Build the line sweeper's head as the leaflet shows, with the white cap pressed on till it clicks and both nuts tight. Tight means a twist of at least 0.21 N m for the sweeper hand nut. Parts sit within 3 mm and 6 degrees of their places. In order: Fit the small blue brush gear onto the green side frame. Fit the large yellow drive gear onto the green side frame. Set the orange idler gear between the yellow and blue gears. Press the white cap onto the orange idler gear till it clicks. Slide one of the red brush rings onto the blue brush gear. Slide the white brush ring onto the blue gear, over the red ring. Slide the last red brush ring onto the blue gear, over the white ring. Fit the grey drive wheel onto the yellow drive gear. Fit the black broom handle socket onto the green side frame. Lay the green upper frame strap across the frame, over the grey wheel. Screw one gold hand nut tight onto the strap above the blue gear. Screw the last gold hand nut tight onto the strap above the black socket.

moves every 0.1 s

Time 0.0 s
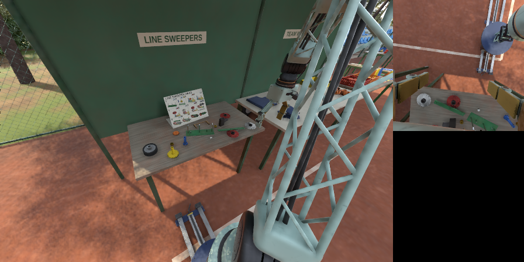C539 R614621422500600500411500455176e576461340

hold
B504500500
B515500500
B529500500
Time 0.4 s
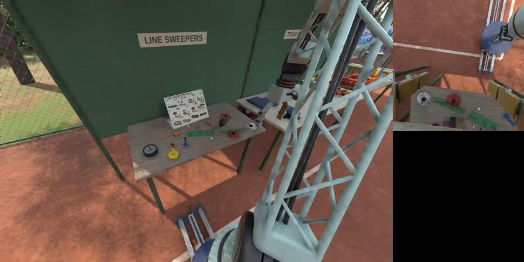C539 R614620422500600501411500455176e576461338

B542500500
B550500500
B554500500
B552500500
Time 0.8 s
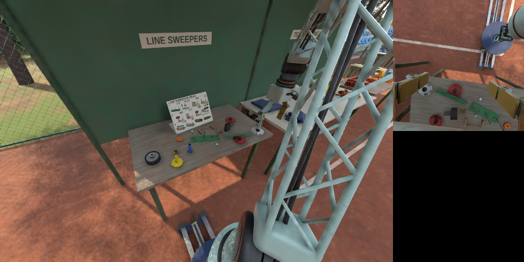C539 R615620422500600500411500455176e577461337

B546500500
B536500500
B524500500
hold
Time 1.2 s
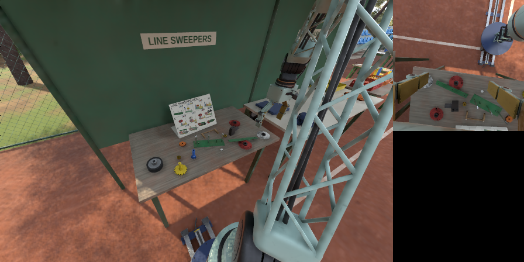C539 R615621422500600499411500455176e576461339

hold
hold
hold
hold
hold
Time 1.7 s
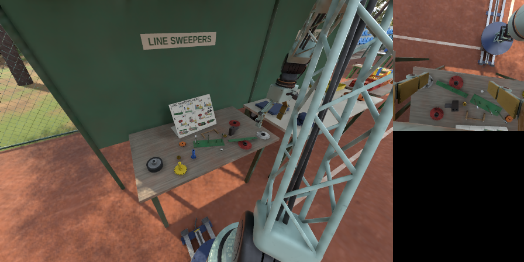C539 R615620422500600500411500455176e576461340

R489504499
R477509499500499500460
R464513498500499500460
R456515498500498500460
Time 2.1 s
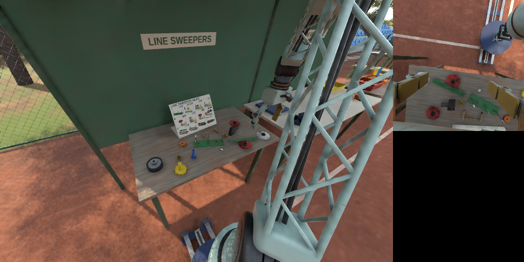C539 R605624422500600500411500455173e572461340

R452517497500498500460
R453517497500498501460
R454517497500498501460
R453517497500498501460
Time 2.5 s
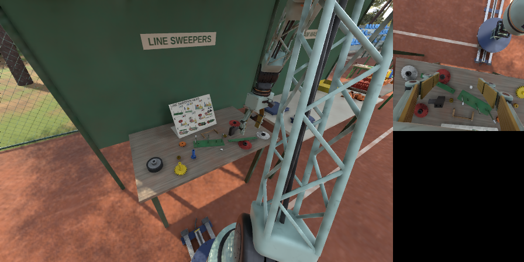C539 R585632421502600500412501452117e562460343

R453517497500499502460
R453517497500499502460
R453517497500498502460
R453517497500498502472
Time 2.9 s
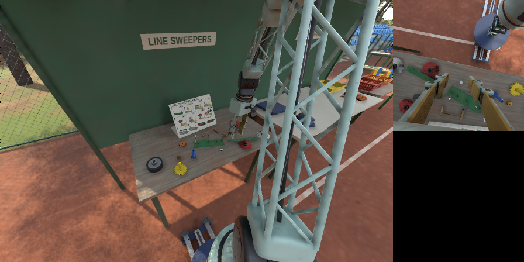C539 R564639419502600500413502450060e553462347

R453517498
R453517497500498502500
R452518497
R453517497500498502500
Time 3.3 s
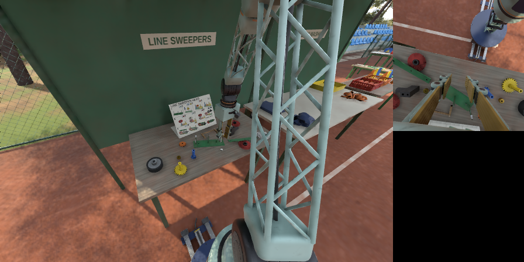C539 R543647418502600500415502448046e541464353

R453517497
R453517497500498503500
R453517498
R454517497500498502500
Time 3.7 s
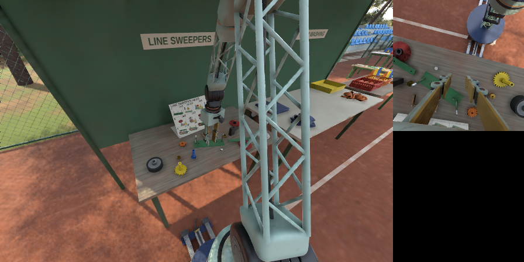C539 R522654417502600500416501446046e529468358

R453518498
R454517498500499502500
R460515498500498502500
R467512498
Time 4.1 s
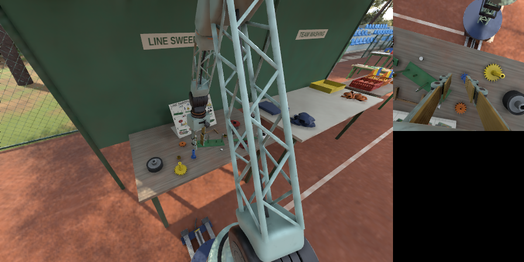C539 R503662416502600500417501444046e516473362

R477508499
R485506500
R493503500
hold
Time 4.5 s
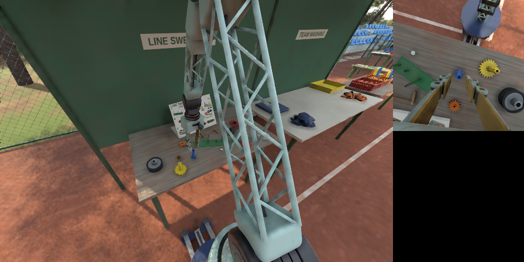C539 R495664415501600500418501443046e511475363

hold
hold
R500508500
R500516500501499501500
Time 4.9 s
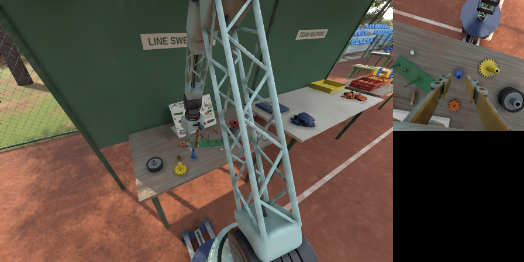C539 R495666415500600500418500443046e511476365

R499522500
R500522499500500500500
R500519500
R500513500
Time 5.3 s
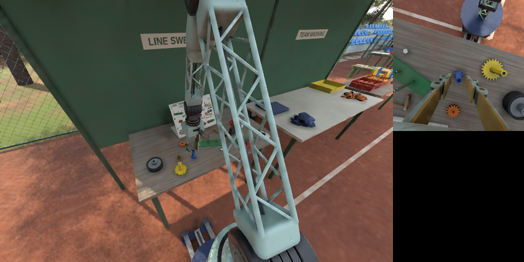C539 R495674415500600500418500443046e509482371

R500508500
R500506500
hold
hold
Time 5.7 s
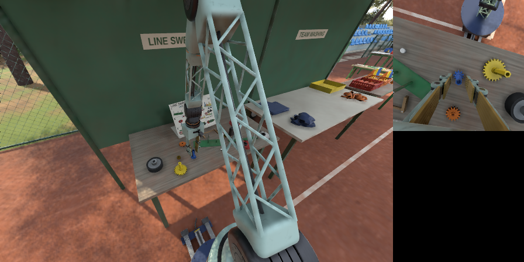C539 R495678415500600500418500443046e509484373

R500499499500500500463
R500500500
hold
hold
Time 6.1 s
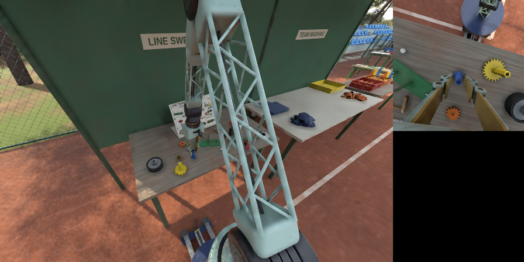C539 R495678415500600500418500443033e509484373

hold
hold
hold
hold
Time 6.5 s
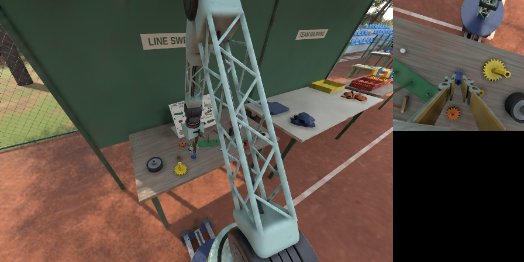C539 R495678415500600500418500443017e509484373

R500491500
R502481501
R510474506500497500500
R518472512500495500500
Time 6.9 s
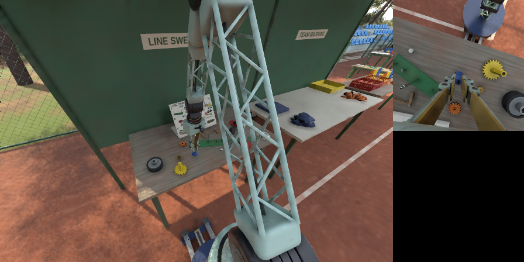C539 R498669417500600501420500440017e512479368

R526471517499493500500
R530471521500492500500
R532472523500492499500
R532472523500492499500
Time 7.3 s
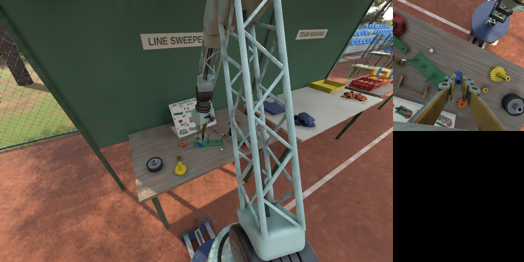C539 R511656426499600500428499431017e523473364

R533474522500491499500
R535478523501490499500
R537486525501490498500
R539494527501490498500
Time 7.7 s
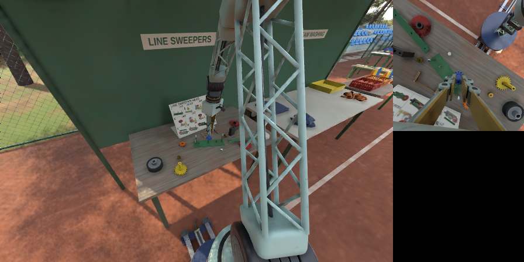C539 R527648437499600500439499421017e533471362

R539501528501490499500
R540503527501489499500
R540504527501489498500
R538504526501490498500
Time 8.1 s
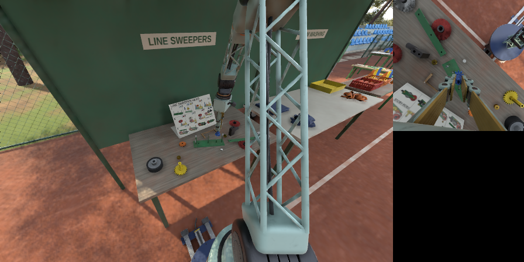C539 R544648449499600499453498412017e543476369

R530503522501492498500
R521503515502494499500
R513501510502496499500
R509501506
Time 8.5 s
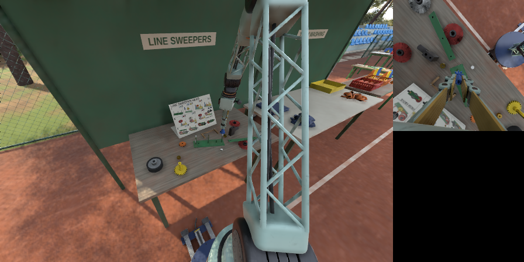C539 R553649455499600500460499408017e548479373

R505501503501499499500
hold
R500500500500500499500
hold
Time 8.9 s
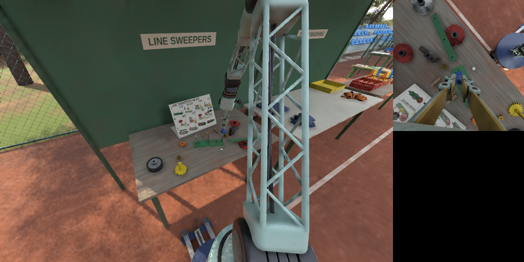C539 R554649455500600500461500408017e549479373

hold
hold
R500502500500501500500
R501504501500502500500
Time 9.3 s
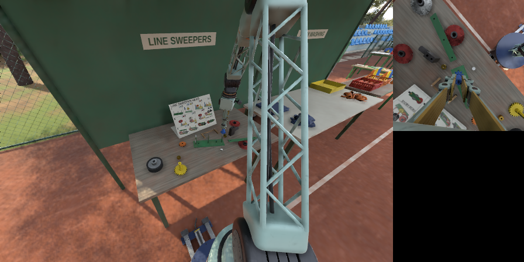C539 R554650455500600500460500408017e549480374

R501505501
R500506500
R500508500
R500512500
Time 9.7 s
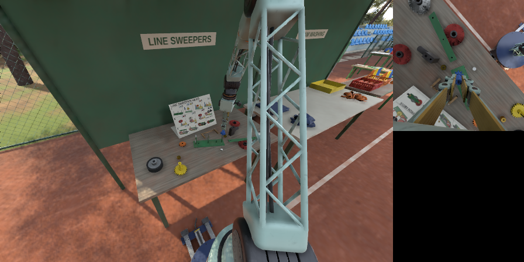C539 R554653456500600500459500409017e549481375

R500516500
R500521500
R500524500
R500526500
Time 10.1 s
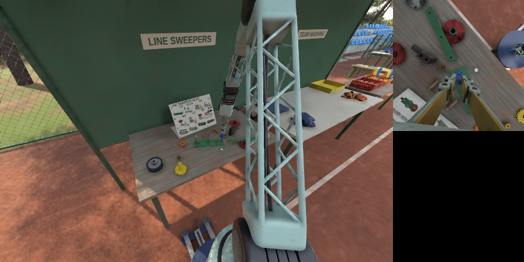C539 R554663456500600500459500409017e549486380

R499525500
R499525500
R500519500
R500515500
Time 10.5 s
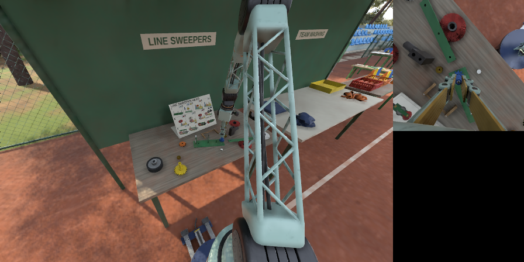C539 R554673456500600500459500409017e549492386

R500510500
R500507500
R500505500
R500504500500500500515
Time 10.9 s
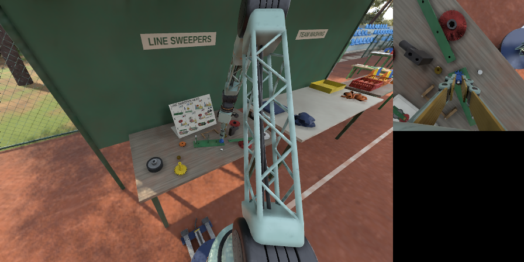C539 R554676456500600500459500409017e550494388

hold
hold
hold
hold
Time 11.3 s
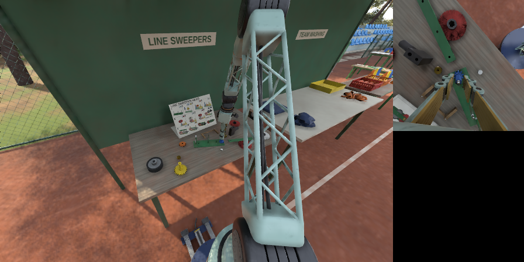C539 R554676456500600500459500409032e550494388

hold
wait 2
R500488500
R500474499500500500514
R498462497
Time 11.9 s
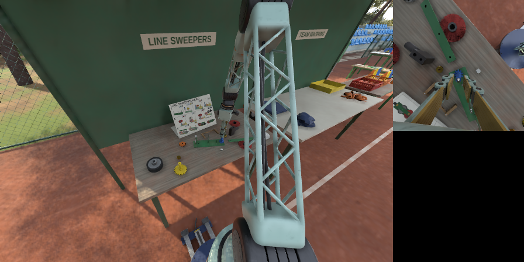C539 R554668455500600501459501409034e549491385

R494461495
R483473486499498500500
R471489476499497500500
R463499470499496500500
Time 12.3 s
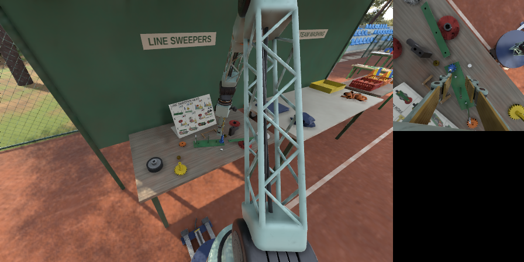C539 R545659448500600501462501408046e545481376

R460502466499496500500
R458503465499496501500
R458504465499496501500
R459503465499495501500
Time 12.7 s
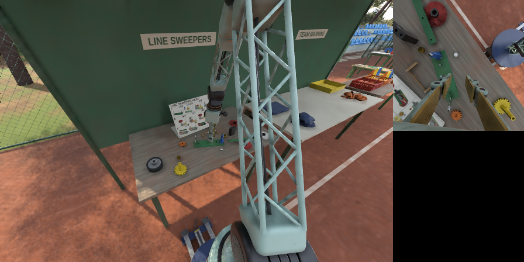C539 R526660432501600501468502405046e533476369

R459503464498495501500
R459503465498496501500
R458504465498496501500
R458504465499496501500
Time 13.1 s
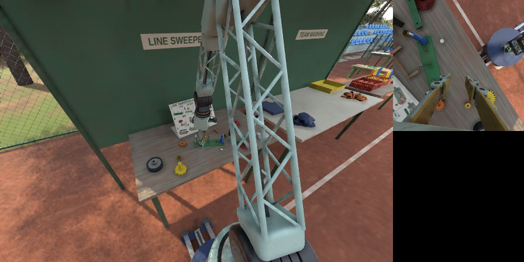C539 R508662417501600501474502403046e521473363

R459504465499496502500
R459503465498495502500
R459503465498495502500
R458504465498496501500
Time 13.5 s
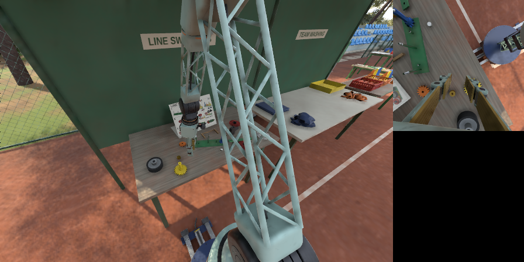C539 R490663401501600501481502402046e509471356

R459504466499496501500
R465504470498496502500
R472502476498497502500
R480502483498498502500
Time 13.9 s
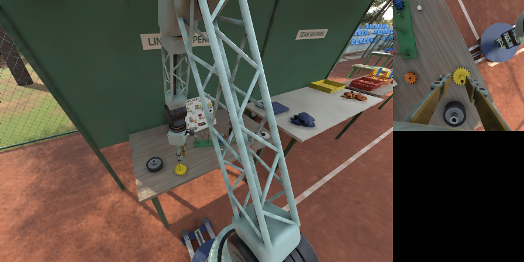C539 R476664389501600501486501401046e497470350

R485502488
R494501495
R498500499
hold
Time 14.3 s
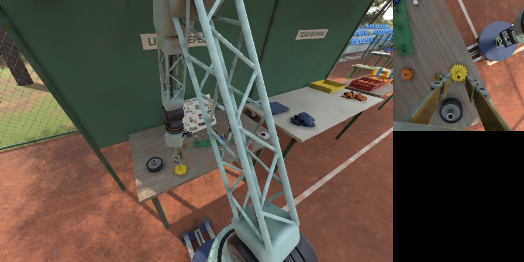C539 R473664387500600500486500401046e495470349

hold
R500508500
R500516501
R500522501
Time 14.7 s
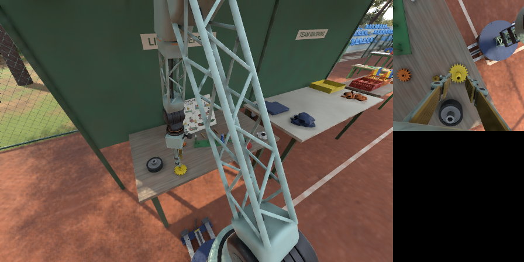C539 R473669387500600500486500401046e494473352

R500522500
R500519500
R500513500
R501508500
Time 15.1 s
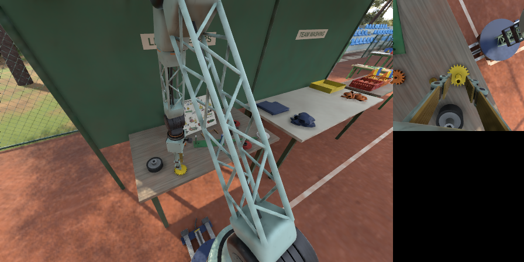C539 R473677387500600499486499401046e490478358

R500505500
R500503500
hold
hold
R500500500500499500463
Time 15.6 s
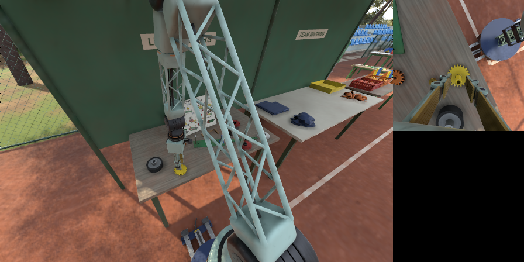C539 R473678387500600500486500401046e489479360

hold
hold
hold
hold
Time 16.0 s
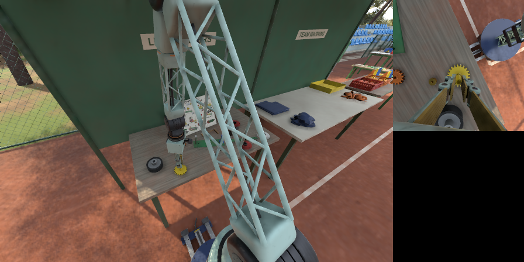C539 R473678387500600500487500401018e489479360

hold
hold
hold
R501490501
R503480503500501500500
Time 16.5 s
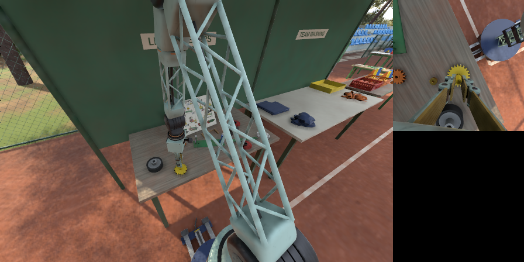C539 R474675387500600500487500401017e490478358

R510474512500502500500
R518474524500503500500
R525475533500504500500
R529476536500505499500
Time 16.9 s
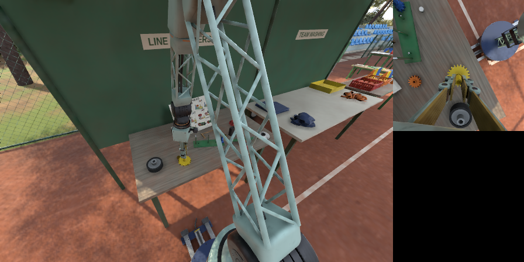C539 R482664399499600499482499402017e501472355

R531477538501505499500
R531477539501505499500
R531478539501505498500
R531478539501505498500
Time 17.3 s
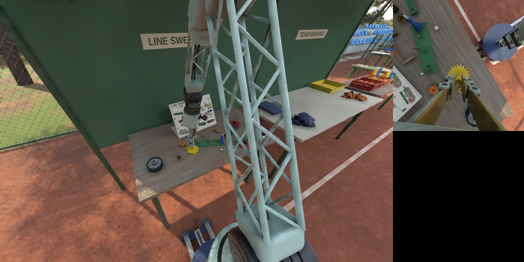C539 R496653415499600498474498403017e514469356

R531480540502505498500
R532484540502505499500
R532493541502505499500
R533500543501505498500
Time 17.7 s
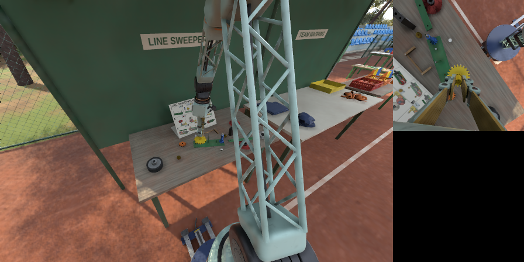C539 R510648433498600499467498406017e523470360

R533504544501505498500
R532505541502505499500
R526504532502504499500
R518503523503503499500
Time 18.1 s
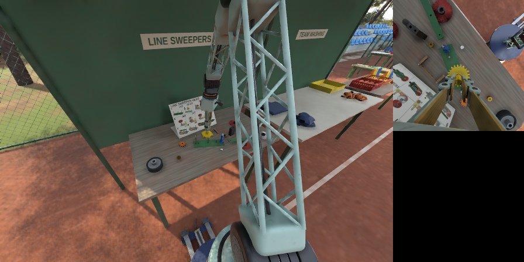C539 R522649449498600498461498408017e531477370

R511503515502502498500
R508502510
R504501505501501499500
hold
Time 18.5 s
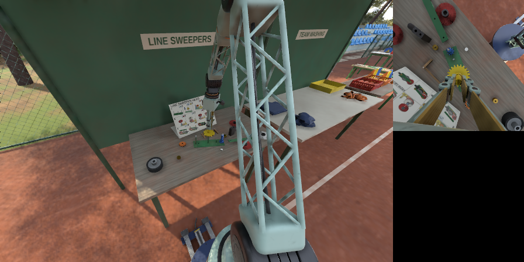C539 R525650453500600500459500409017e533479372

R499500500
hold
hold
hold
R500505500
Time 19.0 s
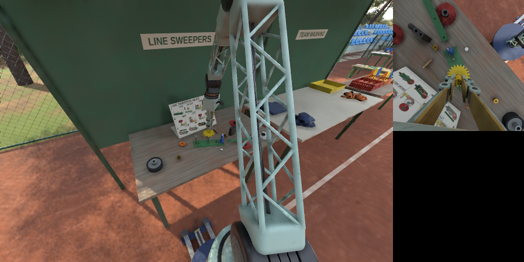C539 R525650453500600500459500409017e532479372

R500510499
R499512499
R499512500
R500517500
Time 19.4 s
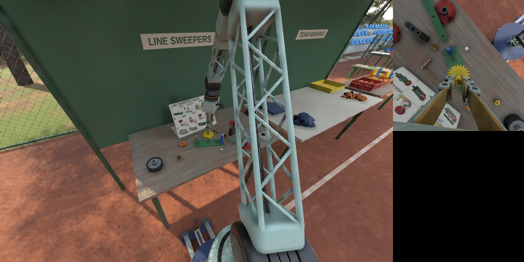C539 R525654453500600500459500409017e532481375

R500522500
R500524500
R500525500
R500525500
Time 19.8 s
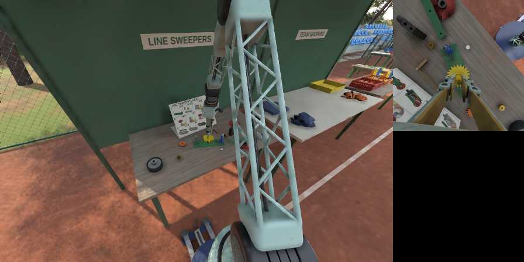C539 R525665453500600500459500409017e532487381

R500523500
R500519500
R500513500
R500510500
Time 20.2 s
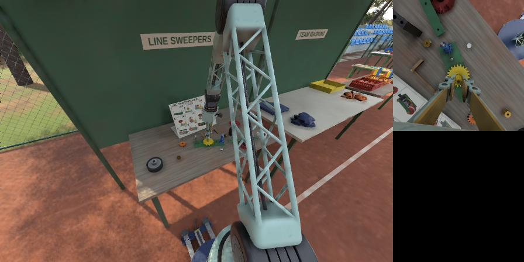C539 R525674453500600500459500409017e531492386

R500507500
R500505500
R500503500500500500514
hold
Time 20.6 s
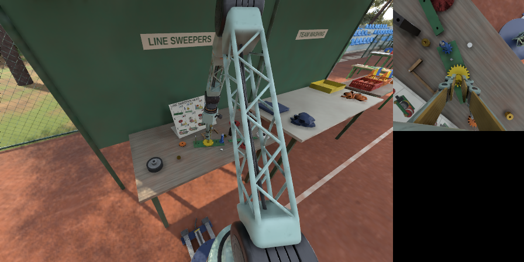C539 R525676453500600500459500409017e531493387

hold
hold
hold
hold
R500489500
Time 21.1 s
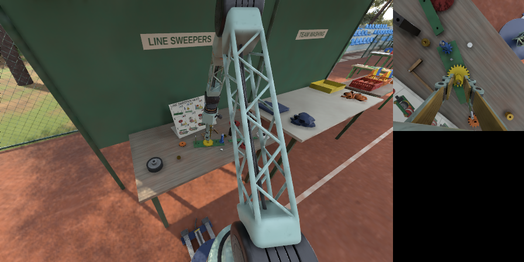C539 R525676453500600500459500409032e531493387

R499477500500500500540
R497467499500499500540
R492466499500498500540
R480474499500497500540
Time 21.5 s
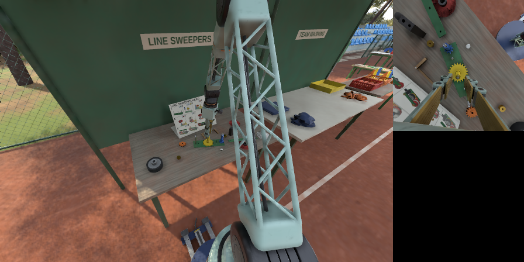C539 R523664452500600501461500408047e531486380

R467485498499495500536
R457494498499494500500
R453498498500493500500
R452501497500492500500
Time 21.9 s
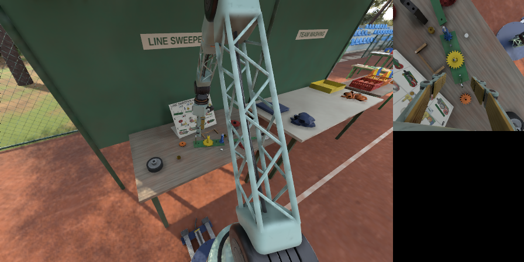C539 R506659452500600501469501405083e520484377

R453505497499493501500
R457513497500494501500
R461523498500494501500
R464532498500494502500
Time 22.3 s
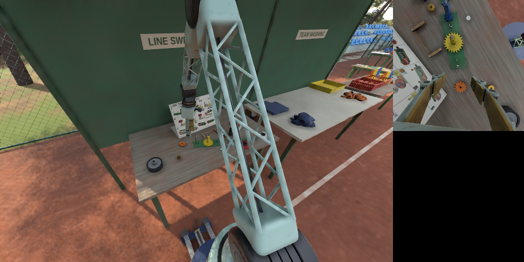C539 R487665450501600500479500402083e508489379

R467534498500495502500
R472530498500496501500
R477524499501496501500
R485517499
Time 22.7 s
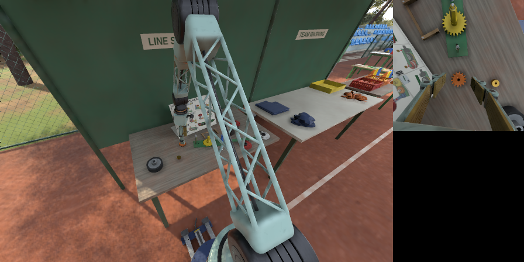C539 R474678449501600499486500401083e498498384

R490511498501499502500
R495505500
R499501500
hold
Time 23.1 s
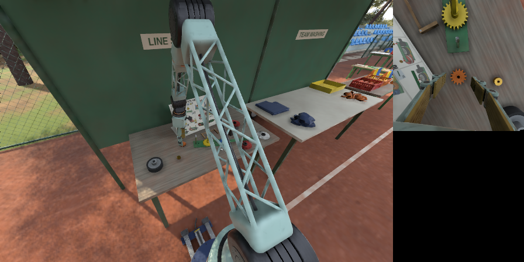C539 R471681449500600500487500401083e496500385

hold
R499509500
R499518500
R499520501
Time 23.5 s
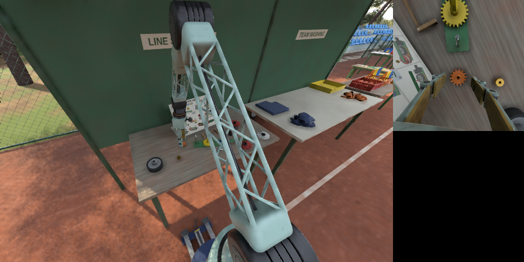C539 R471685449500600500487500401083e496503387

R500514500
R500509500
R500507500
R500504500
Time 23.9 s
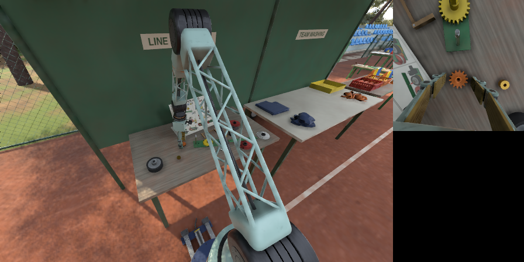C539 R471690449500600500487500401083e495506389

hold
hold
R500500500500499500468
hold
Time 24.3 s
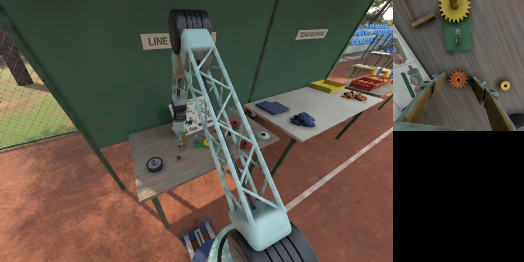C539 R471690449500600500487500401083e495506389

hold
hold
hold
hold
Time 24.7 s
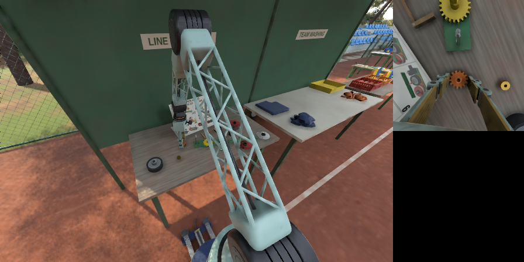C539 R471690449500600500487500401060e495506389

hold
hold
R501488500
R503475500
R508460500
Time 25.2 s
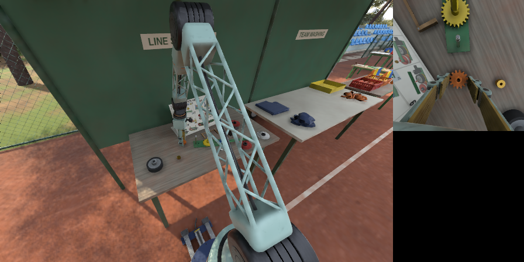C539 R472683449500600501487501401060e496502387

R513453501
R517451501
R520456502
R528470503
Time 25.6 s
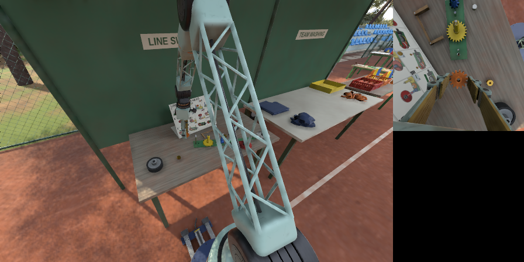C539 R480663450499600501487501401060e504489377

R536483503
R545494504
R551500504
R554502504
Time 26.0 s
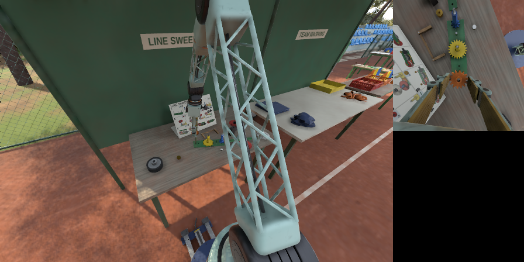C539 R500660451498600500488500401060e516485377

R553502504
R552502504
R553502504
R553502503
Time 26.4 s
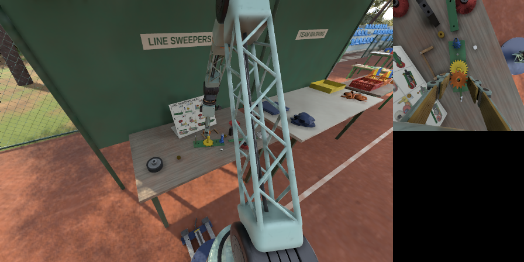C539 R524661453498600500488500401060e530485379

R551502503500499498500
R540502503
R528501502
R518501502
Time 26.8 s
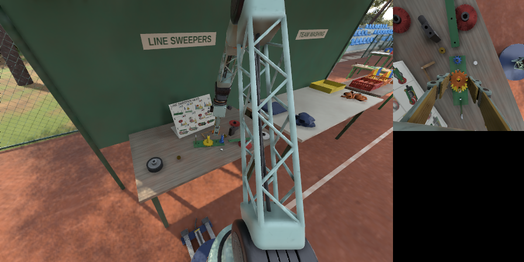C539 R540662454499600500488500401060e541485380

R512500501
R506500501
hold
hold
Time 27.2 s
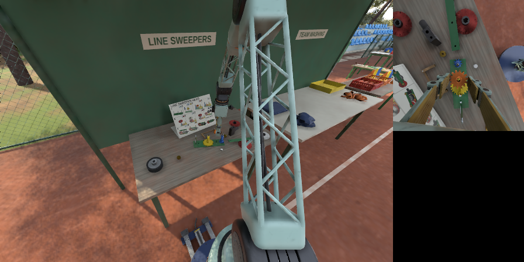C539 R543662454500600500489500401060e542485380

hold
hold
R500504499
R500510499
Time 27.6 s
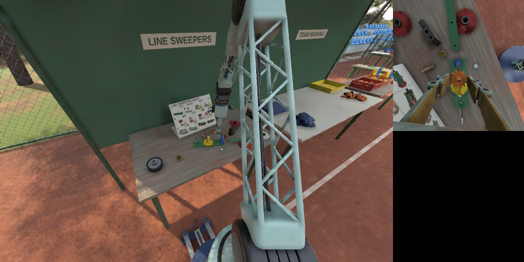C539 R542663454500600500489500401060e542486380

R500517500
R500522501
R500527500
R500529500
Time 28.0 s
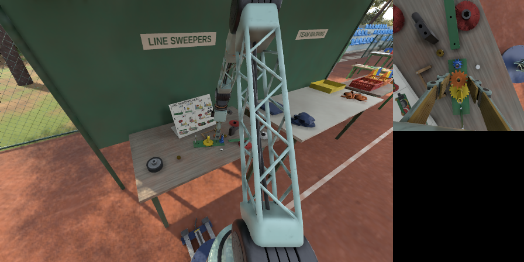C539 R542674454500600499488499401060e542491386

R500525500
R500518500
R500512500
R500508500
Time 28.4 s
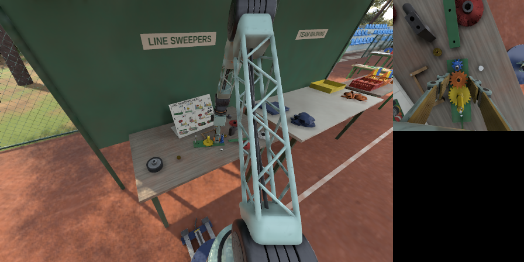C539 R542681454500600500488500401060e542497391

R500504500
hold
hold
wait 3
R500501500
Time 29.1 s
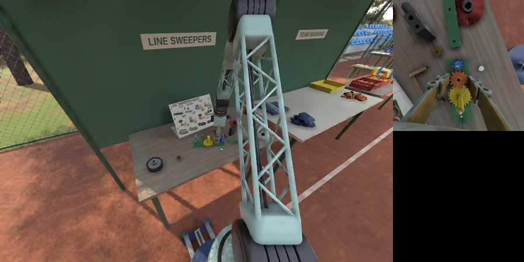C539 R542682454500600500488500401060e542497391

R500502500
R500504500
R500505500
R500505500
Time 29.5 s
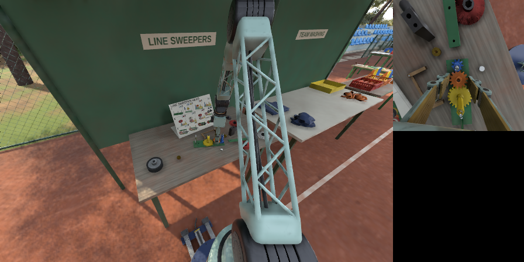C539 R542684454500600500488500401060e542499392

R500505500
R500505500
R500506500
R500505500
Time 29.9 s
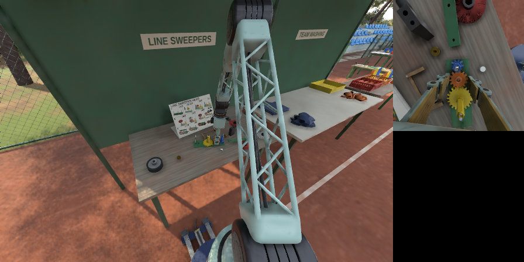C539 R542686454500600500488500401060e542500394

R500505500500501500500
R500505500
R500505500
hold
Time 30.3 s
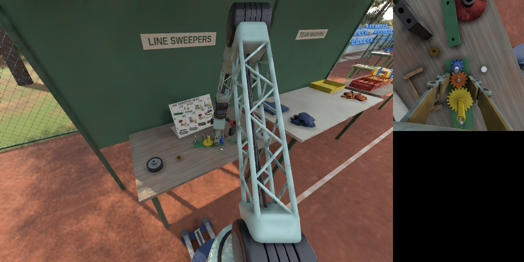C539 R542688454500600500488500401060e542502395

hold
R500500500
hold
R500500500500500500515
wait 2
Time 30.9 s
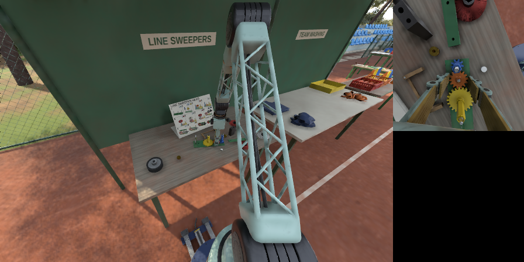C539 R542688454500600500488500401068e542502395

hold
R500499500
R500490500
R500478499500500500468
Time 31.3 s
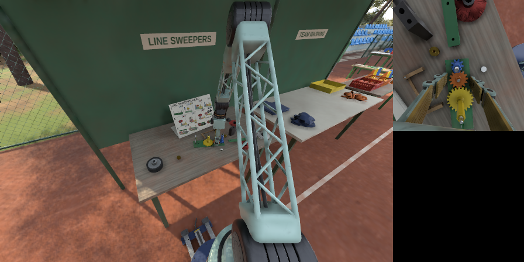C539 R542687454500600500488500401075e542501394

R501465496500499500500
R503457494
R505456489499499500500
R506459484499498500500
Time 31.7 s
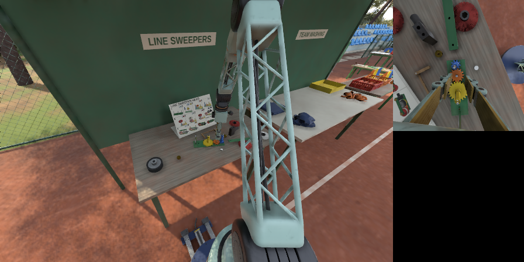C539 R544670452500600501489501401043e543488383

R508469479499497500500
R511481475499497500500
R512499473499497500500
R511513473498497500500
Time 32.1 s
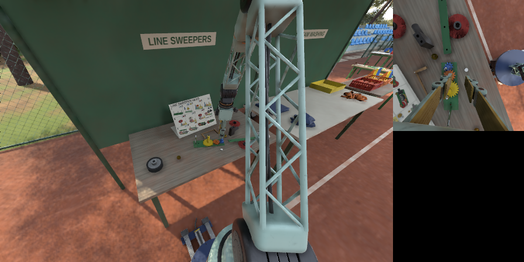C539 R548661441500600502493502400043e546479373

R509528478498497500500
R507538484
R504537492
R501530497
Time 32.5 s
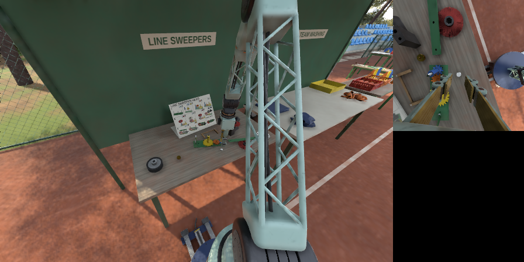C539 R551675434499600500496500400043e548485380

R500522499
R500515499
R500507500
hold
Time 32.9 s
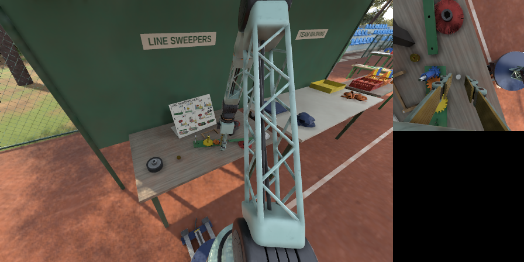C539 R551682434500600500496500400043e548490385

hold
R500500500
R500502500500499500500
R500508500
R500514500
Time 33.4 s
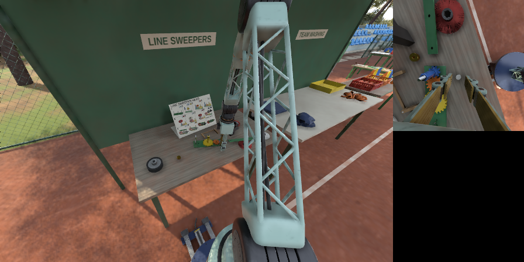C539 R551684434500600500497500400043e548491386

R500516501
R500513501
R500509500
R500506500
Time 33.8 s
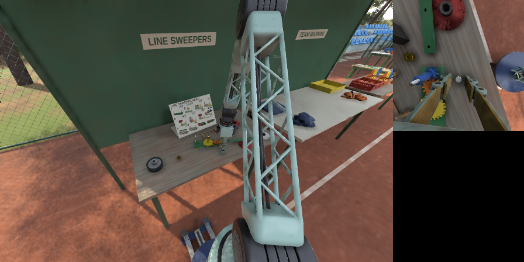C539 R551690434500600499497499400043e549496389

hold
hold
R500500500500500500466
hold
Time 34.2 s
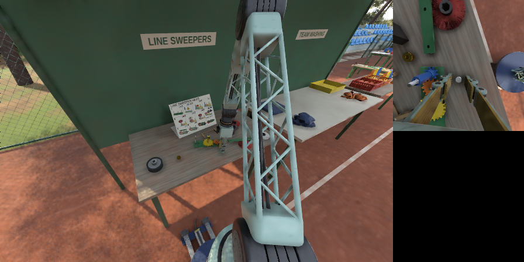C539 R551690434500600500497500400039e549496390

hold
hold
hold
hold
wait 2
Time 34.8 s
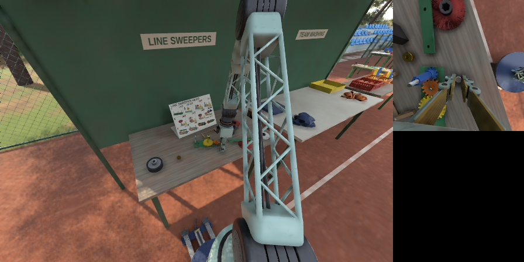C539 R551690434500600500497500400018e549496390

R500490500
R500478500
R500465499
R500459500
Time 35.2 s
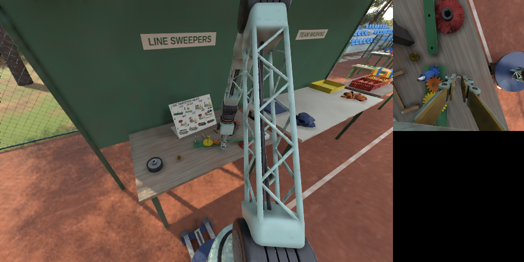C539 R551681434500600501497501400018e548489384

R500455501
R499457505
R495467512
R491478520
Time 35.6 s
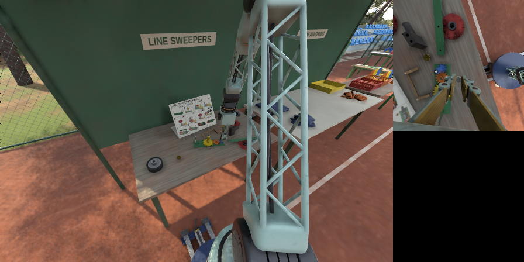C539 R550663436500600500497500400018e547479373

R487492530
R485500536
R487504532
R490504523
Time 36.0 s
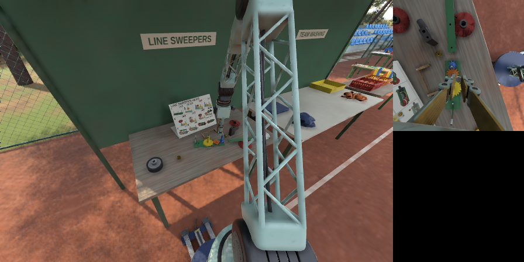C539 R545661449500600498497498400018e543484378

R493503514
R495502510
R498501505
hold
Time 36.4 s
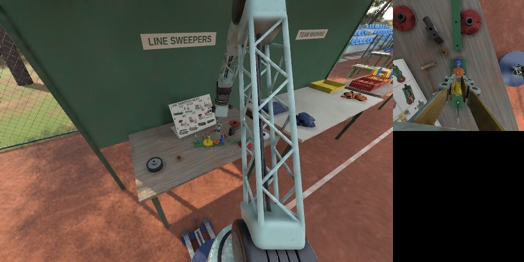C539 R542662454500600499497499400018e542486380

hold
hold
hold
R500505500
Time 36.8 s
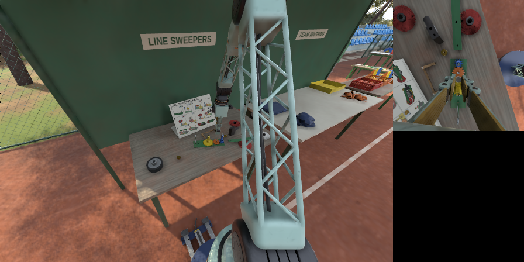C539 R542662454500600500497500400018e542486380

R500510500
R500517500
R500521500
R500527501501500500500
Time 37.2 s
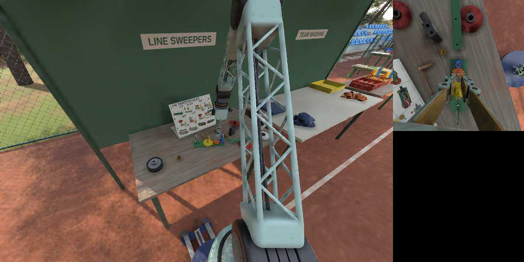C539 R542669454500600499497499400018e542490384

R500529500
R500526500
R500518500
R500512500
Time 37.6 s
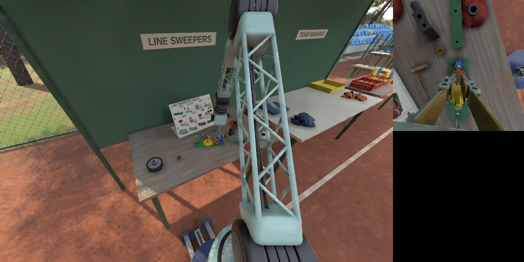C539 R542680454500600500497500400018e542496390

R500508500
R500504500
hold
hold
R500501500
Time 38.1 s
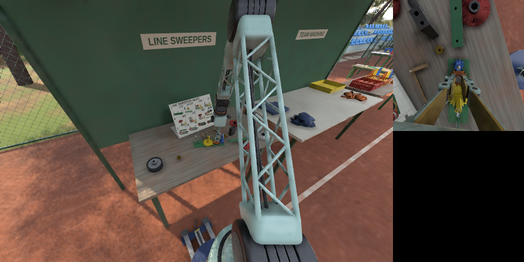C539 R542682454500600500497500400018e542498391

R500503500
R500504500
R500505500
R500505500
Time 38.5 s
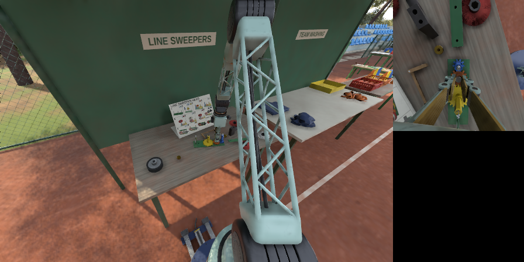C539 R542684454500600500497500400018e542499392

R500505500
R500504500
R500504500
R500505500
R500507500
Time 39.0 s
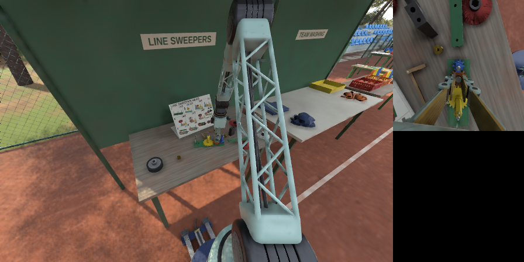C539 R542685454500600500497500400018e542500393

hold
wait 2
R500503500
R500501500500500500515
R500500500
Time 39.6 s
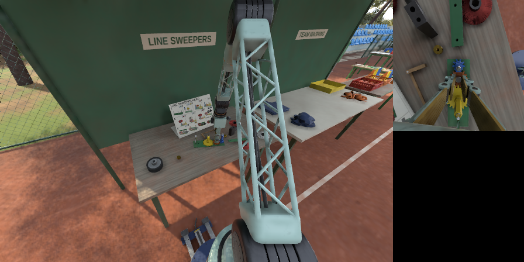C539 R542685454500600500497500400018e542500393

hold
hold
hold
hold
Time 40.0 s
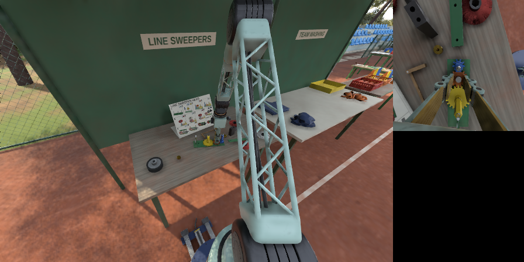C539 R542686454500600500497500400033e542500393

R500498500500500500540
R500488501500500500540
R502475502500500500540
R505461506500500500540
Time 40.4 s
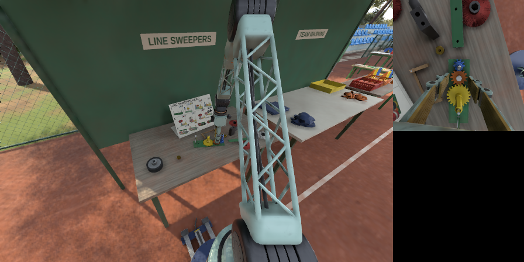C539 R543680455500600501497501400070e543496390

R509455511499500500540
R514459517499500500540
R518470523499500500540
R525484531499500500529
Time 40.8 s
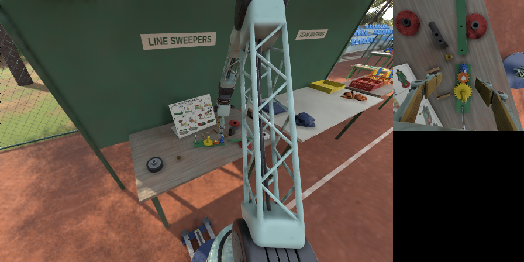C539 R548663462500600500497500400118e546489384

R531495539
R534502543
R534505543
R534507542
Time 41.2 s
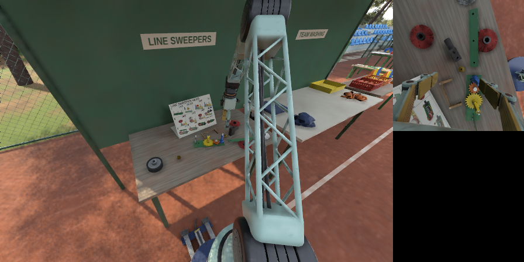C539 R562661479499600498497498400132e554499392

R534509543
R534510543
R534510543
R534512542
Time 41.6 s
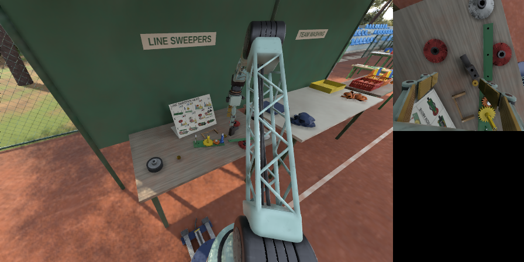C539 R577665498499600498497498400132e563515403

R533514541
R532521540
R529528537
R524529531
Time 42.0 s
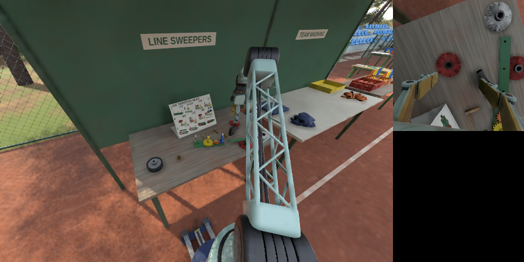C539 R590672515499600497497497400132e571536413

R519525524
R513518517
R509513512
R505508505
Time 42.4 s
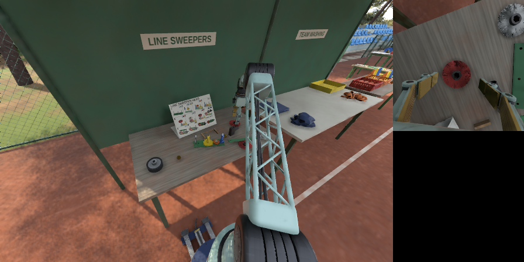C539 R596680523499600498497498400132e574550418

hold
R500501500
hold
R500502501
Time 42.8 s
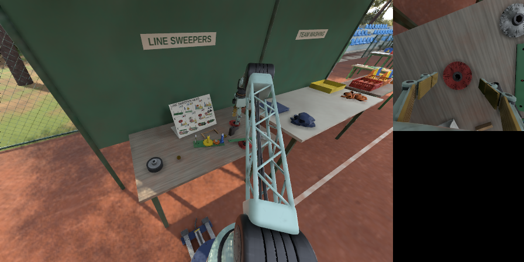C539 R597681523500600500497500400132e574549418

R501510502
R502519503
R501521503
R500516501
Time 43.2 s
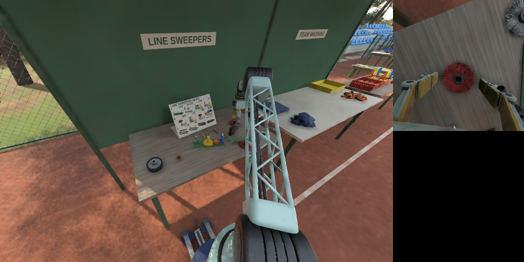C539 R597688524500600499497499400132e575555419

R500511500
R500508500
R500504500
hold
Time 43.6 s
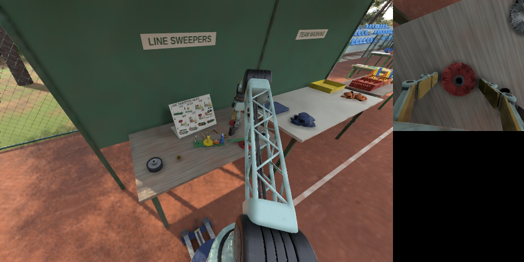C539 R597691524500600500497499400132e575557420

hold
R500500500501500500465
hold
hold
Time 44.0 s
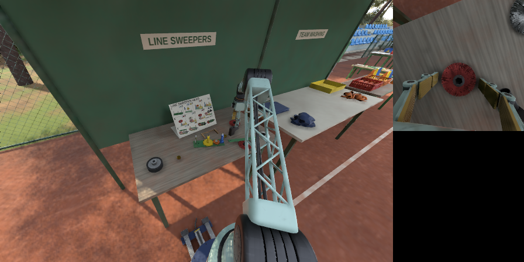C539 R597691524500600501497501400125e575556420

hold
hold
hold
hold
hold
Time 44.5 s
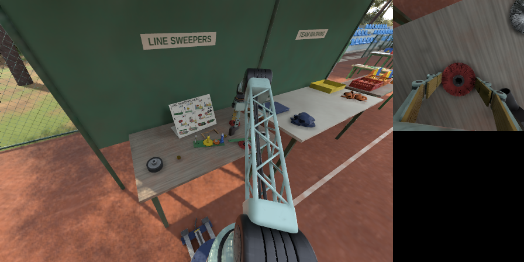C539 R597691524500600500497500400107e575556420

R500491499
R498480497
R493469488499499500500
R487466479499497500500
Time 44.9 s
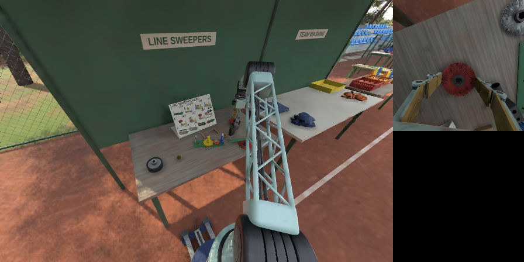C539 R595682521500600501498501400107e574548417

R481465471499496500500
R478465466499496500500
R476470462498495500500
R474475459497495501500
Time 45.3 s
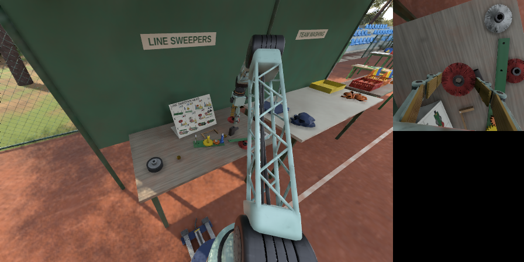C539 R586668505501600503505503400107e568522407

R473483458497495501500
R472487456497494501500
R471489456497494501500
R471490455497494501500
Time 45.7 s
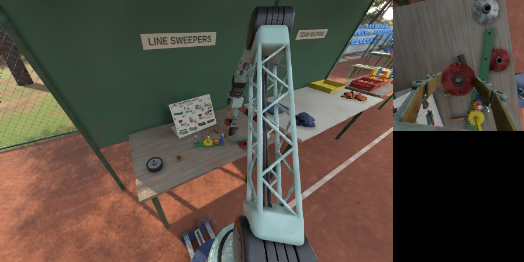C539 R573662486500600503514503401107e561504395

R471495455497494501500
R471500455497495501500
R471503455497494500500
R472504456497494500500
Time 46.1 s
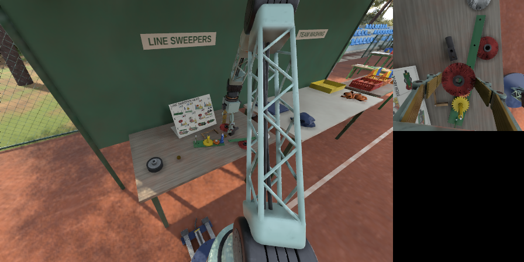C539 R561662466501600502523502403107e554492386

R477503466497496501500
R485503476497497501500
R490502484
R493501490499499501500
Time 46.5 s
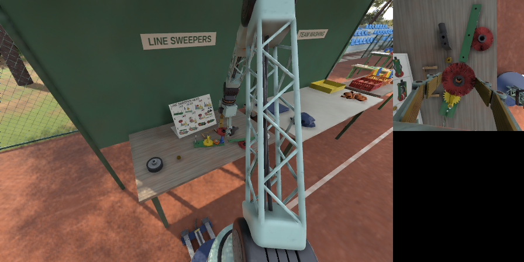C539 R554663456500600501526501404107e550487381

R497501496
R499501499
hold
hold
hold
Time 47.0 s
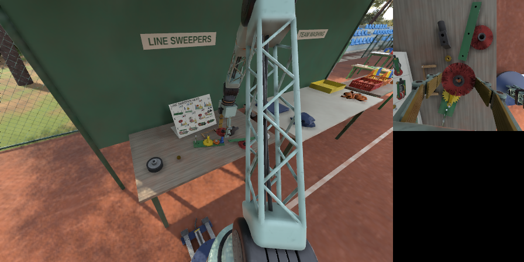C539 R554663455500600500527500404107e549487381

R500505500
R500510500
R500514500
R500513500
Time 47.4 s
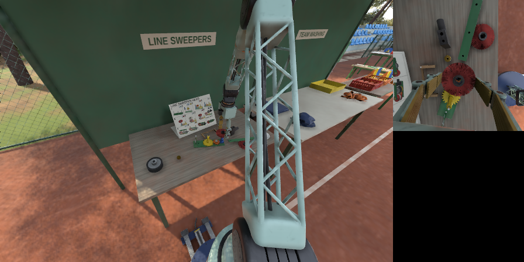C539 R554667455500600500527500404107e549489383

R500511500500499500500
R500509500
R500506500
R500504500
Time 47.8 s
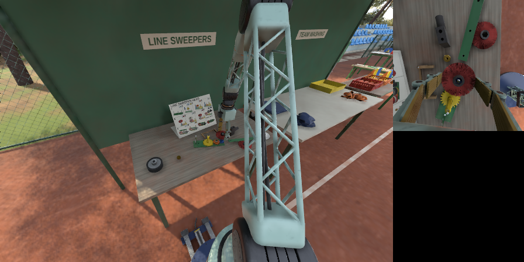C539 R554671455500600500528500404107e550491386

R500502500
hold
hold
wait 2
R500505500
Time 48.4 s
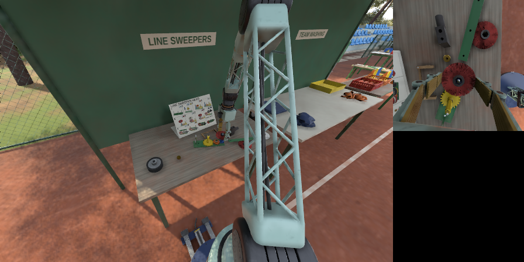C539 R554672456500600500528500404107e550492386

R500510500
R500516500
R500518499
R500517500
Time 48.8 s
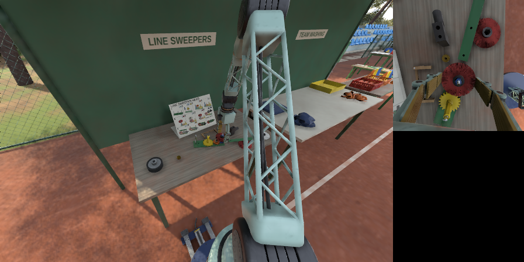C539 R554678455500600500528500404107e550496389

R500512500
R500508500
R500506500
R500505500
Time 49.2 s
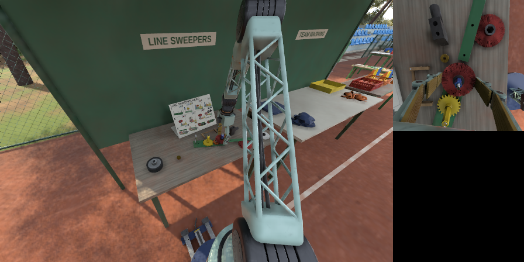C539 R554682455500600500528500404107e550498392

R500503500500500500517
R500502500
hold
hold
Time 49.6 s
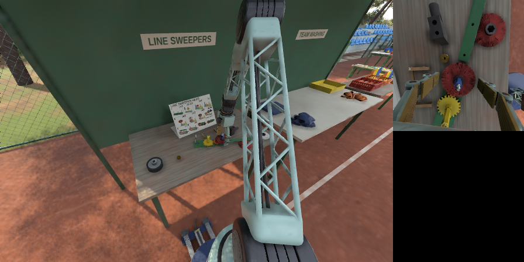C539 R554683455500600500528500404124e550499392

hold
hold
R500487500
R500473500
R500459500
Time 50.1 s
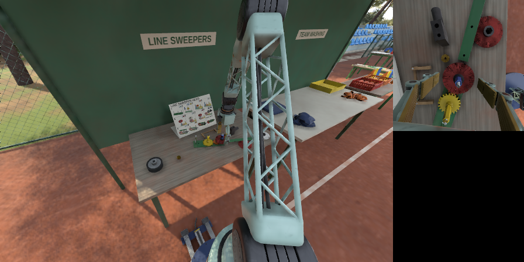C539 R554677456500600500528500404124e550495389

R503454501500500500508
R513462503
R526478506
R540496510
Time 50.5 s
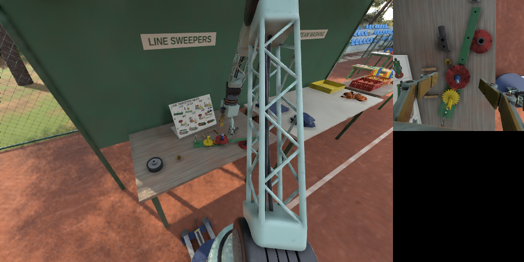C539 R560662457500600501528501404132e553486380

R549505511
R553510512
R553510512
R553509513
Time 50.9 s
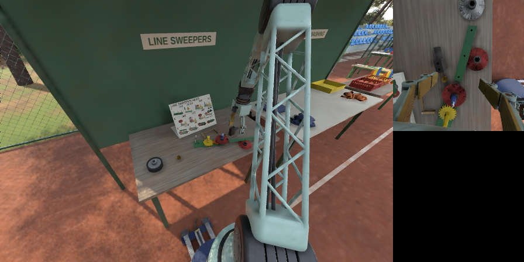C539 R582664462499600500528500404132e567492384

R553510513
R553511512
R553512512
R553513512
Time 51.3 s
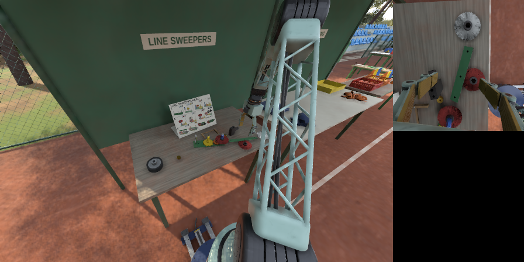C539 R605669467498600499528500404132e581501388

R552513513
R552514512
R552515512
R552514513
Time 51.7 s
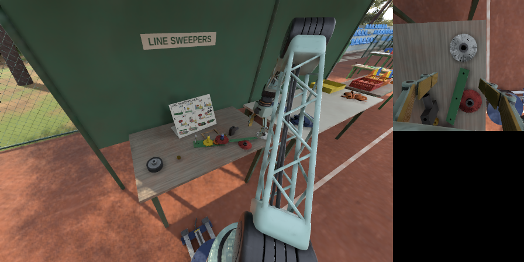C539 R628675472498600499528500404132e595512392

R551514513
R544512510
R536510508
R525507507
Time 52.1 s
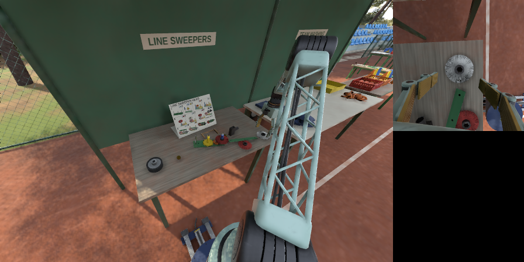C539 R647680477498600499528500404132e606523394

R517505505
R508503502
hold
hold
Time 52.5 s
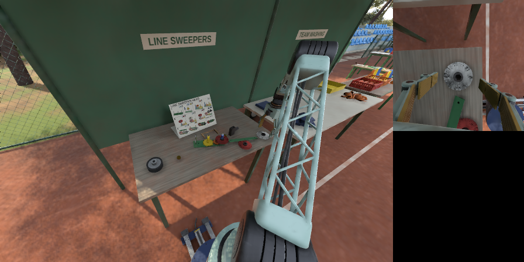C539 R652681478499600500528500404132e609526394

hold
R500509502
R500519502
R500522502
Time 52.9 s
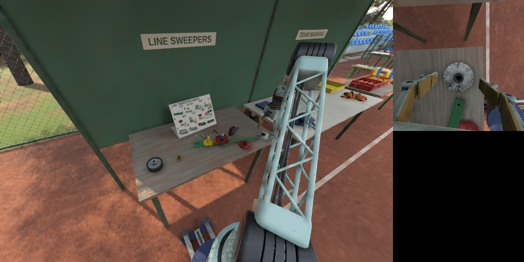C539 R652685478500600500528500404132e609528395

R500516500
R500510500
R500508499
hold
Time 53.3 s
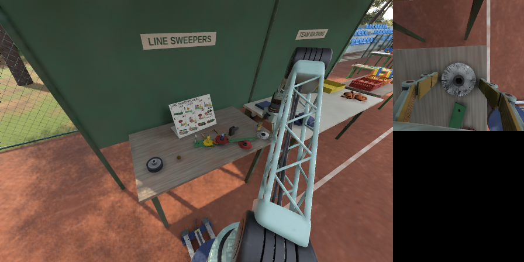C539 R652691478500600500528500404132e610532397

R500501500
hold
R500500500500500500465
hold
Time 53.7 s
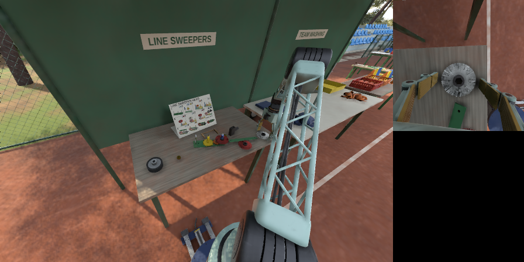C539 R652691478500600500528500404132e610532397

hold
hold
hold
hold
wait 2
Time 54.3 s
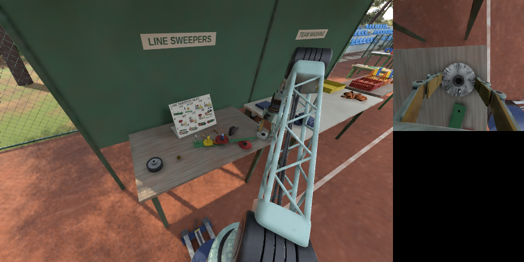C539 R652691478500600500528500404106e610532397

R499491500
R496482499500501500500
R485477497500502500500
R473479494499503500500
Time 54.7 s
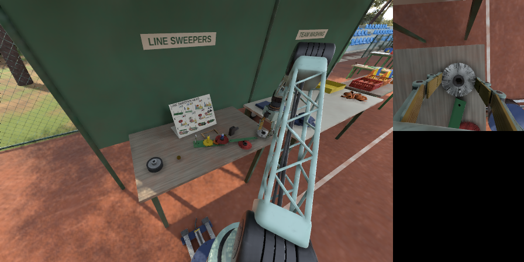C539 R649685478500600501526501403106e607526395

R462481491498504500500
R456483489499505500500
R453485489499506501500
R453485489499506501500
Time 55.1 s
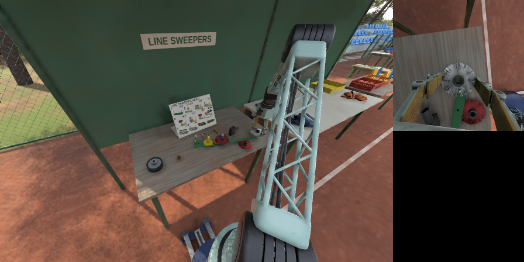C539 R631677474501600502518501402106e595513392

R453485489498505502500
R453485489498505502500
R454485489498506501500
R453485489499506501500
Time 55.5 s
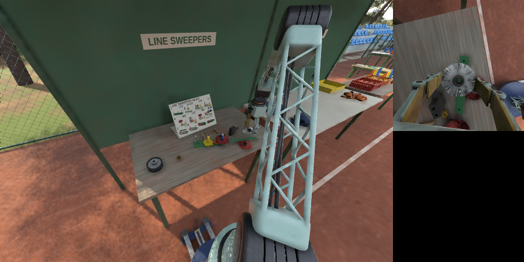C539 R610671469501600501510501400106e583502389

R453485489499505502500
R453485489499505502500
R453485489498505502500
R453486489498505501500
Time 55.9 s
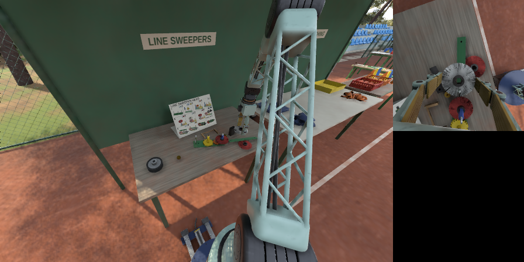C539 R589664464501600501502501400106e570493384

R453490489499506501500
R452495489499506501500
R451500489499506502500
R453503490499505502500
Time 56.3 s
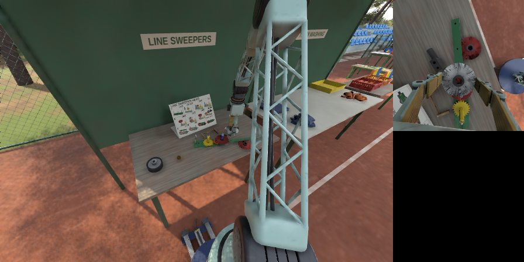C539 R568662459501600501492501400106e557488381

R462503491499504502500
R474503494499503501500
R484503496
R489502498500501502500
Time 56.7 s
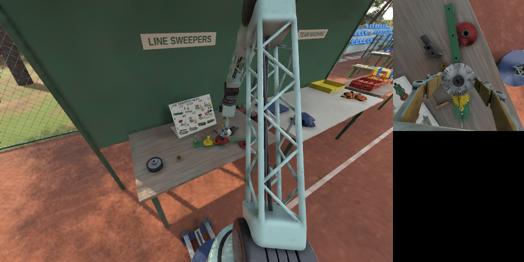C539 R556663456501600500488500401106e550487381

R494500499
hold
hold
hold
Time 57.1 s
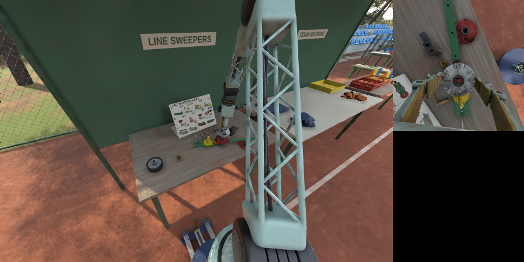C539 R554663455500600500487500401106e549487381

hold
R500505500
R500510500
R500514500
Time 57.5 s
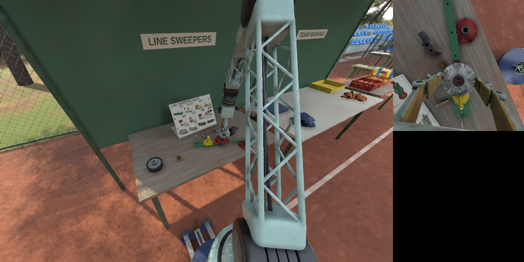C539 R554665455500600500487500401106e549488382

R500513500
R500512500
R500509500
R500507500
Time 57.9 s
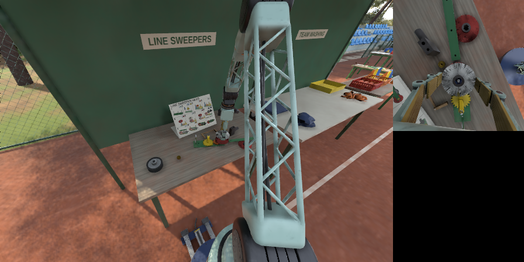C539 R554670455500600500487500401106e550491385

R500505500
hold
hold
hold
hold
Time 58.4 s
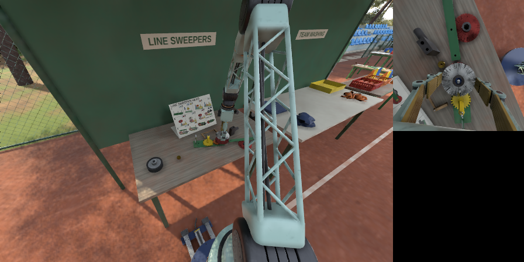C539 R554672456500600500487500401106e550492386

R500505500
R500509500
R500512500
R500511500
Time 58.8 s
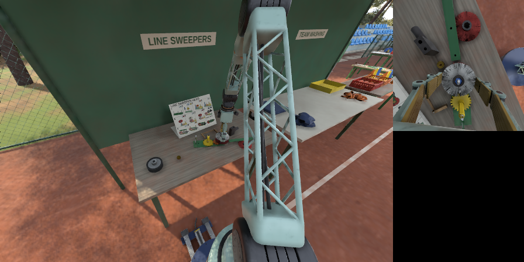C539 R554675455500600500487500401106e550494388

R500509500
R500507500
R500504500
R500503500500500500518
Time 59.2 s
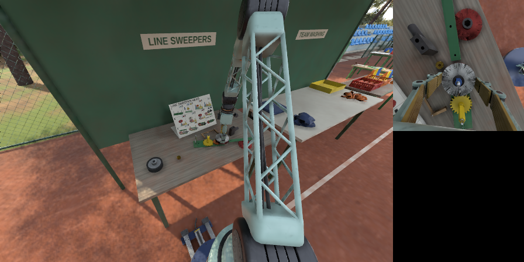C539 R554678456500600500487500401106e550496389

hold
hold
R500500500
hold
hold
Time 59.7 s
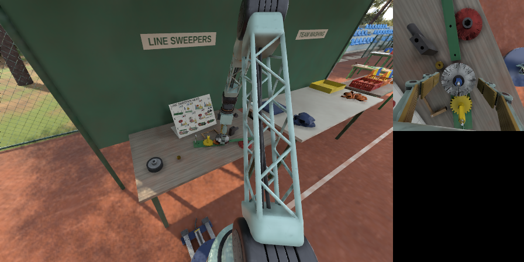C539 R554679456500600500487500401124e550496390

R500489500
R501476500500501500508
R502463499
R504462499500503500500
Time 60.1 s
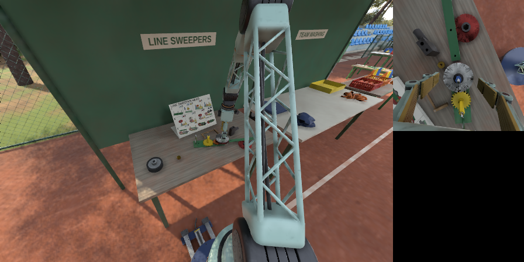C539 R554669455500600501486500401129e550490384

R514473498499511500500
R525490496499519500500
R534506496499525500500
R537513494500528500500
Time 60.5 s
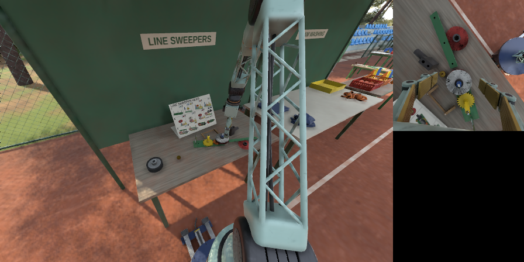C539 R564663454500600500461500408132e556486380

R538517495500529500500
R537518494500528499500
R538518494500528499500
R538518494500528499500
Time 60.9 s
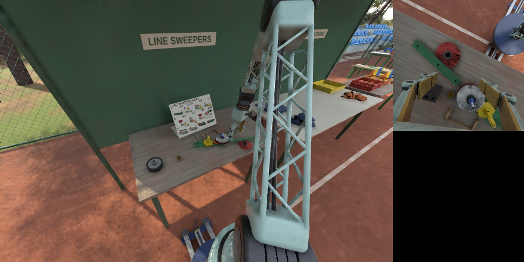C539 R581671451499600500425499434132e567491383

R538518494500528499500
R536517494500527499500
R532516495500524499500
R525513496500519499500
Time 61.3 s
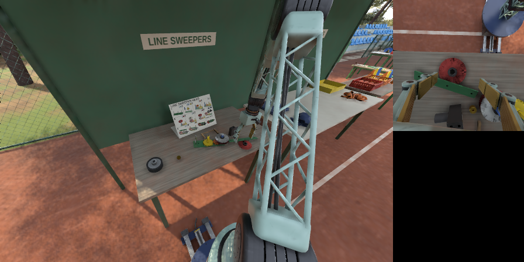C539 R596678449499600500405499470132e578496385

R517508497500513498500
R512505498500509498500
R506503499
R502501500
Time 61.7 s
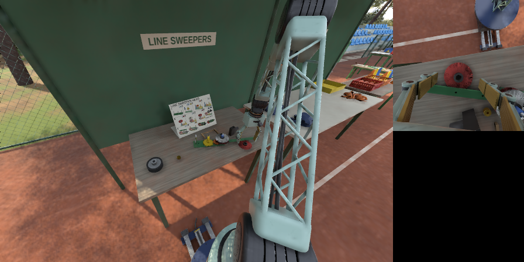C539 R602681448500600500401500485132e582498386

hold
R499500500500500500500
R500500500
hold
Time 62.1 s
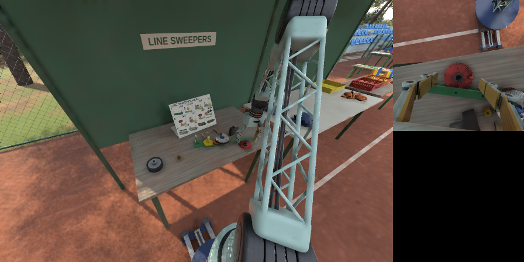C539 R602681448500600500401500485132e582498386

hold
hold
R499510500
R498519501
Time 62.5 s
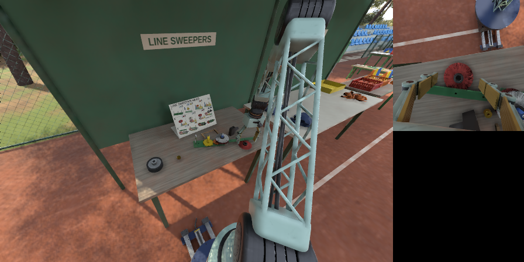C539 R602684448500600500401500484132e582499387

R499521501
R500515500
R500511500
R500508500
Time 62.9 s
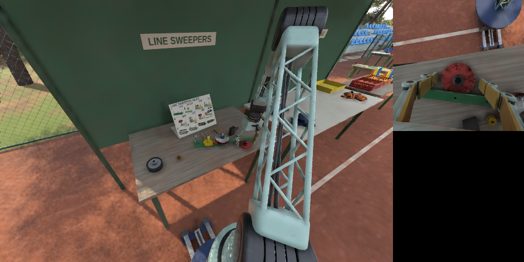C539 R602691448500600500401500484132e583504390

R500503500
hold
R500500500
R500500500500500500465
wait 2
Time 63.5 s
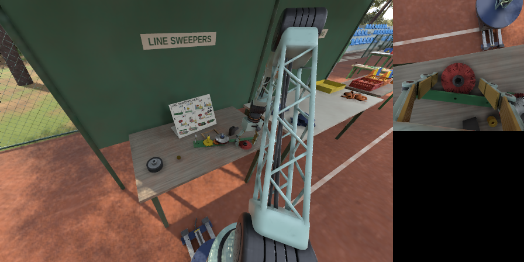C539 R602691448500600500401500484131e583505391

hold
hold
hold
hold
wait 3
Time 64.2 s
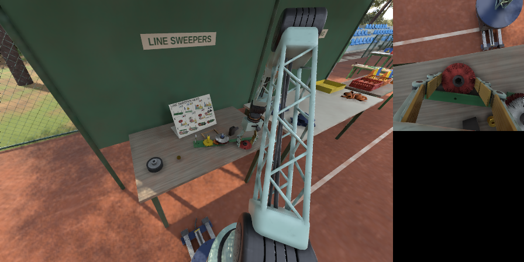C539 R602691448500600500401500484106e583505391

R500498499
R501496497
R501495496
R501496495
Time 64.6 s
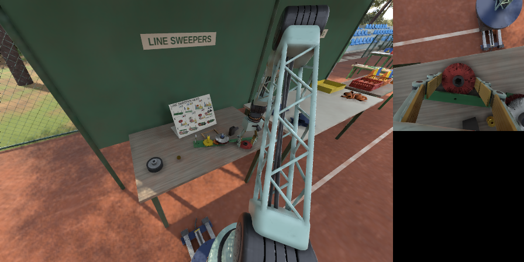C539 R602690447500600500401500484106e583504390

R501496493
R501497491
R501498490
R502499490
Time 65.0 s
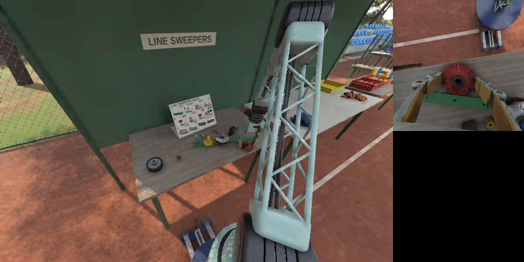C539 R603689443500600500401500484106e584502388

R502499491
R501498492
hold
R501500498
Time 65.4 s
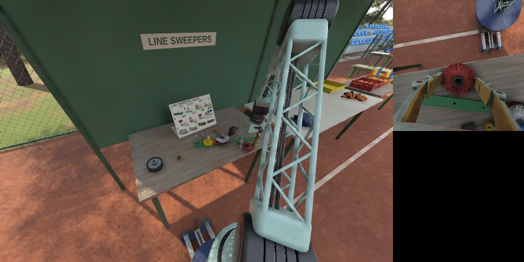C539 R603688440500600500401500484106e584500386

hold
R500500500
hold
R500503500
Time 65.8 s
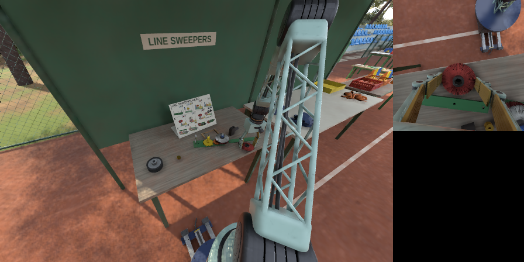C539 R603688440500600500401500484106e584500386

R500506500
R500506501
R500504500
R500504500
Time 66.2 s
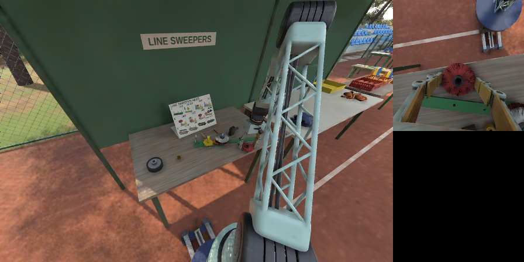C539 R603691440500600500401500484106e585502387

hold
hold
hold
R499491500
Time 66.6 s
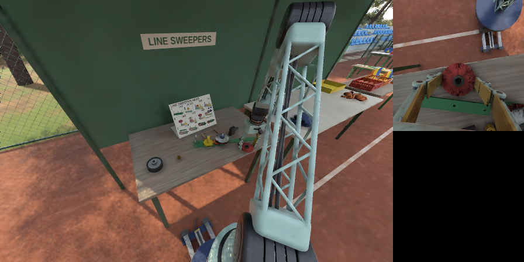C539 R603691440500600500401500484106e585502388

R497479501500501500500
R489468503500502500500
R480464506500504500500
R473462508500505500500
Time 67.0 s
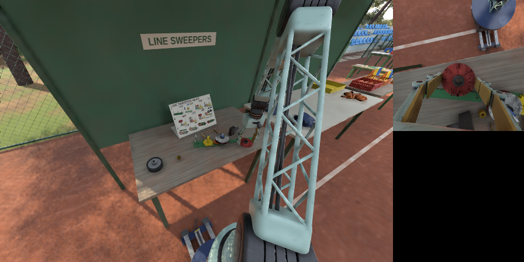C539 R597677442500600501401500489106e579494382

R469461509500506500500
R466463510500507501500
R463469512501507501500
R458481513501508501500
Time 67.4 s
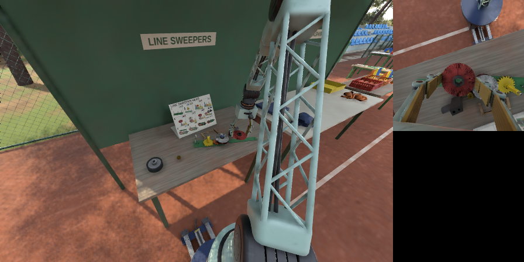C539 R581662447501600503400501500106e567484375

R454491515501509501500
R452501516501509501500
R453505515501509501500
R462506511502507502500
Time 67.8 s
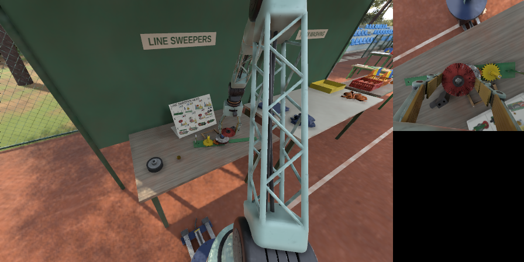C539 R561662453502600503401502514106e554484378

R474504507502505502500
R484502505501503502500
R489502504501502502500
R494501502
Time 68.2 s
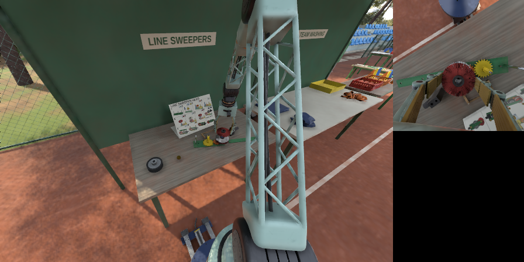C539 R554663455501600504402500519106e549485379

R499500500
R501500500500500500500
hold
hold
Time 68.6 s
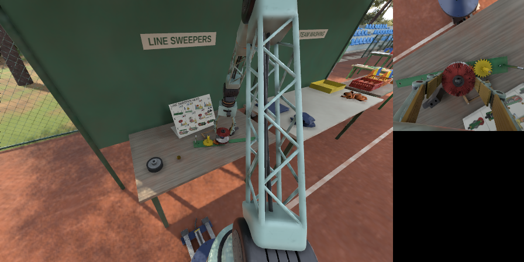C539 R554663455501600505402500519106e549485379

R500505500
R500510499501500500500
R500514499
R500514499
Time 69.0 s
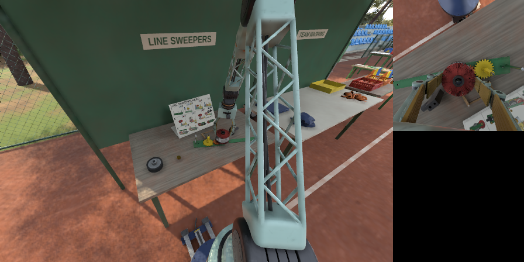C539 R554667455501600505402500519106e549487381

R500512501
R500509500
R500505500
R500504500
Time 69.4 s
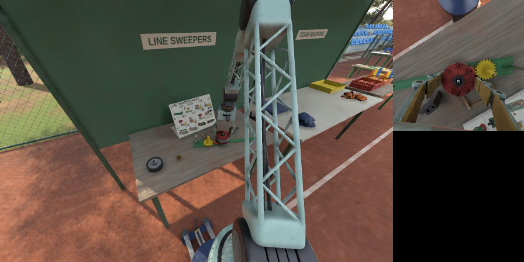C539 R554671455501600505402500519106e549489384

hold
R500501500
hold
hold
R500503500
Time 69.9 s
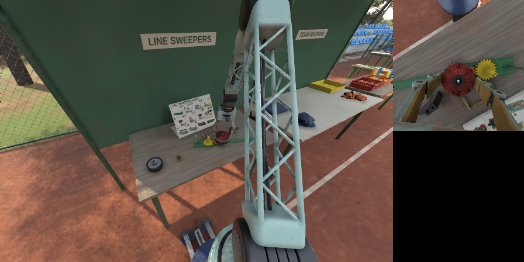C539 R554672455501600505402500519106e549490384

R500506500
R500507500
R500505500500500500518
hold
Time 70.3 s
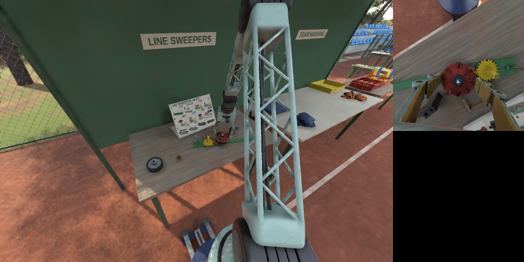C539 R554674455501600505402500519106e549491385

hold
hold
hold
hold
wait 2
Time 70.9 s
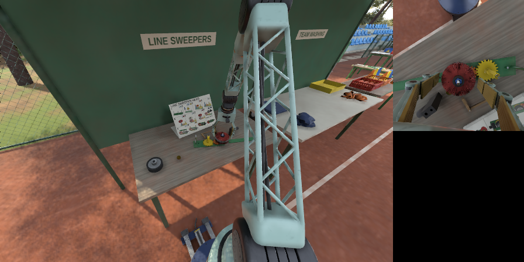C539 R554674455501600505402500519124e549491386

R500488500
R499476499500500500460
R494468497500500500460
R487470495499500500460
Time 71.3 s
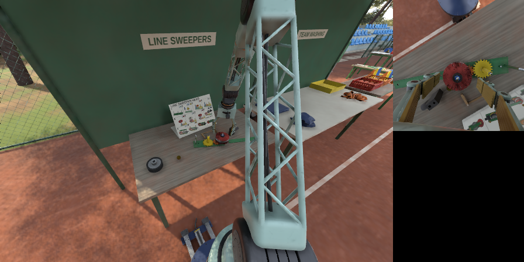C539 R552664454501600506402500519114e548486380

R474482488499500500460
R462496482499500500460
R455505479499500500465
R453504478499500500500
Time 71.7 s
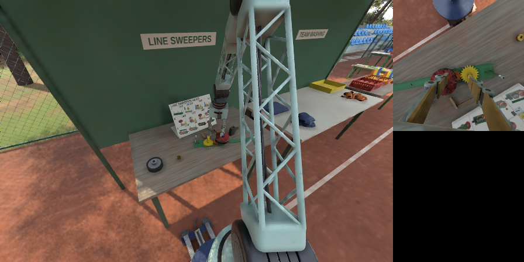C539 R535662447502600505402500519061e539481375

R452503477
R452504477
R453505478498500502500
R453505477
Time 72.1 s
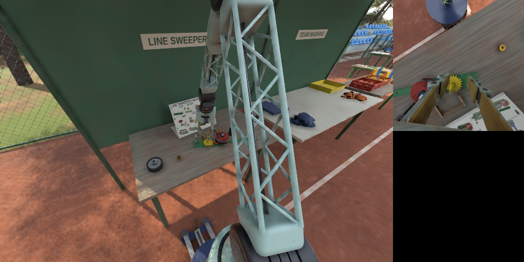C539 R515663437502600504402501519058e525479371

R452505478
R452504478
R452504478
R453504478498500502500
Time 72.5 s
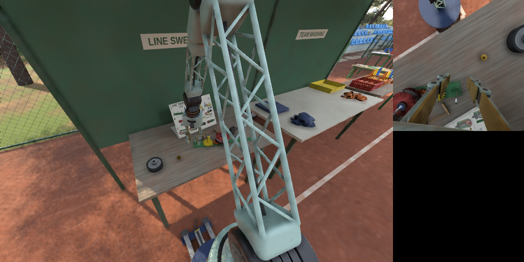C539 R496665428502600504402501519058e512478368

R453504478
R453504478
R453504477
R453505478498500501500
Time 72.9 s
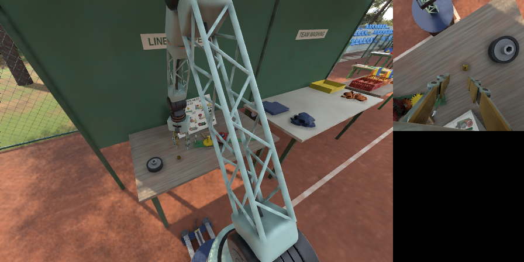C539 R473667417502600503402501520058e498479363

R453505479
R452505478498499502500
R453504477
R453504478
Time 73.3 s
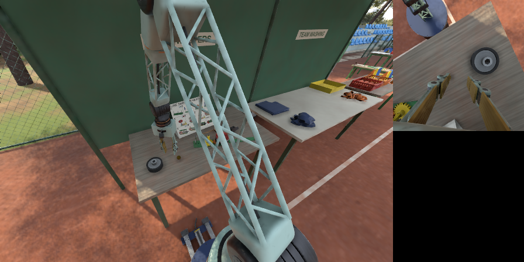C539 R452669407502600502402502519058e484481358

R452504478
R454504479498500502500
R459504482
R468504485
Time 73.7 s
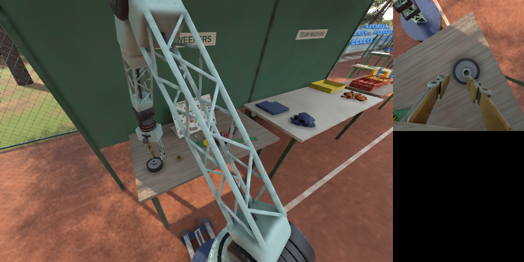C539 R433671398502600501402502519058e471484353

R477502489
R484501493
R492501497
hold
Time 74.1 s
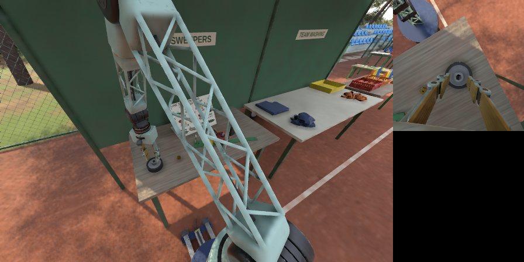C539 R427671396501600500402501519058e467485351

hold
hold
hold
R500510500
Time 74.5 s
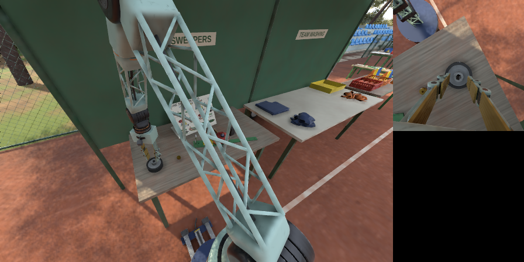C539 R427671396500600500402500519058e467485351

R500519500
R499521500
R500516500
R500511500
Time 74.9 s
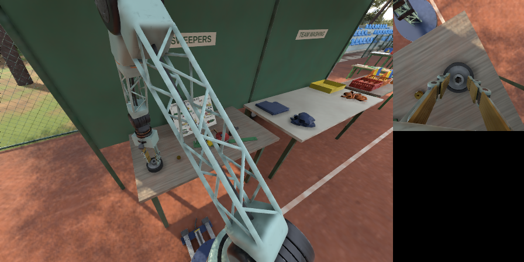C539 R427680396501600500402501519058e464490355

R500508500
R500504500
hold
hold
R500500500500500500468
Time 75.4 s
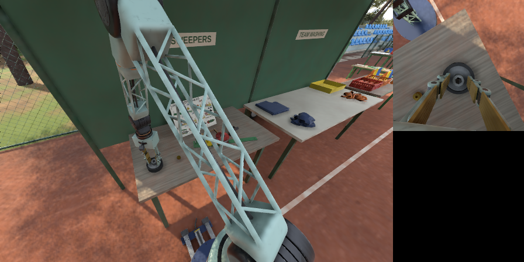C539 R427681396500600500402500519058e463491356

hold
hold
hold
hold
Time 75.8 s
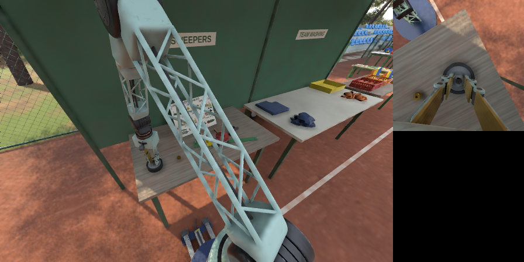C539 R427681396500600500402500519035e463491356

hold
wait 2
R501491500
R504481502
R513475507
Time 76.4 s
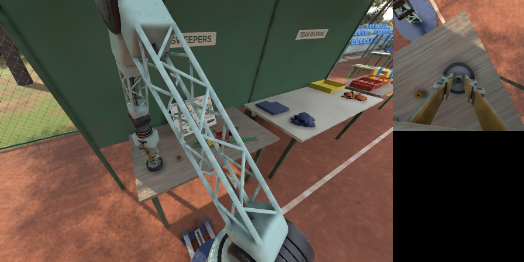C539 R428677396500600500402500519035e465489354

R524475514
R534477520
R539480523500501500500
R541482524
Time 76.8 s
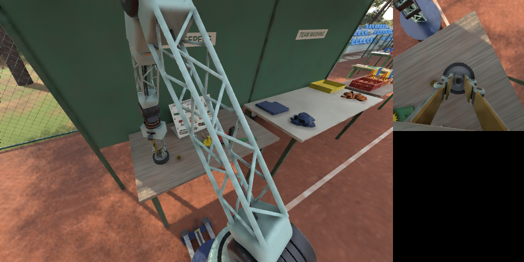C539 R442668404499600500402499519035e478482355

R541481524
R541481524
R542481524
R541481524500501499500
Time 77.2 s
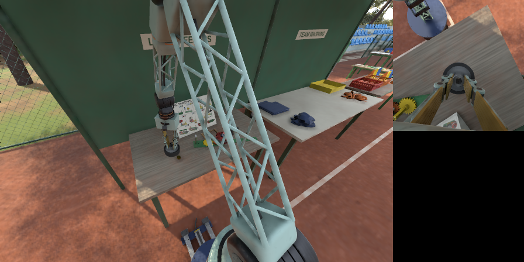C539 R460660414499600500402499519035e493477357

R541481525
R542483525501501498500
R542485524
R543490525
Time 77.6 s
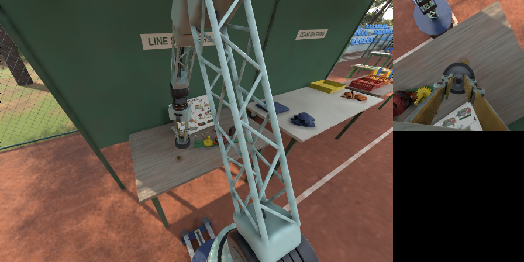C539 R478652425499600499402499521035e506473359

R544497526
R544501526
R544502526501501499500
R544502527
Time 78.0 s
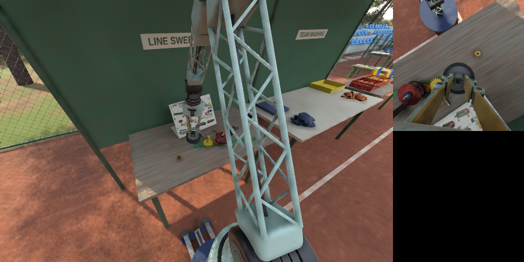C539 R498652436499600499402499521035e517475365

R544502526
R544502526501501498500
R542502525
R534501520
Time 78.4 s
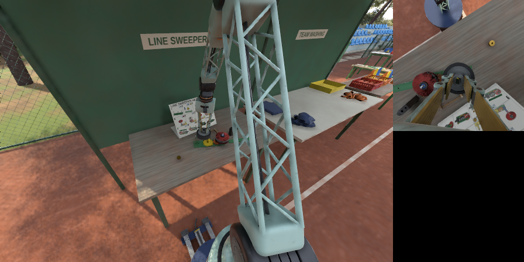C539 R517653448499600499402499522035e528479372

R524501514
R515500510
R509501506
R504500503
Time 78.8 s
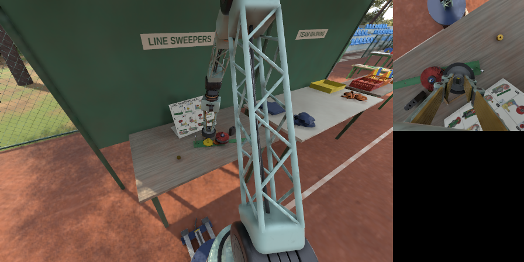C539 R525653452500600500403500522035e532480374

hold
R500499500
hold
hold
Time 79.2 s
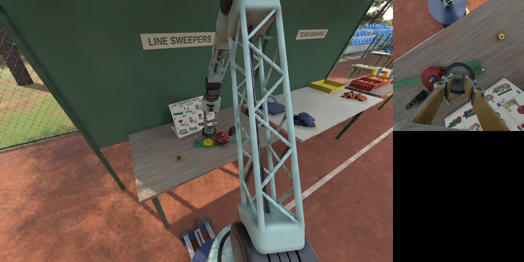C539 R525653453500600500403500522035e532481374

R500504500500501500500
R500509500
R499513500500501500500
R499512499
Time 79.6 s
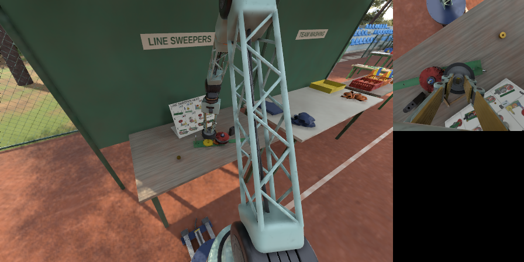C539 R525658453500600500403500524035e532482376

R500511500
R501508500
R500506500
R500503500
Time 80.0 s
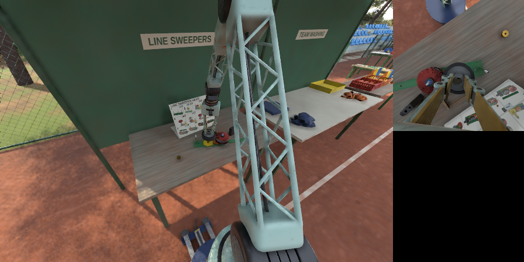C539 R525662453500600500403500524035e532485379

R500501500
hold
hold
R500504500
R500509500
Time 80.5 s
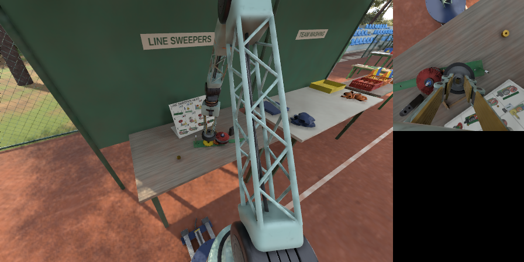C539 R525663453500600500403500524035e532485380

R500515500
R500517500
R500516500
R500512500
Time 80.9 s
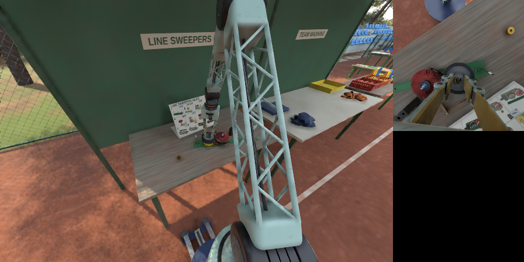C539 R525670452500600500403500524035e531490384

R500507500
R500506500
R500504499
R500503500500500500515
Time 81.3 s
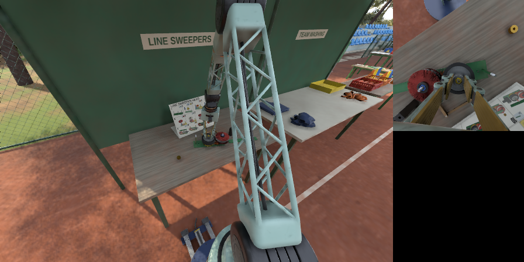C539 R525673452500600500403500524035e531491385

R500501500
hold
hold
hold
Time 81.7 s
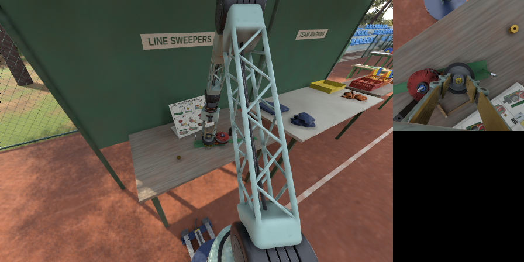C539 R525674453500600500403500524050e531492386

hold
R500489500
R501477500500500500504
R505470502500502500500
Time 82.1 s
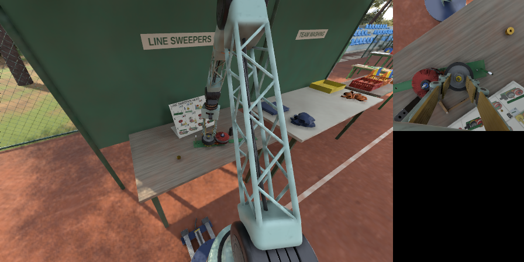C539 R526667453500600500403500524050e532489383

R511471506500504500500
R522479512499508500500
R532489517499511500500
R539498521499514500500
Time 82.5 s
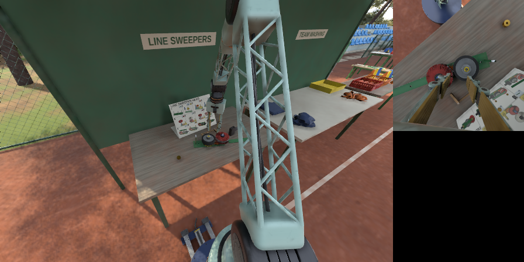C539 R536659459500600500407500537054e537485380

R541499521500515500500
R542501522501515500500
R543503523501515499500
R543505523501515499500
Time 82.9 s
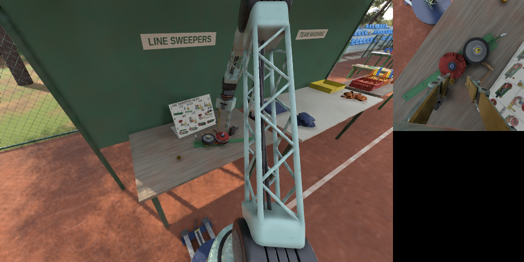C539 R555659468499600499418500558054e549490385

R542508522501515499500
R542509522501515499500
R540508521501514498500
R535507518501512498500
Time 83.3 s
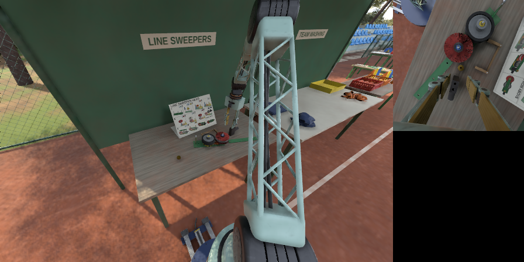C539 R573663478499600499433500574054e559498391

R528505514501510499500
R521504511501508499500
R513503507501505499500
R506502504
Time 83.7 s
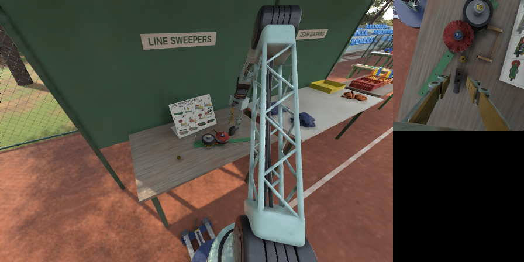C539 R581665482499600499441500581054e565503394

hold
R500500500501500499500
hold
R500501500
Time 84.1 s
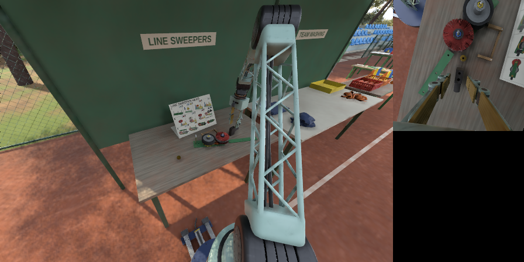C539 R581665482500600500441500581054e565503394

R500507501
R500515501
R500521501
R500522501
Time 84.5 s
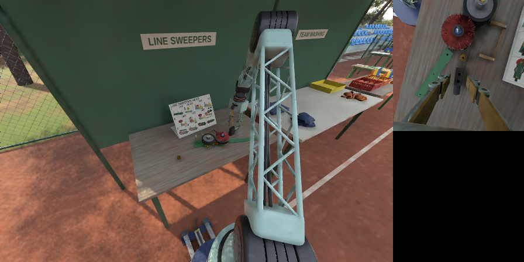C539 R581671482500600500441500581054e566506396

R500519500
R500514500
R500508500
R500506500
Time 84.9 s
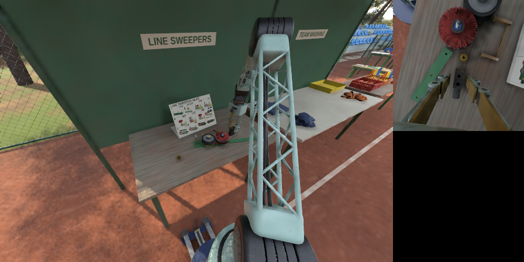C539 R581677483500600500441500581054e566510399

hold
hold
hold
R500500500500500500464
hold
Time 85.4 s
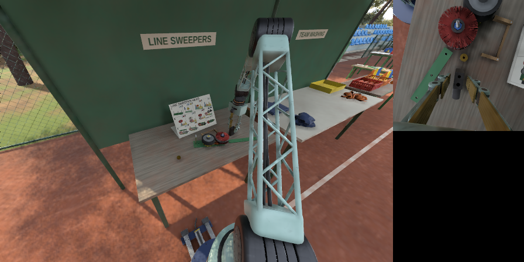C539 R581677482500600500441500581053e566511399

hold
hold
hold
hold
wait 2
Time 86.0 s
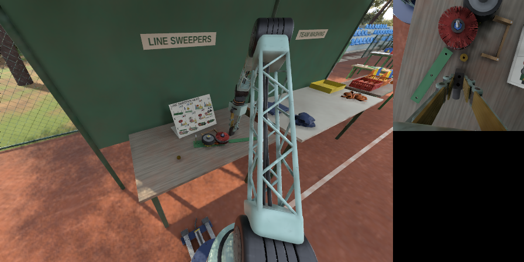C539 R581677482500600500441500581028e566511399

R499490500
R498480499500498500500
R492469496500492500500
R485465494500486500500
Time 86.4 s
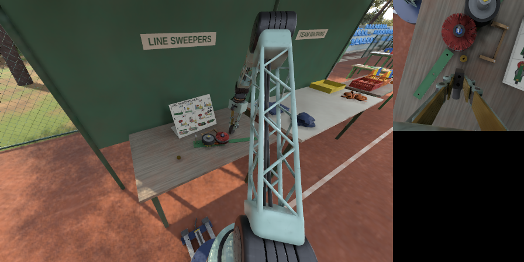C539 R580670482500600501437499577028e565505395

R479462491499481500500
R476463491499478500500
R474465490499477500500
R473468489499476500500
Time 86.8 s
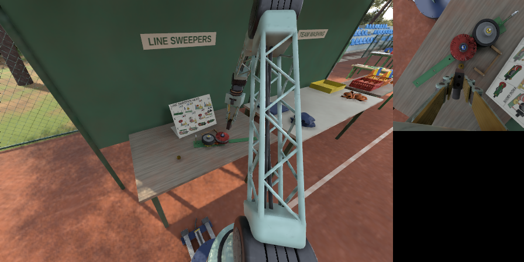C539 R570654478500600501416500554028e558493387

R471477489499473500500
R469488487498470500500
R466497487498469501500
R466500486499469501500
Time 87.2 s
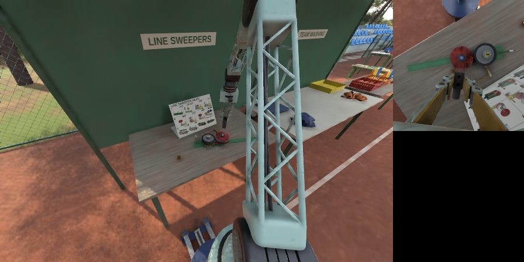C539 R556647472501600500401501512028e550487381

R466501486499469501500
R466501486499468501500
R466501487499468501500
R466501486499469501500
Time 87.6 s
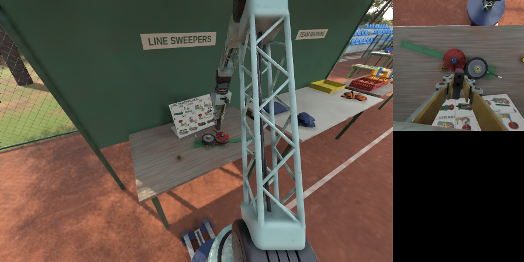C539 R541648466501600500407501463028e541484378

R466500487500469501500
R466501486500469501500
R467501486499468501500
R467501486499468500500
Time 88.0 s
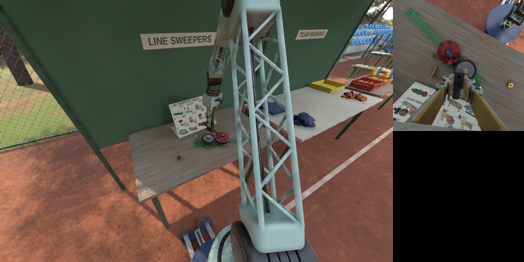C539 R526649460501600500435501424028e533481375

R467501487499469501500
R466500486499469501500
R466501486500469501500
R467501487500470501500
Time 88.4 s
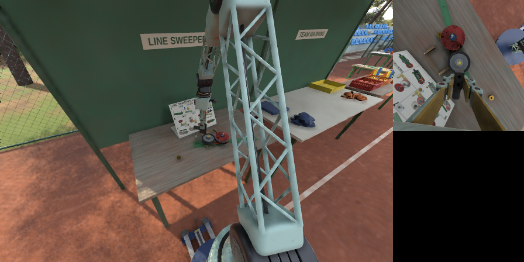C539 R511649454501600500479501402028e524480372

R475501490499476501500
R483500492499483501500
R489500495499489501500
R492500497500493501500
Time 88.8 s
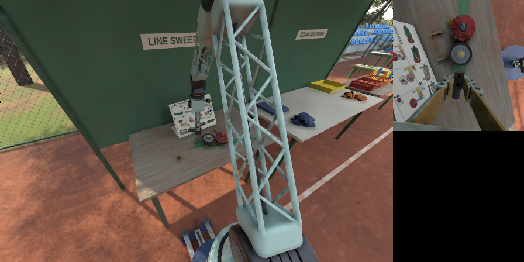C539 R502649450501600500508500400028e519479371

hold
R499500500500499501500
hold
hold
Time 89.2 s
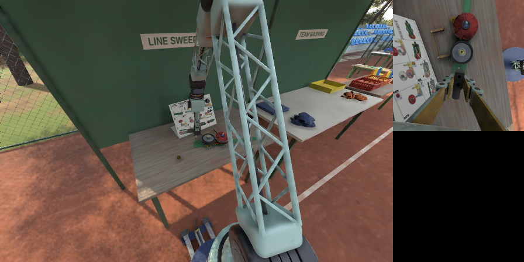C539 R501650450500600500511500401028e519479370

hold
R500501500
R500503500500501499500
R500505500
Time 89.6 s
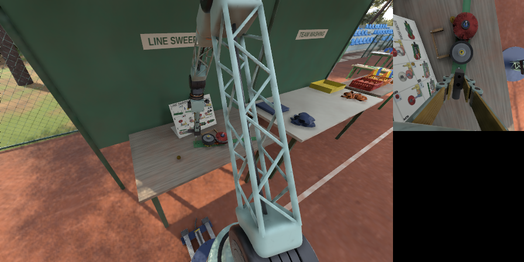C539 R501650450500600500510500401028e519479371

R500506500
R501506500
R500504500
R500502500
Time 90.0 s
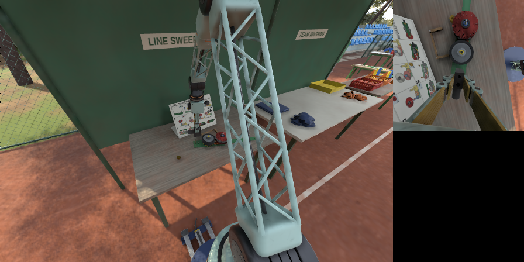C539 R501653450500600500510500401028e518481372

hold
hold
hold
R500505500
R500512500
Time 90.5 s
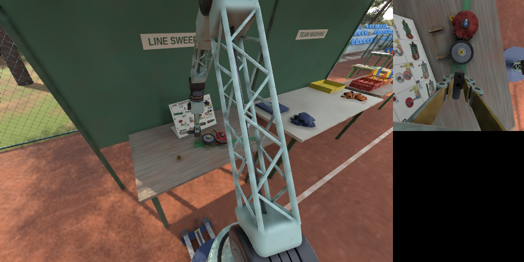C539 R501654450500600500510500401028e518481373

R500519500
R500523500
R500526500
R500526500
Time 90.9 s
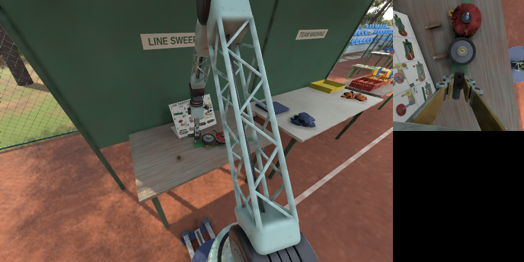C539 R501664450500600500510500400028e517487378

R500523499
R500520500
R500515500
R500511500
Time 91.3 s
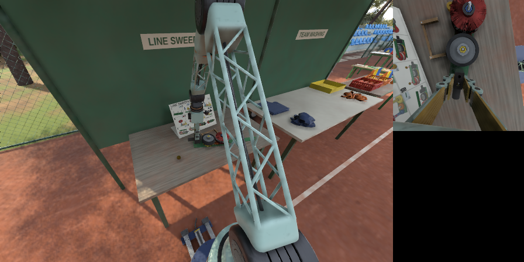C539 R501673450500600500510500400028e516492383

R500507500
R500505500
R500504500
R500503500
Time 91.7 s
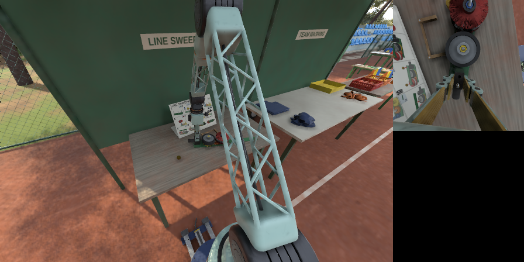C539 R501676450500600500510500400028e515493385

hold
hold
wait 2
R500500500500500500514
hold
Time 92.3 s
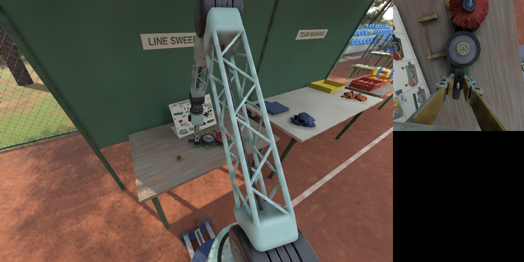C539 R501676450500600500510500400030e515494385

hold
hold
R500498500
R500489500
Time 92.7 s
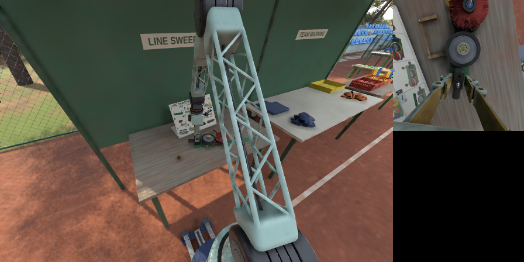C539 R501675450500600500510500400042e515493385

R501477500500500500516
R502465500
R505461501
R517469502
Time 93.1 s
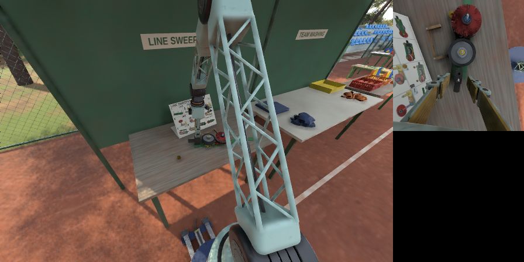C539 R503660451500600501510501401058e518485378

R530483503499499500500
R541495505
R547500506
R550502507
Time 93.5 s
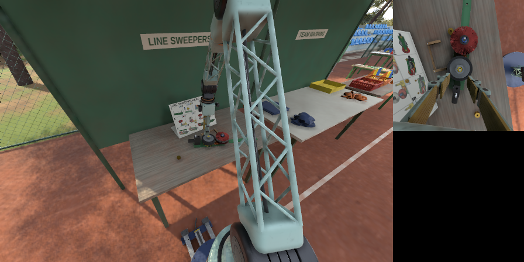C539 R522658453499600500511500401058e528483376

R550502507500499500500
R550501506500499499500
R550501506
R549501506500499498500
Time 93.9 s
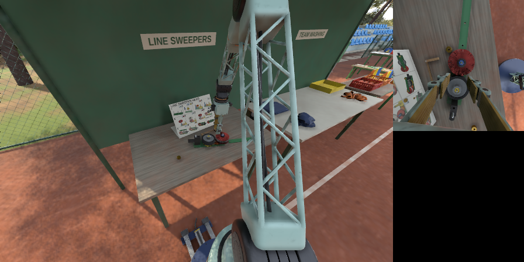C539 R544658455499600500512500401058e542484378

R550502507
R549505507
R548510506
R546517506501499499500
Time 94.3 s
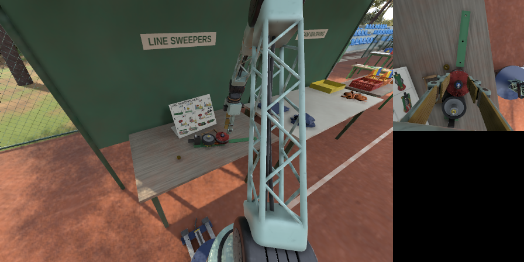C539 R565661458499600500513500401058e555487381

R544523506
R543526505
R542526505500499498500
R542525506
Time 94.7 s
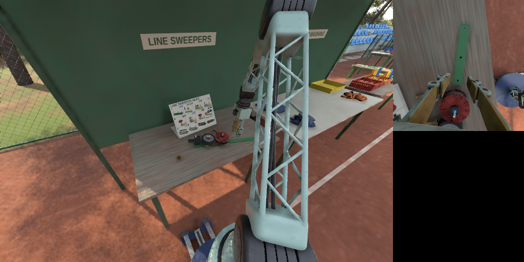C539 R584672461499600499515499401058e567496387

R541526506
R536522505
R529518504
R520512503
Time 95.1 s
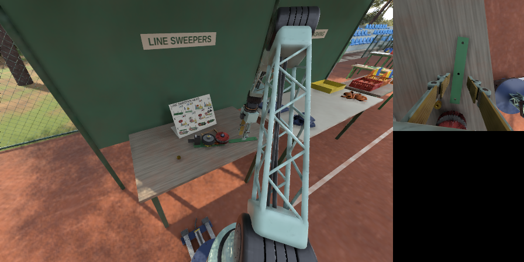C539 R599681462499600499515499401058e578504392

R514509502
R506504500
R502502500501499499500
hold
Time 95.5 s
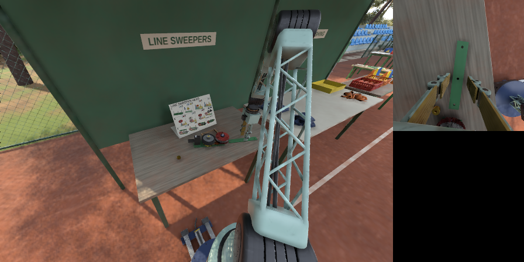C539 R602683463499600500516500401058e581506392

hold
R499507501
R499514501
R500515501
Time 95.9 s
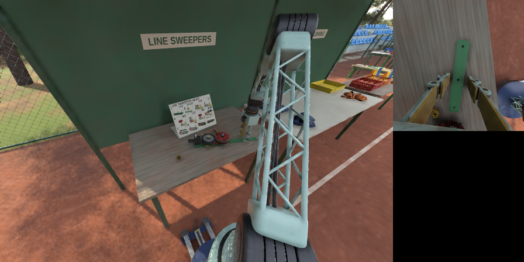C539 R601687463500600500516500401058e581508394

R500511500
R500507500
R500506500
hold
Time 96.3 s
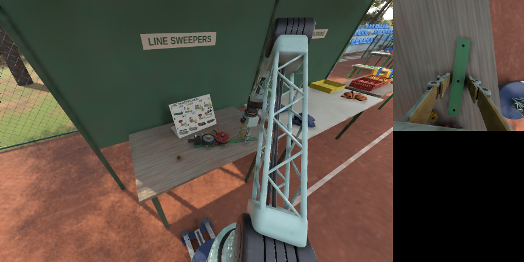C539 R602690463500600500516500401058e581511396

R500501500
hold
R500500500500500500472
hold
hold
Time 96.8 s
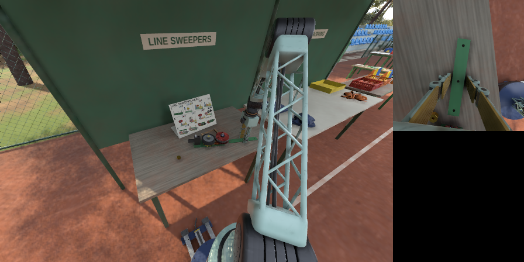C539 R602690463500600500516500401045e581511396

hold
hold
hold
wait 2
R501488500
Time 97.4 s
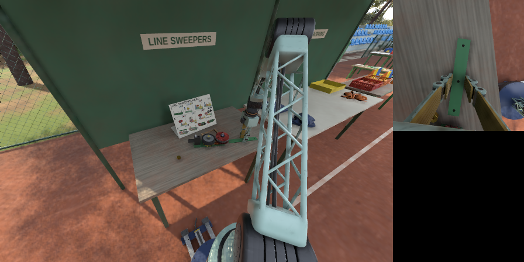C539 R602690463500600500516500401040e581511395

R503475501
R504459501
R502450501
R497448499
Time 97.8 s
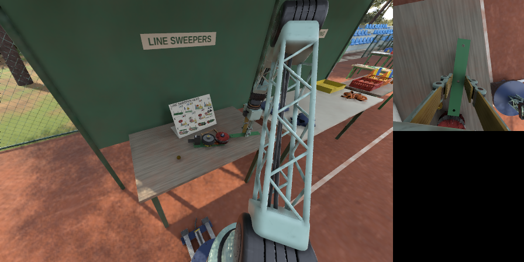C539 R602672463500600501516501401040e580501389

R490455498
R477469497
R463482496499501500500
R453493494
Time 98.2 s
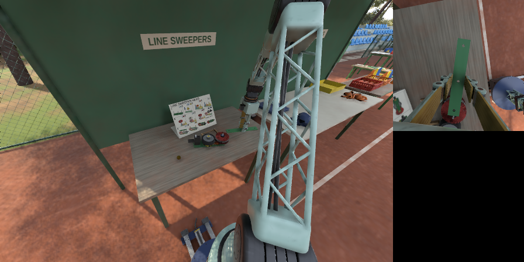C539 R590660462500600500515500401040e572491382

R448498493499501500500
R447501492
R448501493500501501500
R449500493
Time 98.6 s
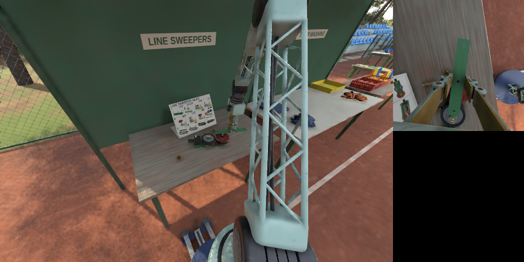C539 R567661458502600501513500401040e558487381

R449500492499501502500
R449501493499501502500
R449501493499501502500
R449501493500501501500
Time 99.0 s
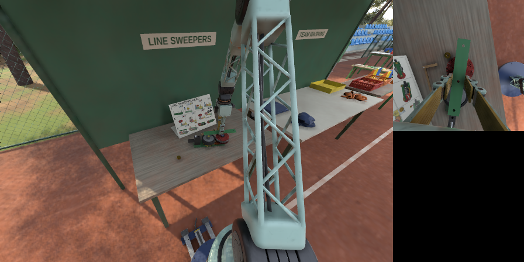C539 R545661455501600500512500401040e545486380

R451501494500501501500
R460500495
R473499496500501502500
R483499497
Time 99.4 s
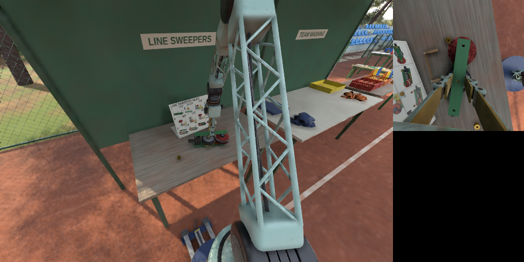C539 R529662453501600500510500401040e534485379

R489499499
R495499500
hold
hold
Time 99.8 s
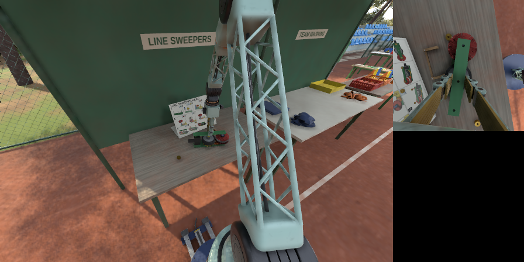C539 R527662453500600500510500401040e533485379

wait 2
R500499500
R500501500
R500503500
R500504500
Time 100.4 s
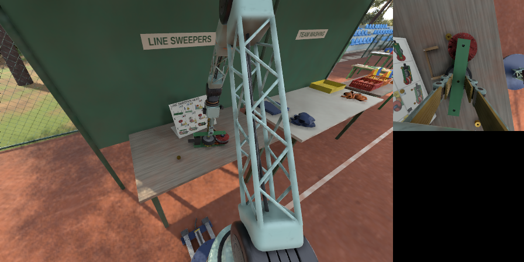C539 R527663453500600500510500401040e533486380

R500504500
R500504500
R500504500
R500504500
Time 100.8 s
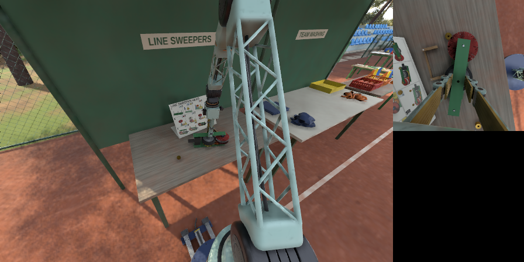C539 R527665453500600500510500401040e533487381

R500504500
R500504500
R500504500
R500504500
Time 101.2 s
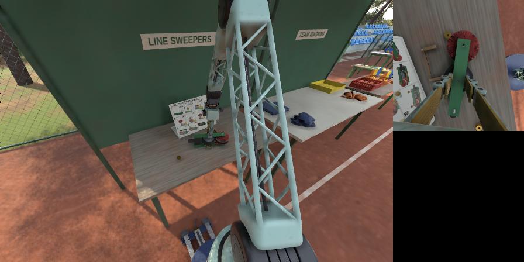C539 R527668453500600500510500401040e533488382

R500503500
hold
hold
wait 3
R500500499
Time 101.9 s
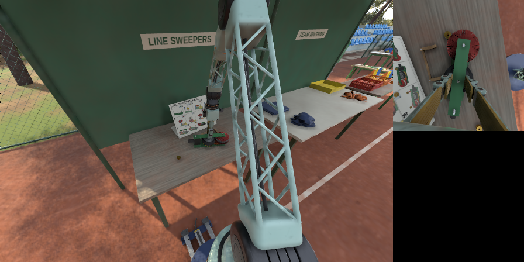C539 R527669453500600500510500401040e533489383

hold
hold
R501501500499500500514
hold
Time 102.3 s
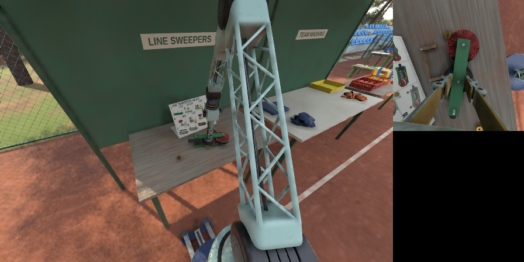C539 R527669453500600500510500400040e533489383

hold
R500500500
R500498500500500500497
R500491500
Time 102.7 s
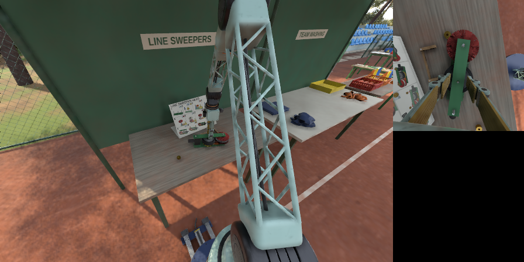C539 R527669453500600500510500401054e533489383

R501482501500499500500
R509478505500496500500
R519481510500492500500
R530489517500487500500
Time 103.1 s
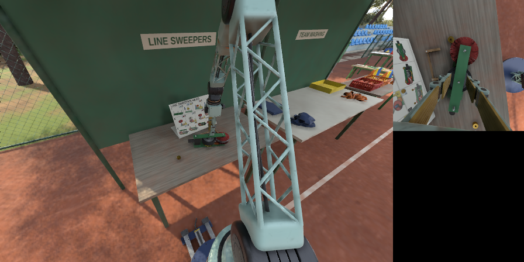C539 R531661455500600500516500401051e535485379

R538494520500483500500
R541499523500482500500
R541501522500482499500
R540506522500483499500
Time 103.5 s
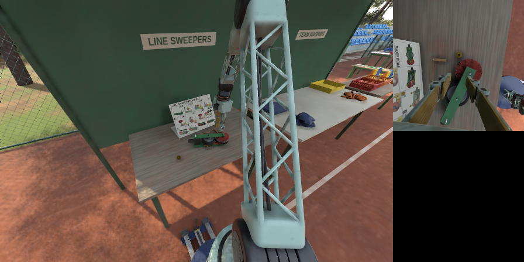C539 R548659464499600499542500409051e546489383

R538512521501484499500
R531517517501486499500
R523518512501490499500
R516515508501493499500
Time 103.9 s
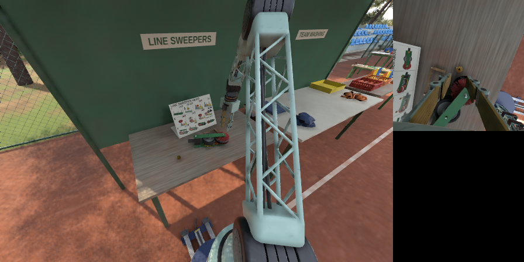C539 R562665472499600499560500420051e555497390

R510511506502496499500
R504505503502498498500
hold
hold
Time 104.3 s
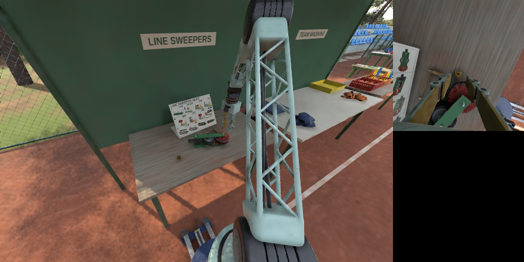C539 R565668473500600500564500423051e556499392

hold
R500509500500500500500
R500518500
R500525501500499500500
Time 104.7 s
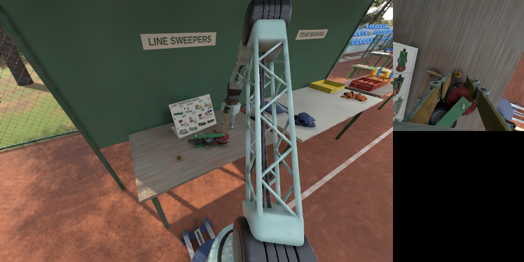C539 R565672473500600500564500423051e556501393

R500527500
R500529500
R500528500
R500521500
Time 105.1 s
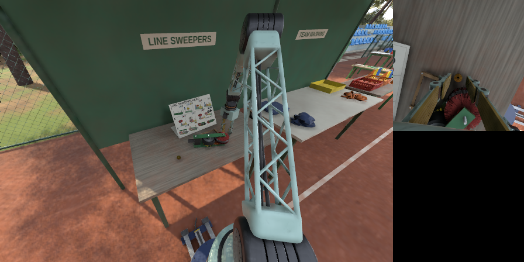C539 R565684473500600499564499424051e557509399

R500514500
R500509499
R500507500
hold
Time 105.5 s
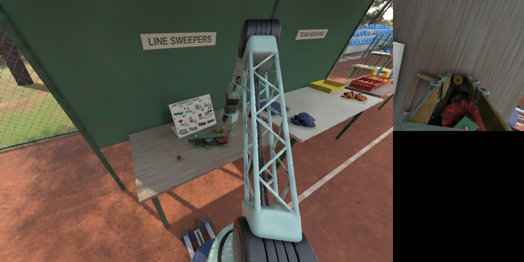C539 R565689473500600500564500424051e557512401

hold
R500499500500500500468
hold
hold
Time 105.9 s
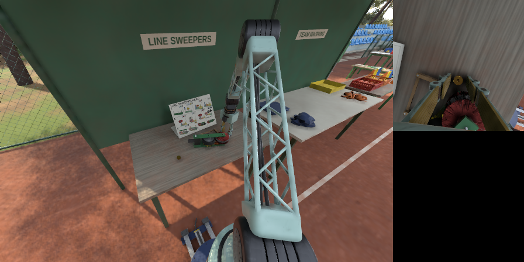C539 R565689473500600500564500424051e557512401

hold
hold
hold
hold
hold
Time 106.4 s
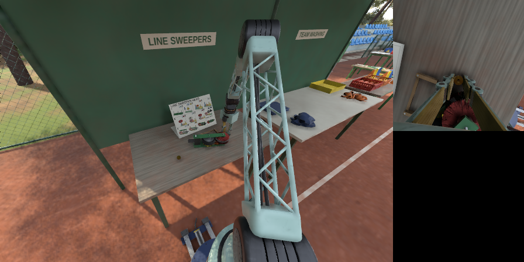C539 R565689473500600500564500424028e557512401

R500489500
R500477500
R500464499
R500458500
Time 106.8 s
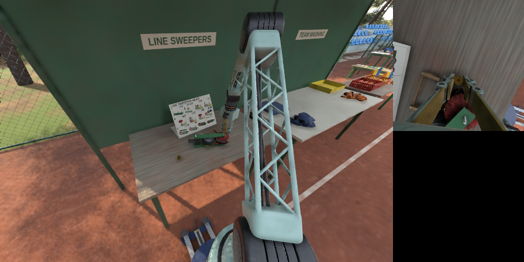C539 R565680473500600501564500424028e556505397

R500453500
R499455499499499500500
R495465492499495500500
R490477484499489500500
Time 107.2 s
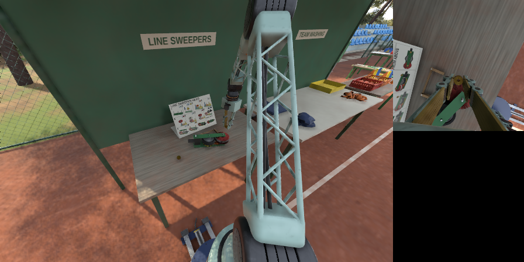C539 R564662472500600501567500426028e555494388

R484491474499482500500
R481502468499478500500
R483506471499482500500
R488504479499487501500
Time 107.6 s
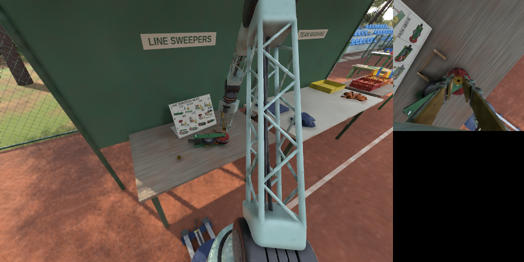C539 R557661460501600501585500447028e550487381

R492502486498490501500
R495502491498494501500
R497501496499497500500
hold
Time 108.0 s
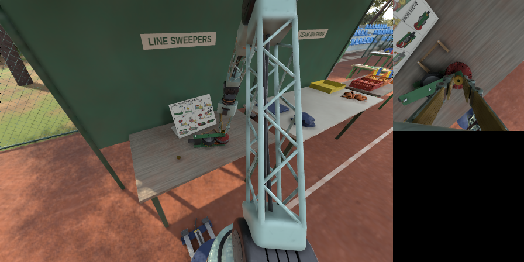C539 R554661455500600500590500457028e549486380

R500500500
hold
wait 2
R501501501
R501503501
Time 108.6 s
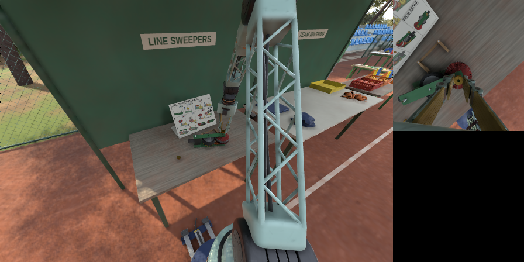C539 R554662456501600500590500457028e549486380

R500506500
R500507500
R500507500
R500506500
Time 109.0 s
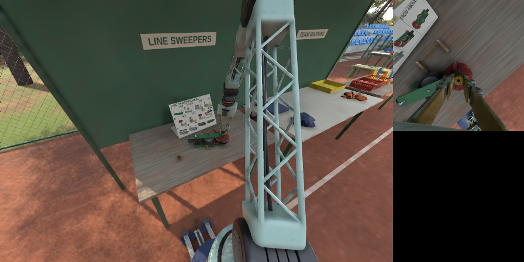C539 R554664456500600500590500457028e549488382

R500505500
R500503500
hold
hold
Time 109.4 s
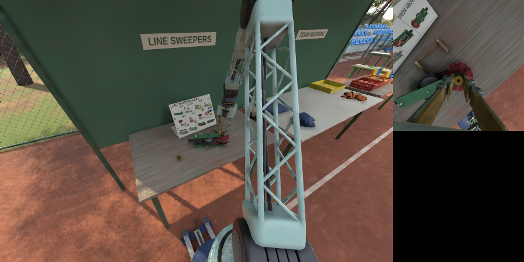C539 R554666456500600500590500457028e549488383

R501501500500517500500
R501501500500535500500
R501501500500541500500
R500501500500541500500
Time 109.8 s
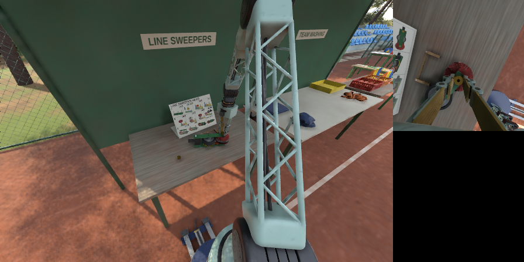C539 R554666456500600500559500419028e549488383

R500501500500541500500
R500501500500541500500
R501501500500541500500
R501501500500541500500
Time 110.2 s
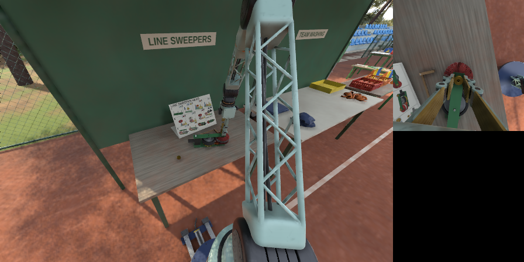C539 R554666456500600500501500400028e550488383

R500501500500541500500
R500501500501541500500
R500501500500541500500
R500501500500541500500
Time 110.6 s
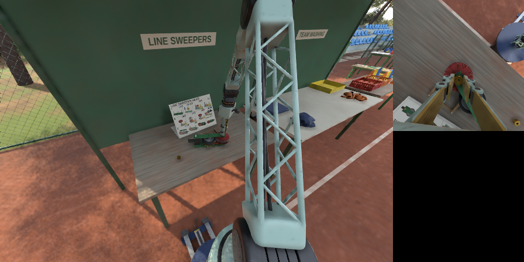C539 R554666455500600500442500418028e549488383

R500501500500541500500
R500501500500541500500
R501501500500540500500
R501501500500540500500
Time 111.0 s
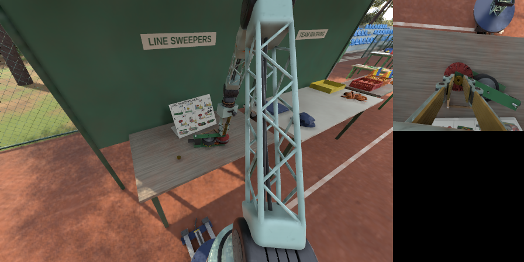C539 R554666455500600500405500468028e550488383

R500501500500540500500
R500501500500540500500
R500501500500540500500
R501501500500541500500
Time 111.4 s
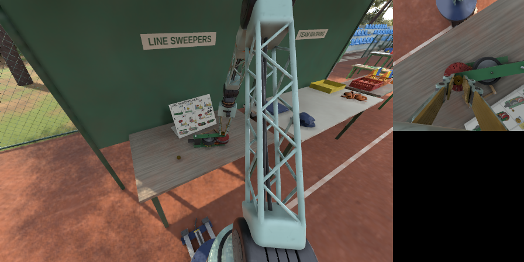C539 R554666455500600500404500529028e550488383

R501501500500540500500
R501501500500540500500
R501501500500541499500
R501501500500541500500
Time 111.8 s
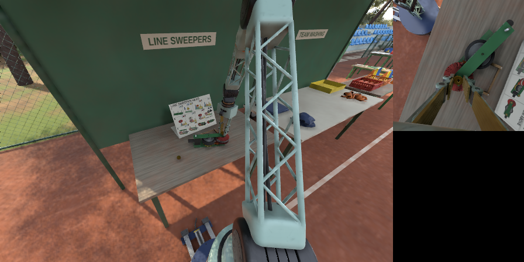C539 R554666455500600500440500580028e549488383

R501501500500540500500
R501501500500540500500
R501501500500540499500
R501501500500540500500
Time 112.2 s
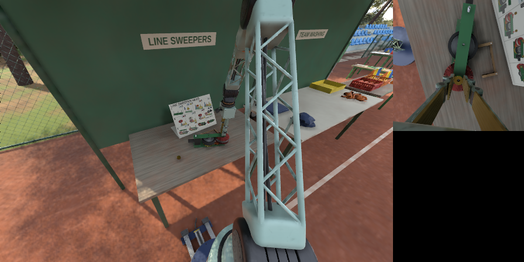C539 R554666455500600500498500600028e549488383

R501501500500540500500
R501501500500540500500
R501501500500540499500
R501500500500541500500
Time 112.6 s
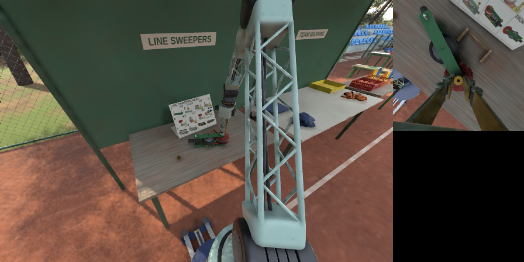C539 R554666456500600500556500583028e549488383

R501500500500541500500
R501500500500540500500
R501500500500540500500
R501500500500540500500
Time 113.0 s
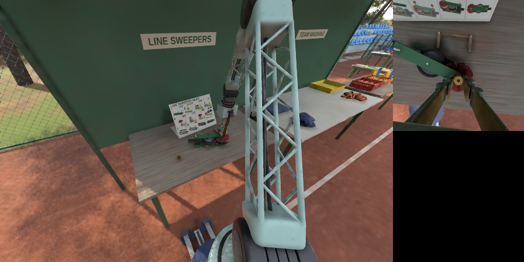C539 R554666456500600500594500534028e549488383

R501500500500529500500
R501500500500513500500
hold
hold
R500500500500500500500
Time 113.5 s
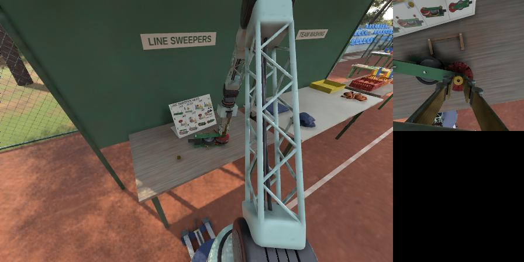C539 R554666456500600500599500515028e550488383

hold
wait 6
R500500500500500500510
hold
hold
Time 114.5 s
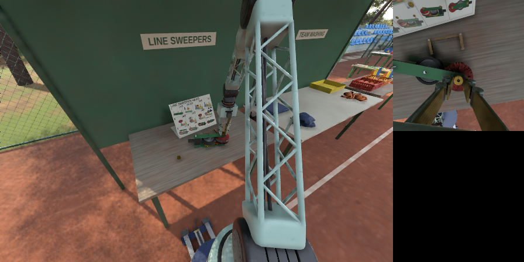C539 R554666456500600500599500515036e549488383

hold
hold
R500500500500488500500
R500500499500471500500
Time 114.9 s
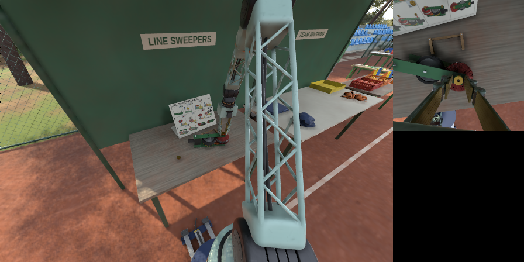C539 R554666456500600500597500523039e549488383

R501500499500462500500
R501500500500460500500
R500501500500460500500
R500501500500461500500
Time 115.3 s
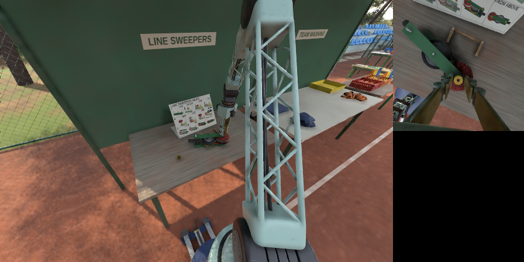C539 R554666455500600500567500574039e550488383

R500500500500461500500
R500499500500461500500
R500500500500461500500
R500500500500461499500
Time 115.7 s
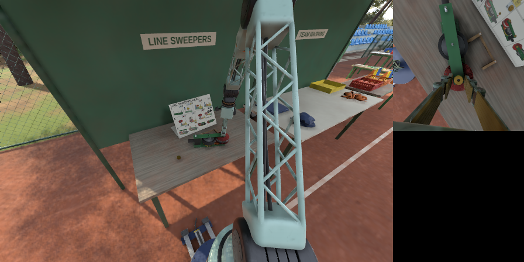C539 R554666455500600500514500599039e550488383

R500500500500460499500
R499500499500461500500
R500500500500461500500
R500500500500461500500
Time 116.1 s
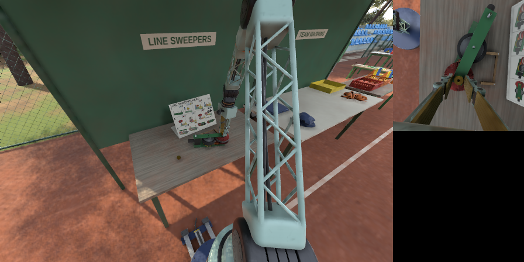C539 R554666455500600500454500589039e549488383

R500500500499461500500
R501500500499461500500
R500500500500461500500
R500500500500461500500
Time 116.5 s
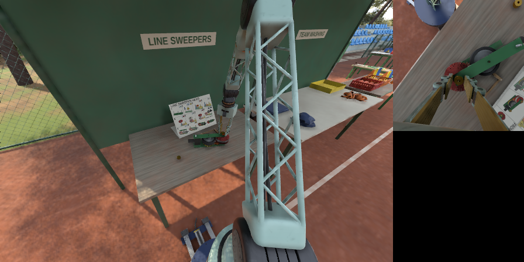C539 R554666455500600500412500547039e549488383

R500500500500461500500
R500500500500460500500
R500500500500460500500
R500500500500461500500
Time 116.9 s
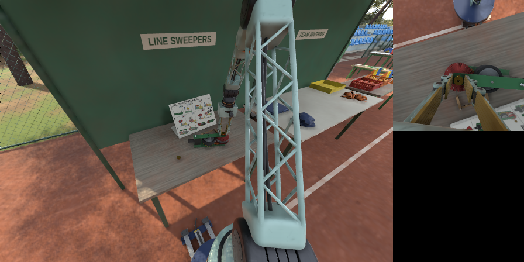C539 R554666455500600500401500487039e549488383

R500500500500461500500
R500500500500461500500
R500500500500461500500
R500500500500461500500
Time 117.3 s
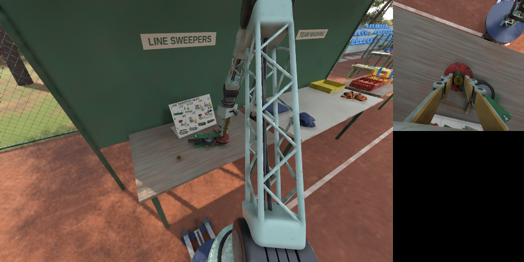C539 R554666455500600500426500433039e549488383

R500500500500461500500
R500500500500461500500
R500500500500461500500
R500500500500461500500
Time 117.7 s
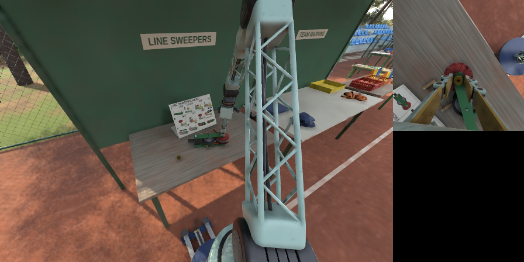C539 R554666455500600500477500403039e549488383

R500500500500461500500
R500500500500461500500
R500500500500460500500
R500500500500460500500
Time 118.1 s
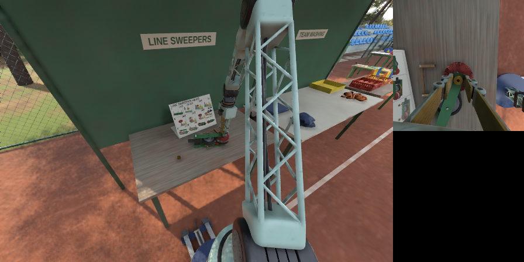C539 R554666455500600500538500407039e549488383

R500500500500461500500
R500500500500461500500
R500500500500461500500
R500500500500463500500
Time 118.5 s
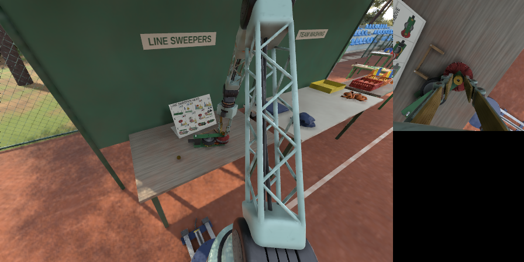C539 R554666455500600500584500445039e549488383

R500500500500476500500
hold
hold
R500500500500501500461
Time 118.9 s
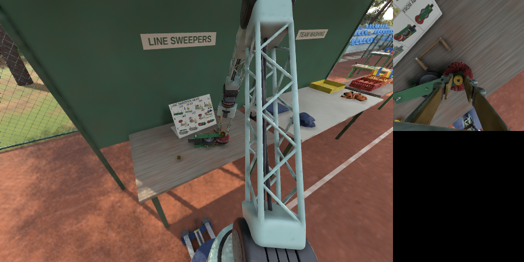C539 R554666455500600500593500464039e549488383

hold
R500500500500500500500
hold
hold
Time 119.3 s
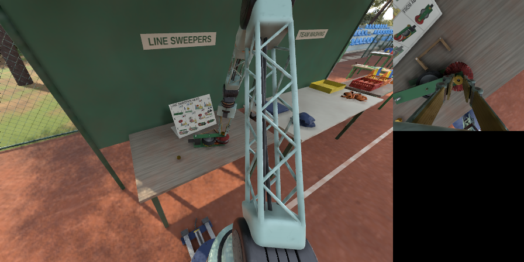C539 R554666455500600500593500464028e549488383

hold
R501500500500502500500
R501500500500515500500
R501500500500531500500
R500500500500539500500
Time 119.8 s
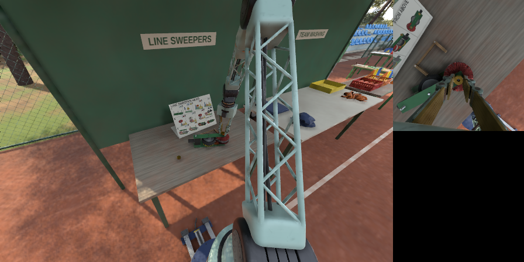C539 R554666455500600500582500443028e549488383

R501500500500540500500
R501500500500539500500
R501500500500539500500
R501500500500540500500
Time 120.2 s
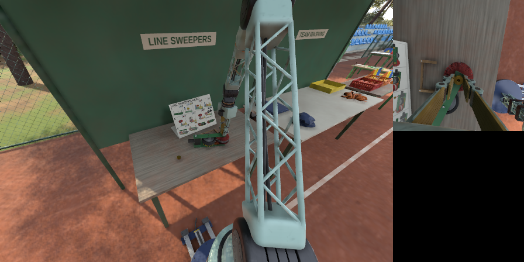C539 R554666455500600500535500406028e549488383

R501500500500540500500
R501500500500540500500
R501500500500540500500
R501500499500540500500
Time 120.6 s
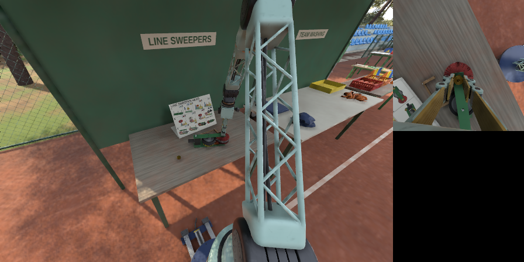C539 R554666455500600500475500403028e550489383

R501500499500540500500
R501500499500540500500
R501500499500539500500
R501500499500539499500
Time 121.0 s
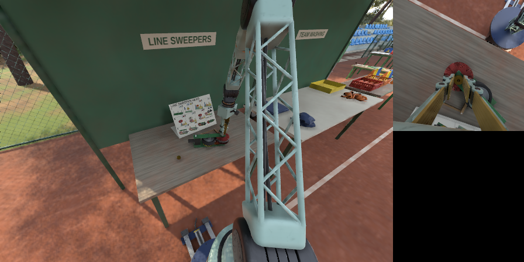C539 R554666455500600500424500435028e550488383

R501500499500540499500
R500500499500540500500
R501500499500540500500
R501500499500539500500
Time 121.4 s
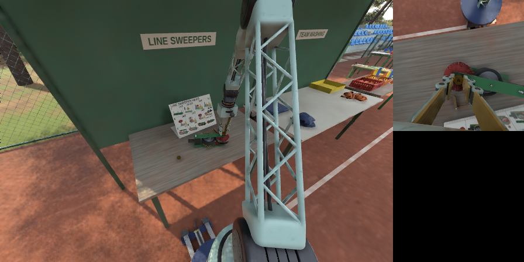C539 R554666455500600500400500490028e550488383

R500500499500539500500
R500500499500540500500
R500500499500540500500
R500500499500540500500
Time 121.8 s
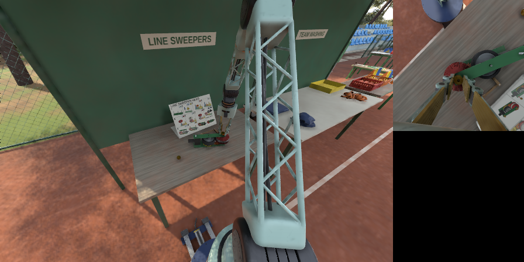C539 R554666455500600500413500549028e549488383

R500500500500539500500
R500500500500539501500
R500500500500539500500
R500500500500540500500
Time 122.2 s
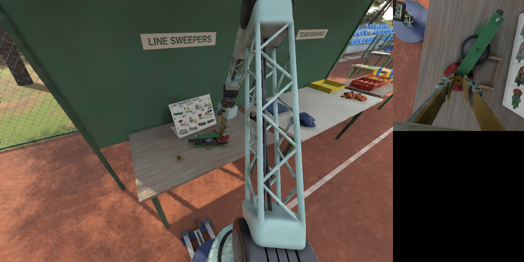C539 R554666455500600500456500590028e549488383

R500500500500540500500
R500500500500540501500
R500500500500539500500
R500500500500539500500
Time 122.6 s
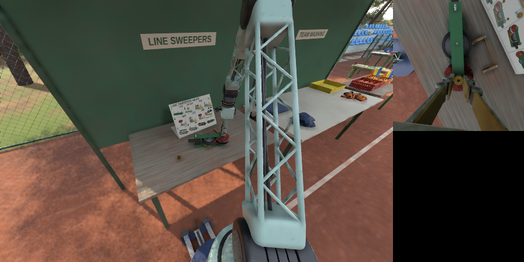C539 R554666455500600500516500599028e549489383

R500500500500539500500
R500500500501539501500
R500500500501539500500
R500500500500539500500
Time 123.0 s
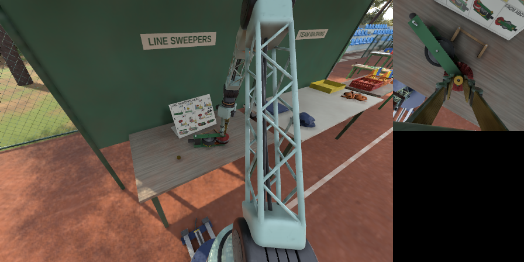C539 R554666455500600500569500572028e549488383

R500500500500540500500
R500500500500540500500
R500500500500535500500
R500500500500520500500
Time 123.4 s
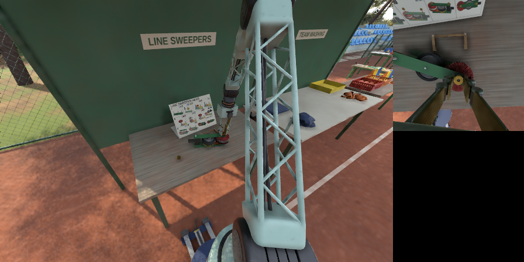C539 R554666455500600500598500522028e549489383

R500500500500507500500
hold
hold
R500500500500499500510
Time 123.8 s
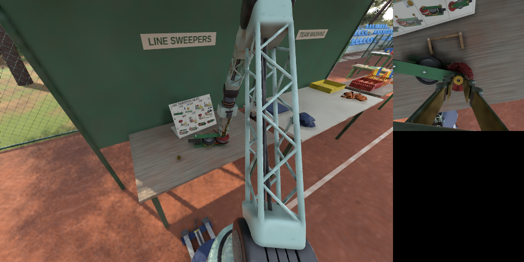C539 R554666455500600500599500515028e549489383

hold
R500500500500500500500
hold
R500500500500496500500
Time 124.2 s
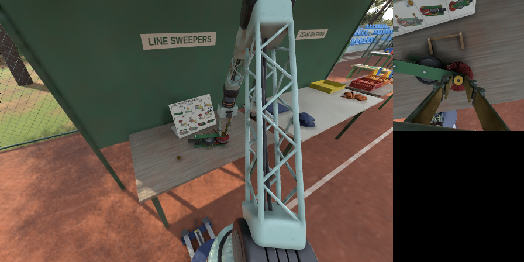C539 R554666455500600500599500517039e549489383

R500500500500481500500
R500500500500467500500
R500500500500461500500
R500500500500461500500
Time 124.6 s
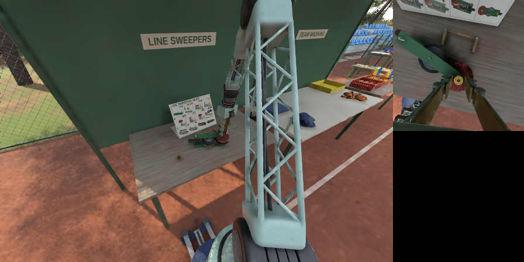C539 R554666455500600500579500561039e549489383

R500500500500461500500
R500500500500461500500
R500500500500461500500
R500500500500461500500
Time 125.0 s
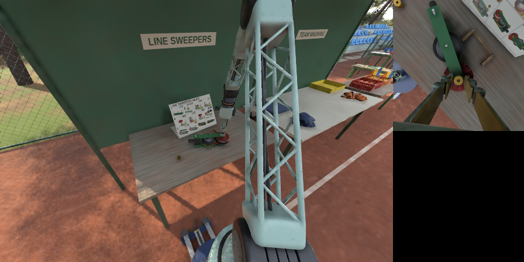C539 R554666455500600500530500595039e549488383

R500500500500460500500
R500500500500461500500
R500500500500461500500
R500500500500461500500
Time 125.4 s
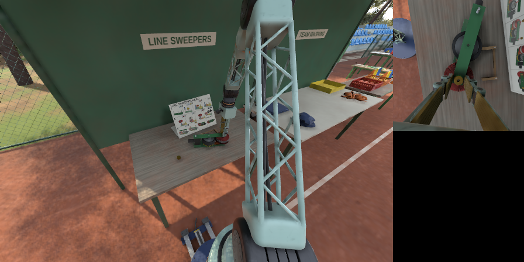C539 R554666455500600500470500595039e549488383

R500500500500461500500
R500500500500460500500
R500500500500461500500
R500500500500461500500
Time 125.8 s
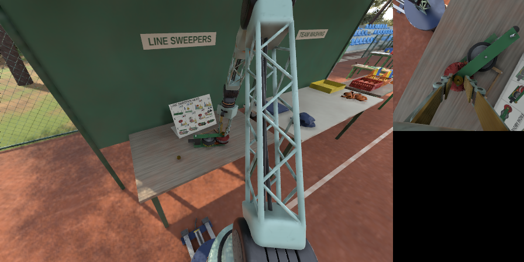C539 R554666455500600500421500561039e550488383

R500500500500461500500
R500500500500460499500
R500500500500461499500
R500500500500461500500
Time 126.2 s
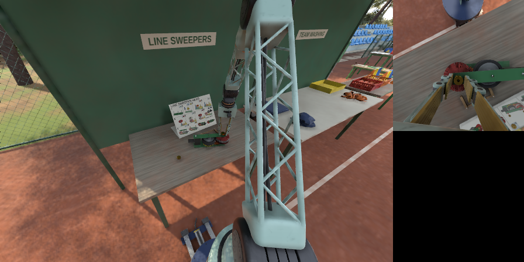C539 R554666455500600500400500504039e549488383

R501500500500461500500
R500500500500461500500
R500500500500461500500
R500500500500461500500
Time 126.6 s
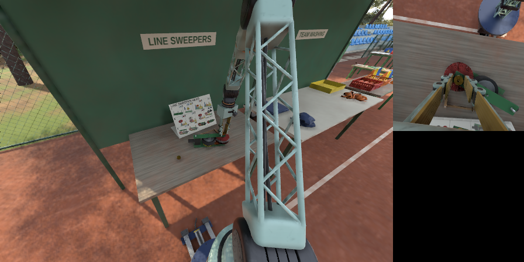C539 R554666455500600500415500447039e550488383

R500500500500461500500
R500500500500460500500
R500500500500460500500
R500500500500461499500
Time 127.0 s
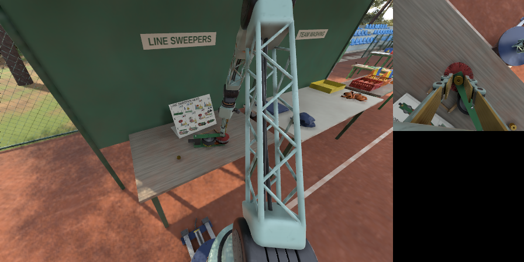C539 R554666455500600500461500408039e550489383

R500500500500461499500
R500500500500461500500
R500500500500461500500
R500500500500461500500
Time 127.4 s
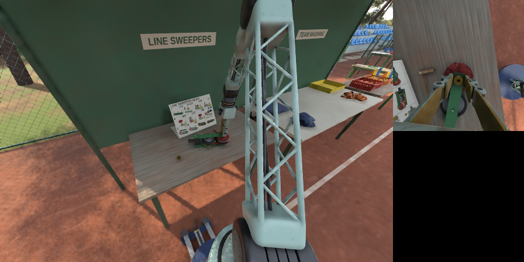C539 R554666455500600500521500402039e549488383

R500499500500461500500
R500500500500461500500
R500500500500460500500
R500500500500460500500
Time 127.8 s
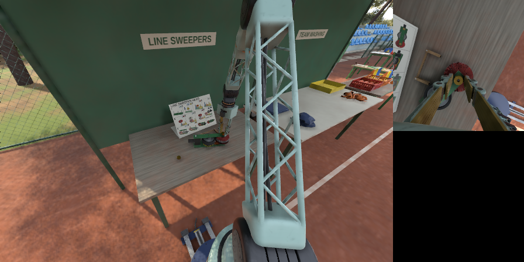C539 R554666455500600500574500432039e550488383

R500500500500461500500
R500500500500468500500
R500500500500483500500
R500500500500495500500
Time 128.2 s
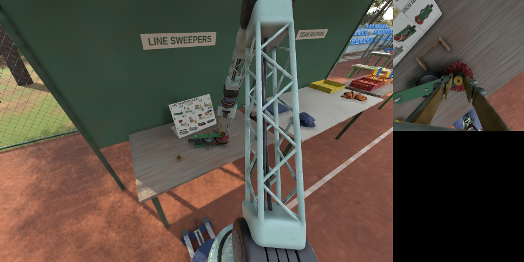C539 R554666455500600500594500465039e550488383

R500500500
R500500500500501500462
hold
hold
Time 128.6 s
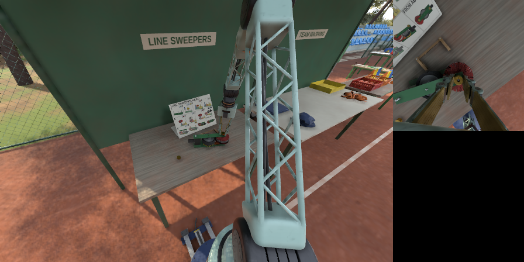C539 R554666455500600500593500464029e550488383

hold
R500500500500506500500
R500500500500522500500
R500500500500535500500
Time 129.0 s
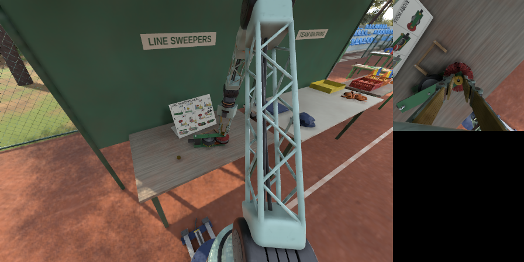C539 R554666455500600500583500444028e550488383

R500500500500539500500
R500500500500539500500
R500500500500539500500
R500500500500540500500
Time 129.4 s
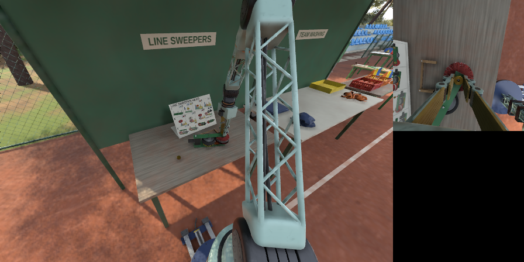C539 R554666455500600500536500407028e549488383

R500500500500539500500
R500500500500539500500
R500500500500539500500
R500500500500539500500
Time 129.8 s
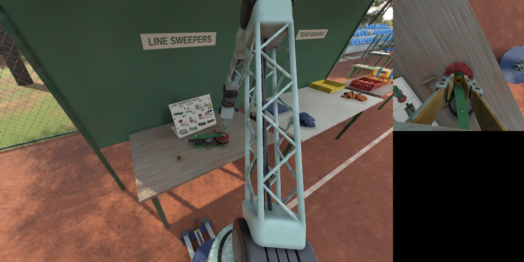C539 R554666455500600500477500403028e549488383

R500500500500539500500
R500500500500540500500
R500500500500540500500
R500500500500539500500
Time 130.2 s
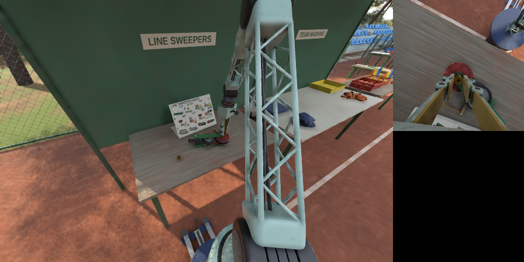C539 R554666455500600500425500434028e549489383

R500500500500539500500
R500500500500539500500
R500500500500540500500
R500500500500540500500
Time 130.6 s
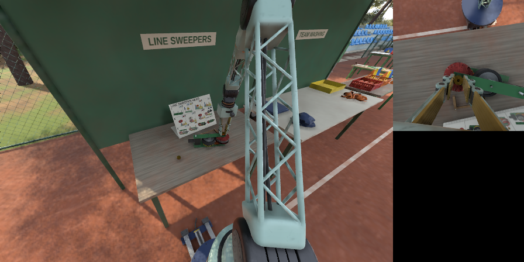C539 R554666455500600500401500489028e549489383

R500500500500539500500
R500500500500539500500
R500500500501539500500
R500500500501539500500
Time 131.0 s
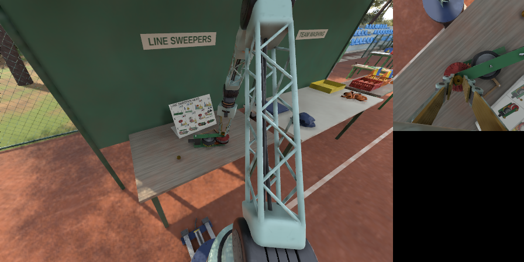C539 R554666455500600500412500548028e549489383

R500500500500539500500
R500500500500539500500
R500500500500540500500
R500500500500540500500
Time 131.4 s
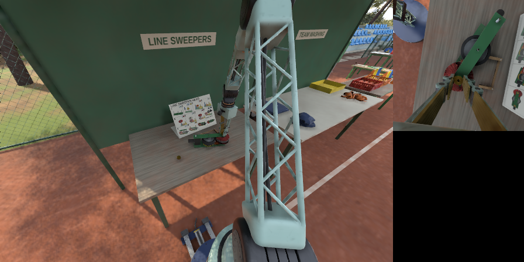C539 R554666455501600500455500590028e549489383

R501500500500539501500
R501500500500539501500
R500500500500539500500
R500500500500540499500
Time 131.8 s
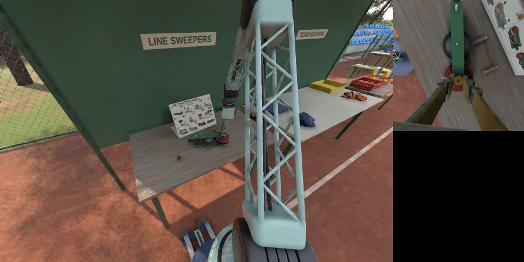C539 R554667455500600500514500599028e550489383

R500500500500539500500
R500500500500539501500
R500500500500539500500
R500500500500539499500
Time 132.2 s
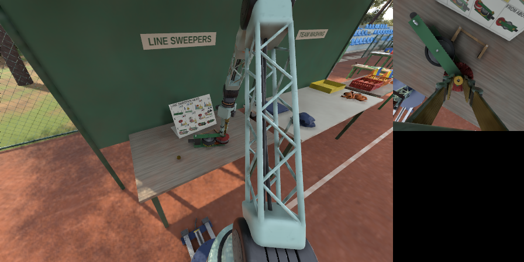C539 R554667455500600500568500573028e550489383

R500500500500540500500
R500500500501540500500
R500500500501539500500
R500500500500530500500
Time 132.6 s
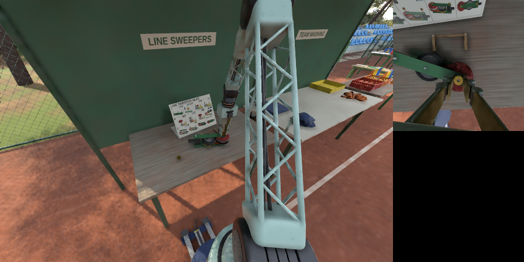C539 R554667455500600500598500522028e549489383

R500500500500514500500
hold
hold
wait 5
R500500500500500500510
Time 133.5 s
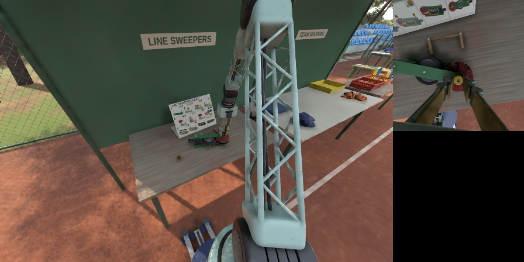C539 R554667455500600500599500516028e549489383

hold
hold
hold
hold
hold
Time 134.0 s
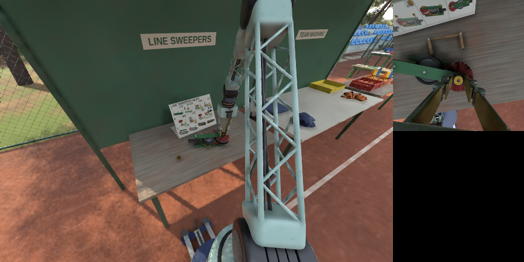C539 R554667455500600500599500516039e549489383

R500500500500491500500
R500500500500475500500
R500500500500464500500
R500500500500461500500
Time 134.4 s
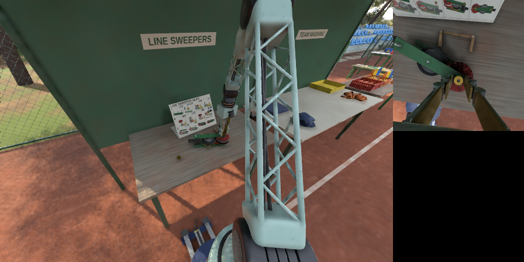C539 R554667455500600500585500553039e549489383

R500500500500460500500
R500500500500460500500
R500500500500461500500
R500500500500461500500
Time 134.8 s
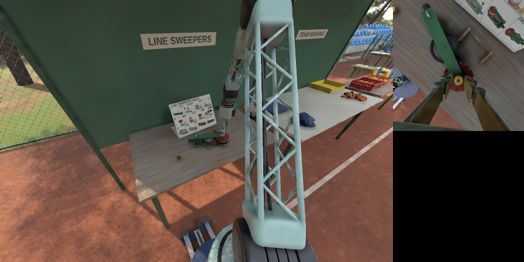C539 R554667455500600500539500592039e549489383

R500500500500461500500
R500500500500461500500
R500500500500460500500
R500499500500460500500
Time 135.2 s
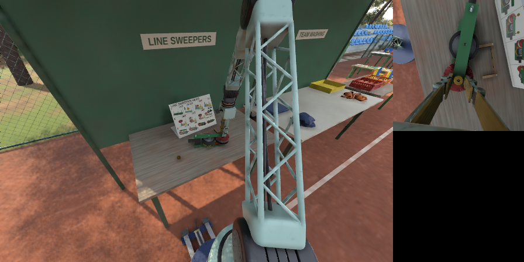C539 R554667455500600500478500598039e550489383

R500500500500461500500
R500500500500461500500
R500500500500461499500
R500500500500461499500
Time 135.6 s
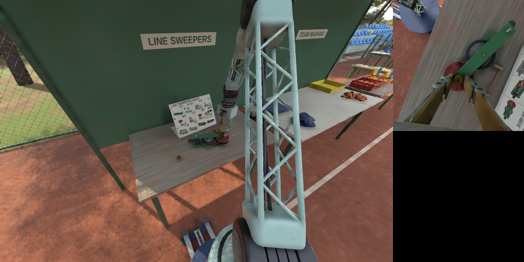C539 R554666455500600500427500568039e549488383

R500500500500461500500
R500500500499460500500
R500500500500460500500
R500500500500461500500
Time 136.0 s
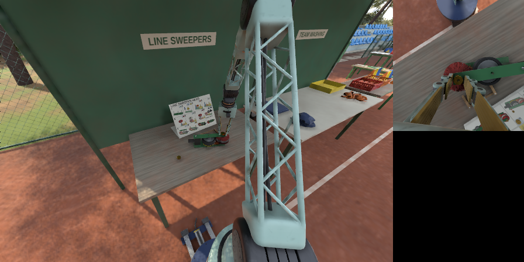C539 R554667455500600500401500513039e550489383

R500500500500461500500
R499500500500461500500
R500500500500461500500
R501500500500461500500
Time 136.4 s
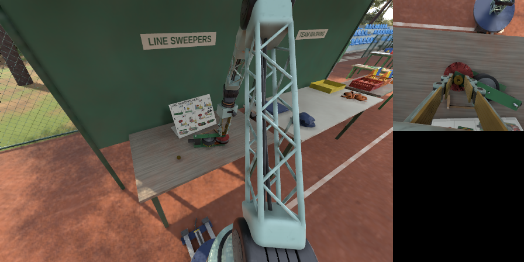C539 R554666455500600500411500454039e549489383

R500500500500461500500
R500500500500461500500
R500500500500461500500
R500500500500461500500
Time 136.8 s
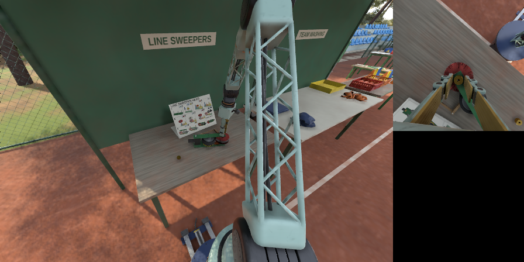C539 R554667455500600500453500412039e550489383

R500500500500461500500
R500500500500461500500
R500500500500461500500
R500500500500460500500
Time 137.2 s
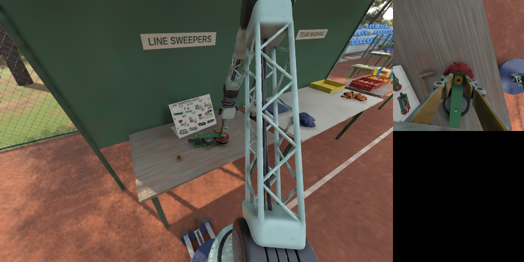C539 R554667455500600500512500401039e550489383

R500500500500460500500
R500500500500461500500
R500500500500461500500
R500500500500461500500
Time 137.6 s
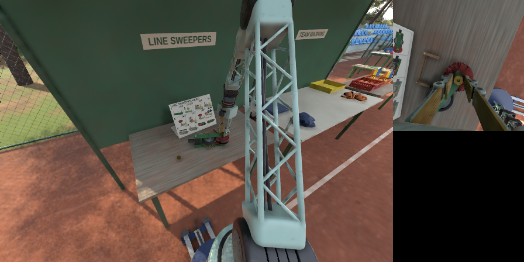C539 R554667455500600500567500425039e549489383

R500500500500461500500
R500500500500461500500
R500500500500473500500
R500500500500489500500
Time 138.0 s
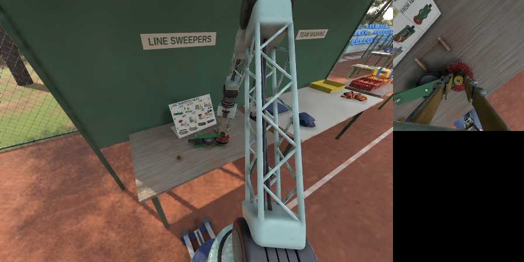C539 R554667455500600500593500464039e549489383

hold
R500500500500501500462
hold
hold
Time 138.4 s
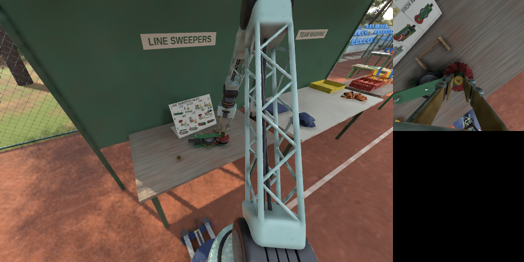C539 R554667455500600500593500464029e549489383

hold
hold
R500500500500512500500
R500500500500528500500
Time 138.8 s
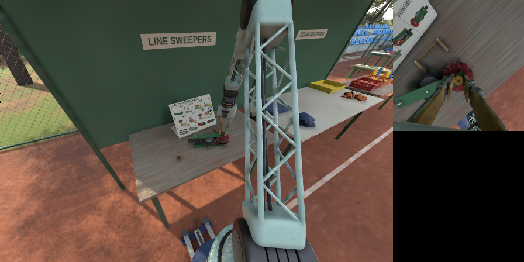C539 R554667455500600500588500452028e549489383

R500500500500538500500
R500500500500540500500
R500500500500539500500
R500500500500539500500
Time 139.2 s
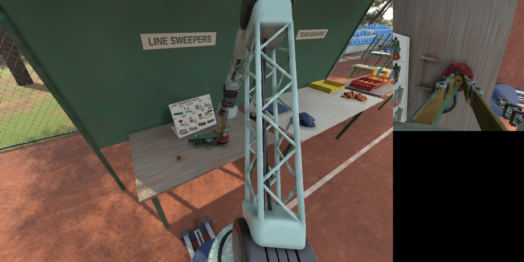C539 R554667455500600500544500410028e549489383

R500500500500539500500
R500500500500539500500
R500500500500539500500
R500500500500539500500
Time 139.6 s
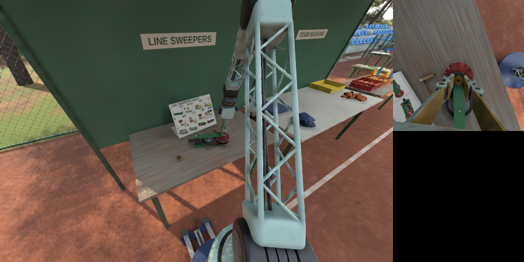C539 R554667455500600500486500401028e550489383

R500500500500540500500
R500500500500540500500
R500500500500539500500
R500500500500539499500
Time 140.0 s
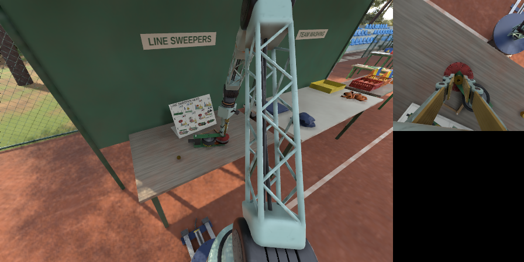C539 R554667455500600500431500427028e550489383

R500500500500539499500
R500500500500539500500
R500500500501539500500
R500500500501539500500
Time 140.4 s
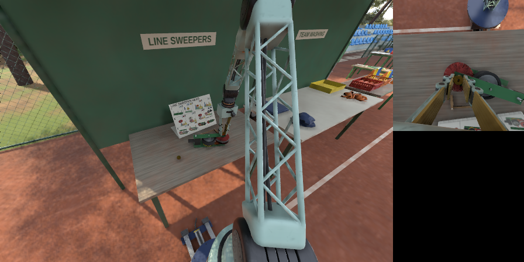C539 R554667455500600500402500479028e549489383

R500500500500540500500
R500500500500540500500
R500500500500539500500
R500500500500539500500
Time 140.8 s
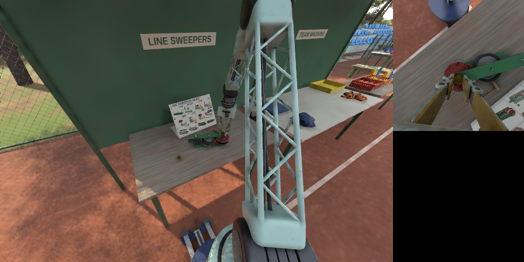C539 R554667455500600500408500539028e549489383

R500500500500539500500
R500500500500539500500
R500500500500539500500
R500500500500539500500
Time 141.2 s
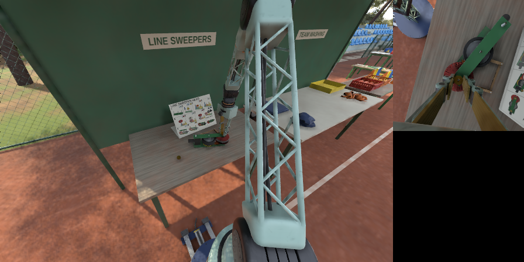C539 R554667455500600500447500585028e549489383

R500500500500540500500
R500500500500540500500
R500500500500539500500
R500500500500539500500
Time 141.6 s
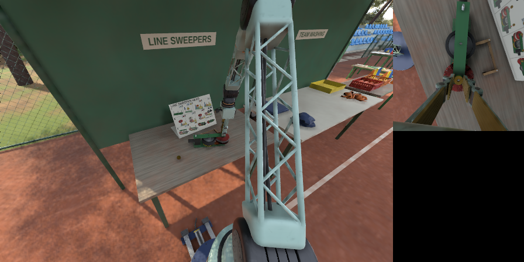C539 R554667455500600500505500600028e549489383

R500500500500539500500
R500500500500539500500
R500500500500540500500
R500500500500540500500
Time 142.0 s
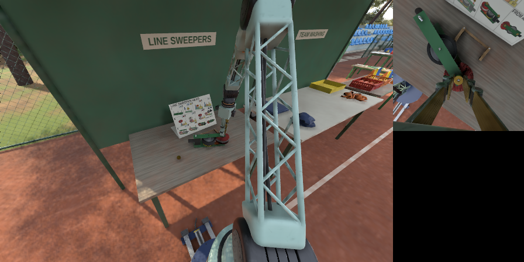C539 R554667455500600500562500579028e550489383

R500500500500539500500
R500500500500539500500
R500500500500539500500
R500500500500538500500
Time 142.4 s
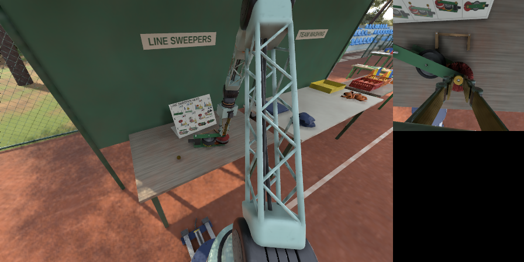C539 R554667455500600500595500530028e550489383

R500500500500524500500
hold
R500500500500501500500
hold
R500500500500500500510
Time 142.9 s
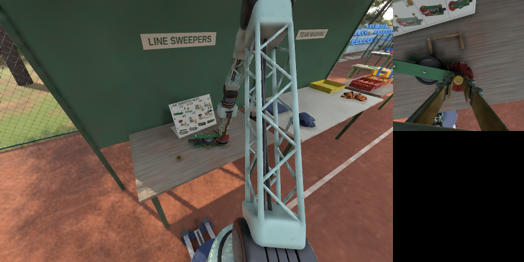C539 R554667455500600500599500516028e550489383

hold
hold
hold
R500500500500498500500
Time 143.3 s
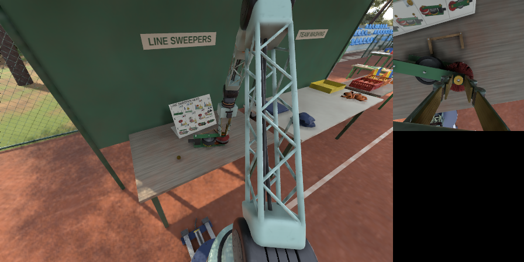C539 R554667455500600500599500516039e550489383

R500500500500485500500
R500500500500470500500
R500500500500462500500
R500500500500460500500
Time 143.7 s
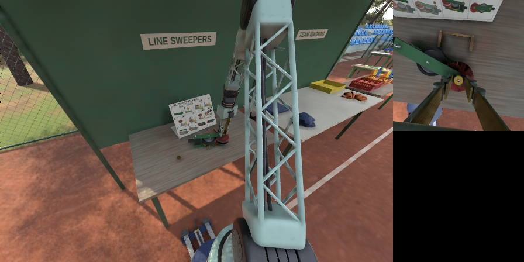C539 R554667455500600500586500552039e549489383

R500500500500461500500
R500500500500461500500
R500500500500461500500
R500500500500461500500
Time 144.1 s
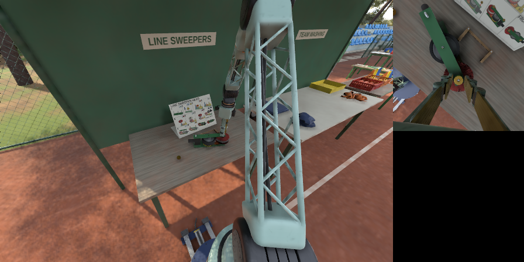C539 R554667455500600500541500591039e549489383

R500500500500461500500
R500500500500462500500
R500500500500462500500
R500500500500461500500
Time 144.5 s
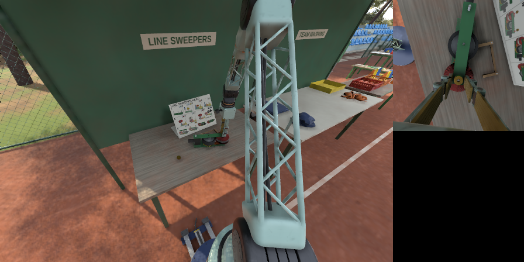C539 R554667455500600500482500598039e549489383

R500500500500461500500
R500500500500461500500
R500500500500461500500
R500500500500461500500
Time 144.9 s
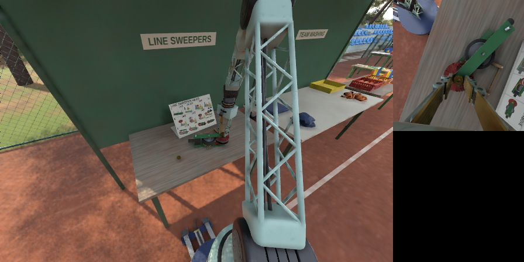C539 R554667455500600500429500570039e550489383

R500500500500462500500
R500500500500461500500
R500500500500461500500
R500500500500461500500
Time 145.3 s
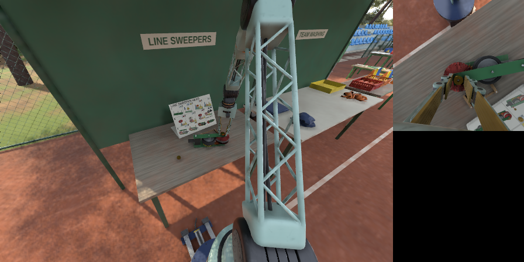C539 R554667455500600500402500518039e550489383

R500500500500461499500
R500500500500462499500
R499500500500462500500
R500500500500461500500
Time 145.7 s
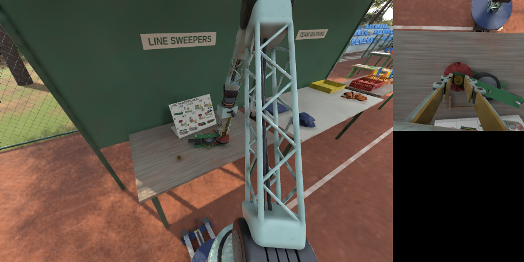C539 R554667455500600500409500459039e549489383

R500500500500471500500
R500500500500488500500
hold
R500500500500501500462
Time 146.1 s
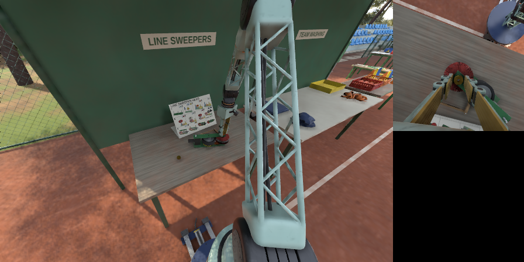C539 R554667455500600500423500437039e549489383

hold
hold
hold
hold
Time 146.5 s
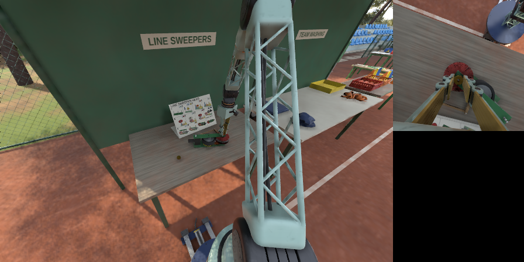C539 R554667455500600500422500437028e549489383

R500500500500511500500
R500500500500527500500
R500500500500537500500
R500500500500539500500
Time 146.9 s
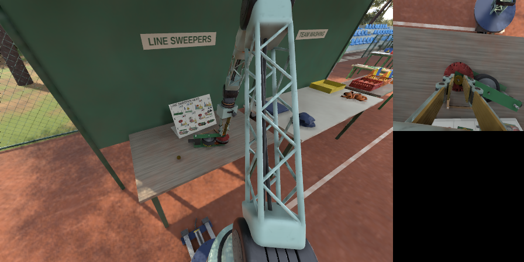C539 R554667455500600500405500468028e549489383

R500500500500539500500
R500500500500540500500
R500500500500540500500
R500500500500539500500
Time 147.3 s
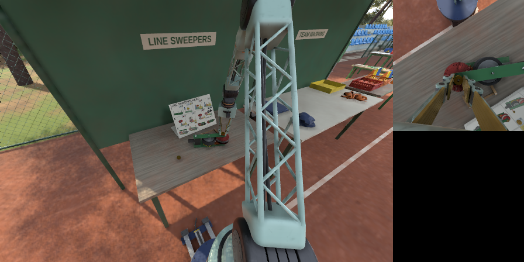C539 R554667455500600500404500528028e549489383

R500500500500539500500
R500500500500540500500
R500500500500540500500
R500500500500540500500
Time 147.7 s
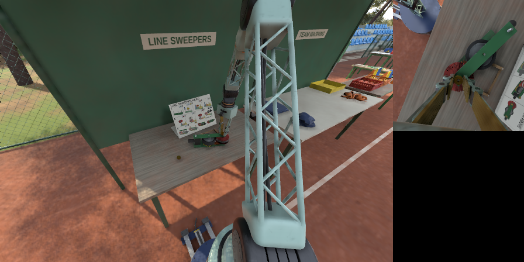C539 R554667455500600500438500578028e549489383

R499500500500535500500
R499500500500529500500
R499500500500525500500
R500500500500524500500
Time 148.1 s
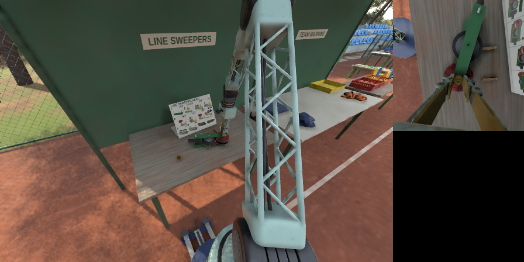C539 R554667455500600500481500598028e549489383

R500500500500524500500
R499500500500524500500
R499500500500524500500
R499499500500524500500
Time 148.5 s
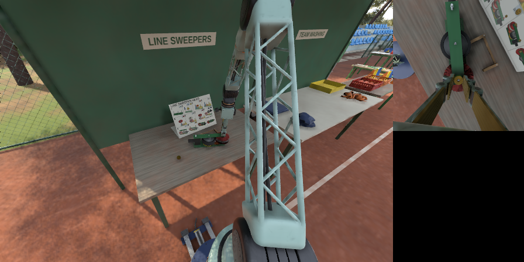C539 R554667455500600500517500598028e549489383

R499499500500518500500
R499499500500508500500
hold
hold
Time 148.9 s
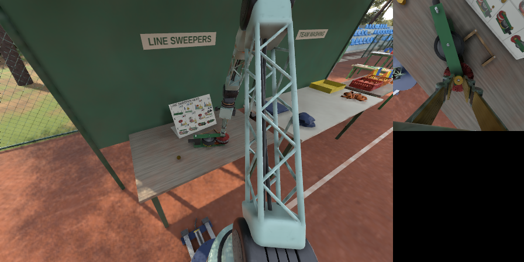C539 R554667455500600500533500594028e549489383

R499499500501512500500
R499499500501522500500
R499499500500516500500
hold
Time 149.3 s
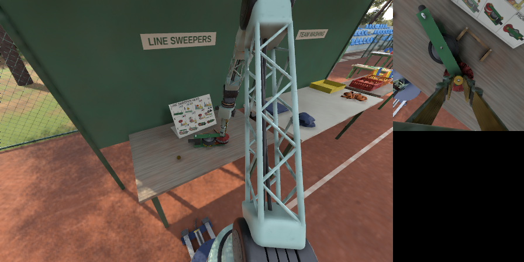C539 R554667455500600500552500586028e549489383

hold
R500499500500511501500
R500499500500522500500
R500499500500526500500
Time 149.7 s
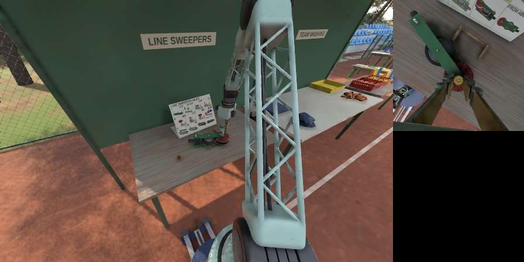C539 R554667455500600500565500576028e549489383

R499499500500525500500
R499499500501516500500
hold
R500499500
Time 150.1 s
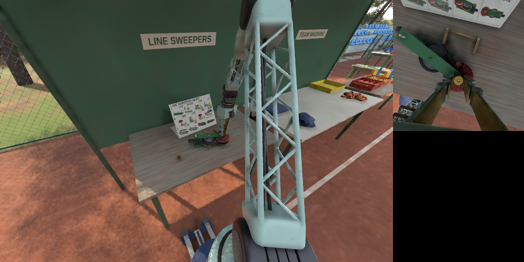C539 R554667455500600500581499559029e549489383

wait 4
R500498500
hold
hold
R500498500500501500514
hold
hold
hold
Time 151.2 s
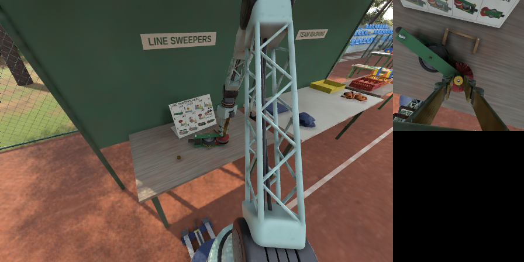C539 R554667455500600500581499558039e549489383

hold
hold
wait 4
R500501500
hold
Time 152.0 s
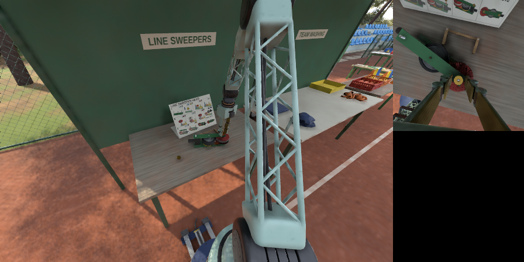C539 R554667455500600500582499558043e549489383

R500501500
hold
hold
R500500500500500500495
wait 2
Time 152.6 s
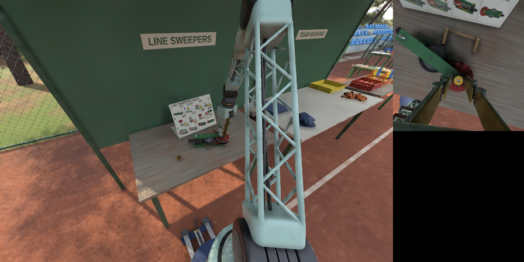C539 R554667455500600500582499558039e549489383

hold
hold
hold
R500500500500491500500
R500500500500475500500
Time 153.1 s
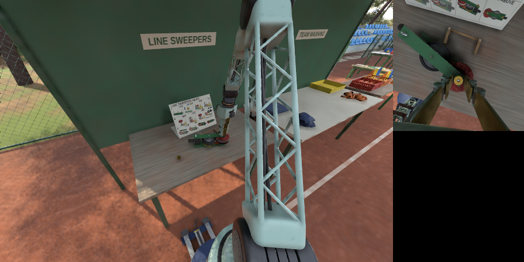C539 R554667455500600500575499566038e549489383

R500500500500464500500
R500500500500460500500
R500500500499461500500
R500500500499461500500
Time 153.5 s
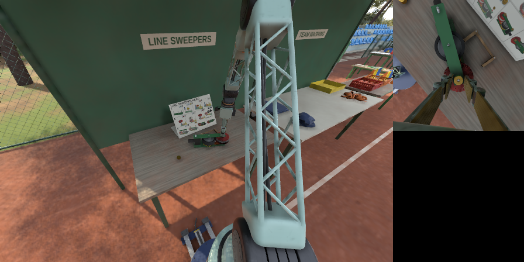C539 R554667455500600500524500597038e549489383

R500500500500461500500
R500500500500461500500
R500500500500461500500
R500500500500461500500
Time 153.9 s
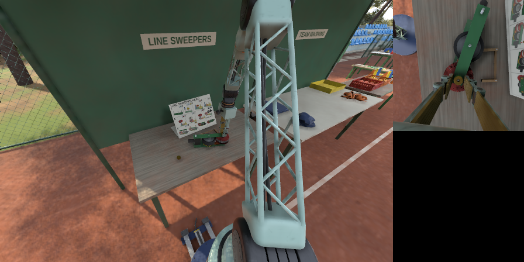C539 R554667455500600500465500594038e549489383

R500499500500465500500
R500500500500479500500
hold
hold
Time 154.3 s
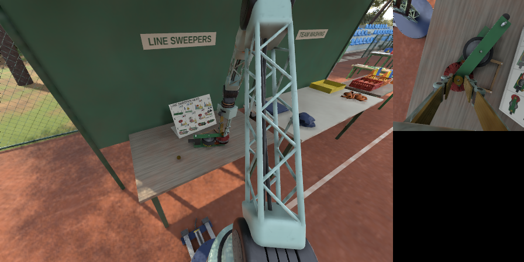C539 R554667455500600500441500581038e549489383

R500500500500501500462
hold
hold
hold
hold
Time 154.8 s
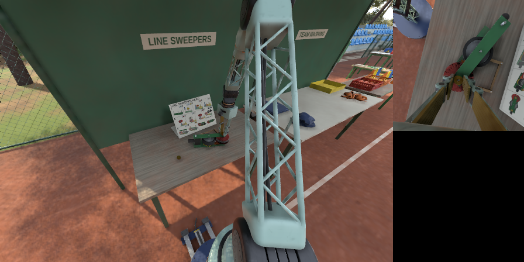C539 R554667455500600500442500581029e549489383

hold
R500500500500502500500
R500500500500511500500
R500500500500521500500
R500500500500525500500
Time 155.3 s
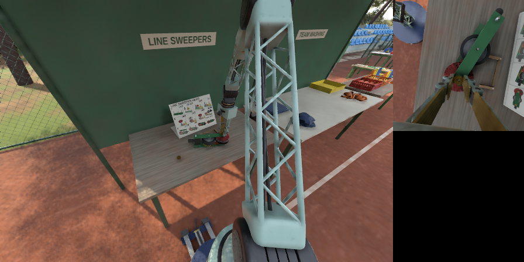C539 R554667455500600500455500589030e549489383

R500500500500525500500
R500500500500524500500
R500500500500522500500
R500500500500513500500
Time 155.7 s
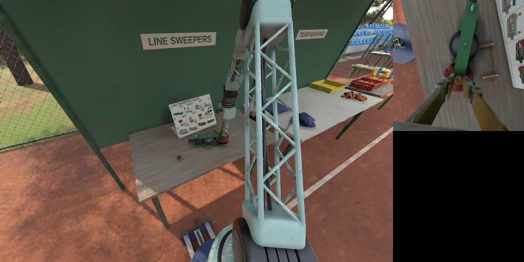C539 R554667455500600500489500599029e549489383

hold
hold
R500500500500501500514
hold
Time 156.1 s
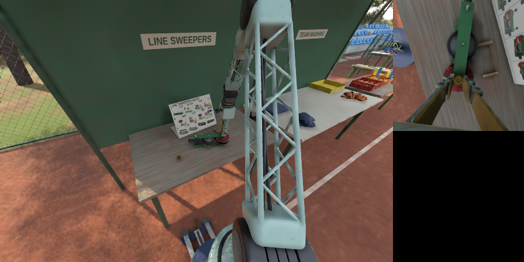C539 R554667455500600500492500600031e549489383

hold
hold
hold
hold
R500489500
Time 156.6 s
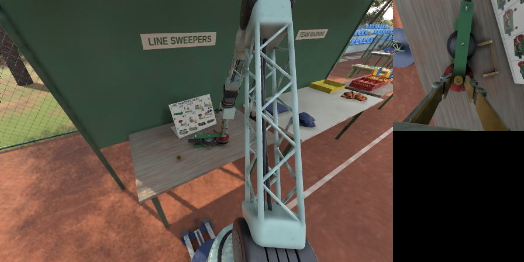C539 R554667455500600500493500600043e549489383

R498479499500499500508
R488476494500494500500
R476484488500489500500
R464494482500484500500
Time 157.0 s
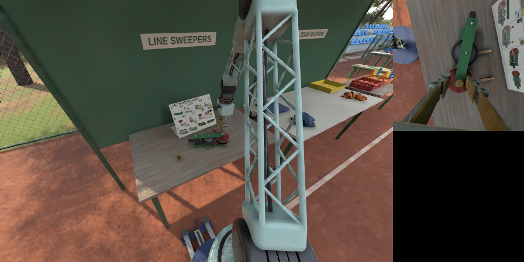C539 R547658452500600501481499598051e546483377

R456502478499480500500
R453506477499478500500
R453506476499477501500
R453506476499478501500
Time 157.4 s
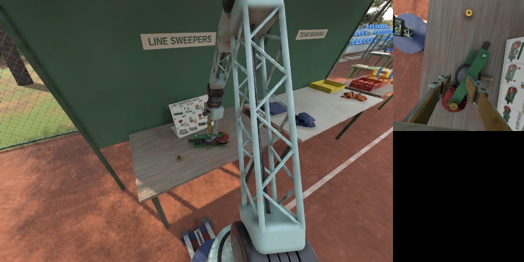C539 R527660441501600501450500586051e534480373

R452507476499478501500
R452508476499478501500
R454511477499479501500
R455515478499479502500
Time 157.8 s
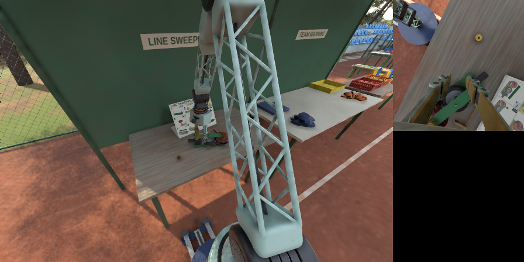C539 R506665431502600501424501565051e520479371

R455517478499479502500
R456519478499479502500
R455519478499479501500
R456519477499480501500
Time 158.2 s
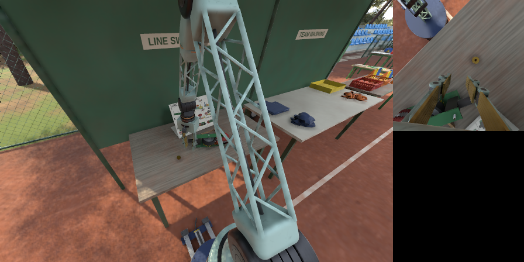C539 R486673421502600501407501537051e505482370

R456518478499480502500
R462516481499482502500
R470512485499486502500
R479508489499490502500
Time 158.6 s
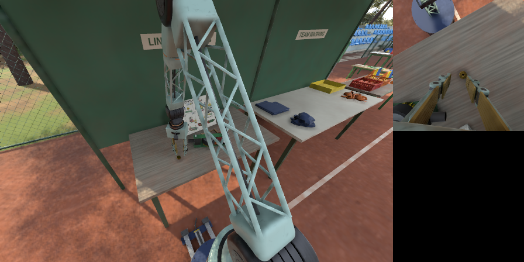C539 R471679414501600500401501513051e492486370

R486506493500494502500
R493504497500497501500
R498501499
hold
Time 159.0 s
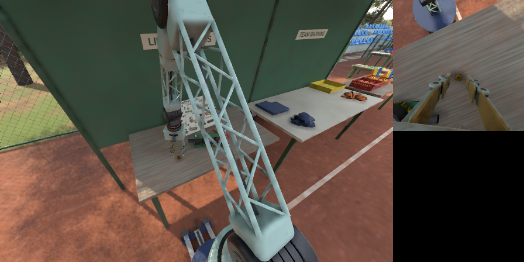C539 R468680412501600500400501509051e489488369

hold
hold
R500510501500499501500
R499518502
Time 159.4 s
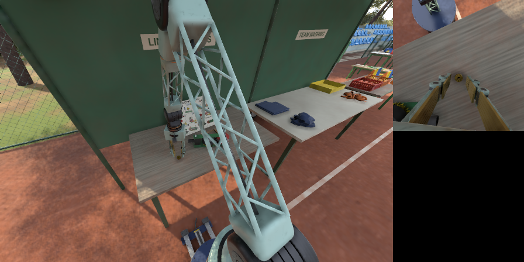C539 R468683412500600500400500508051e489489371

R499519502
R500514500500500500500
R500510500
R500507500
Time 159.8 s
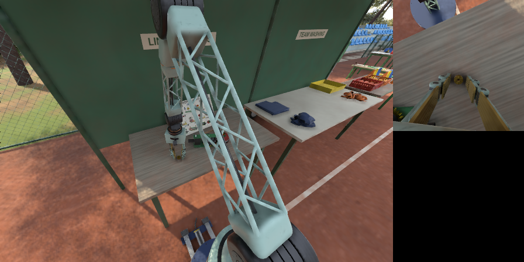C539 R468689413500600500400500508051e487494375

hold
R500501500
hold
R500500500500500500468
hold
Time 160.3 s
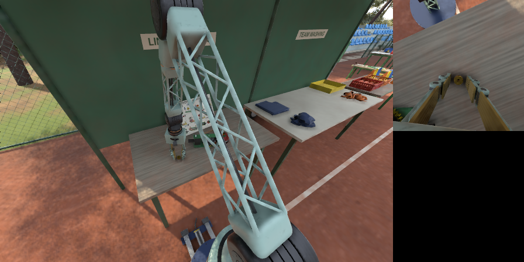C539 R468689413500600500400500508050e487494375

hold
hold
hold
hold
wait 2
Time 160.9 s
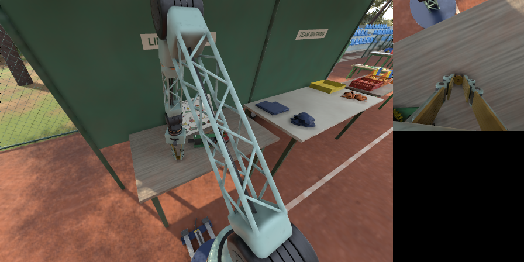C539 R468689413500600500400500508028e487494375

R500491500500499500500
R502480502500497500500
R508471509500492500500
R514468517499486500500
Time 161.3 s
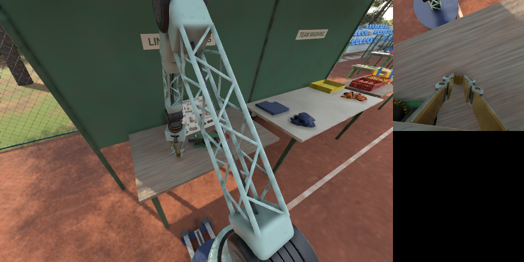C539 R469682414500600501400500502028e490489371

R520468523499480500500
R523468527500477499500
R524468529500476499500
R524470529500475499500
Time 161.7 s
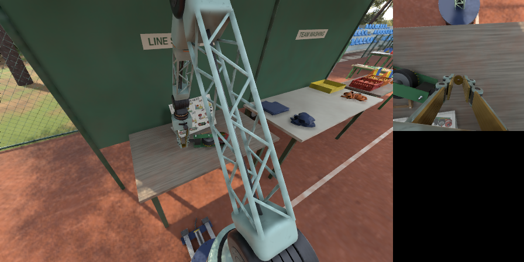C539 R478667425499600499405499468028e502482369

R526477531501473499500
R528484533501471499500
R530494535501470499500
R529502535501471499500
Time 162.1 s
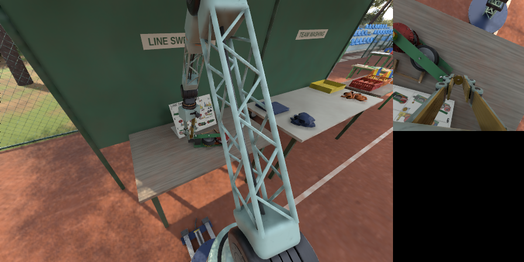C539 R491660440499600499428499431028e511482372

R523504528501476499500
R516503519502483499500
R510502512502489499500
R507501508502493499500
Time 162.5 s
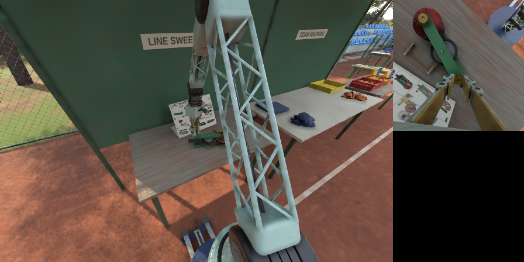C539 R499661449500600499450499413028e516485377

R503501504501496499500
hold
R500500500
hold
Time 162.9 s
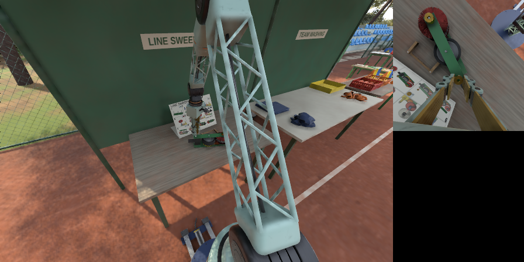C539 R500661450501600500453500412028e516485377

hold
hold
R500502499
R500503499
R500505499
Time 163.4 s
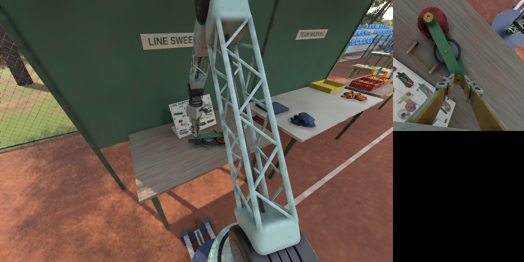C539 R500662450501600500453500412028e516486377

R500507500
R500507500
R500506500
R500504500
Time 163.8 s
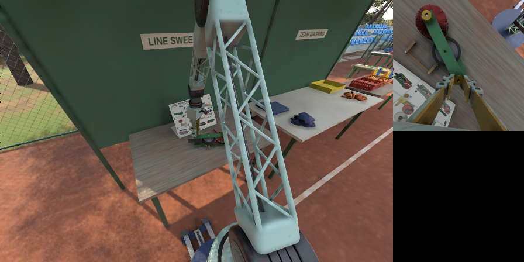C539 R500665450501600500453500412028e516487379

R500504500
hold
hold
R500501500500517500500
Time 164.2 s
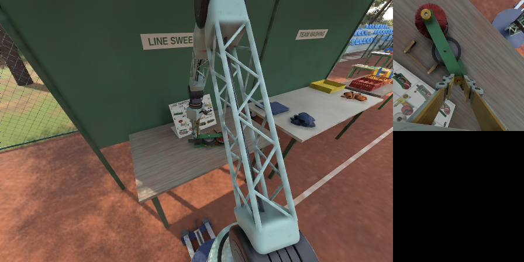C539 R500666450500600500453500412028e516488379

R500501500500534501500
R500501500500539501500
R500501500500540500500
R500501500500539500500
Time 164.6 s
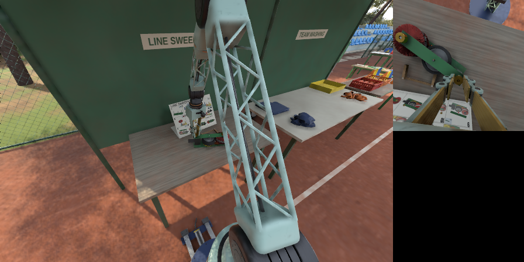C539 R500666450500600500413500450028e516488379

R500501500500539500500
R500501500500539500500
R500501500500539500500
R501501500500539500500
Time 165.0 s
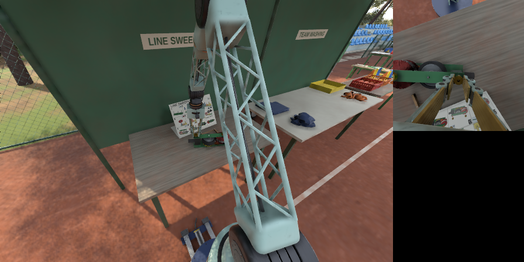C539 R499666450500600500400500508028e516488379

R500501500500539500500
R500501500500539500500
R500501500500539500500
R501501500500539500500
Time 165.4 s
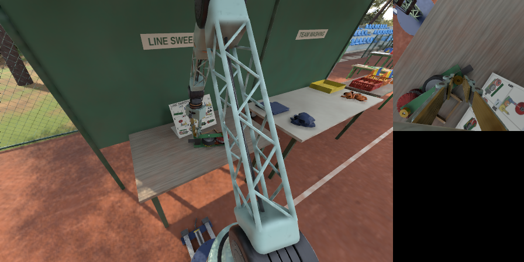C539 R499666450500600500422500563028e516488379

R501501500500539500500
R501501500500539500500
R501501499500539500500
R501500499500539500500
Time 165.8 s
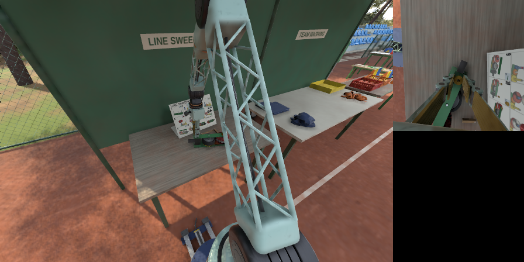C539 R500666450500600500472500596028e516488379

R501500499500539500500
R501500499500539500500
R501500499500539500500
R501500499500539500500
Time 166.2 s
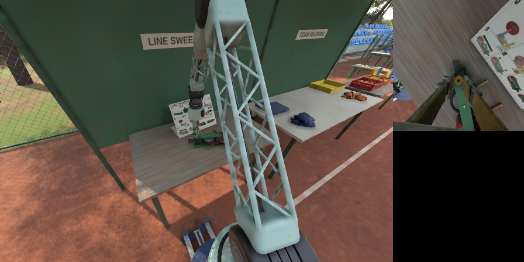C539 R500666450500600500531500595028e516488379

R501500499500539500500
R501500499500539500500
R501500499500539500500
R501500499500536500500
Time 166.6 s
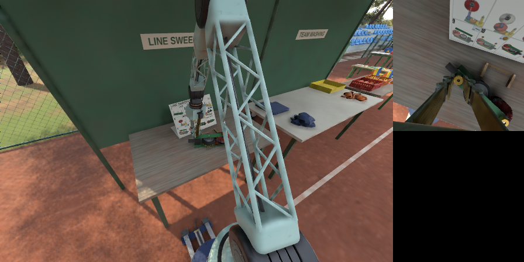C539 R500666450500600500580500560028e516488379

R500500499500522500500
R500500499500507500500
R501500499500501500500
hold
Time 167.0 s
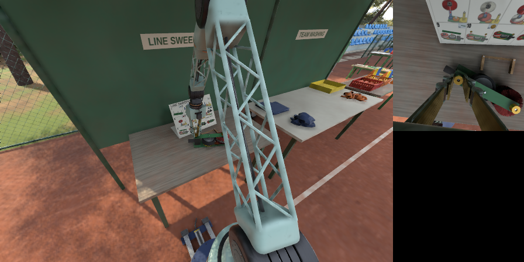C539 R500666450500600500590500543028e516488379

R500500500
hold
hold
hold
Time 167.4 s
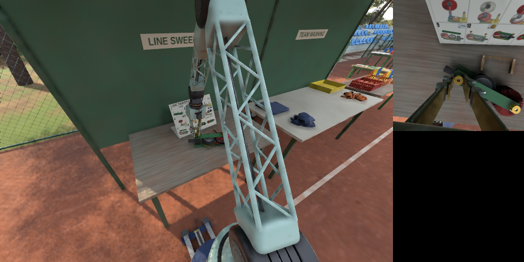C539 R499666450500600500590500543028e516488379

R500500500500500500510
hold
hold
hold
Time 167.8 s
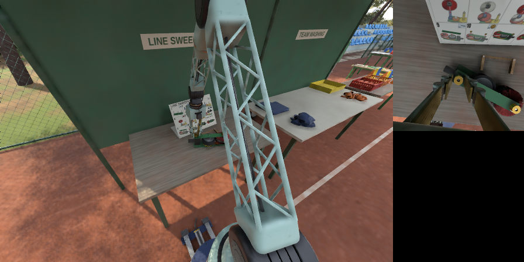C539 R499666450500600500590500543039e516488379

R500500500500499500500
R500500500500486500500
R500500499500470500500
R501500499500462500500
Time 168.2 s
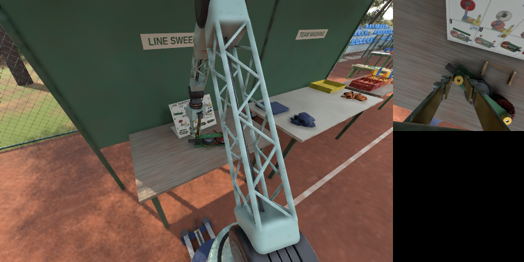C539 R500666450500600500573500568039e516488379

R501500500500460500500
R500500500500460500500
R500500500500461499500
R500500500500461499500
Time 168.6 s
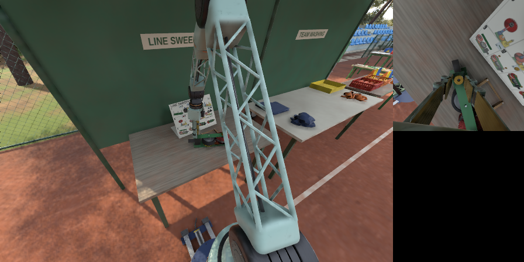C539 R500666450500600500521500598039e516488379

R500500500500461500500
R500500500500460500500
R500500500500460500500
R499500500500461500500
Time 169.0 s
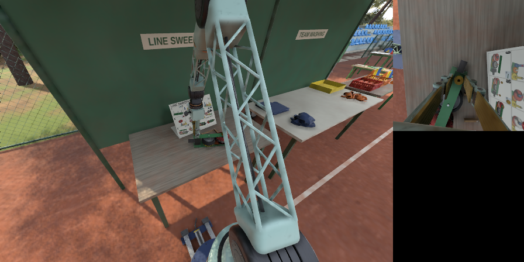C539 R500666450500600500461500592039e516487379

R500500500500461500500
R500500500500461500500
R500500500500461500500
R500500500500461500500
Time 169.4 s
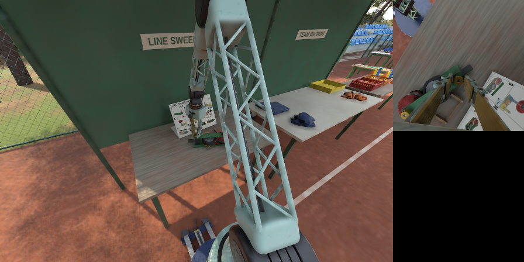C539 R500666450500600500415500553039e516487379

R500500500500461500500
R500500501500461500500
R500500500500461499500
R500500500500460499500
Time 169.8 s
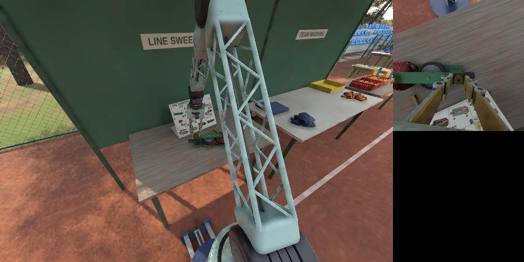C539 R500666450500600500400500495039e516488379

R500500500500460500500
R501500500500461500500
R500500500500461500500
R499500500500461500500
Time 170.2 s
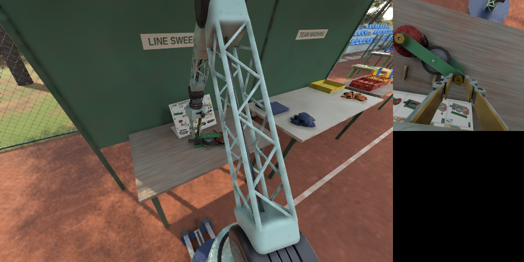C539 R500666450500600500421500439039e516488379

R500500500500461500500
R500500500500461500500
R500500500500461500500
R500500500500460500500
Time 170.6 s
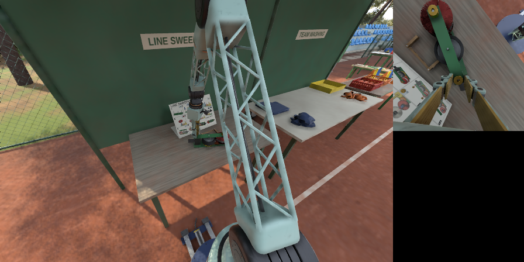C539 R500666450500600500470500405039e516488379

R500500500500460500500
R500500500500461500500
R500500500500461499500
R501500500500461500500
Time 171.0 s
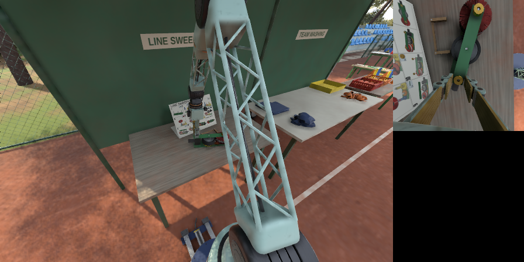C539 R500666450500600500530500405039e516488379

R500500500500461500500
R500500500500461500500
R499500500500461500500
R501500500500461500500
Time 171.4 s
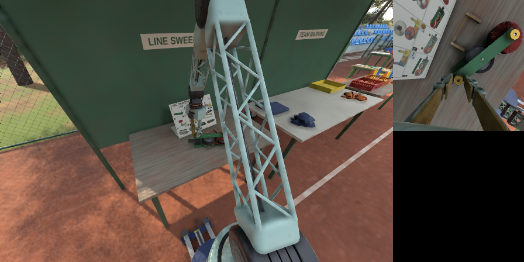C539 R500666450500600500579500439039e516488379

R500500500500461500500
R500500500500461500500
R500500500500463500500
R500500500500477500500
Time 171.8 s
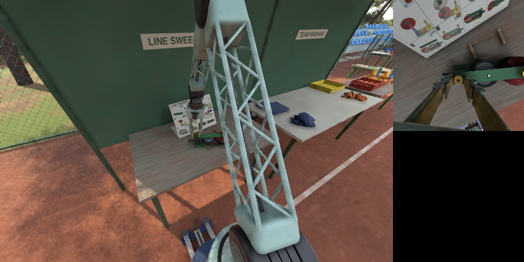C539 R500666450500600500600500490039e516488379

hold
hold
R500500500500501500461
hold
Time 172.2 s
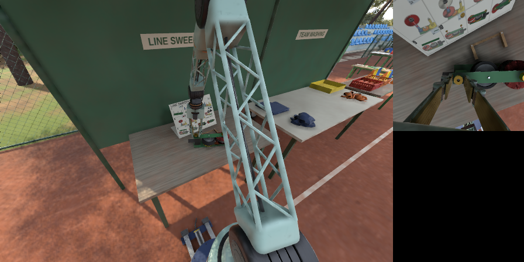C539 R500666450500600500600500492036e516488379

R500500500500500500500
hold
R500500500500503500500
R500500500500517500500
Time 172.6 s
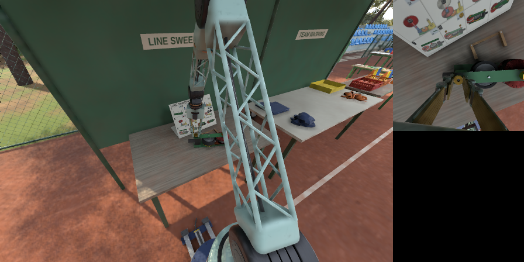C539 R500666450500600500599500487028e516488379

R500500500500532500500
R500500500500538500500
R500500500500539500500
R500500500500539500500
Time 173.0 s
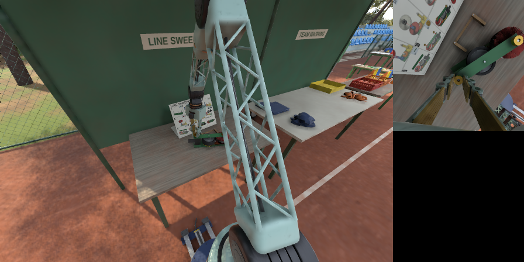C539 R499666450500600500576500435028e516488379

R500500500500539500500
R500500500500539500500
R501500500500540500500
R501500500500540500500
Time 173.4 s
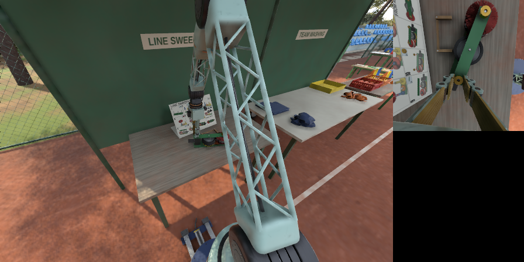C539 R500666450500600500524500403028e516488379

R500500499500539500500
R500500499500539500500
R500500499500539500500
R501500500500539500500
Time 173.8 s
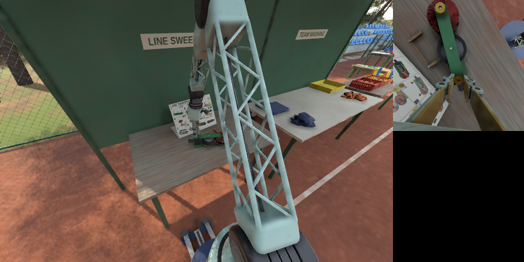C539 R499666450500600500465500406028e516488379

R501500500500539500500
R500500499500540500500
R500500499500540500500
R500500499500539500500
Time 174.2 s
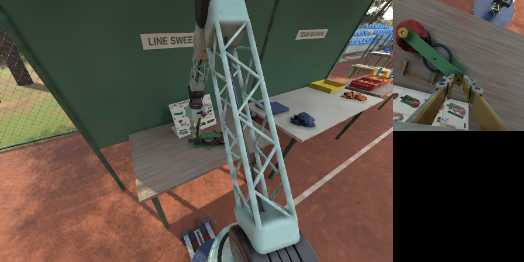C539 R499666450500600500417500444028e516488379

R501500499500539500500
R500500499500539500500
R500500499500539500500
R500500499500539500500
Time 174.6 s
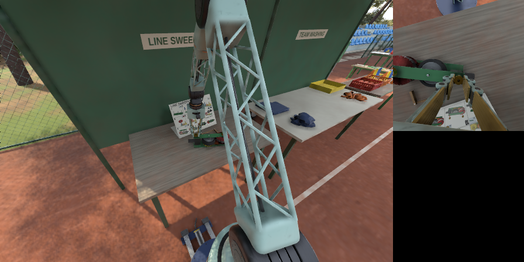C539 R500666450500600500400500500028e516488379

R500500499500539500500
R500500499500540500500
R500500499500540500500
R500500499499539500500
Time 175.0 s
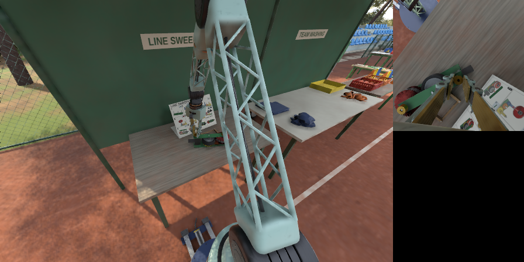C539 R500666450500600500418500558028e516488379

R500500499499539500500
R500500499500540500500
R500500499500540500500
R500500500500539500500
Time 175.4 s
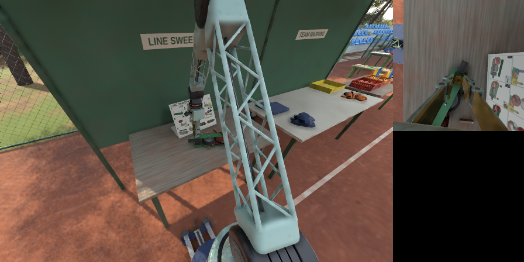C539 R500666450500600500467500594028e516488379

R500500500500539500500
R500500500500539501500
R500500500500540501500
R500500500500540500500
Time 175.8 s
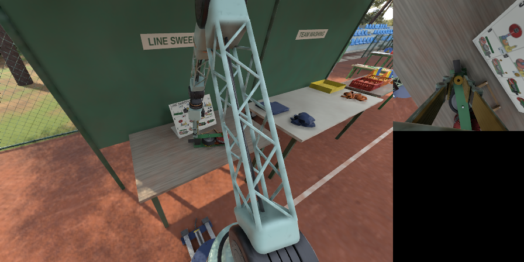C539 R500666450500600500526500596028e516488379

R500500500500539499500
R500500500500539500500
R500500500500539501500
R500500500500540500500
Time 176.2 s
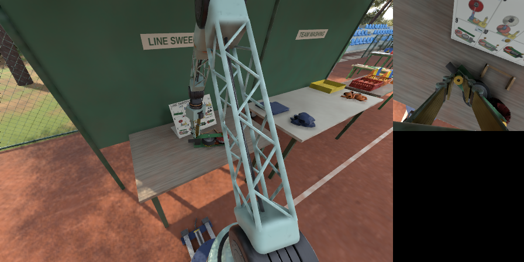C539 R500666450500600500577500564028e516488380

R500500500500535500500
R500500500500519500500
hold
R500500500500500500500
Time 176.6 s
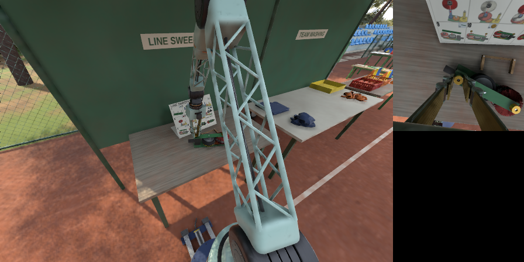C539 R500666450500600500590500544028e516488380

hold
R500500500500500500510
hold
hold
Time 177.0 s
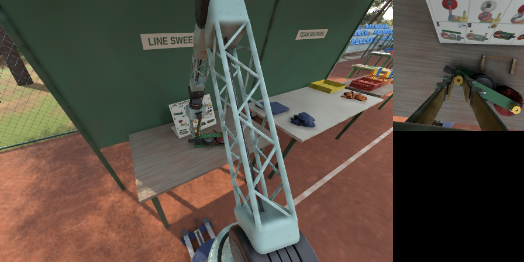C539 R500666450500600500590500543033e516488380

hold
hold
hold
R500500500500495500500
R500500500500480500500
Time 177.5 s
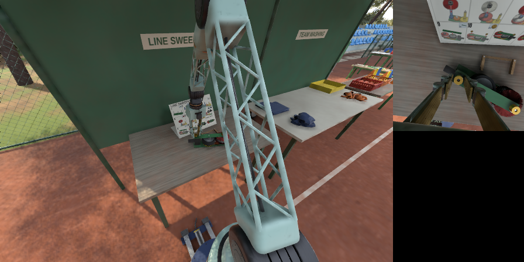C539 R500666450500600500589500546039e516488380

R500500500500466500500
R500500500500461500500
R500500500500460500500
R500500500500460500500
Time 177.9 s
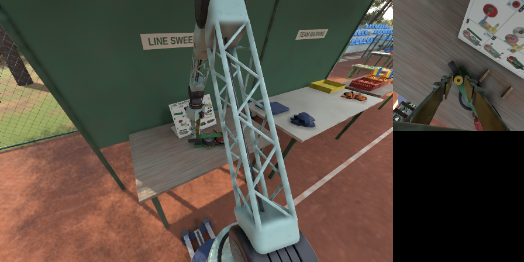C539 R500666450500600500551500586039e516488380

R500500500500461500500
R500500500500461500500
R500500500500461500500
R500500500500461500500
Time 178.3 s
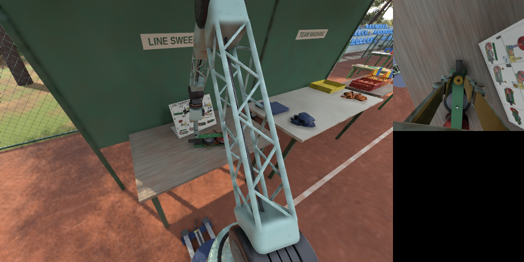C539 R500666450500600500492500600039e516488379

R500500500500461500500
R500500500500461500500
R500500500500461500500
R500500500500460500500
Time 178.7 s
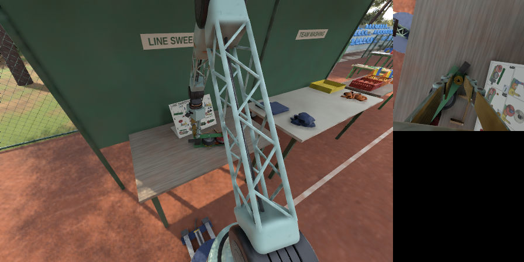C539 R500666450500600500436500577039e516488379

R500500500500461500500
R500500500500461500500
R500500500500461500500
R500500500500461500500
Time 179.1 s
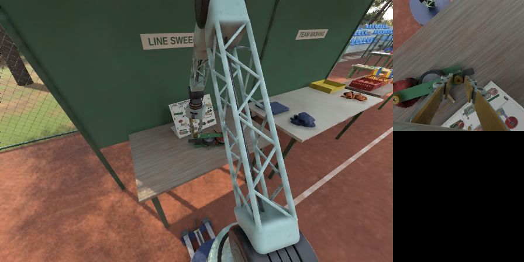C539 R499666450500600500404500527039e516488379

R500500500500460500500
R500500500500461500500
R500500500500461500500
R500500500500460500500
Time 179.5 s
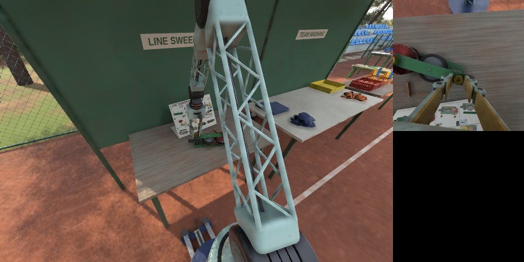C539 R499666450500600500406500467039e516488380

R501500500500461499500
R501500500500461499500
R500500500500461500500
R500500500500461500500
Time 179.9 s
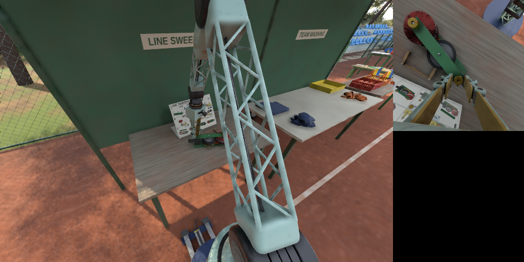C539 R500666450500600500442500419039e516488380

R500500500500461500500
R499500500500460500500
R500500500500460500500
R500500500500461500500
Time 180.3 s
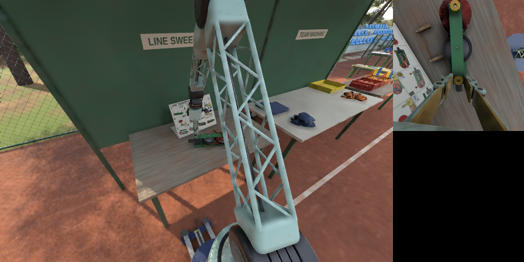C539 R500666450500600500499500400039e516488380

R500500500500461500500
R500500500500461500500
R500500500500461500500
R500500500500461500500
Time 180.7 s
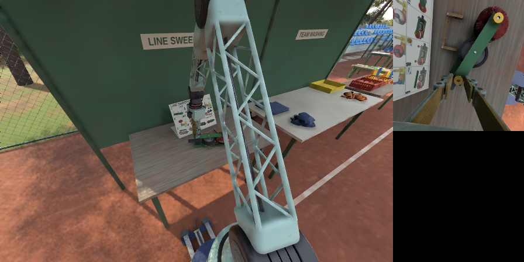C539 R500666450500600500556500417039e516488380

R500500500500461500500
R500500500500460500500
R500500500500460500500
R500500500500461500500
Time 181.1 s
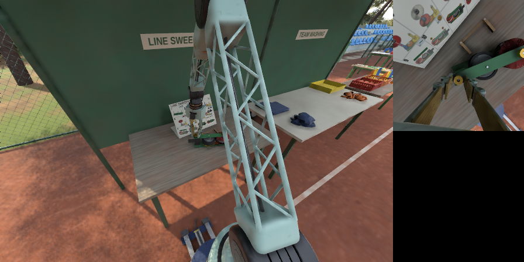C539 R500666450500600500594500465039e516488379

R500500500500469500500
R500500500500485500500
R500500500500496500500
hold
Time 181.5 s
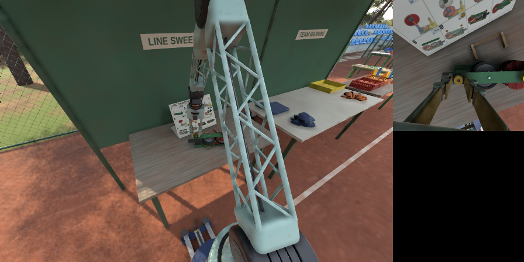C539 R500666450500600500600500493039e516488379

R500500500500501500461
hold
hold
hold
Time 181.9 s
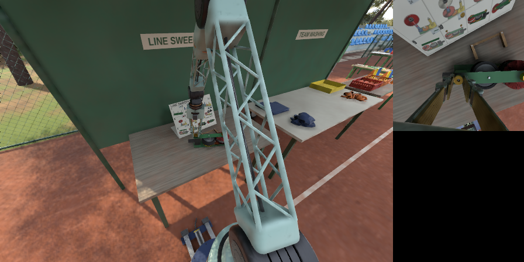C539 R500666450500600500600500492029e516488379

hold
hold
R500500500500507500500
R500500500500523500500
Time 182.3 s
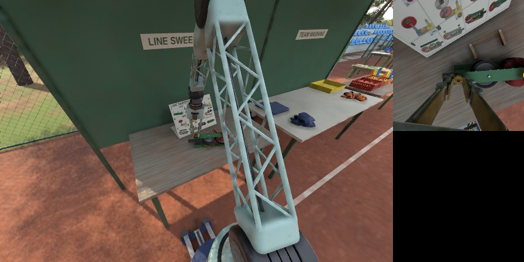C539 R500666450500600500599500483028e516488379

R500500500500536500500
R500500500500540500500
R500500500500539500500
R500500500500539500500
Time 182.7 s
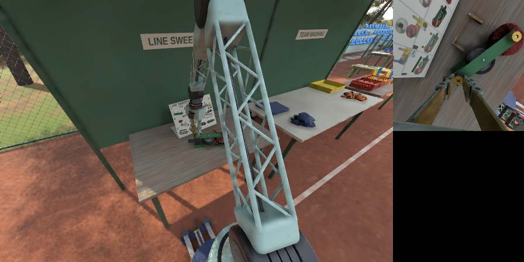C539 R500666450500600500572500430028e516488380

R500500500500539500500
R500500500500539500500
R500500500500539500500
R500500500500540500500
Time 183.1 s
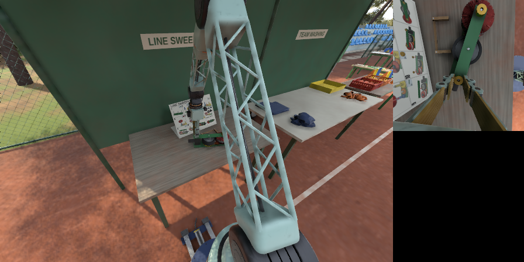C539 R500666450500600500519500402028e516488380

R500500500500540500500
R500500500500539500500
R500500500500539500500
R500500500500539500500
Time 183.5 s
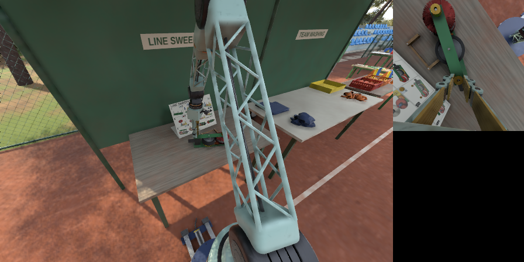C539 R500666450500600500459500409028e516488380

R500500500500539500500
R500500500500540500500
R500500500500539500500
R500500500500539500500
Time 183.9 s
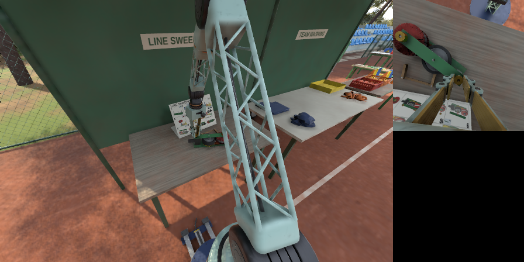C539 R500666450500600500414500448028e516488380

R500500500500539500500
R500500500500539500500
R500500500500539500500
R500500500500540500500
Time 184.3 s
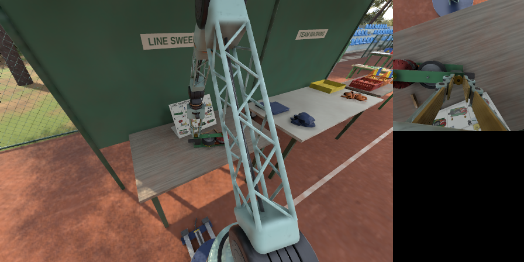C539 R500666450500600500400500507028e516488380

R500500500500540500500
R500500500500539500500
R500500500500539500500
R500500500500539500500
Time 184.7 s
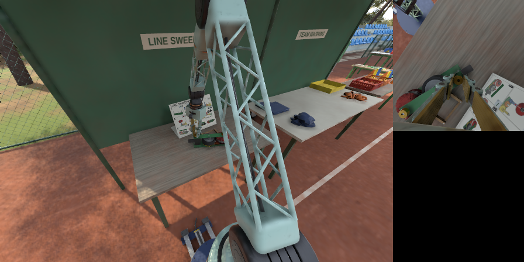C539 R500666450500600500422500563028e516488380

R500500500500539500500
R500500500500540500500
R500500500500540500500
R500500500500539500500
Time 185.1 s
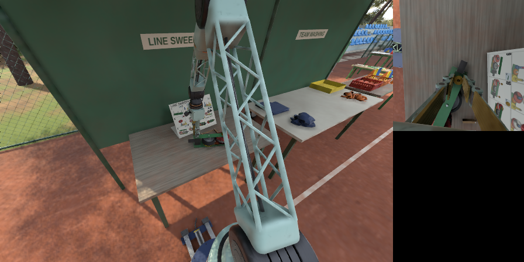C539 R500666450500600500472500596028e516488380

R500500500500539500500
R500500500500539500500
R500500500500540500500
R500500500500539500500
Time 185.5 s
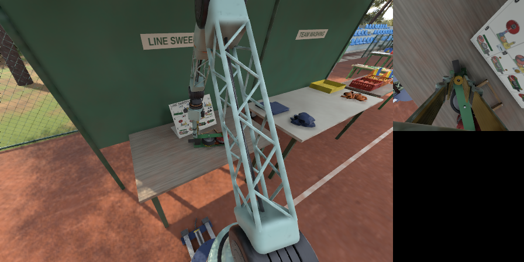C539 R500666450500600500532500595028e516488380

R500500500500539500500
R500500500500539500500
R500500500500540500500
R500500500500540500500
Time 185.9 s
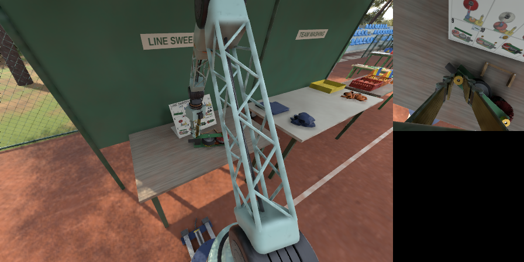C539 R500666450500600500581500559028e516488380

R500500500500528500500
R500500500500512500500
hold
hold
R500500500500500500510
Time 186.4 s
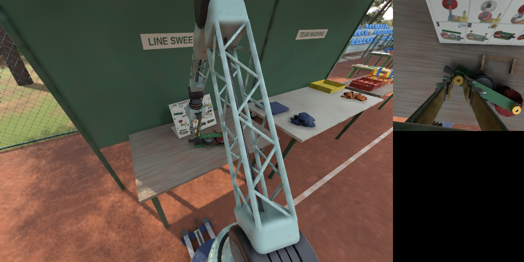C539 R499666450500600500590500543028e516488380

hold
hold
hold
R500500500500496500500
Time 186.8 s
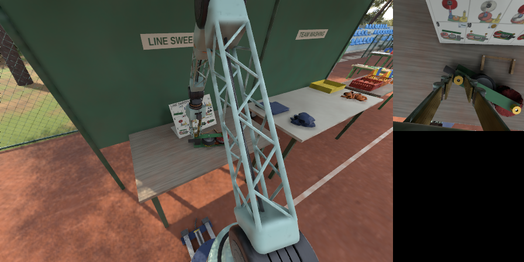C539 R500666450500600500590500543039e516488380

R500500500500481500500
R500500500500467500500
R500500500500461500500
R500500500500461500500
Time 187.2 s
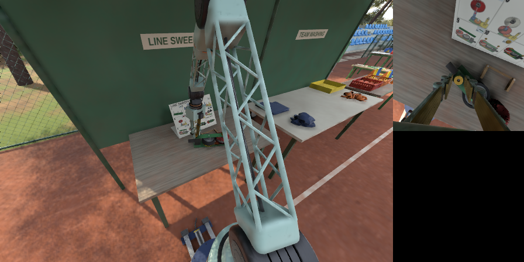C539 R499666450500600500564500577039e516488380

R500500500500461500500
R500500500500461500500
R500500500500460500500
R500500500500461500500
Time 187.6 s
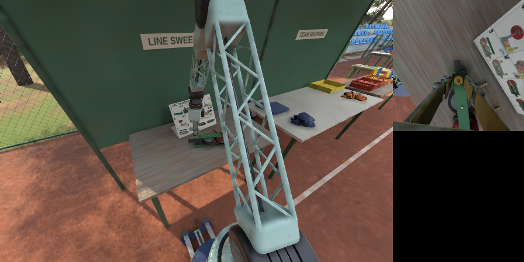C539 R499666450500600500508500600039e516488380

R501500500500461500500
R501500500500461500500
R500500500500461500500
R499500500500461499500
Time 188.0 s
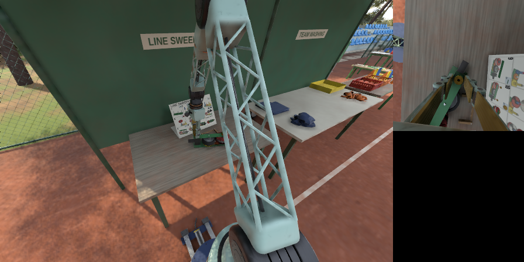C539 R500666450500600500450500587039e516488380

R500500500500460499500
R500500500500461500500
R500500500500461500500
R500500500500461500500
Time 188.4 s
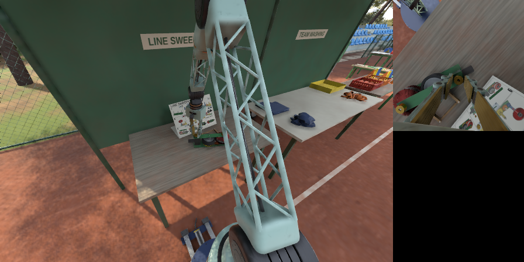C539 R500666450500600500410500543039e516488380

R500500500500460500500
R500500500500461500500
R500500500500461500500
R500500500500461500500
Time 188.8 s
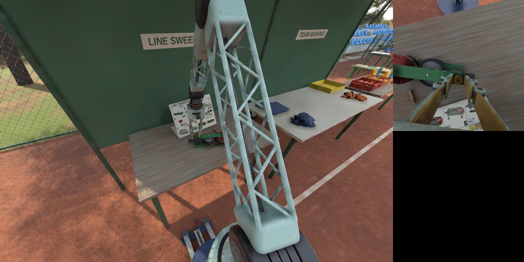C539 R500666450500600500401500483039e516488380

R500500500500461500500
R500500500500461500500
R500500500500460499500
R500500500500460499500
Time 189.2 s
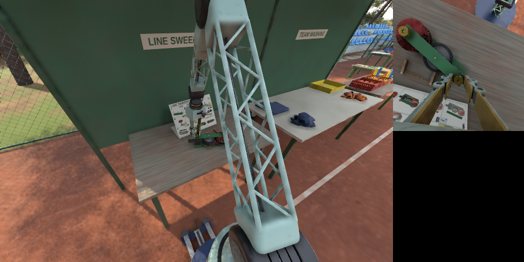C539 R500666450500600500429500430039e516488380

R500500500500461500500
R501500500500461500500
R500500500500461500500
R499500500500461500500
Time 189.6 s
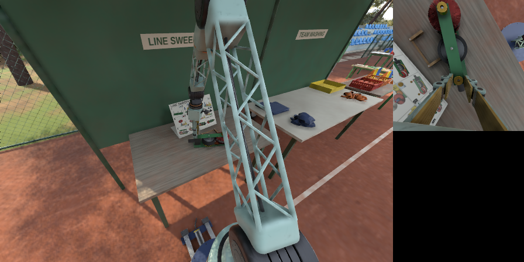C539 R500666450500600500482500402039e516488380

R500500500500461500500
R500500500500461500500
R500500500500461500500
R500500500500461500500
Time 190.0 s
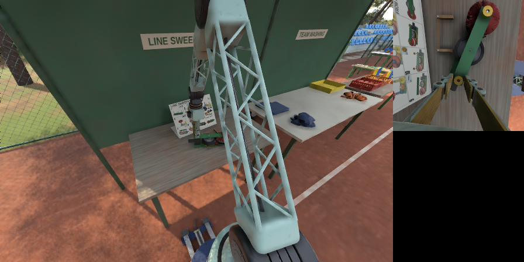C539 R500666450500600500541500409039e516488380

R500500500500460500500
R500500500500461500500
R500500500500461500500
R500500500500461500500
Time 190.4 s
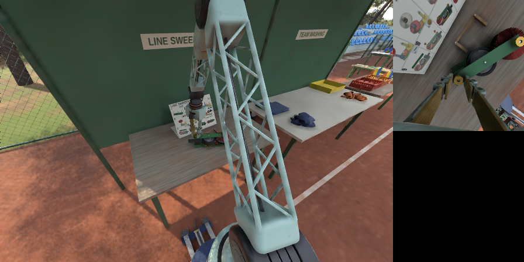C539 R499666450500600500586500449039e516488380

R500500500500461500500
R500500500500467500500
R500500500500482500500
hold
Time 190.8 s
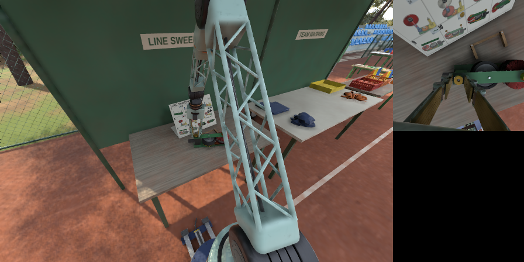C539 R499666450500600500600500493039e516488380

hold
R500500500500501500462
hold
hold
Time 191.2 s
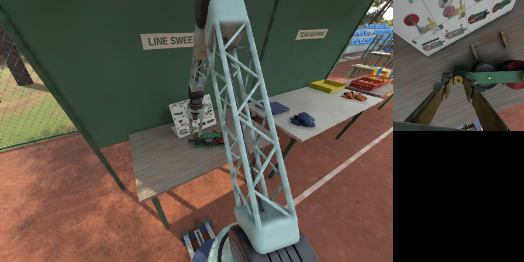C539 R499666450500600500600500493032e516488380

hold
hold
hold
R500500500500506500500
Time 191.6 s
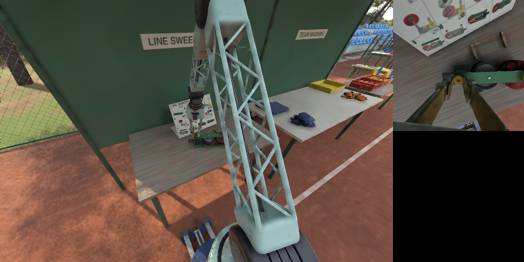C539 R500666450500600500600500491028e516488380

R500500500500522500500
R500500500500535500500
R500500500500539500500
R500500500500539500500
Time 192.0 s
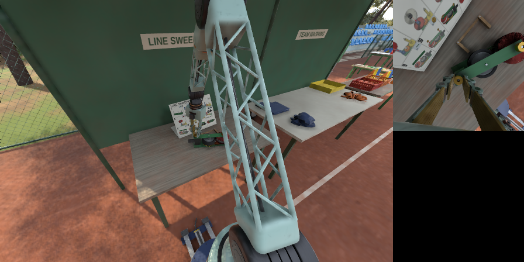C539 R500666450500600500582500443028e516488380

R500500500500539500500
R500500500500539500500
R500500500500539500500
R500500500500539500500
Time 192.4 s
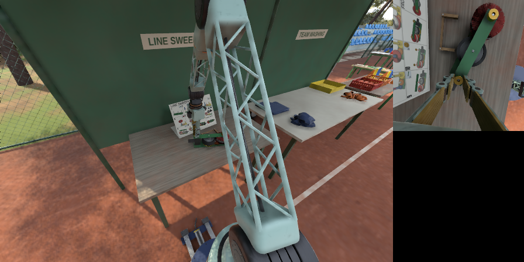C539 R500666450500600500535500406028e516488380

R500500500500540500500
R500500500500539500500
R500500500500539500500
R500500500500540500500
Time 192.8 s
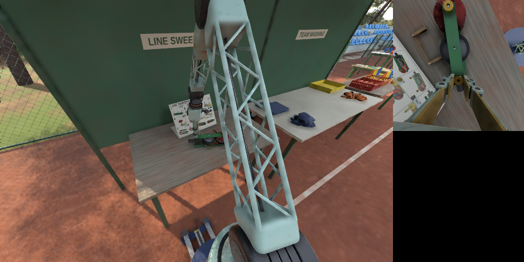C539 R500666450500600500475500403028e516488380

R500500500500540500500
R500500500500539500500
R500500500500539500500
R500500500500539500500
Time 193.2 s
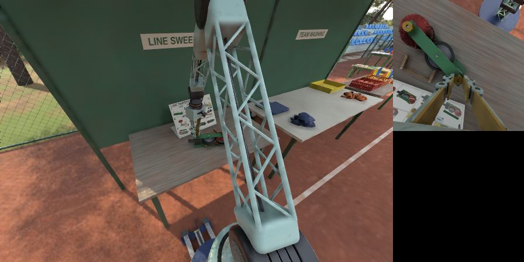C539 R500667450500600500424500435028e516488380

R500500500500539500500
R500500500500539500500
R500500500500540500500
R500500500500539500500
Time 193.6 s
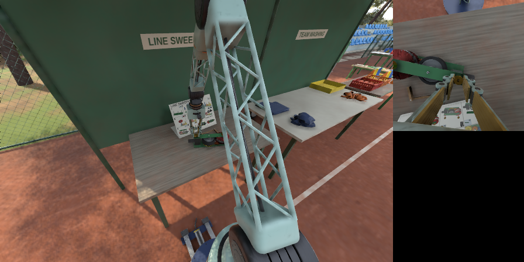C539 R500667450500600500400500490028e516488380

R500500500500539500500
R500500500500540500500
R500500500500540500500
R500500500500539500500
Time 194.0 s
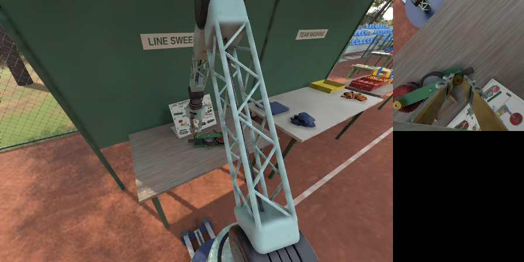C539 R499667450500600500413500549028e516488380

R500500500500539500500
R500500500500539500500
R500500500500539500500
R500500500500539500500
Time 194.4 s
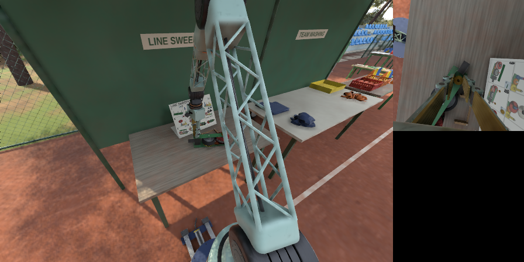C539 R499667450500600500456500590028e516488380

R500500500500539500500
R500500500500540500500
R500500500500540500500
R500500500500540500500
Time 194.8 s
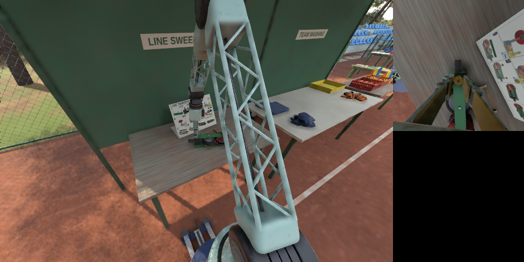C539 R499667450500600500516500599028e516488380

R500500500500539500500
R500500500500539500500
R500500500500539500500
R500500500500539500500
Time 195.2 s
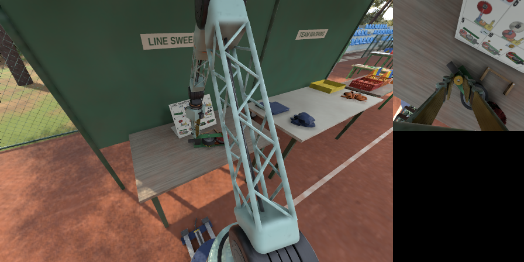C539 R499667450500600500569500572028e516488380

R500500500500540500500
R500500500500530500500
R500500500500514500500
hold
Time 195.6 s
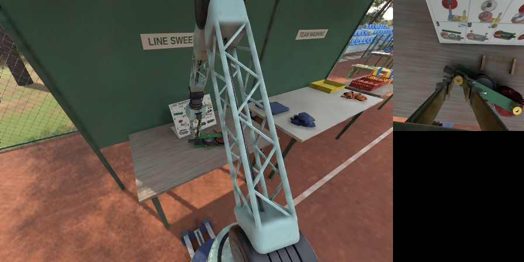C539 R499667450500600500590500543028e516488380

hold
R500500500500499500510
hold
R500500500500500500500
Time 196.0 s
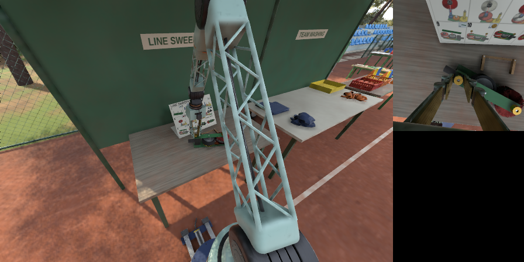C539 R499667450500600500590500544038e516488380

hold
R500500500500497500500
R500500500500483500500
R500500500500468500500
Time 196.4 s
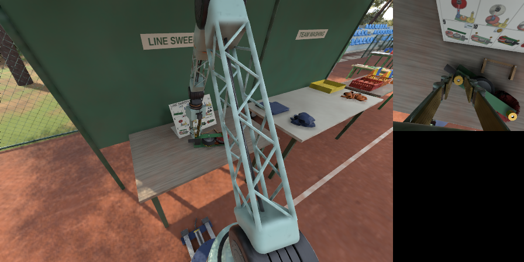C539 R499667450500600500581500559039e516488380

R500500500500462500500
R500500500500461500500
R500500500500461500500
R500500500500461500500
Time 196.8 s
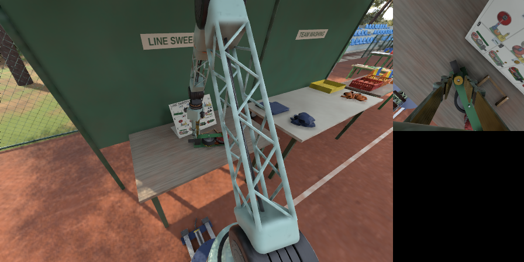C539 R499667450500600500533500594039e516488380

R500500500500460500500
R500500500500460500500
R500500500500461500500
R500500500500461500500
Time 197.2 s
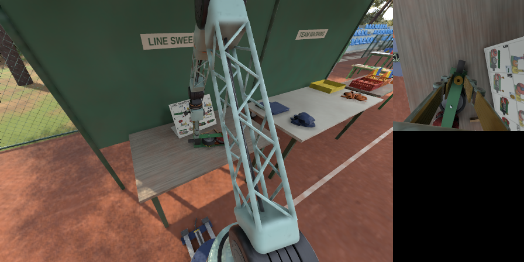C539 R499667450500600500472500596039e516488380

R501500500500461500500
R501500500500461500500
R500500500500461500500
R499500500500461500500
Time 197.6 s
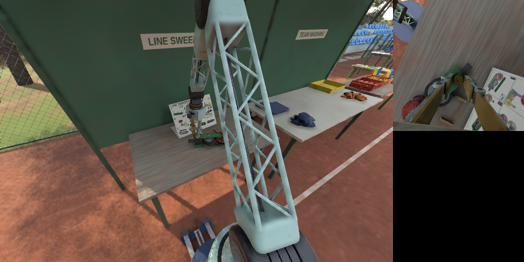C539 R500667450500600500422500563039e516488380

R500500500500461500500
R500500500500461500500
R500500500500461500500
R500500500500460500500
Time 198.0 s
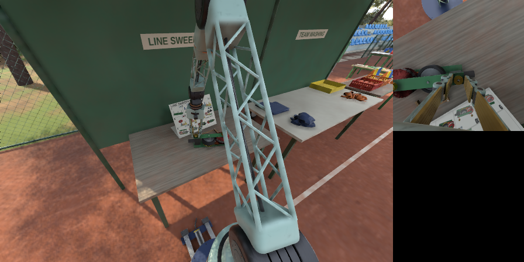C539 R500667450500600500400500507039e516488380

R500500500500461500500
R500500500500461500500
R500500500500460500500
R500500500500461500500
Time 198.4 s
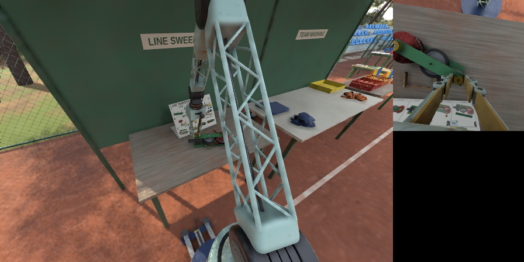C539 R499667450500600500414500449039e516488380

R500500500500461500500
R500500500500461500500
R500500500500461500500
R500500500500460500500
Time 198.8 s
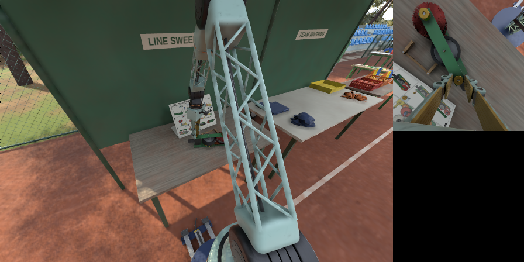C539 R499667450500600500459499409039e516488380

R500500500501460500500
R500500500501461500500
R500499499500461500500
R500500500500461500500
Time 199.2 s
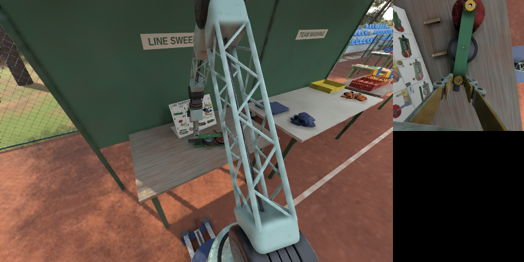C539 R499667450500600500519500402039e516488380

R500500500500461500500
R500500500500461500500
R500500500500461500500
R501500500500461500500
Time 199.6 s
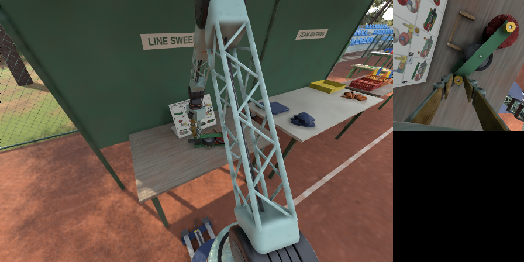C539 R500667450500600500572500430039e516488380

R500500500500461500500
R500500500500461500500
R500500500500461500500
R500500500500466500500
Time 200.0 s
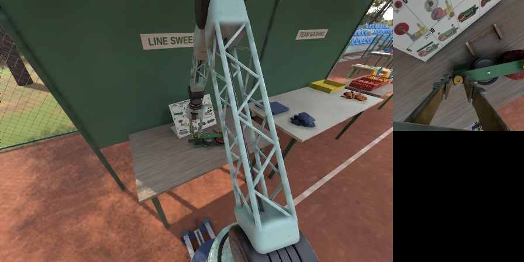C539 R500667450500600500598500483039e516488380

R500500500500481500500
hold
hold
R500500500500500500462
hold
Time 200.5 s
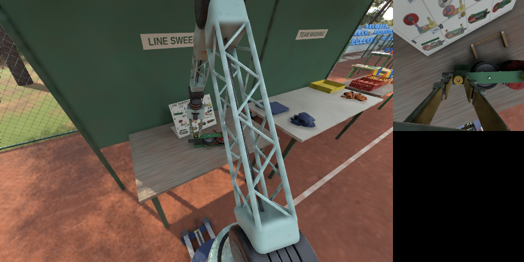C539 R500667450500600500600500493039e516488380

hold
hold
hold
hold
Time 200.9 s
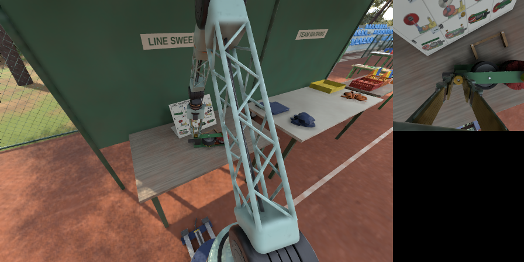C539 R500667450500600500600500493028e516488380

R500500500500506500500
R500500500500521500500
R500500500500535500500
R500500500500540500500
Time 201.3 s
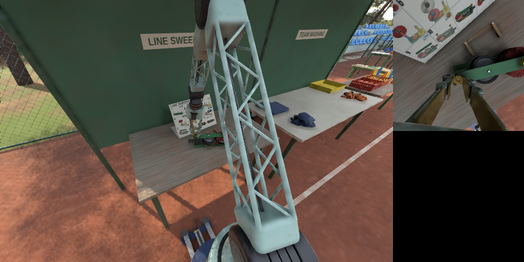C539 R500667450500600500593500464028e516488380

R500500500500540500500
R500500500500540500500
R500500500500540500500
R500500500500541500500
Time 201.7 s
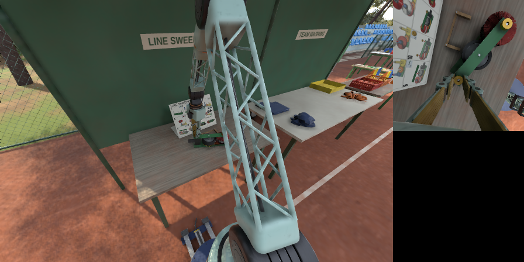C539 R500667450500600500555500416028e516488380

R500500500500541500500
R500500500500540500500
R500500500500540500500
R500500500500540500500
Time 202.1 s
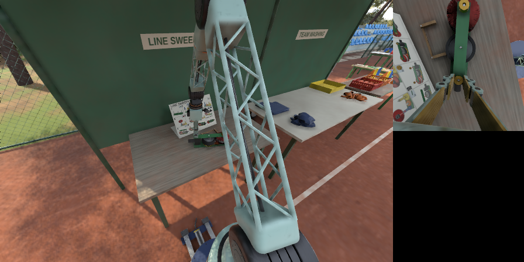C539 R499667450500600500496500400028e516488380

R500500500500541500500
R500500500500541500500
R500500500500540500500
R500500500500540500500
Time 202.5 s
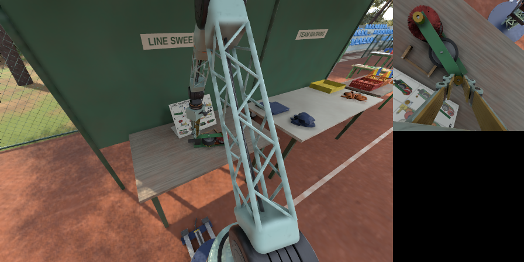C539 R499667450500600500438500422028e516488380

R500500500500540500500
R500500500500540500500
R500500500500541500500
R500500500500541500500
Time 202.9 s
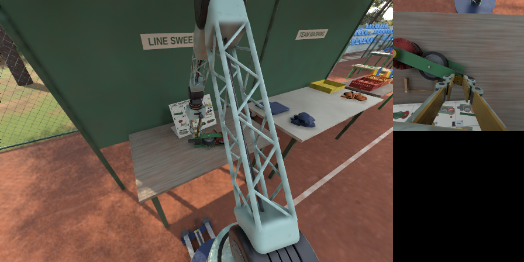C539 R499667450500600500404500473028e516488380

R500500500500540500500
R500500500500540500500
R500500500500540500500
R500500500500540500500
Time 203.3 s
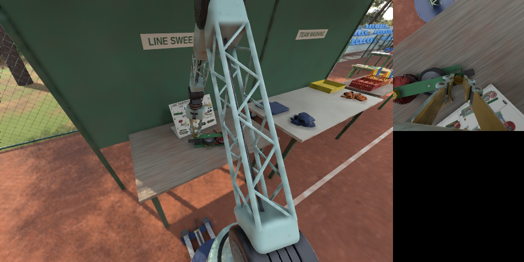C539 R500667450500600500406500534028e516488380

R500500500500539500500
R500500500500532500500
R500500500500526500500
R500500500500525500500
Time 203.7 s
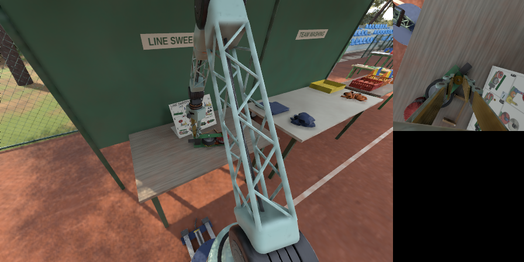C539 R500667450500600500434500576028e516488380

R500500500500525500500
R500500500500524500500
R500500500500524500500
R500500500500525500500
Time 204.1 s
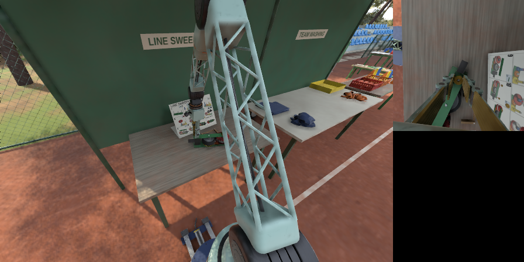C539 R500667450500600500466500594028e516488380

R500500500500522500500
R500500500500513500500
hold
hold
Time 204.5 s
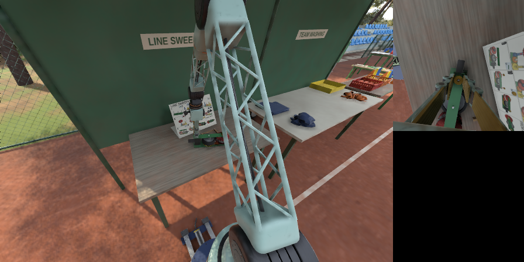C539 R500667450500600500486500599029e516488380

R500500500500509500500
R500500500500518500500
R500500500500522500500
R500500500500520500500
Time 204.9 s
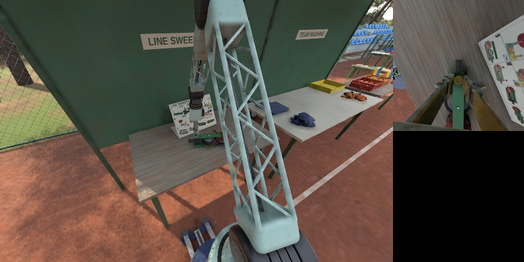C539 R500667450500600500507500600029e516488380

R500500500500512500500
hold
hold
R500500500500511500500
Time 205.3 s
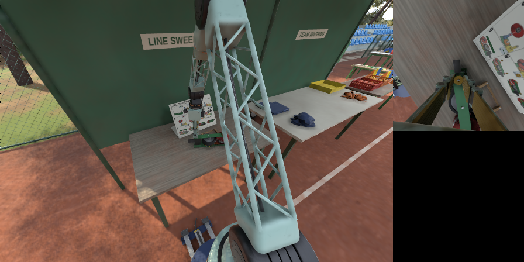C539 R500667450500600500518500598028e516488380

R500500500500522500500
R500500500500527500500
R500500500500526500500
R500500500501516500500
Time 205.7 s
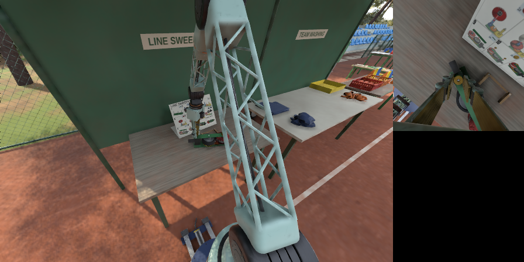C539 R500667450500600500551500586030e516488380

hold
R500500500500501500500
hold
R500500500500501500500
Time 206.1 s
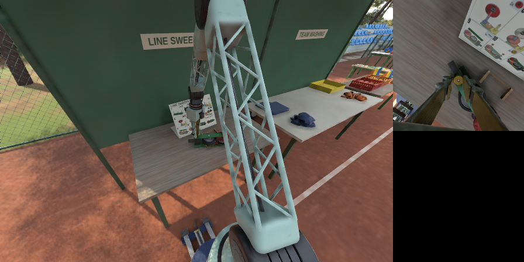C539 R500667450500600500555500583029e516488380

R500500500500507500500
R500500500500514500500
R500500500500516500500
R500500500500515500500
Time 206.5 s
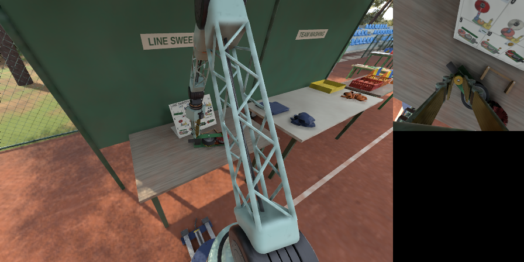C539 R500667450500600500568500573029e516488380

R500500500500510500500
hold
hold
R500500500500501500514
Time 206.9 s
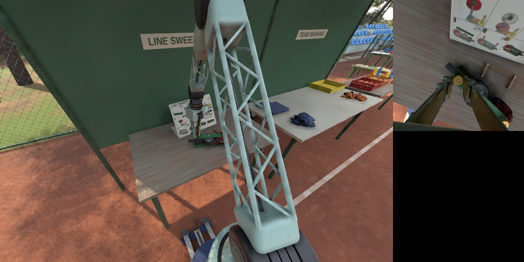C539 R500667450500600500574500568029e516488380

hold
hold
hold
hold
hold
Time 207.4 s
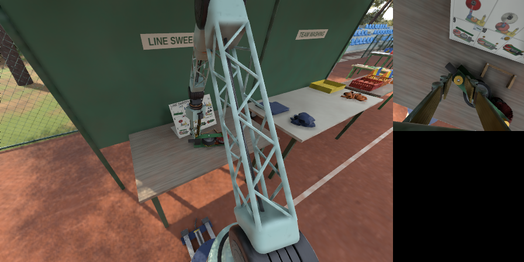C539 R500667450500600500574500567043e516488380

R500489500
R501476500500500500540
R505463500500500500540
R509458501500500500540
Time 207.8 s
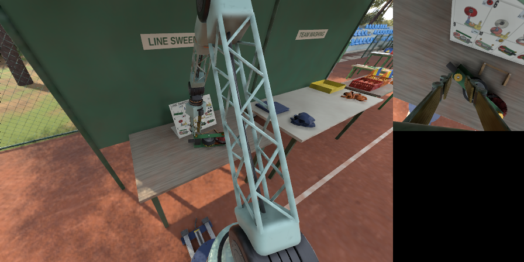C539 R500657450500600501574500567045e518483375

R517458501499500500540
R523463502499500500533
R521475503
R514483502
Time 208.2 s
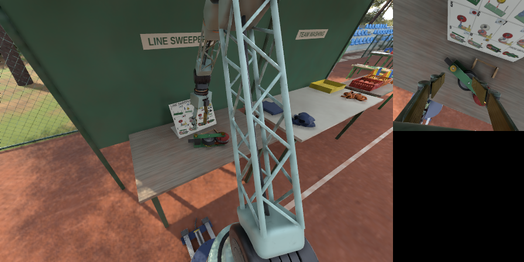C539 R509641451499600501574500567090e524475367

R507492502
hold
hold
hold
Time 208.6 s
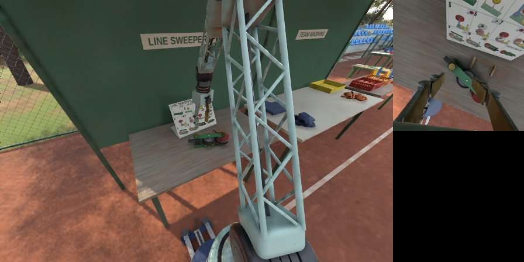C539 R511639451500600500574500567090e525474366

hold
hold
hold
hold
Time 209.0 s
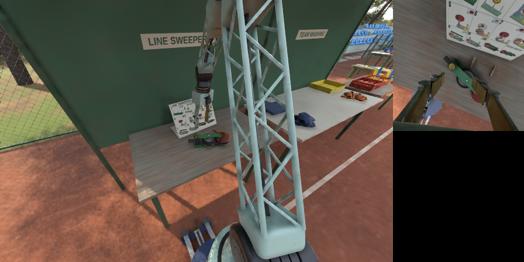C539 R511639451500600500574500567090e525474366

hold
hold
hold
hold
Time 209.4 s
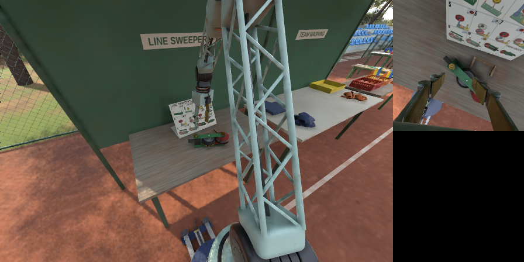C539 R511639451500600500574500567090e525474366

done
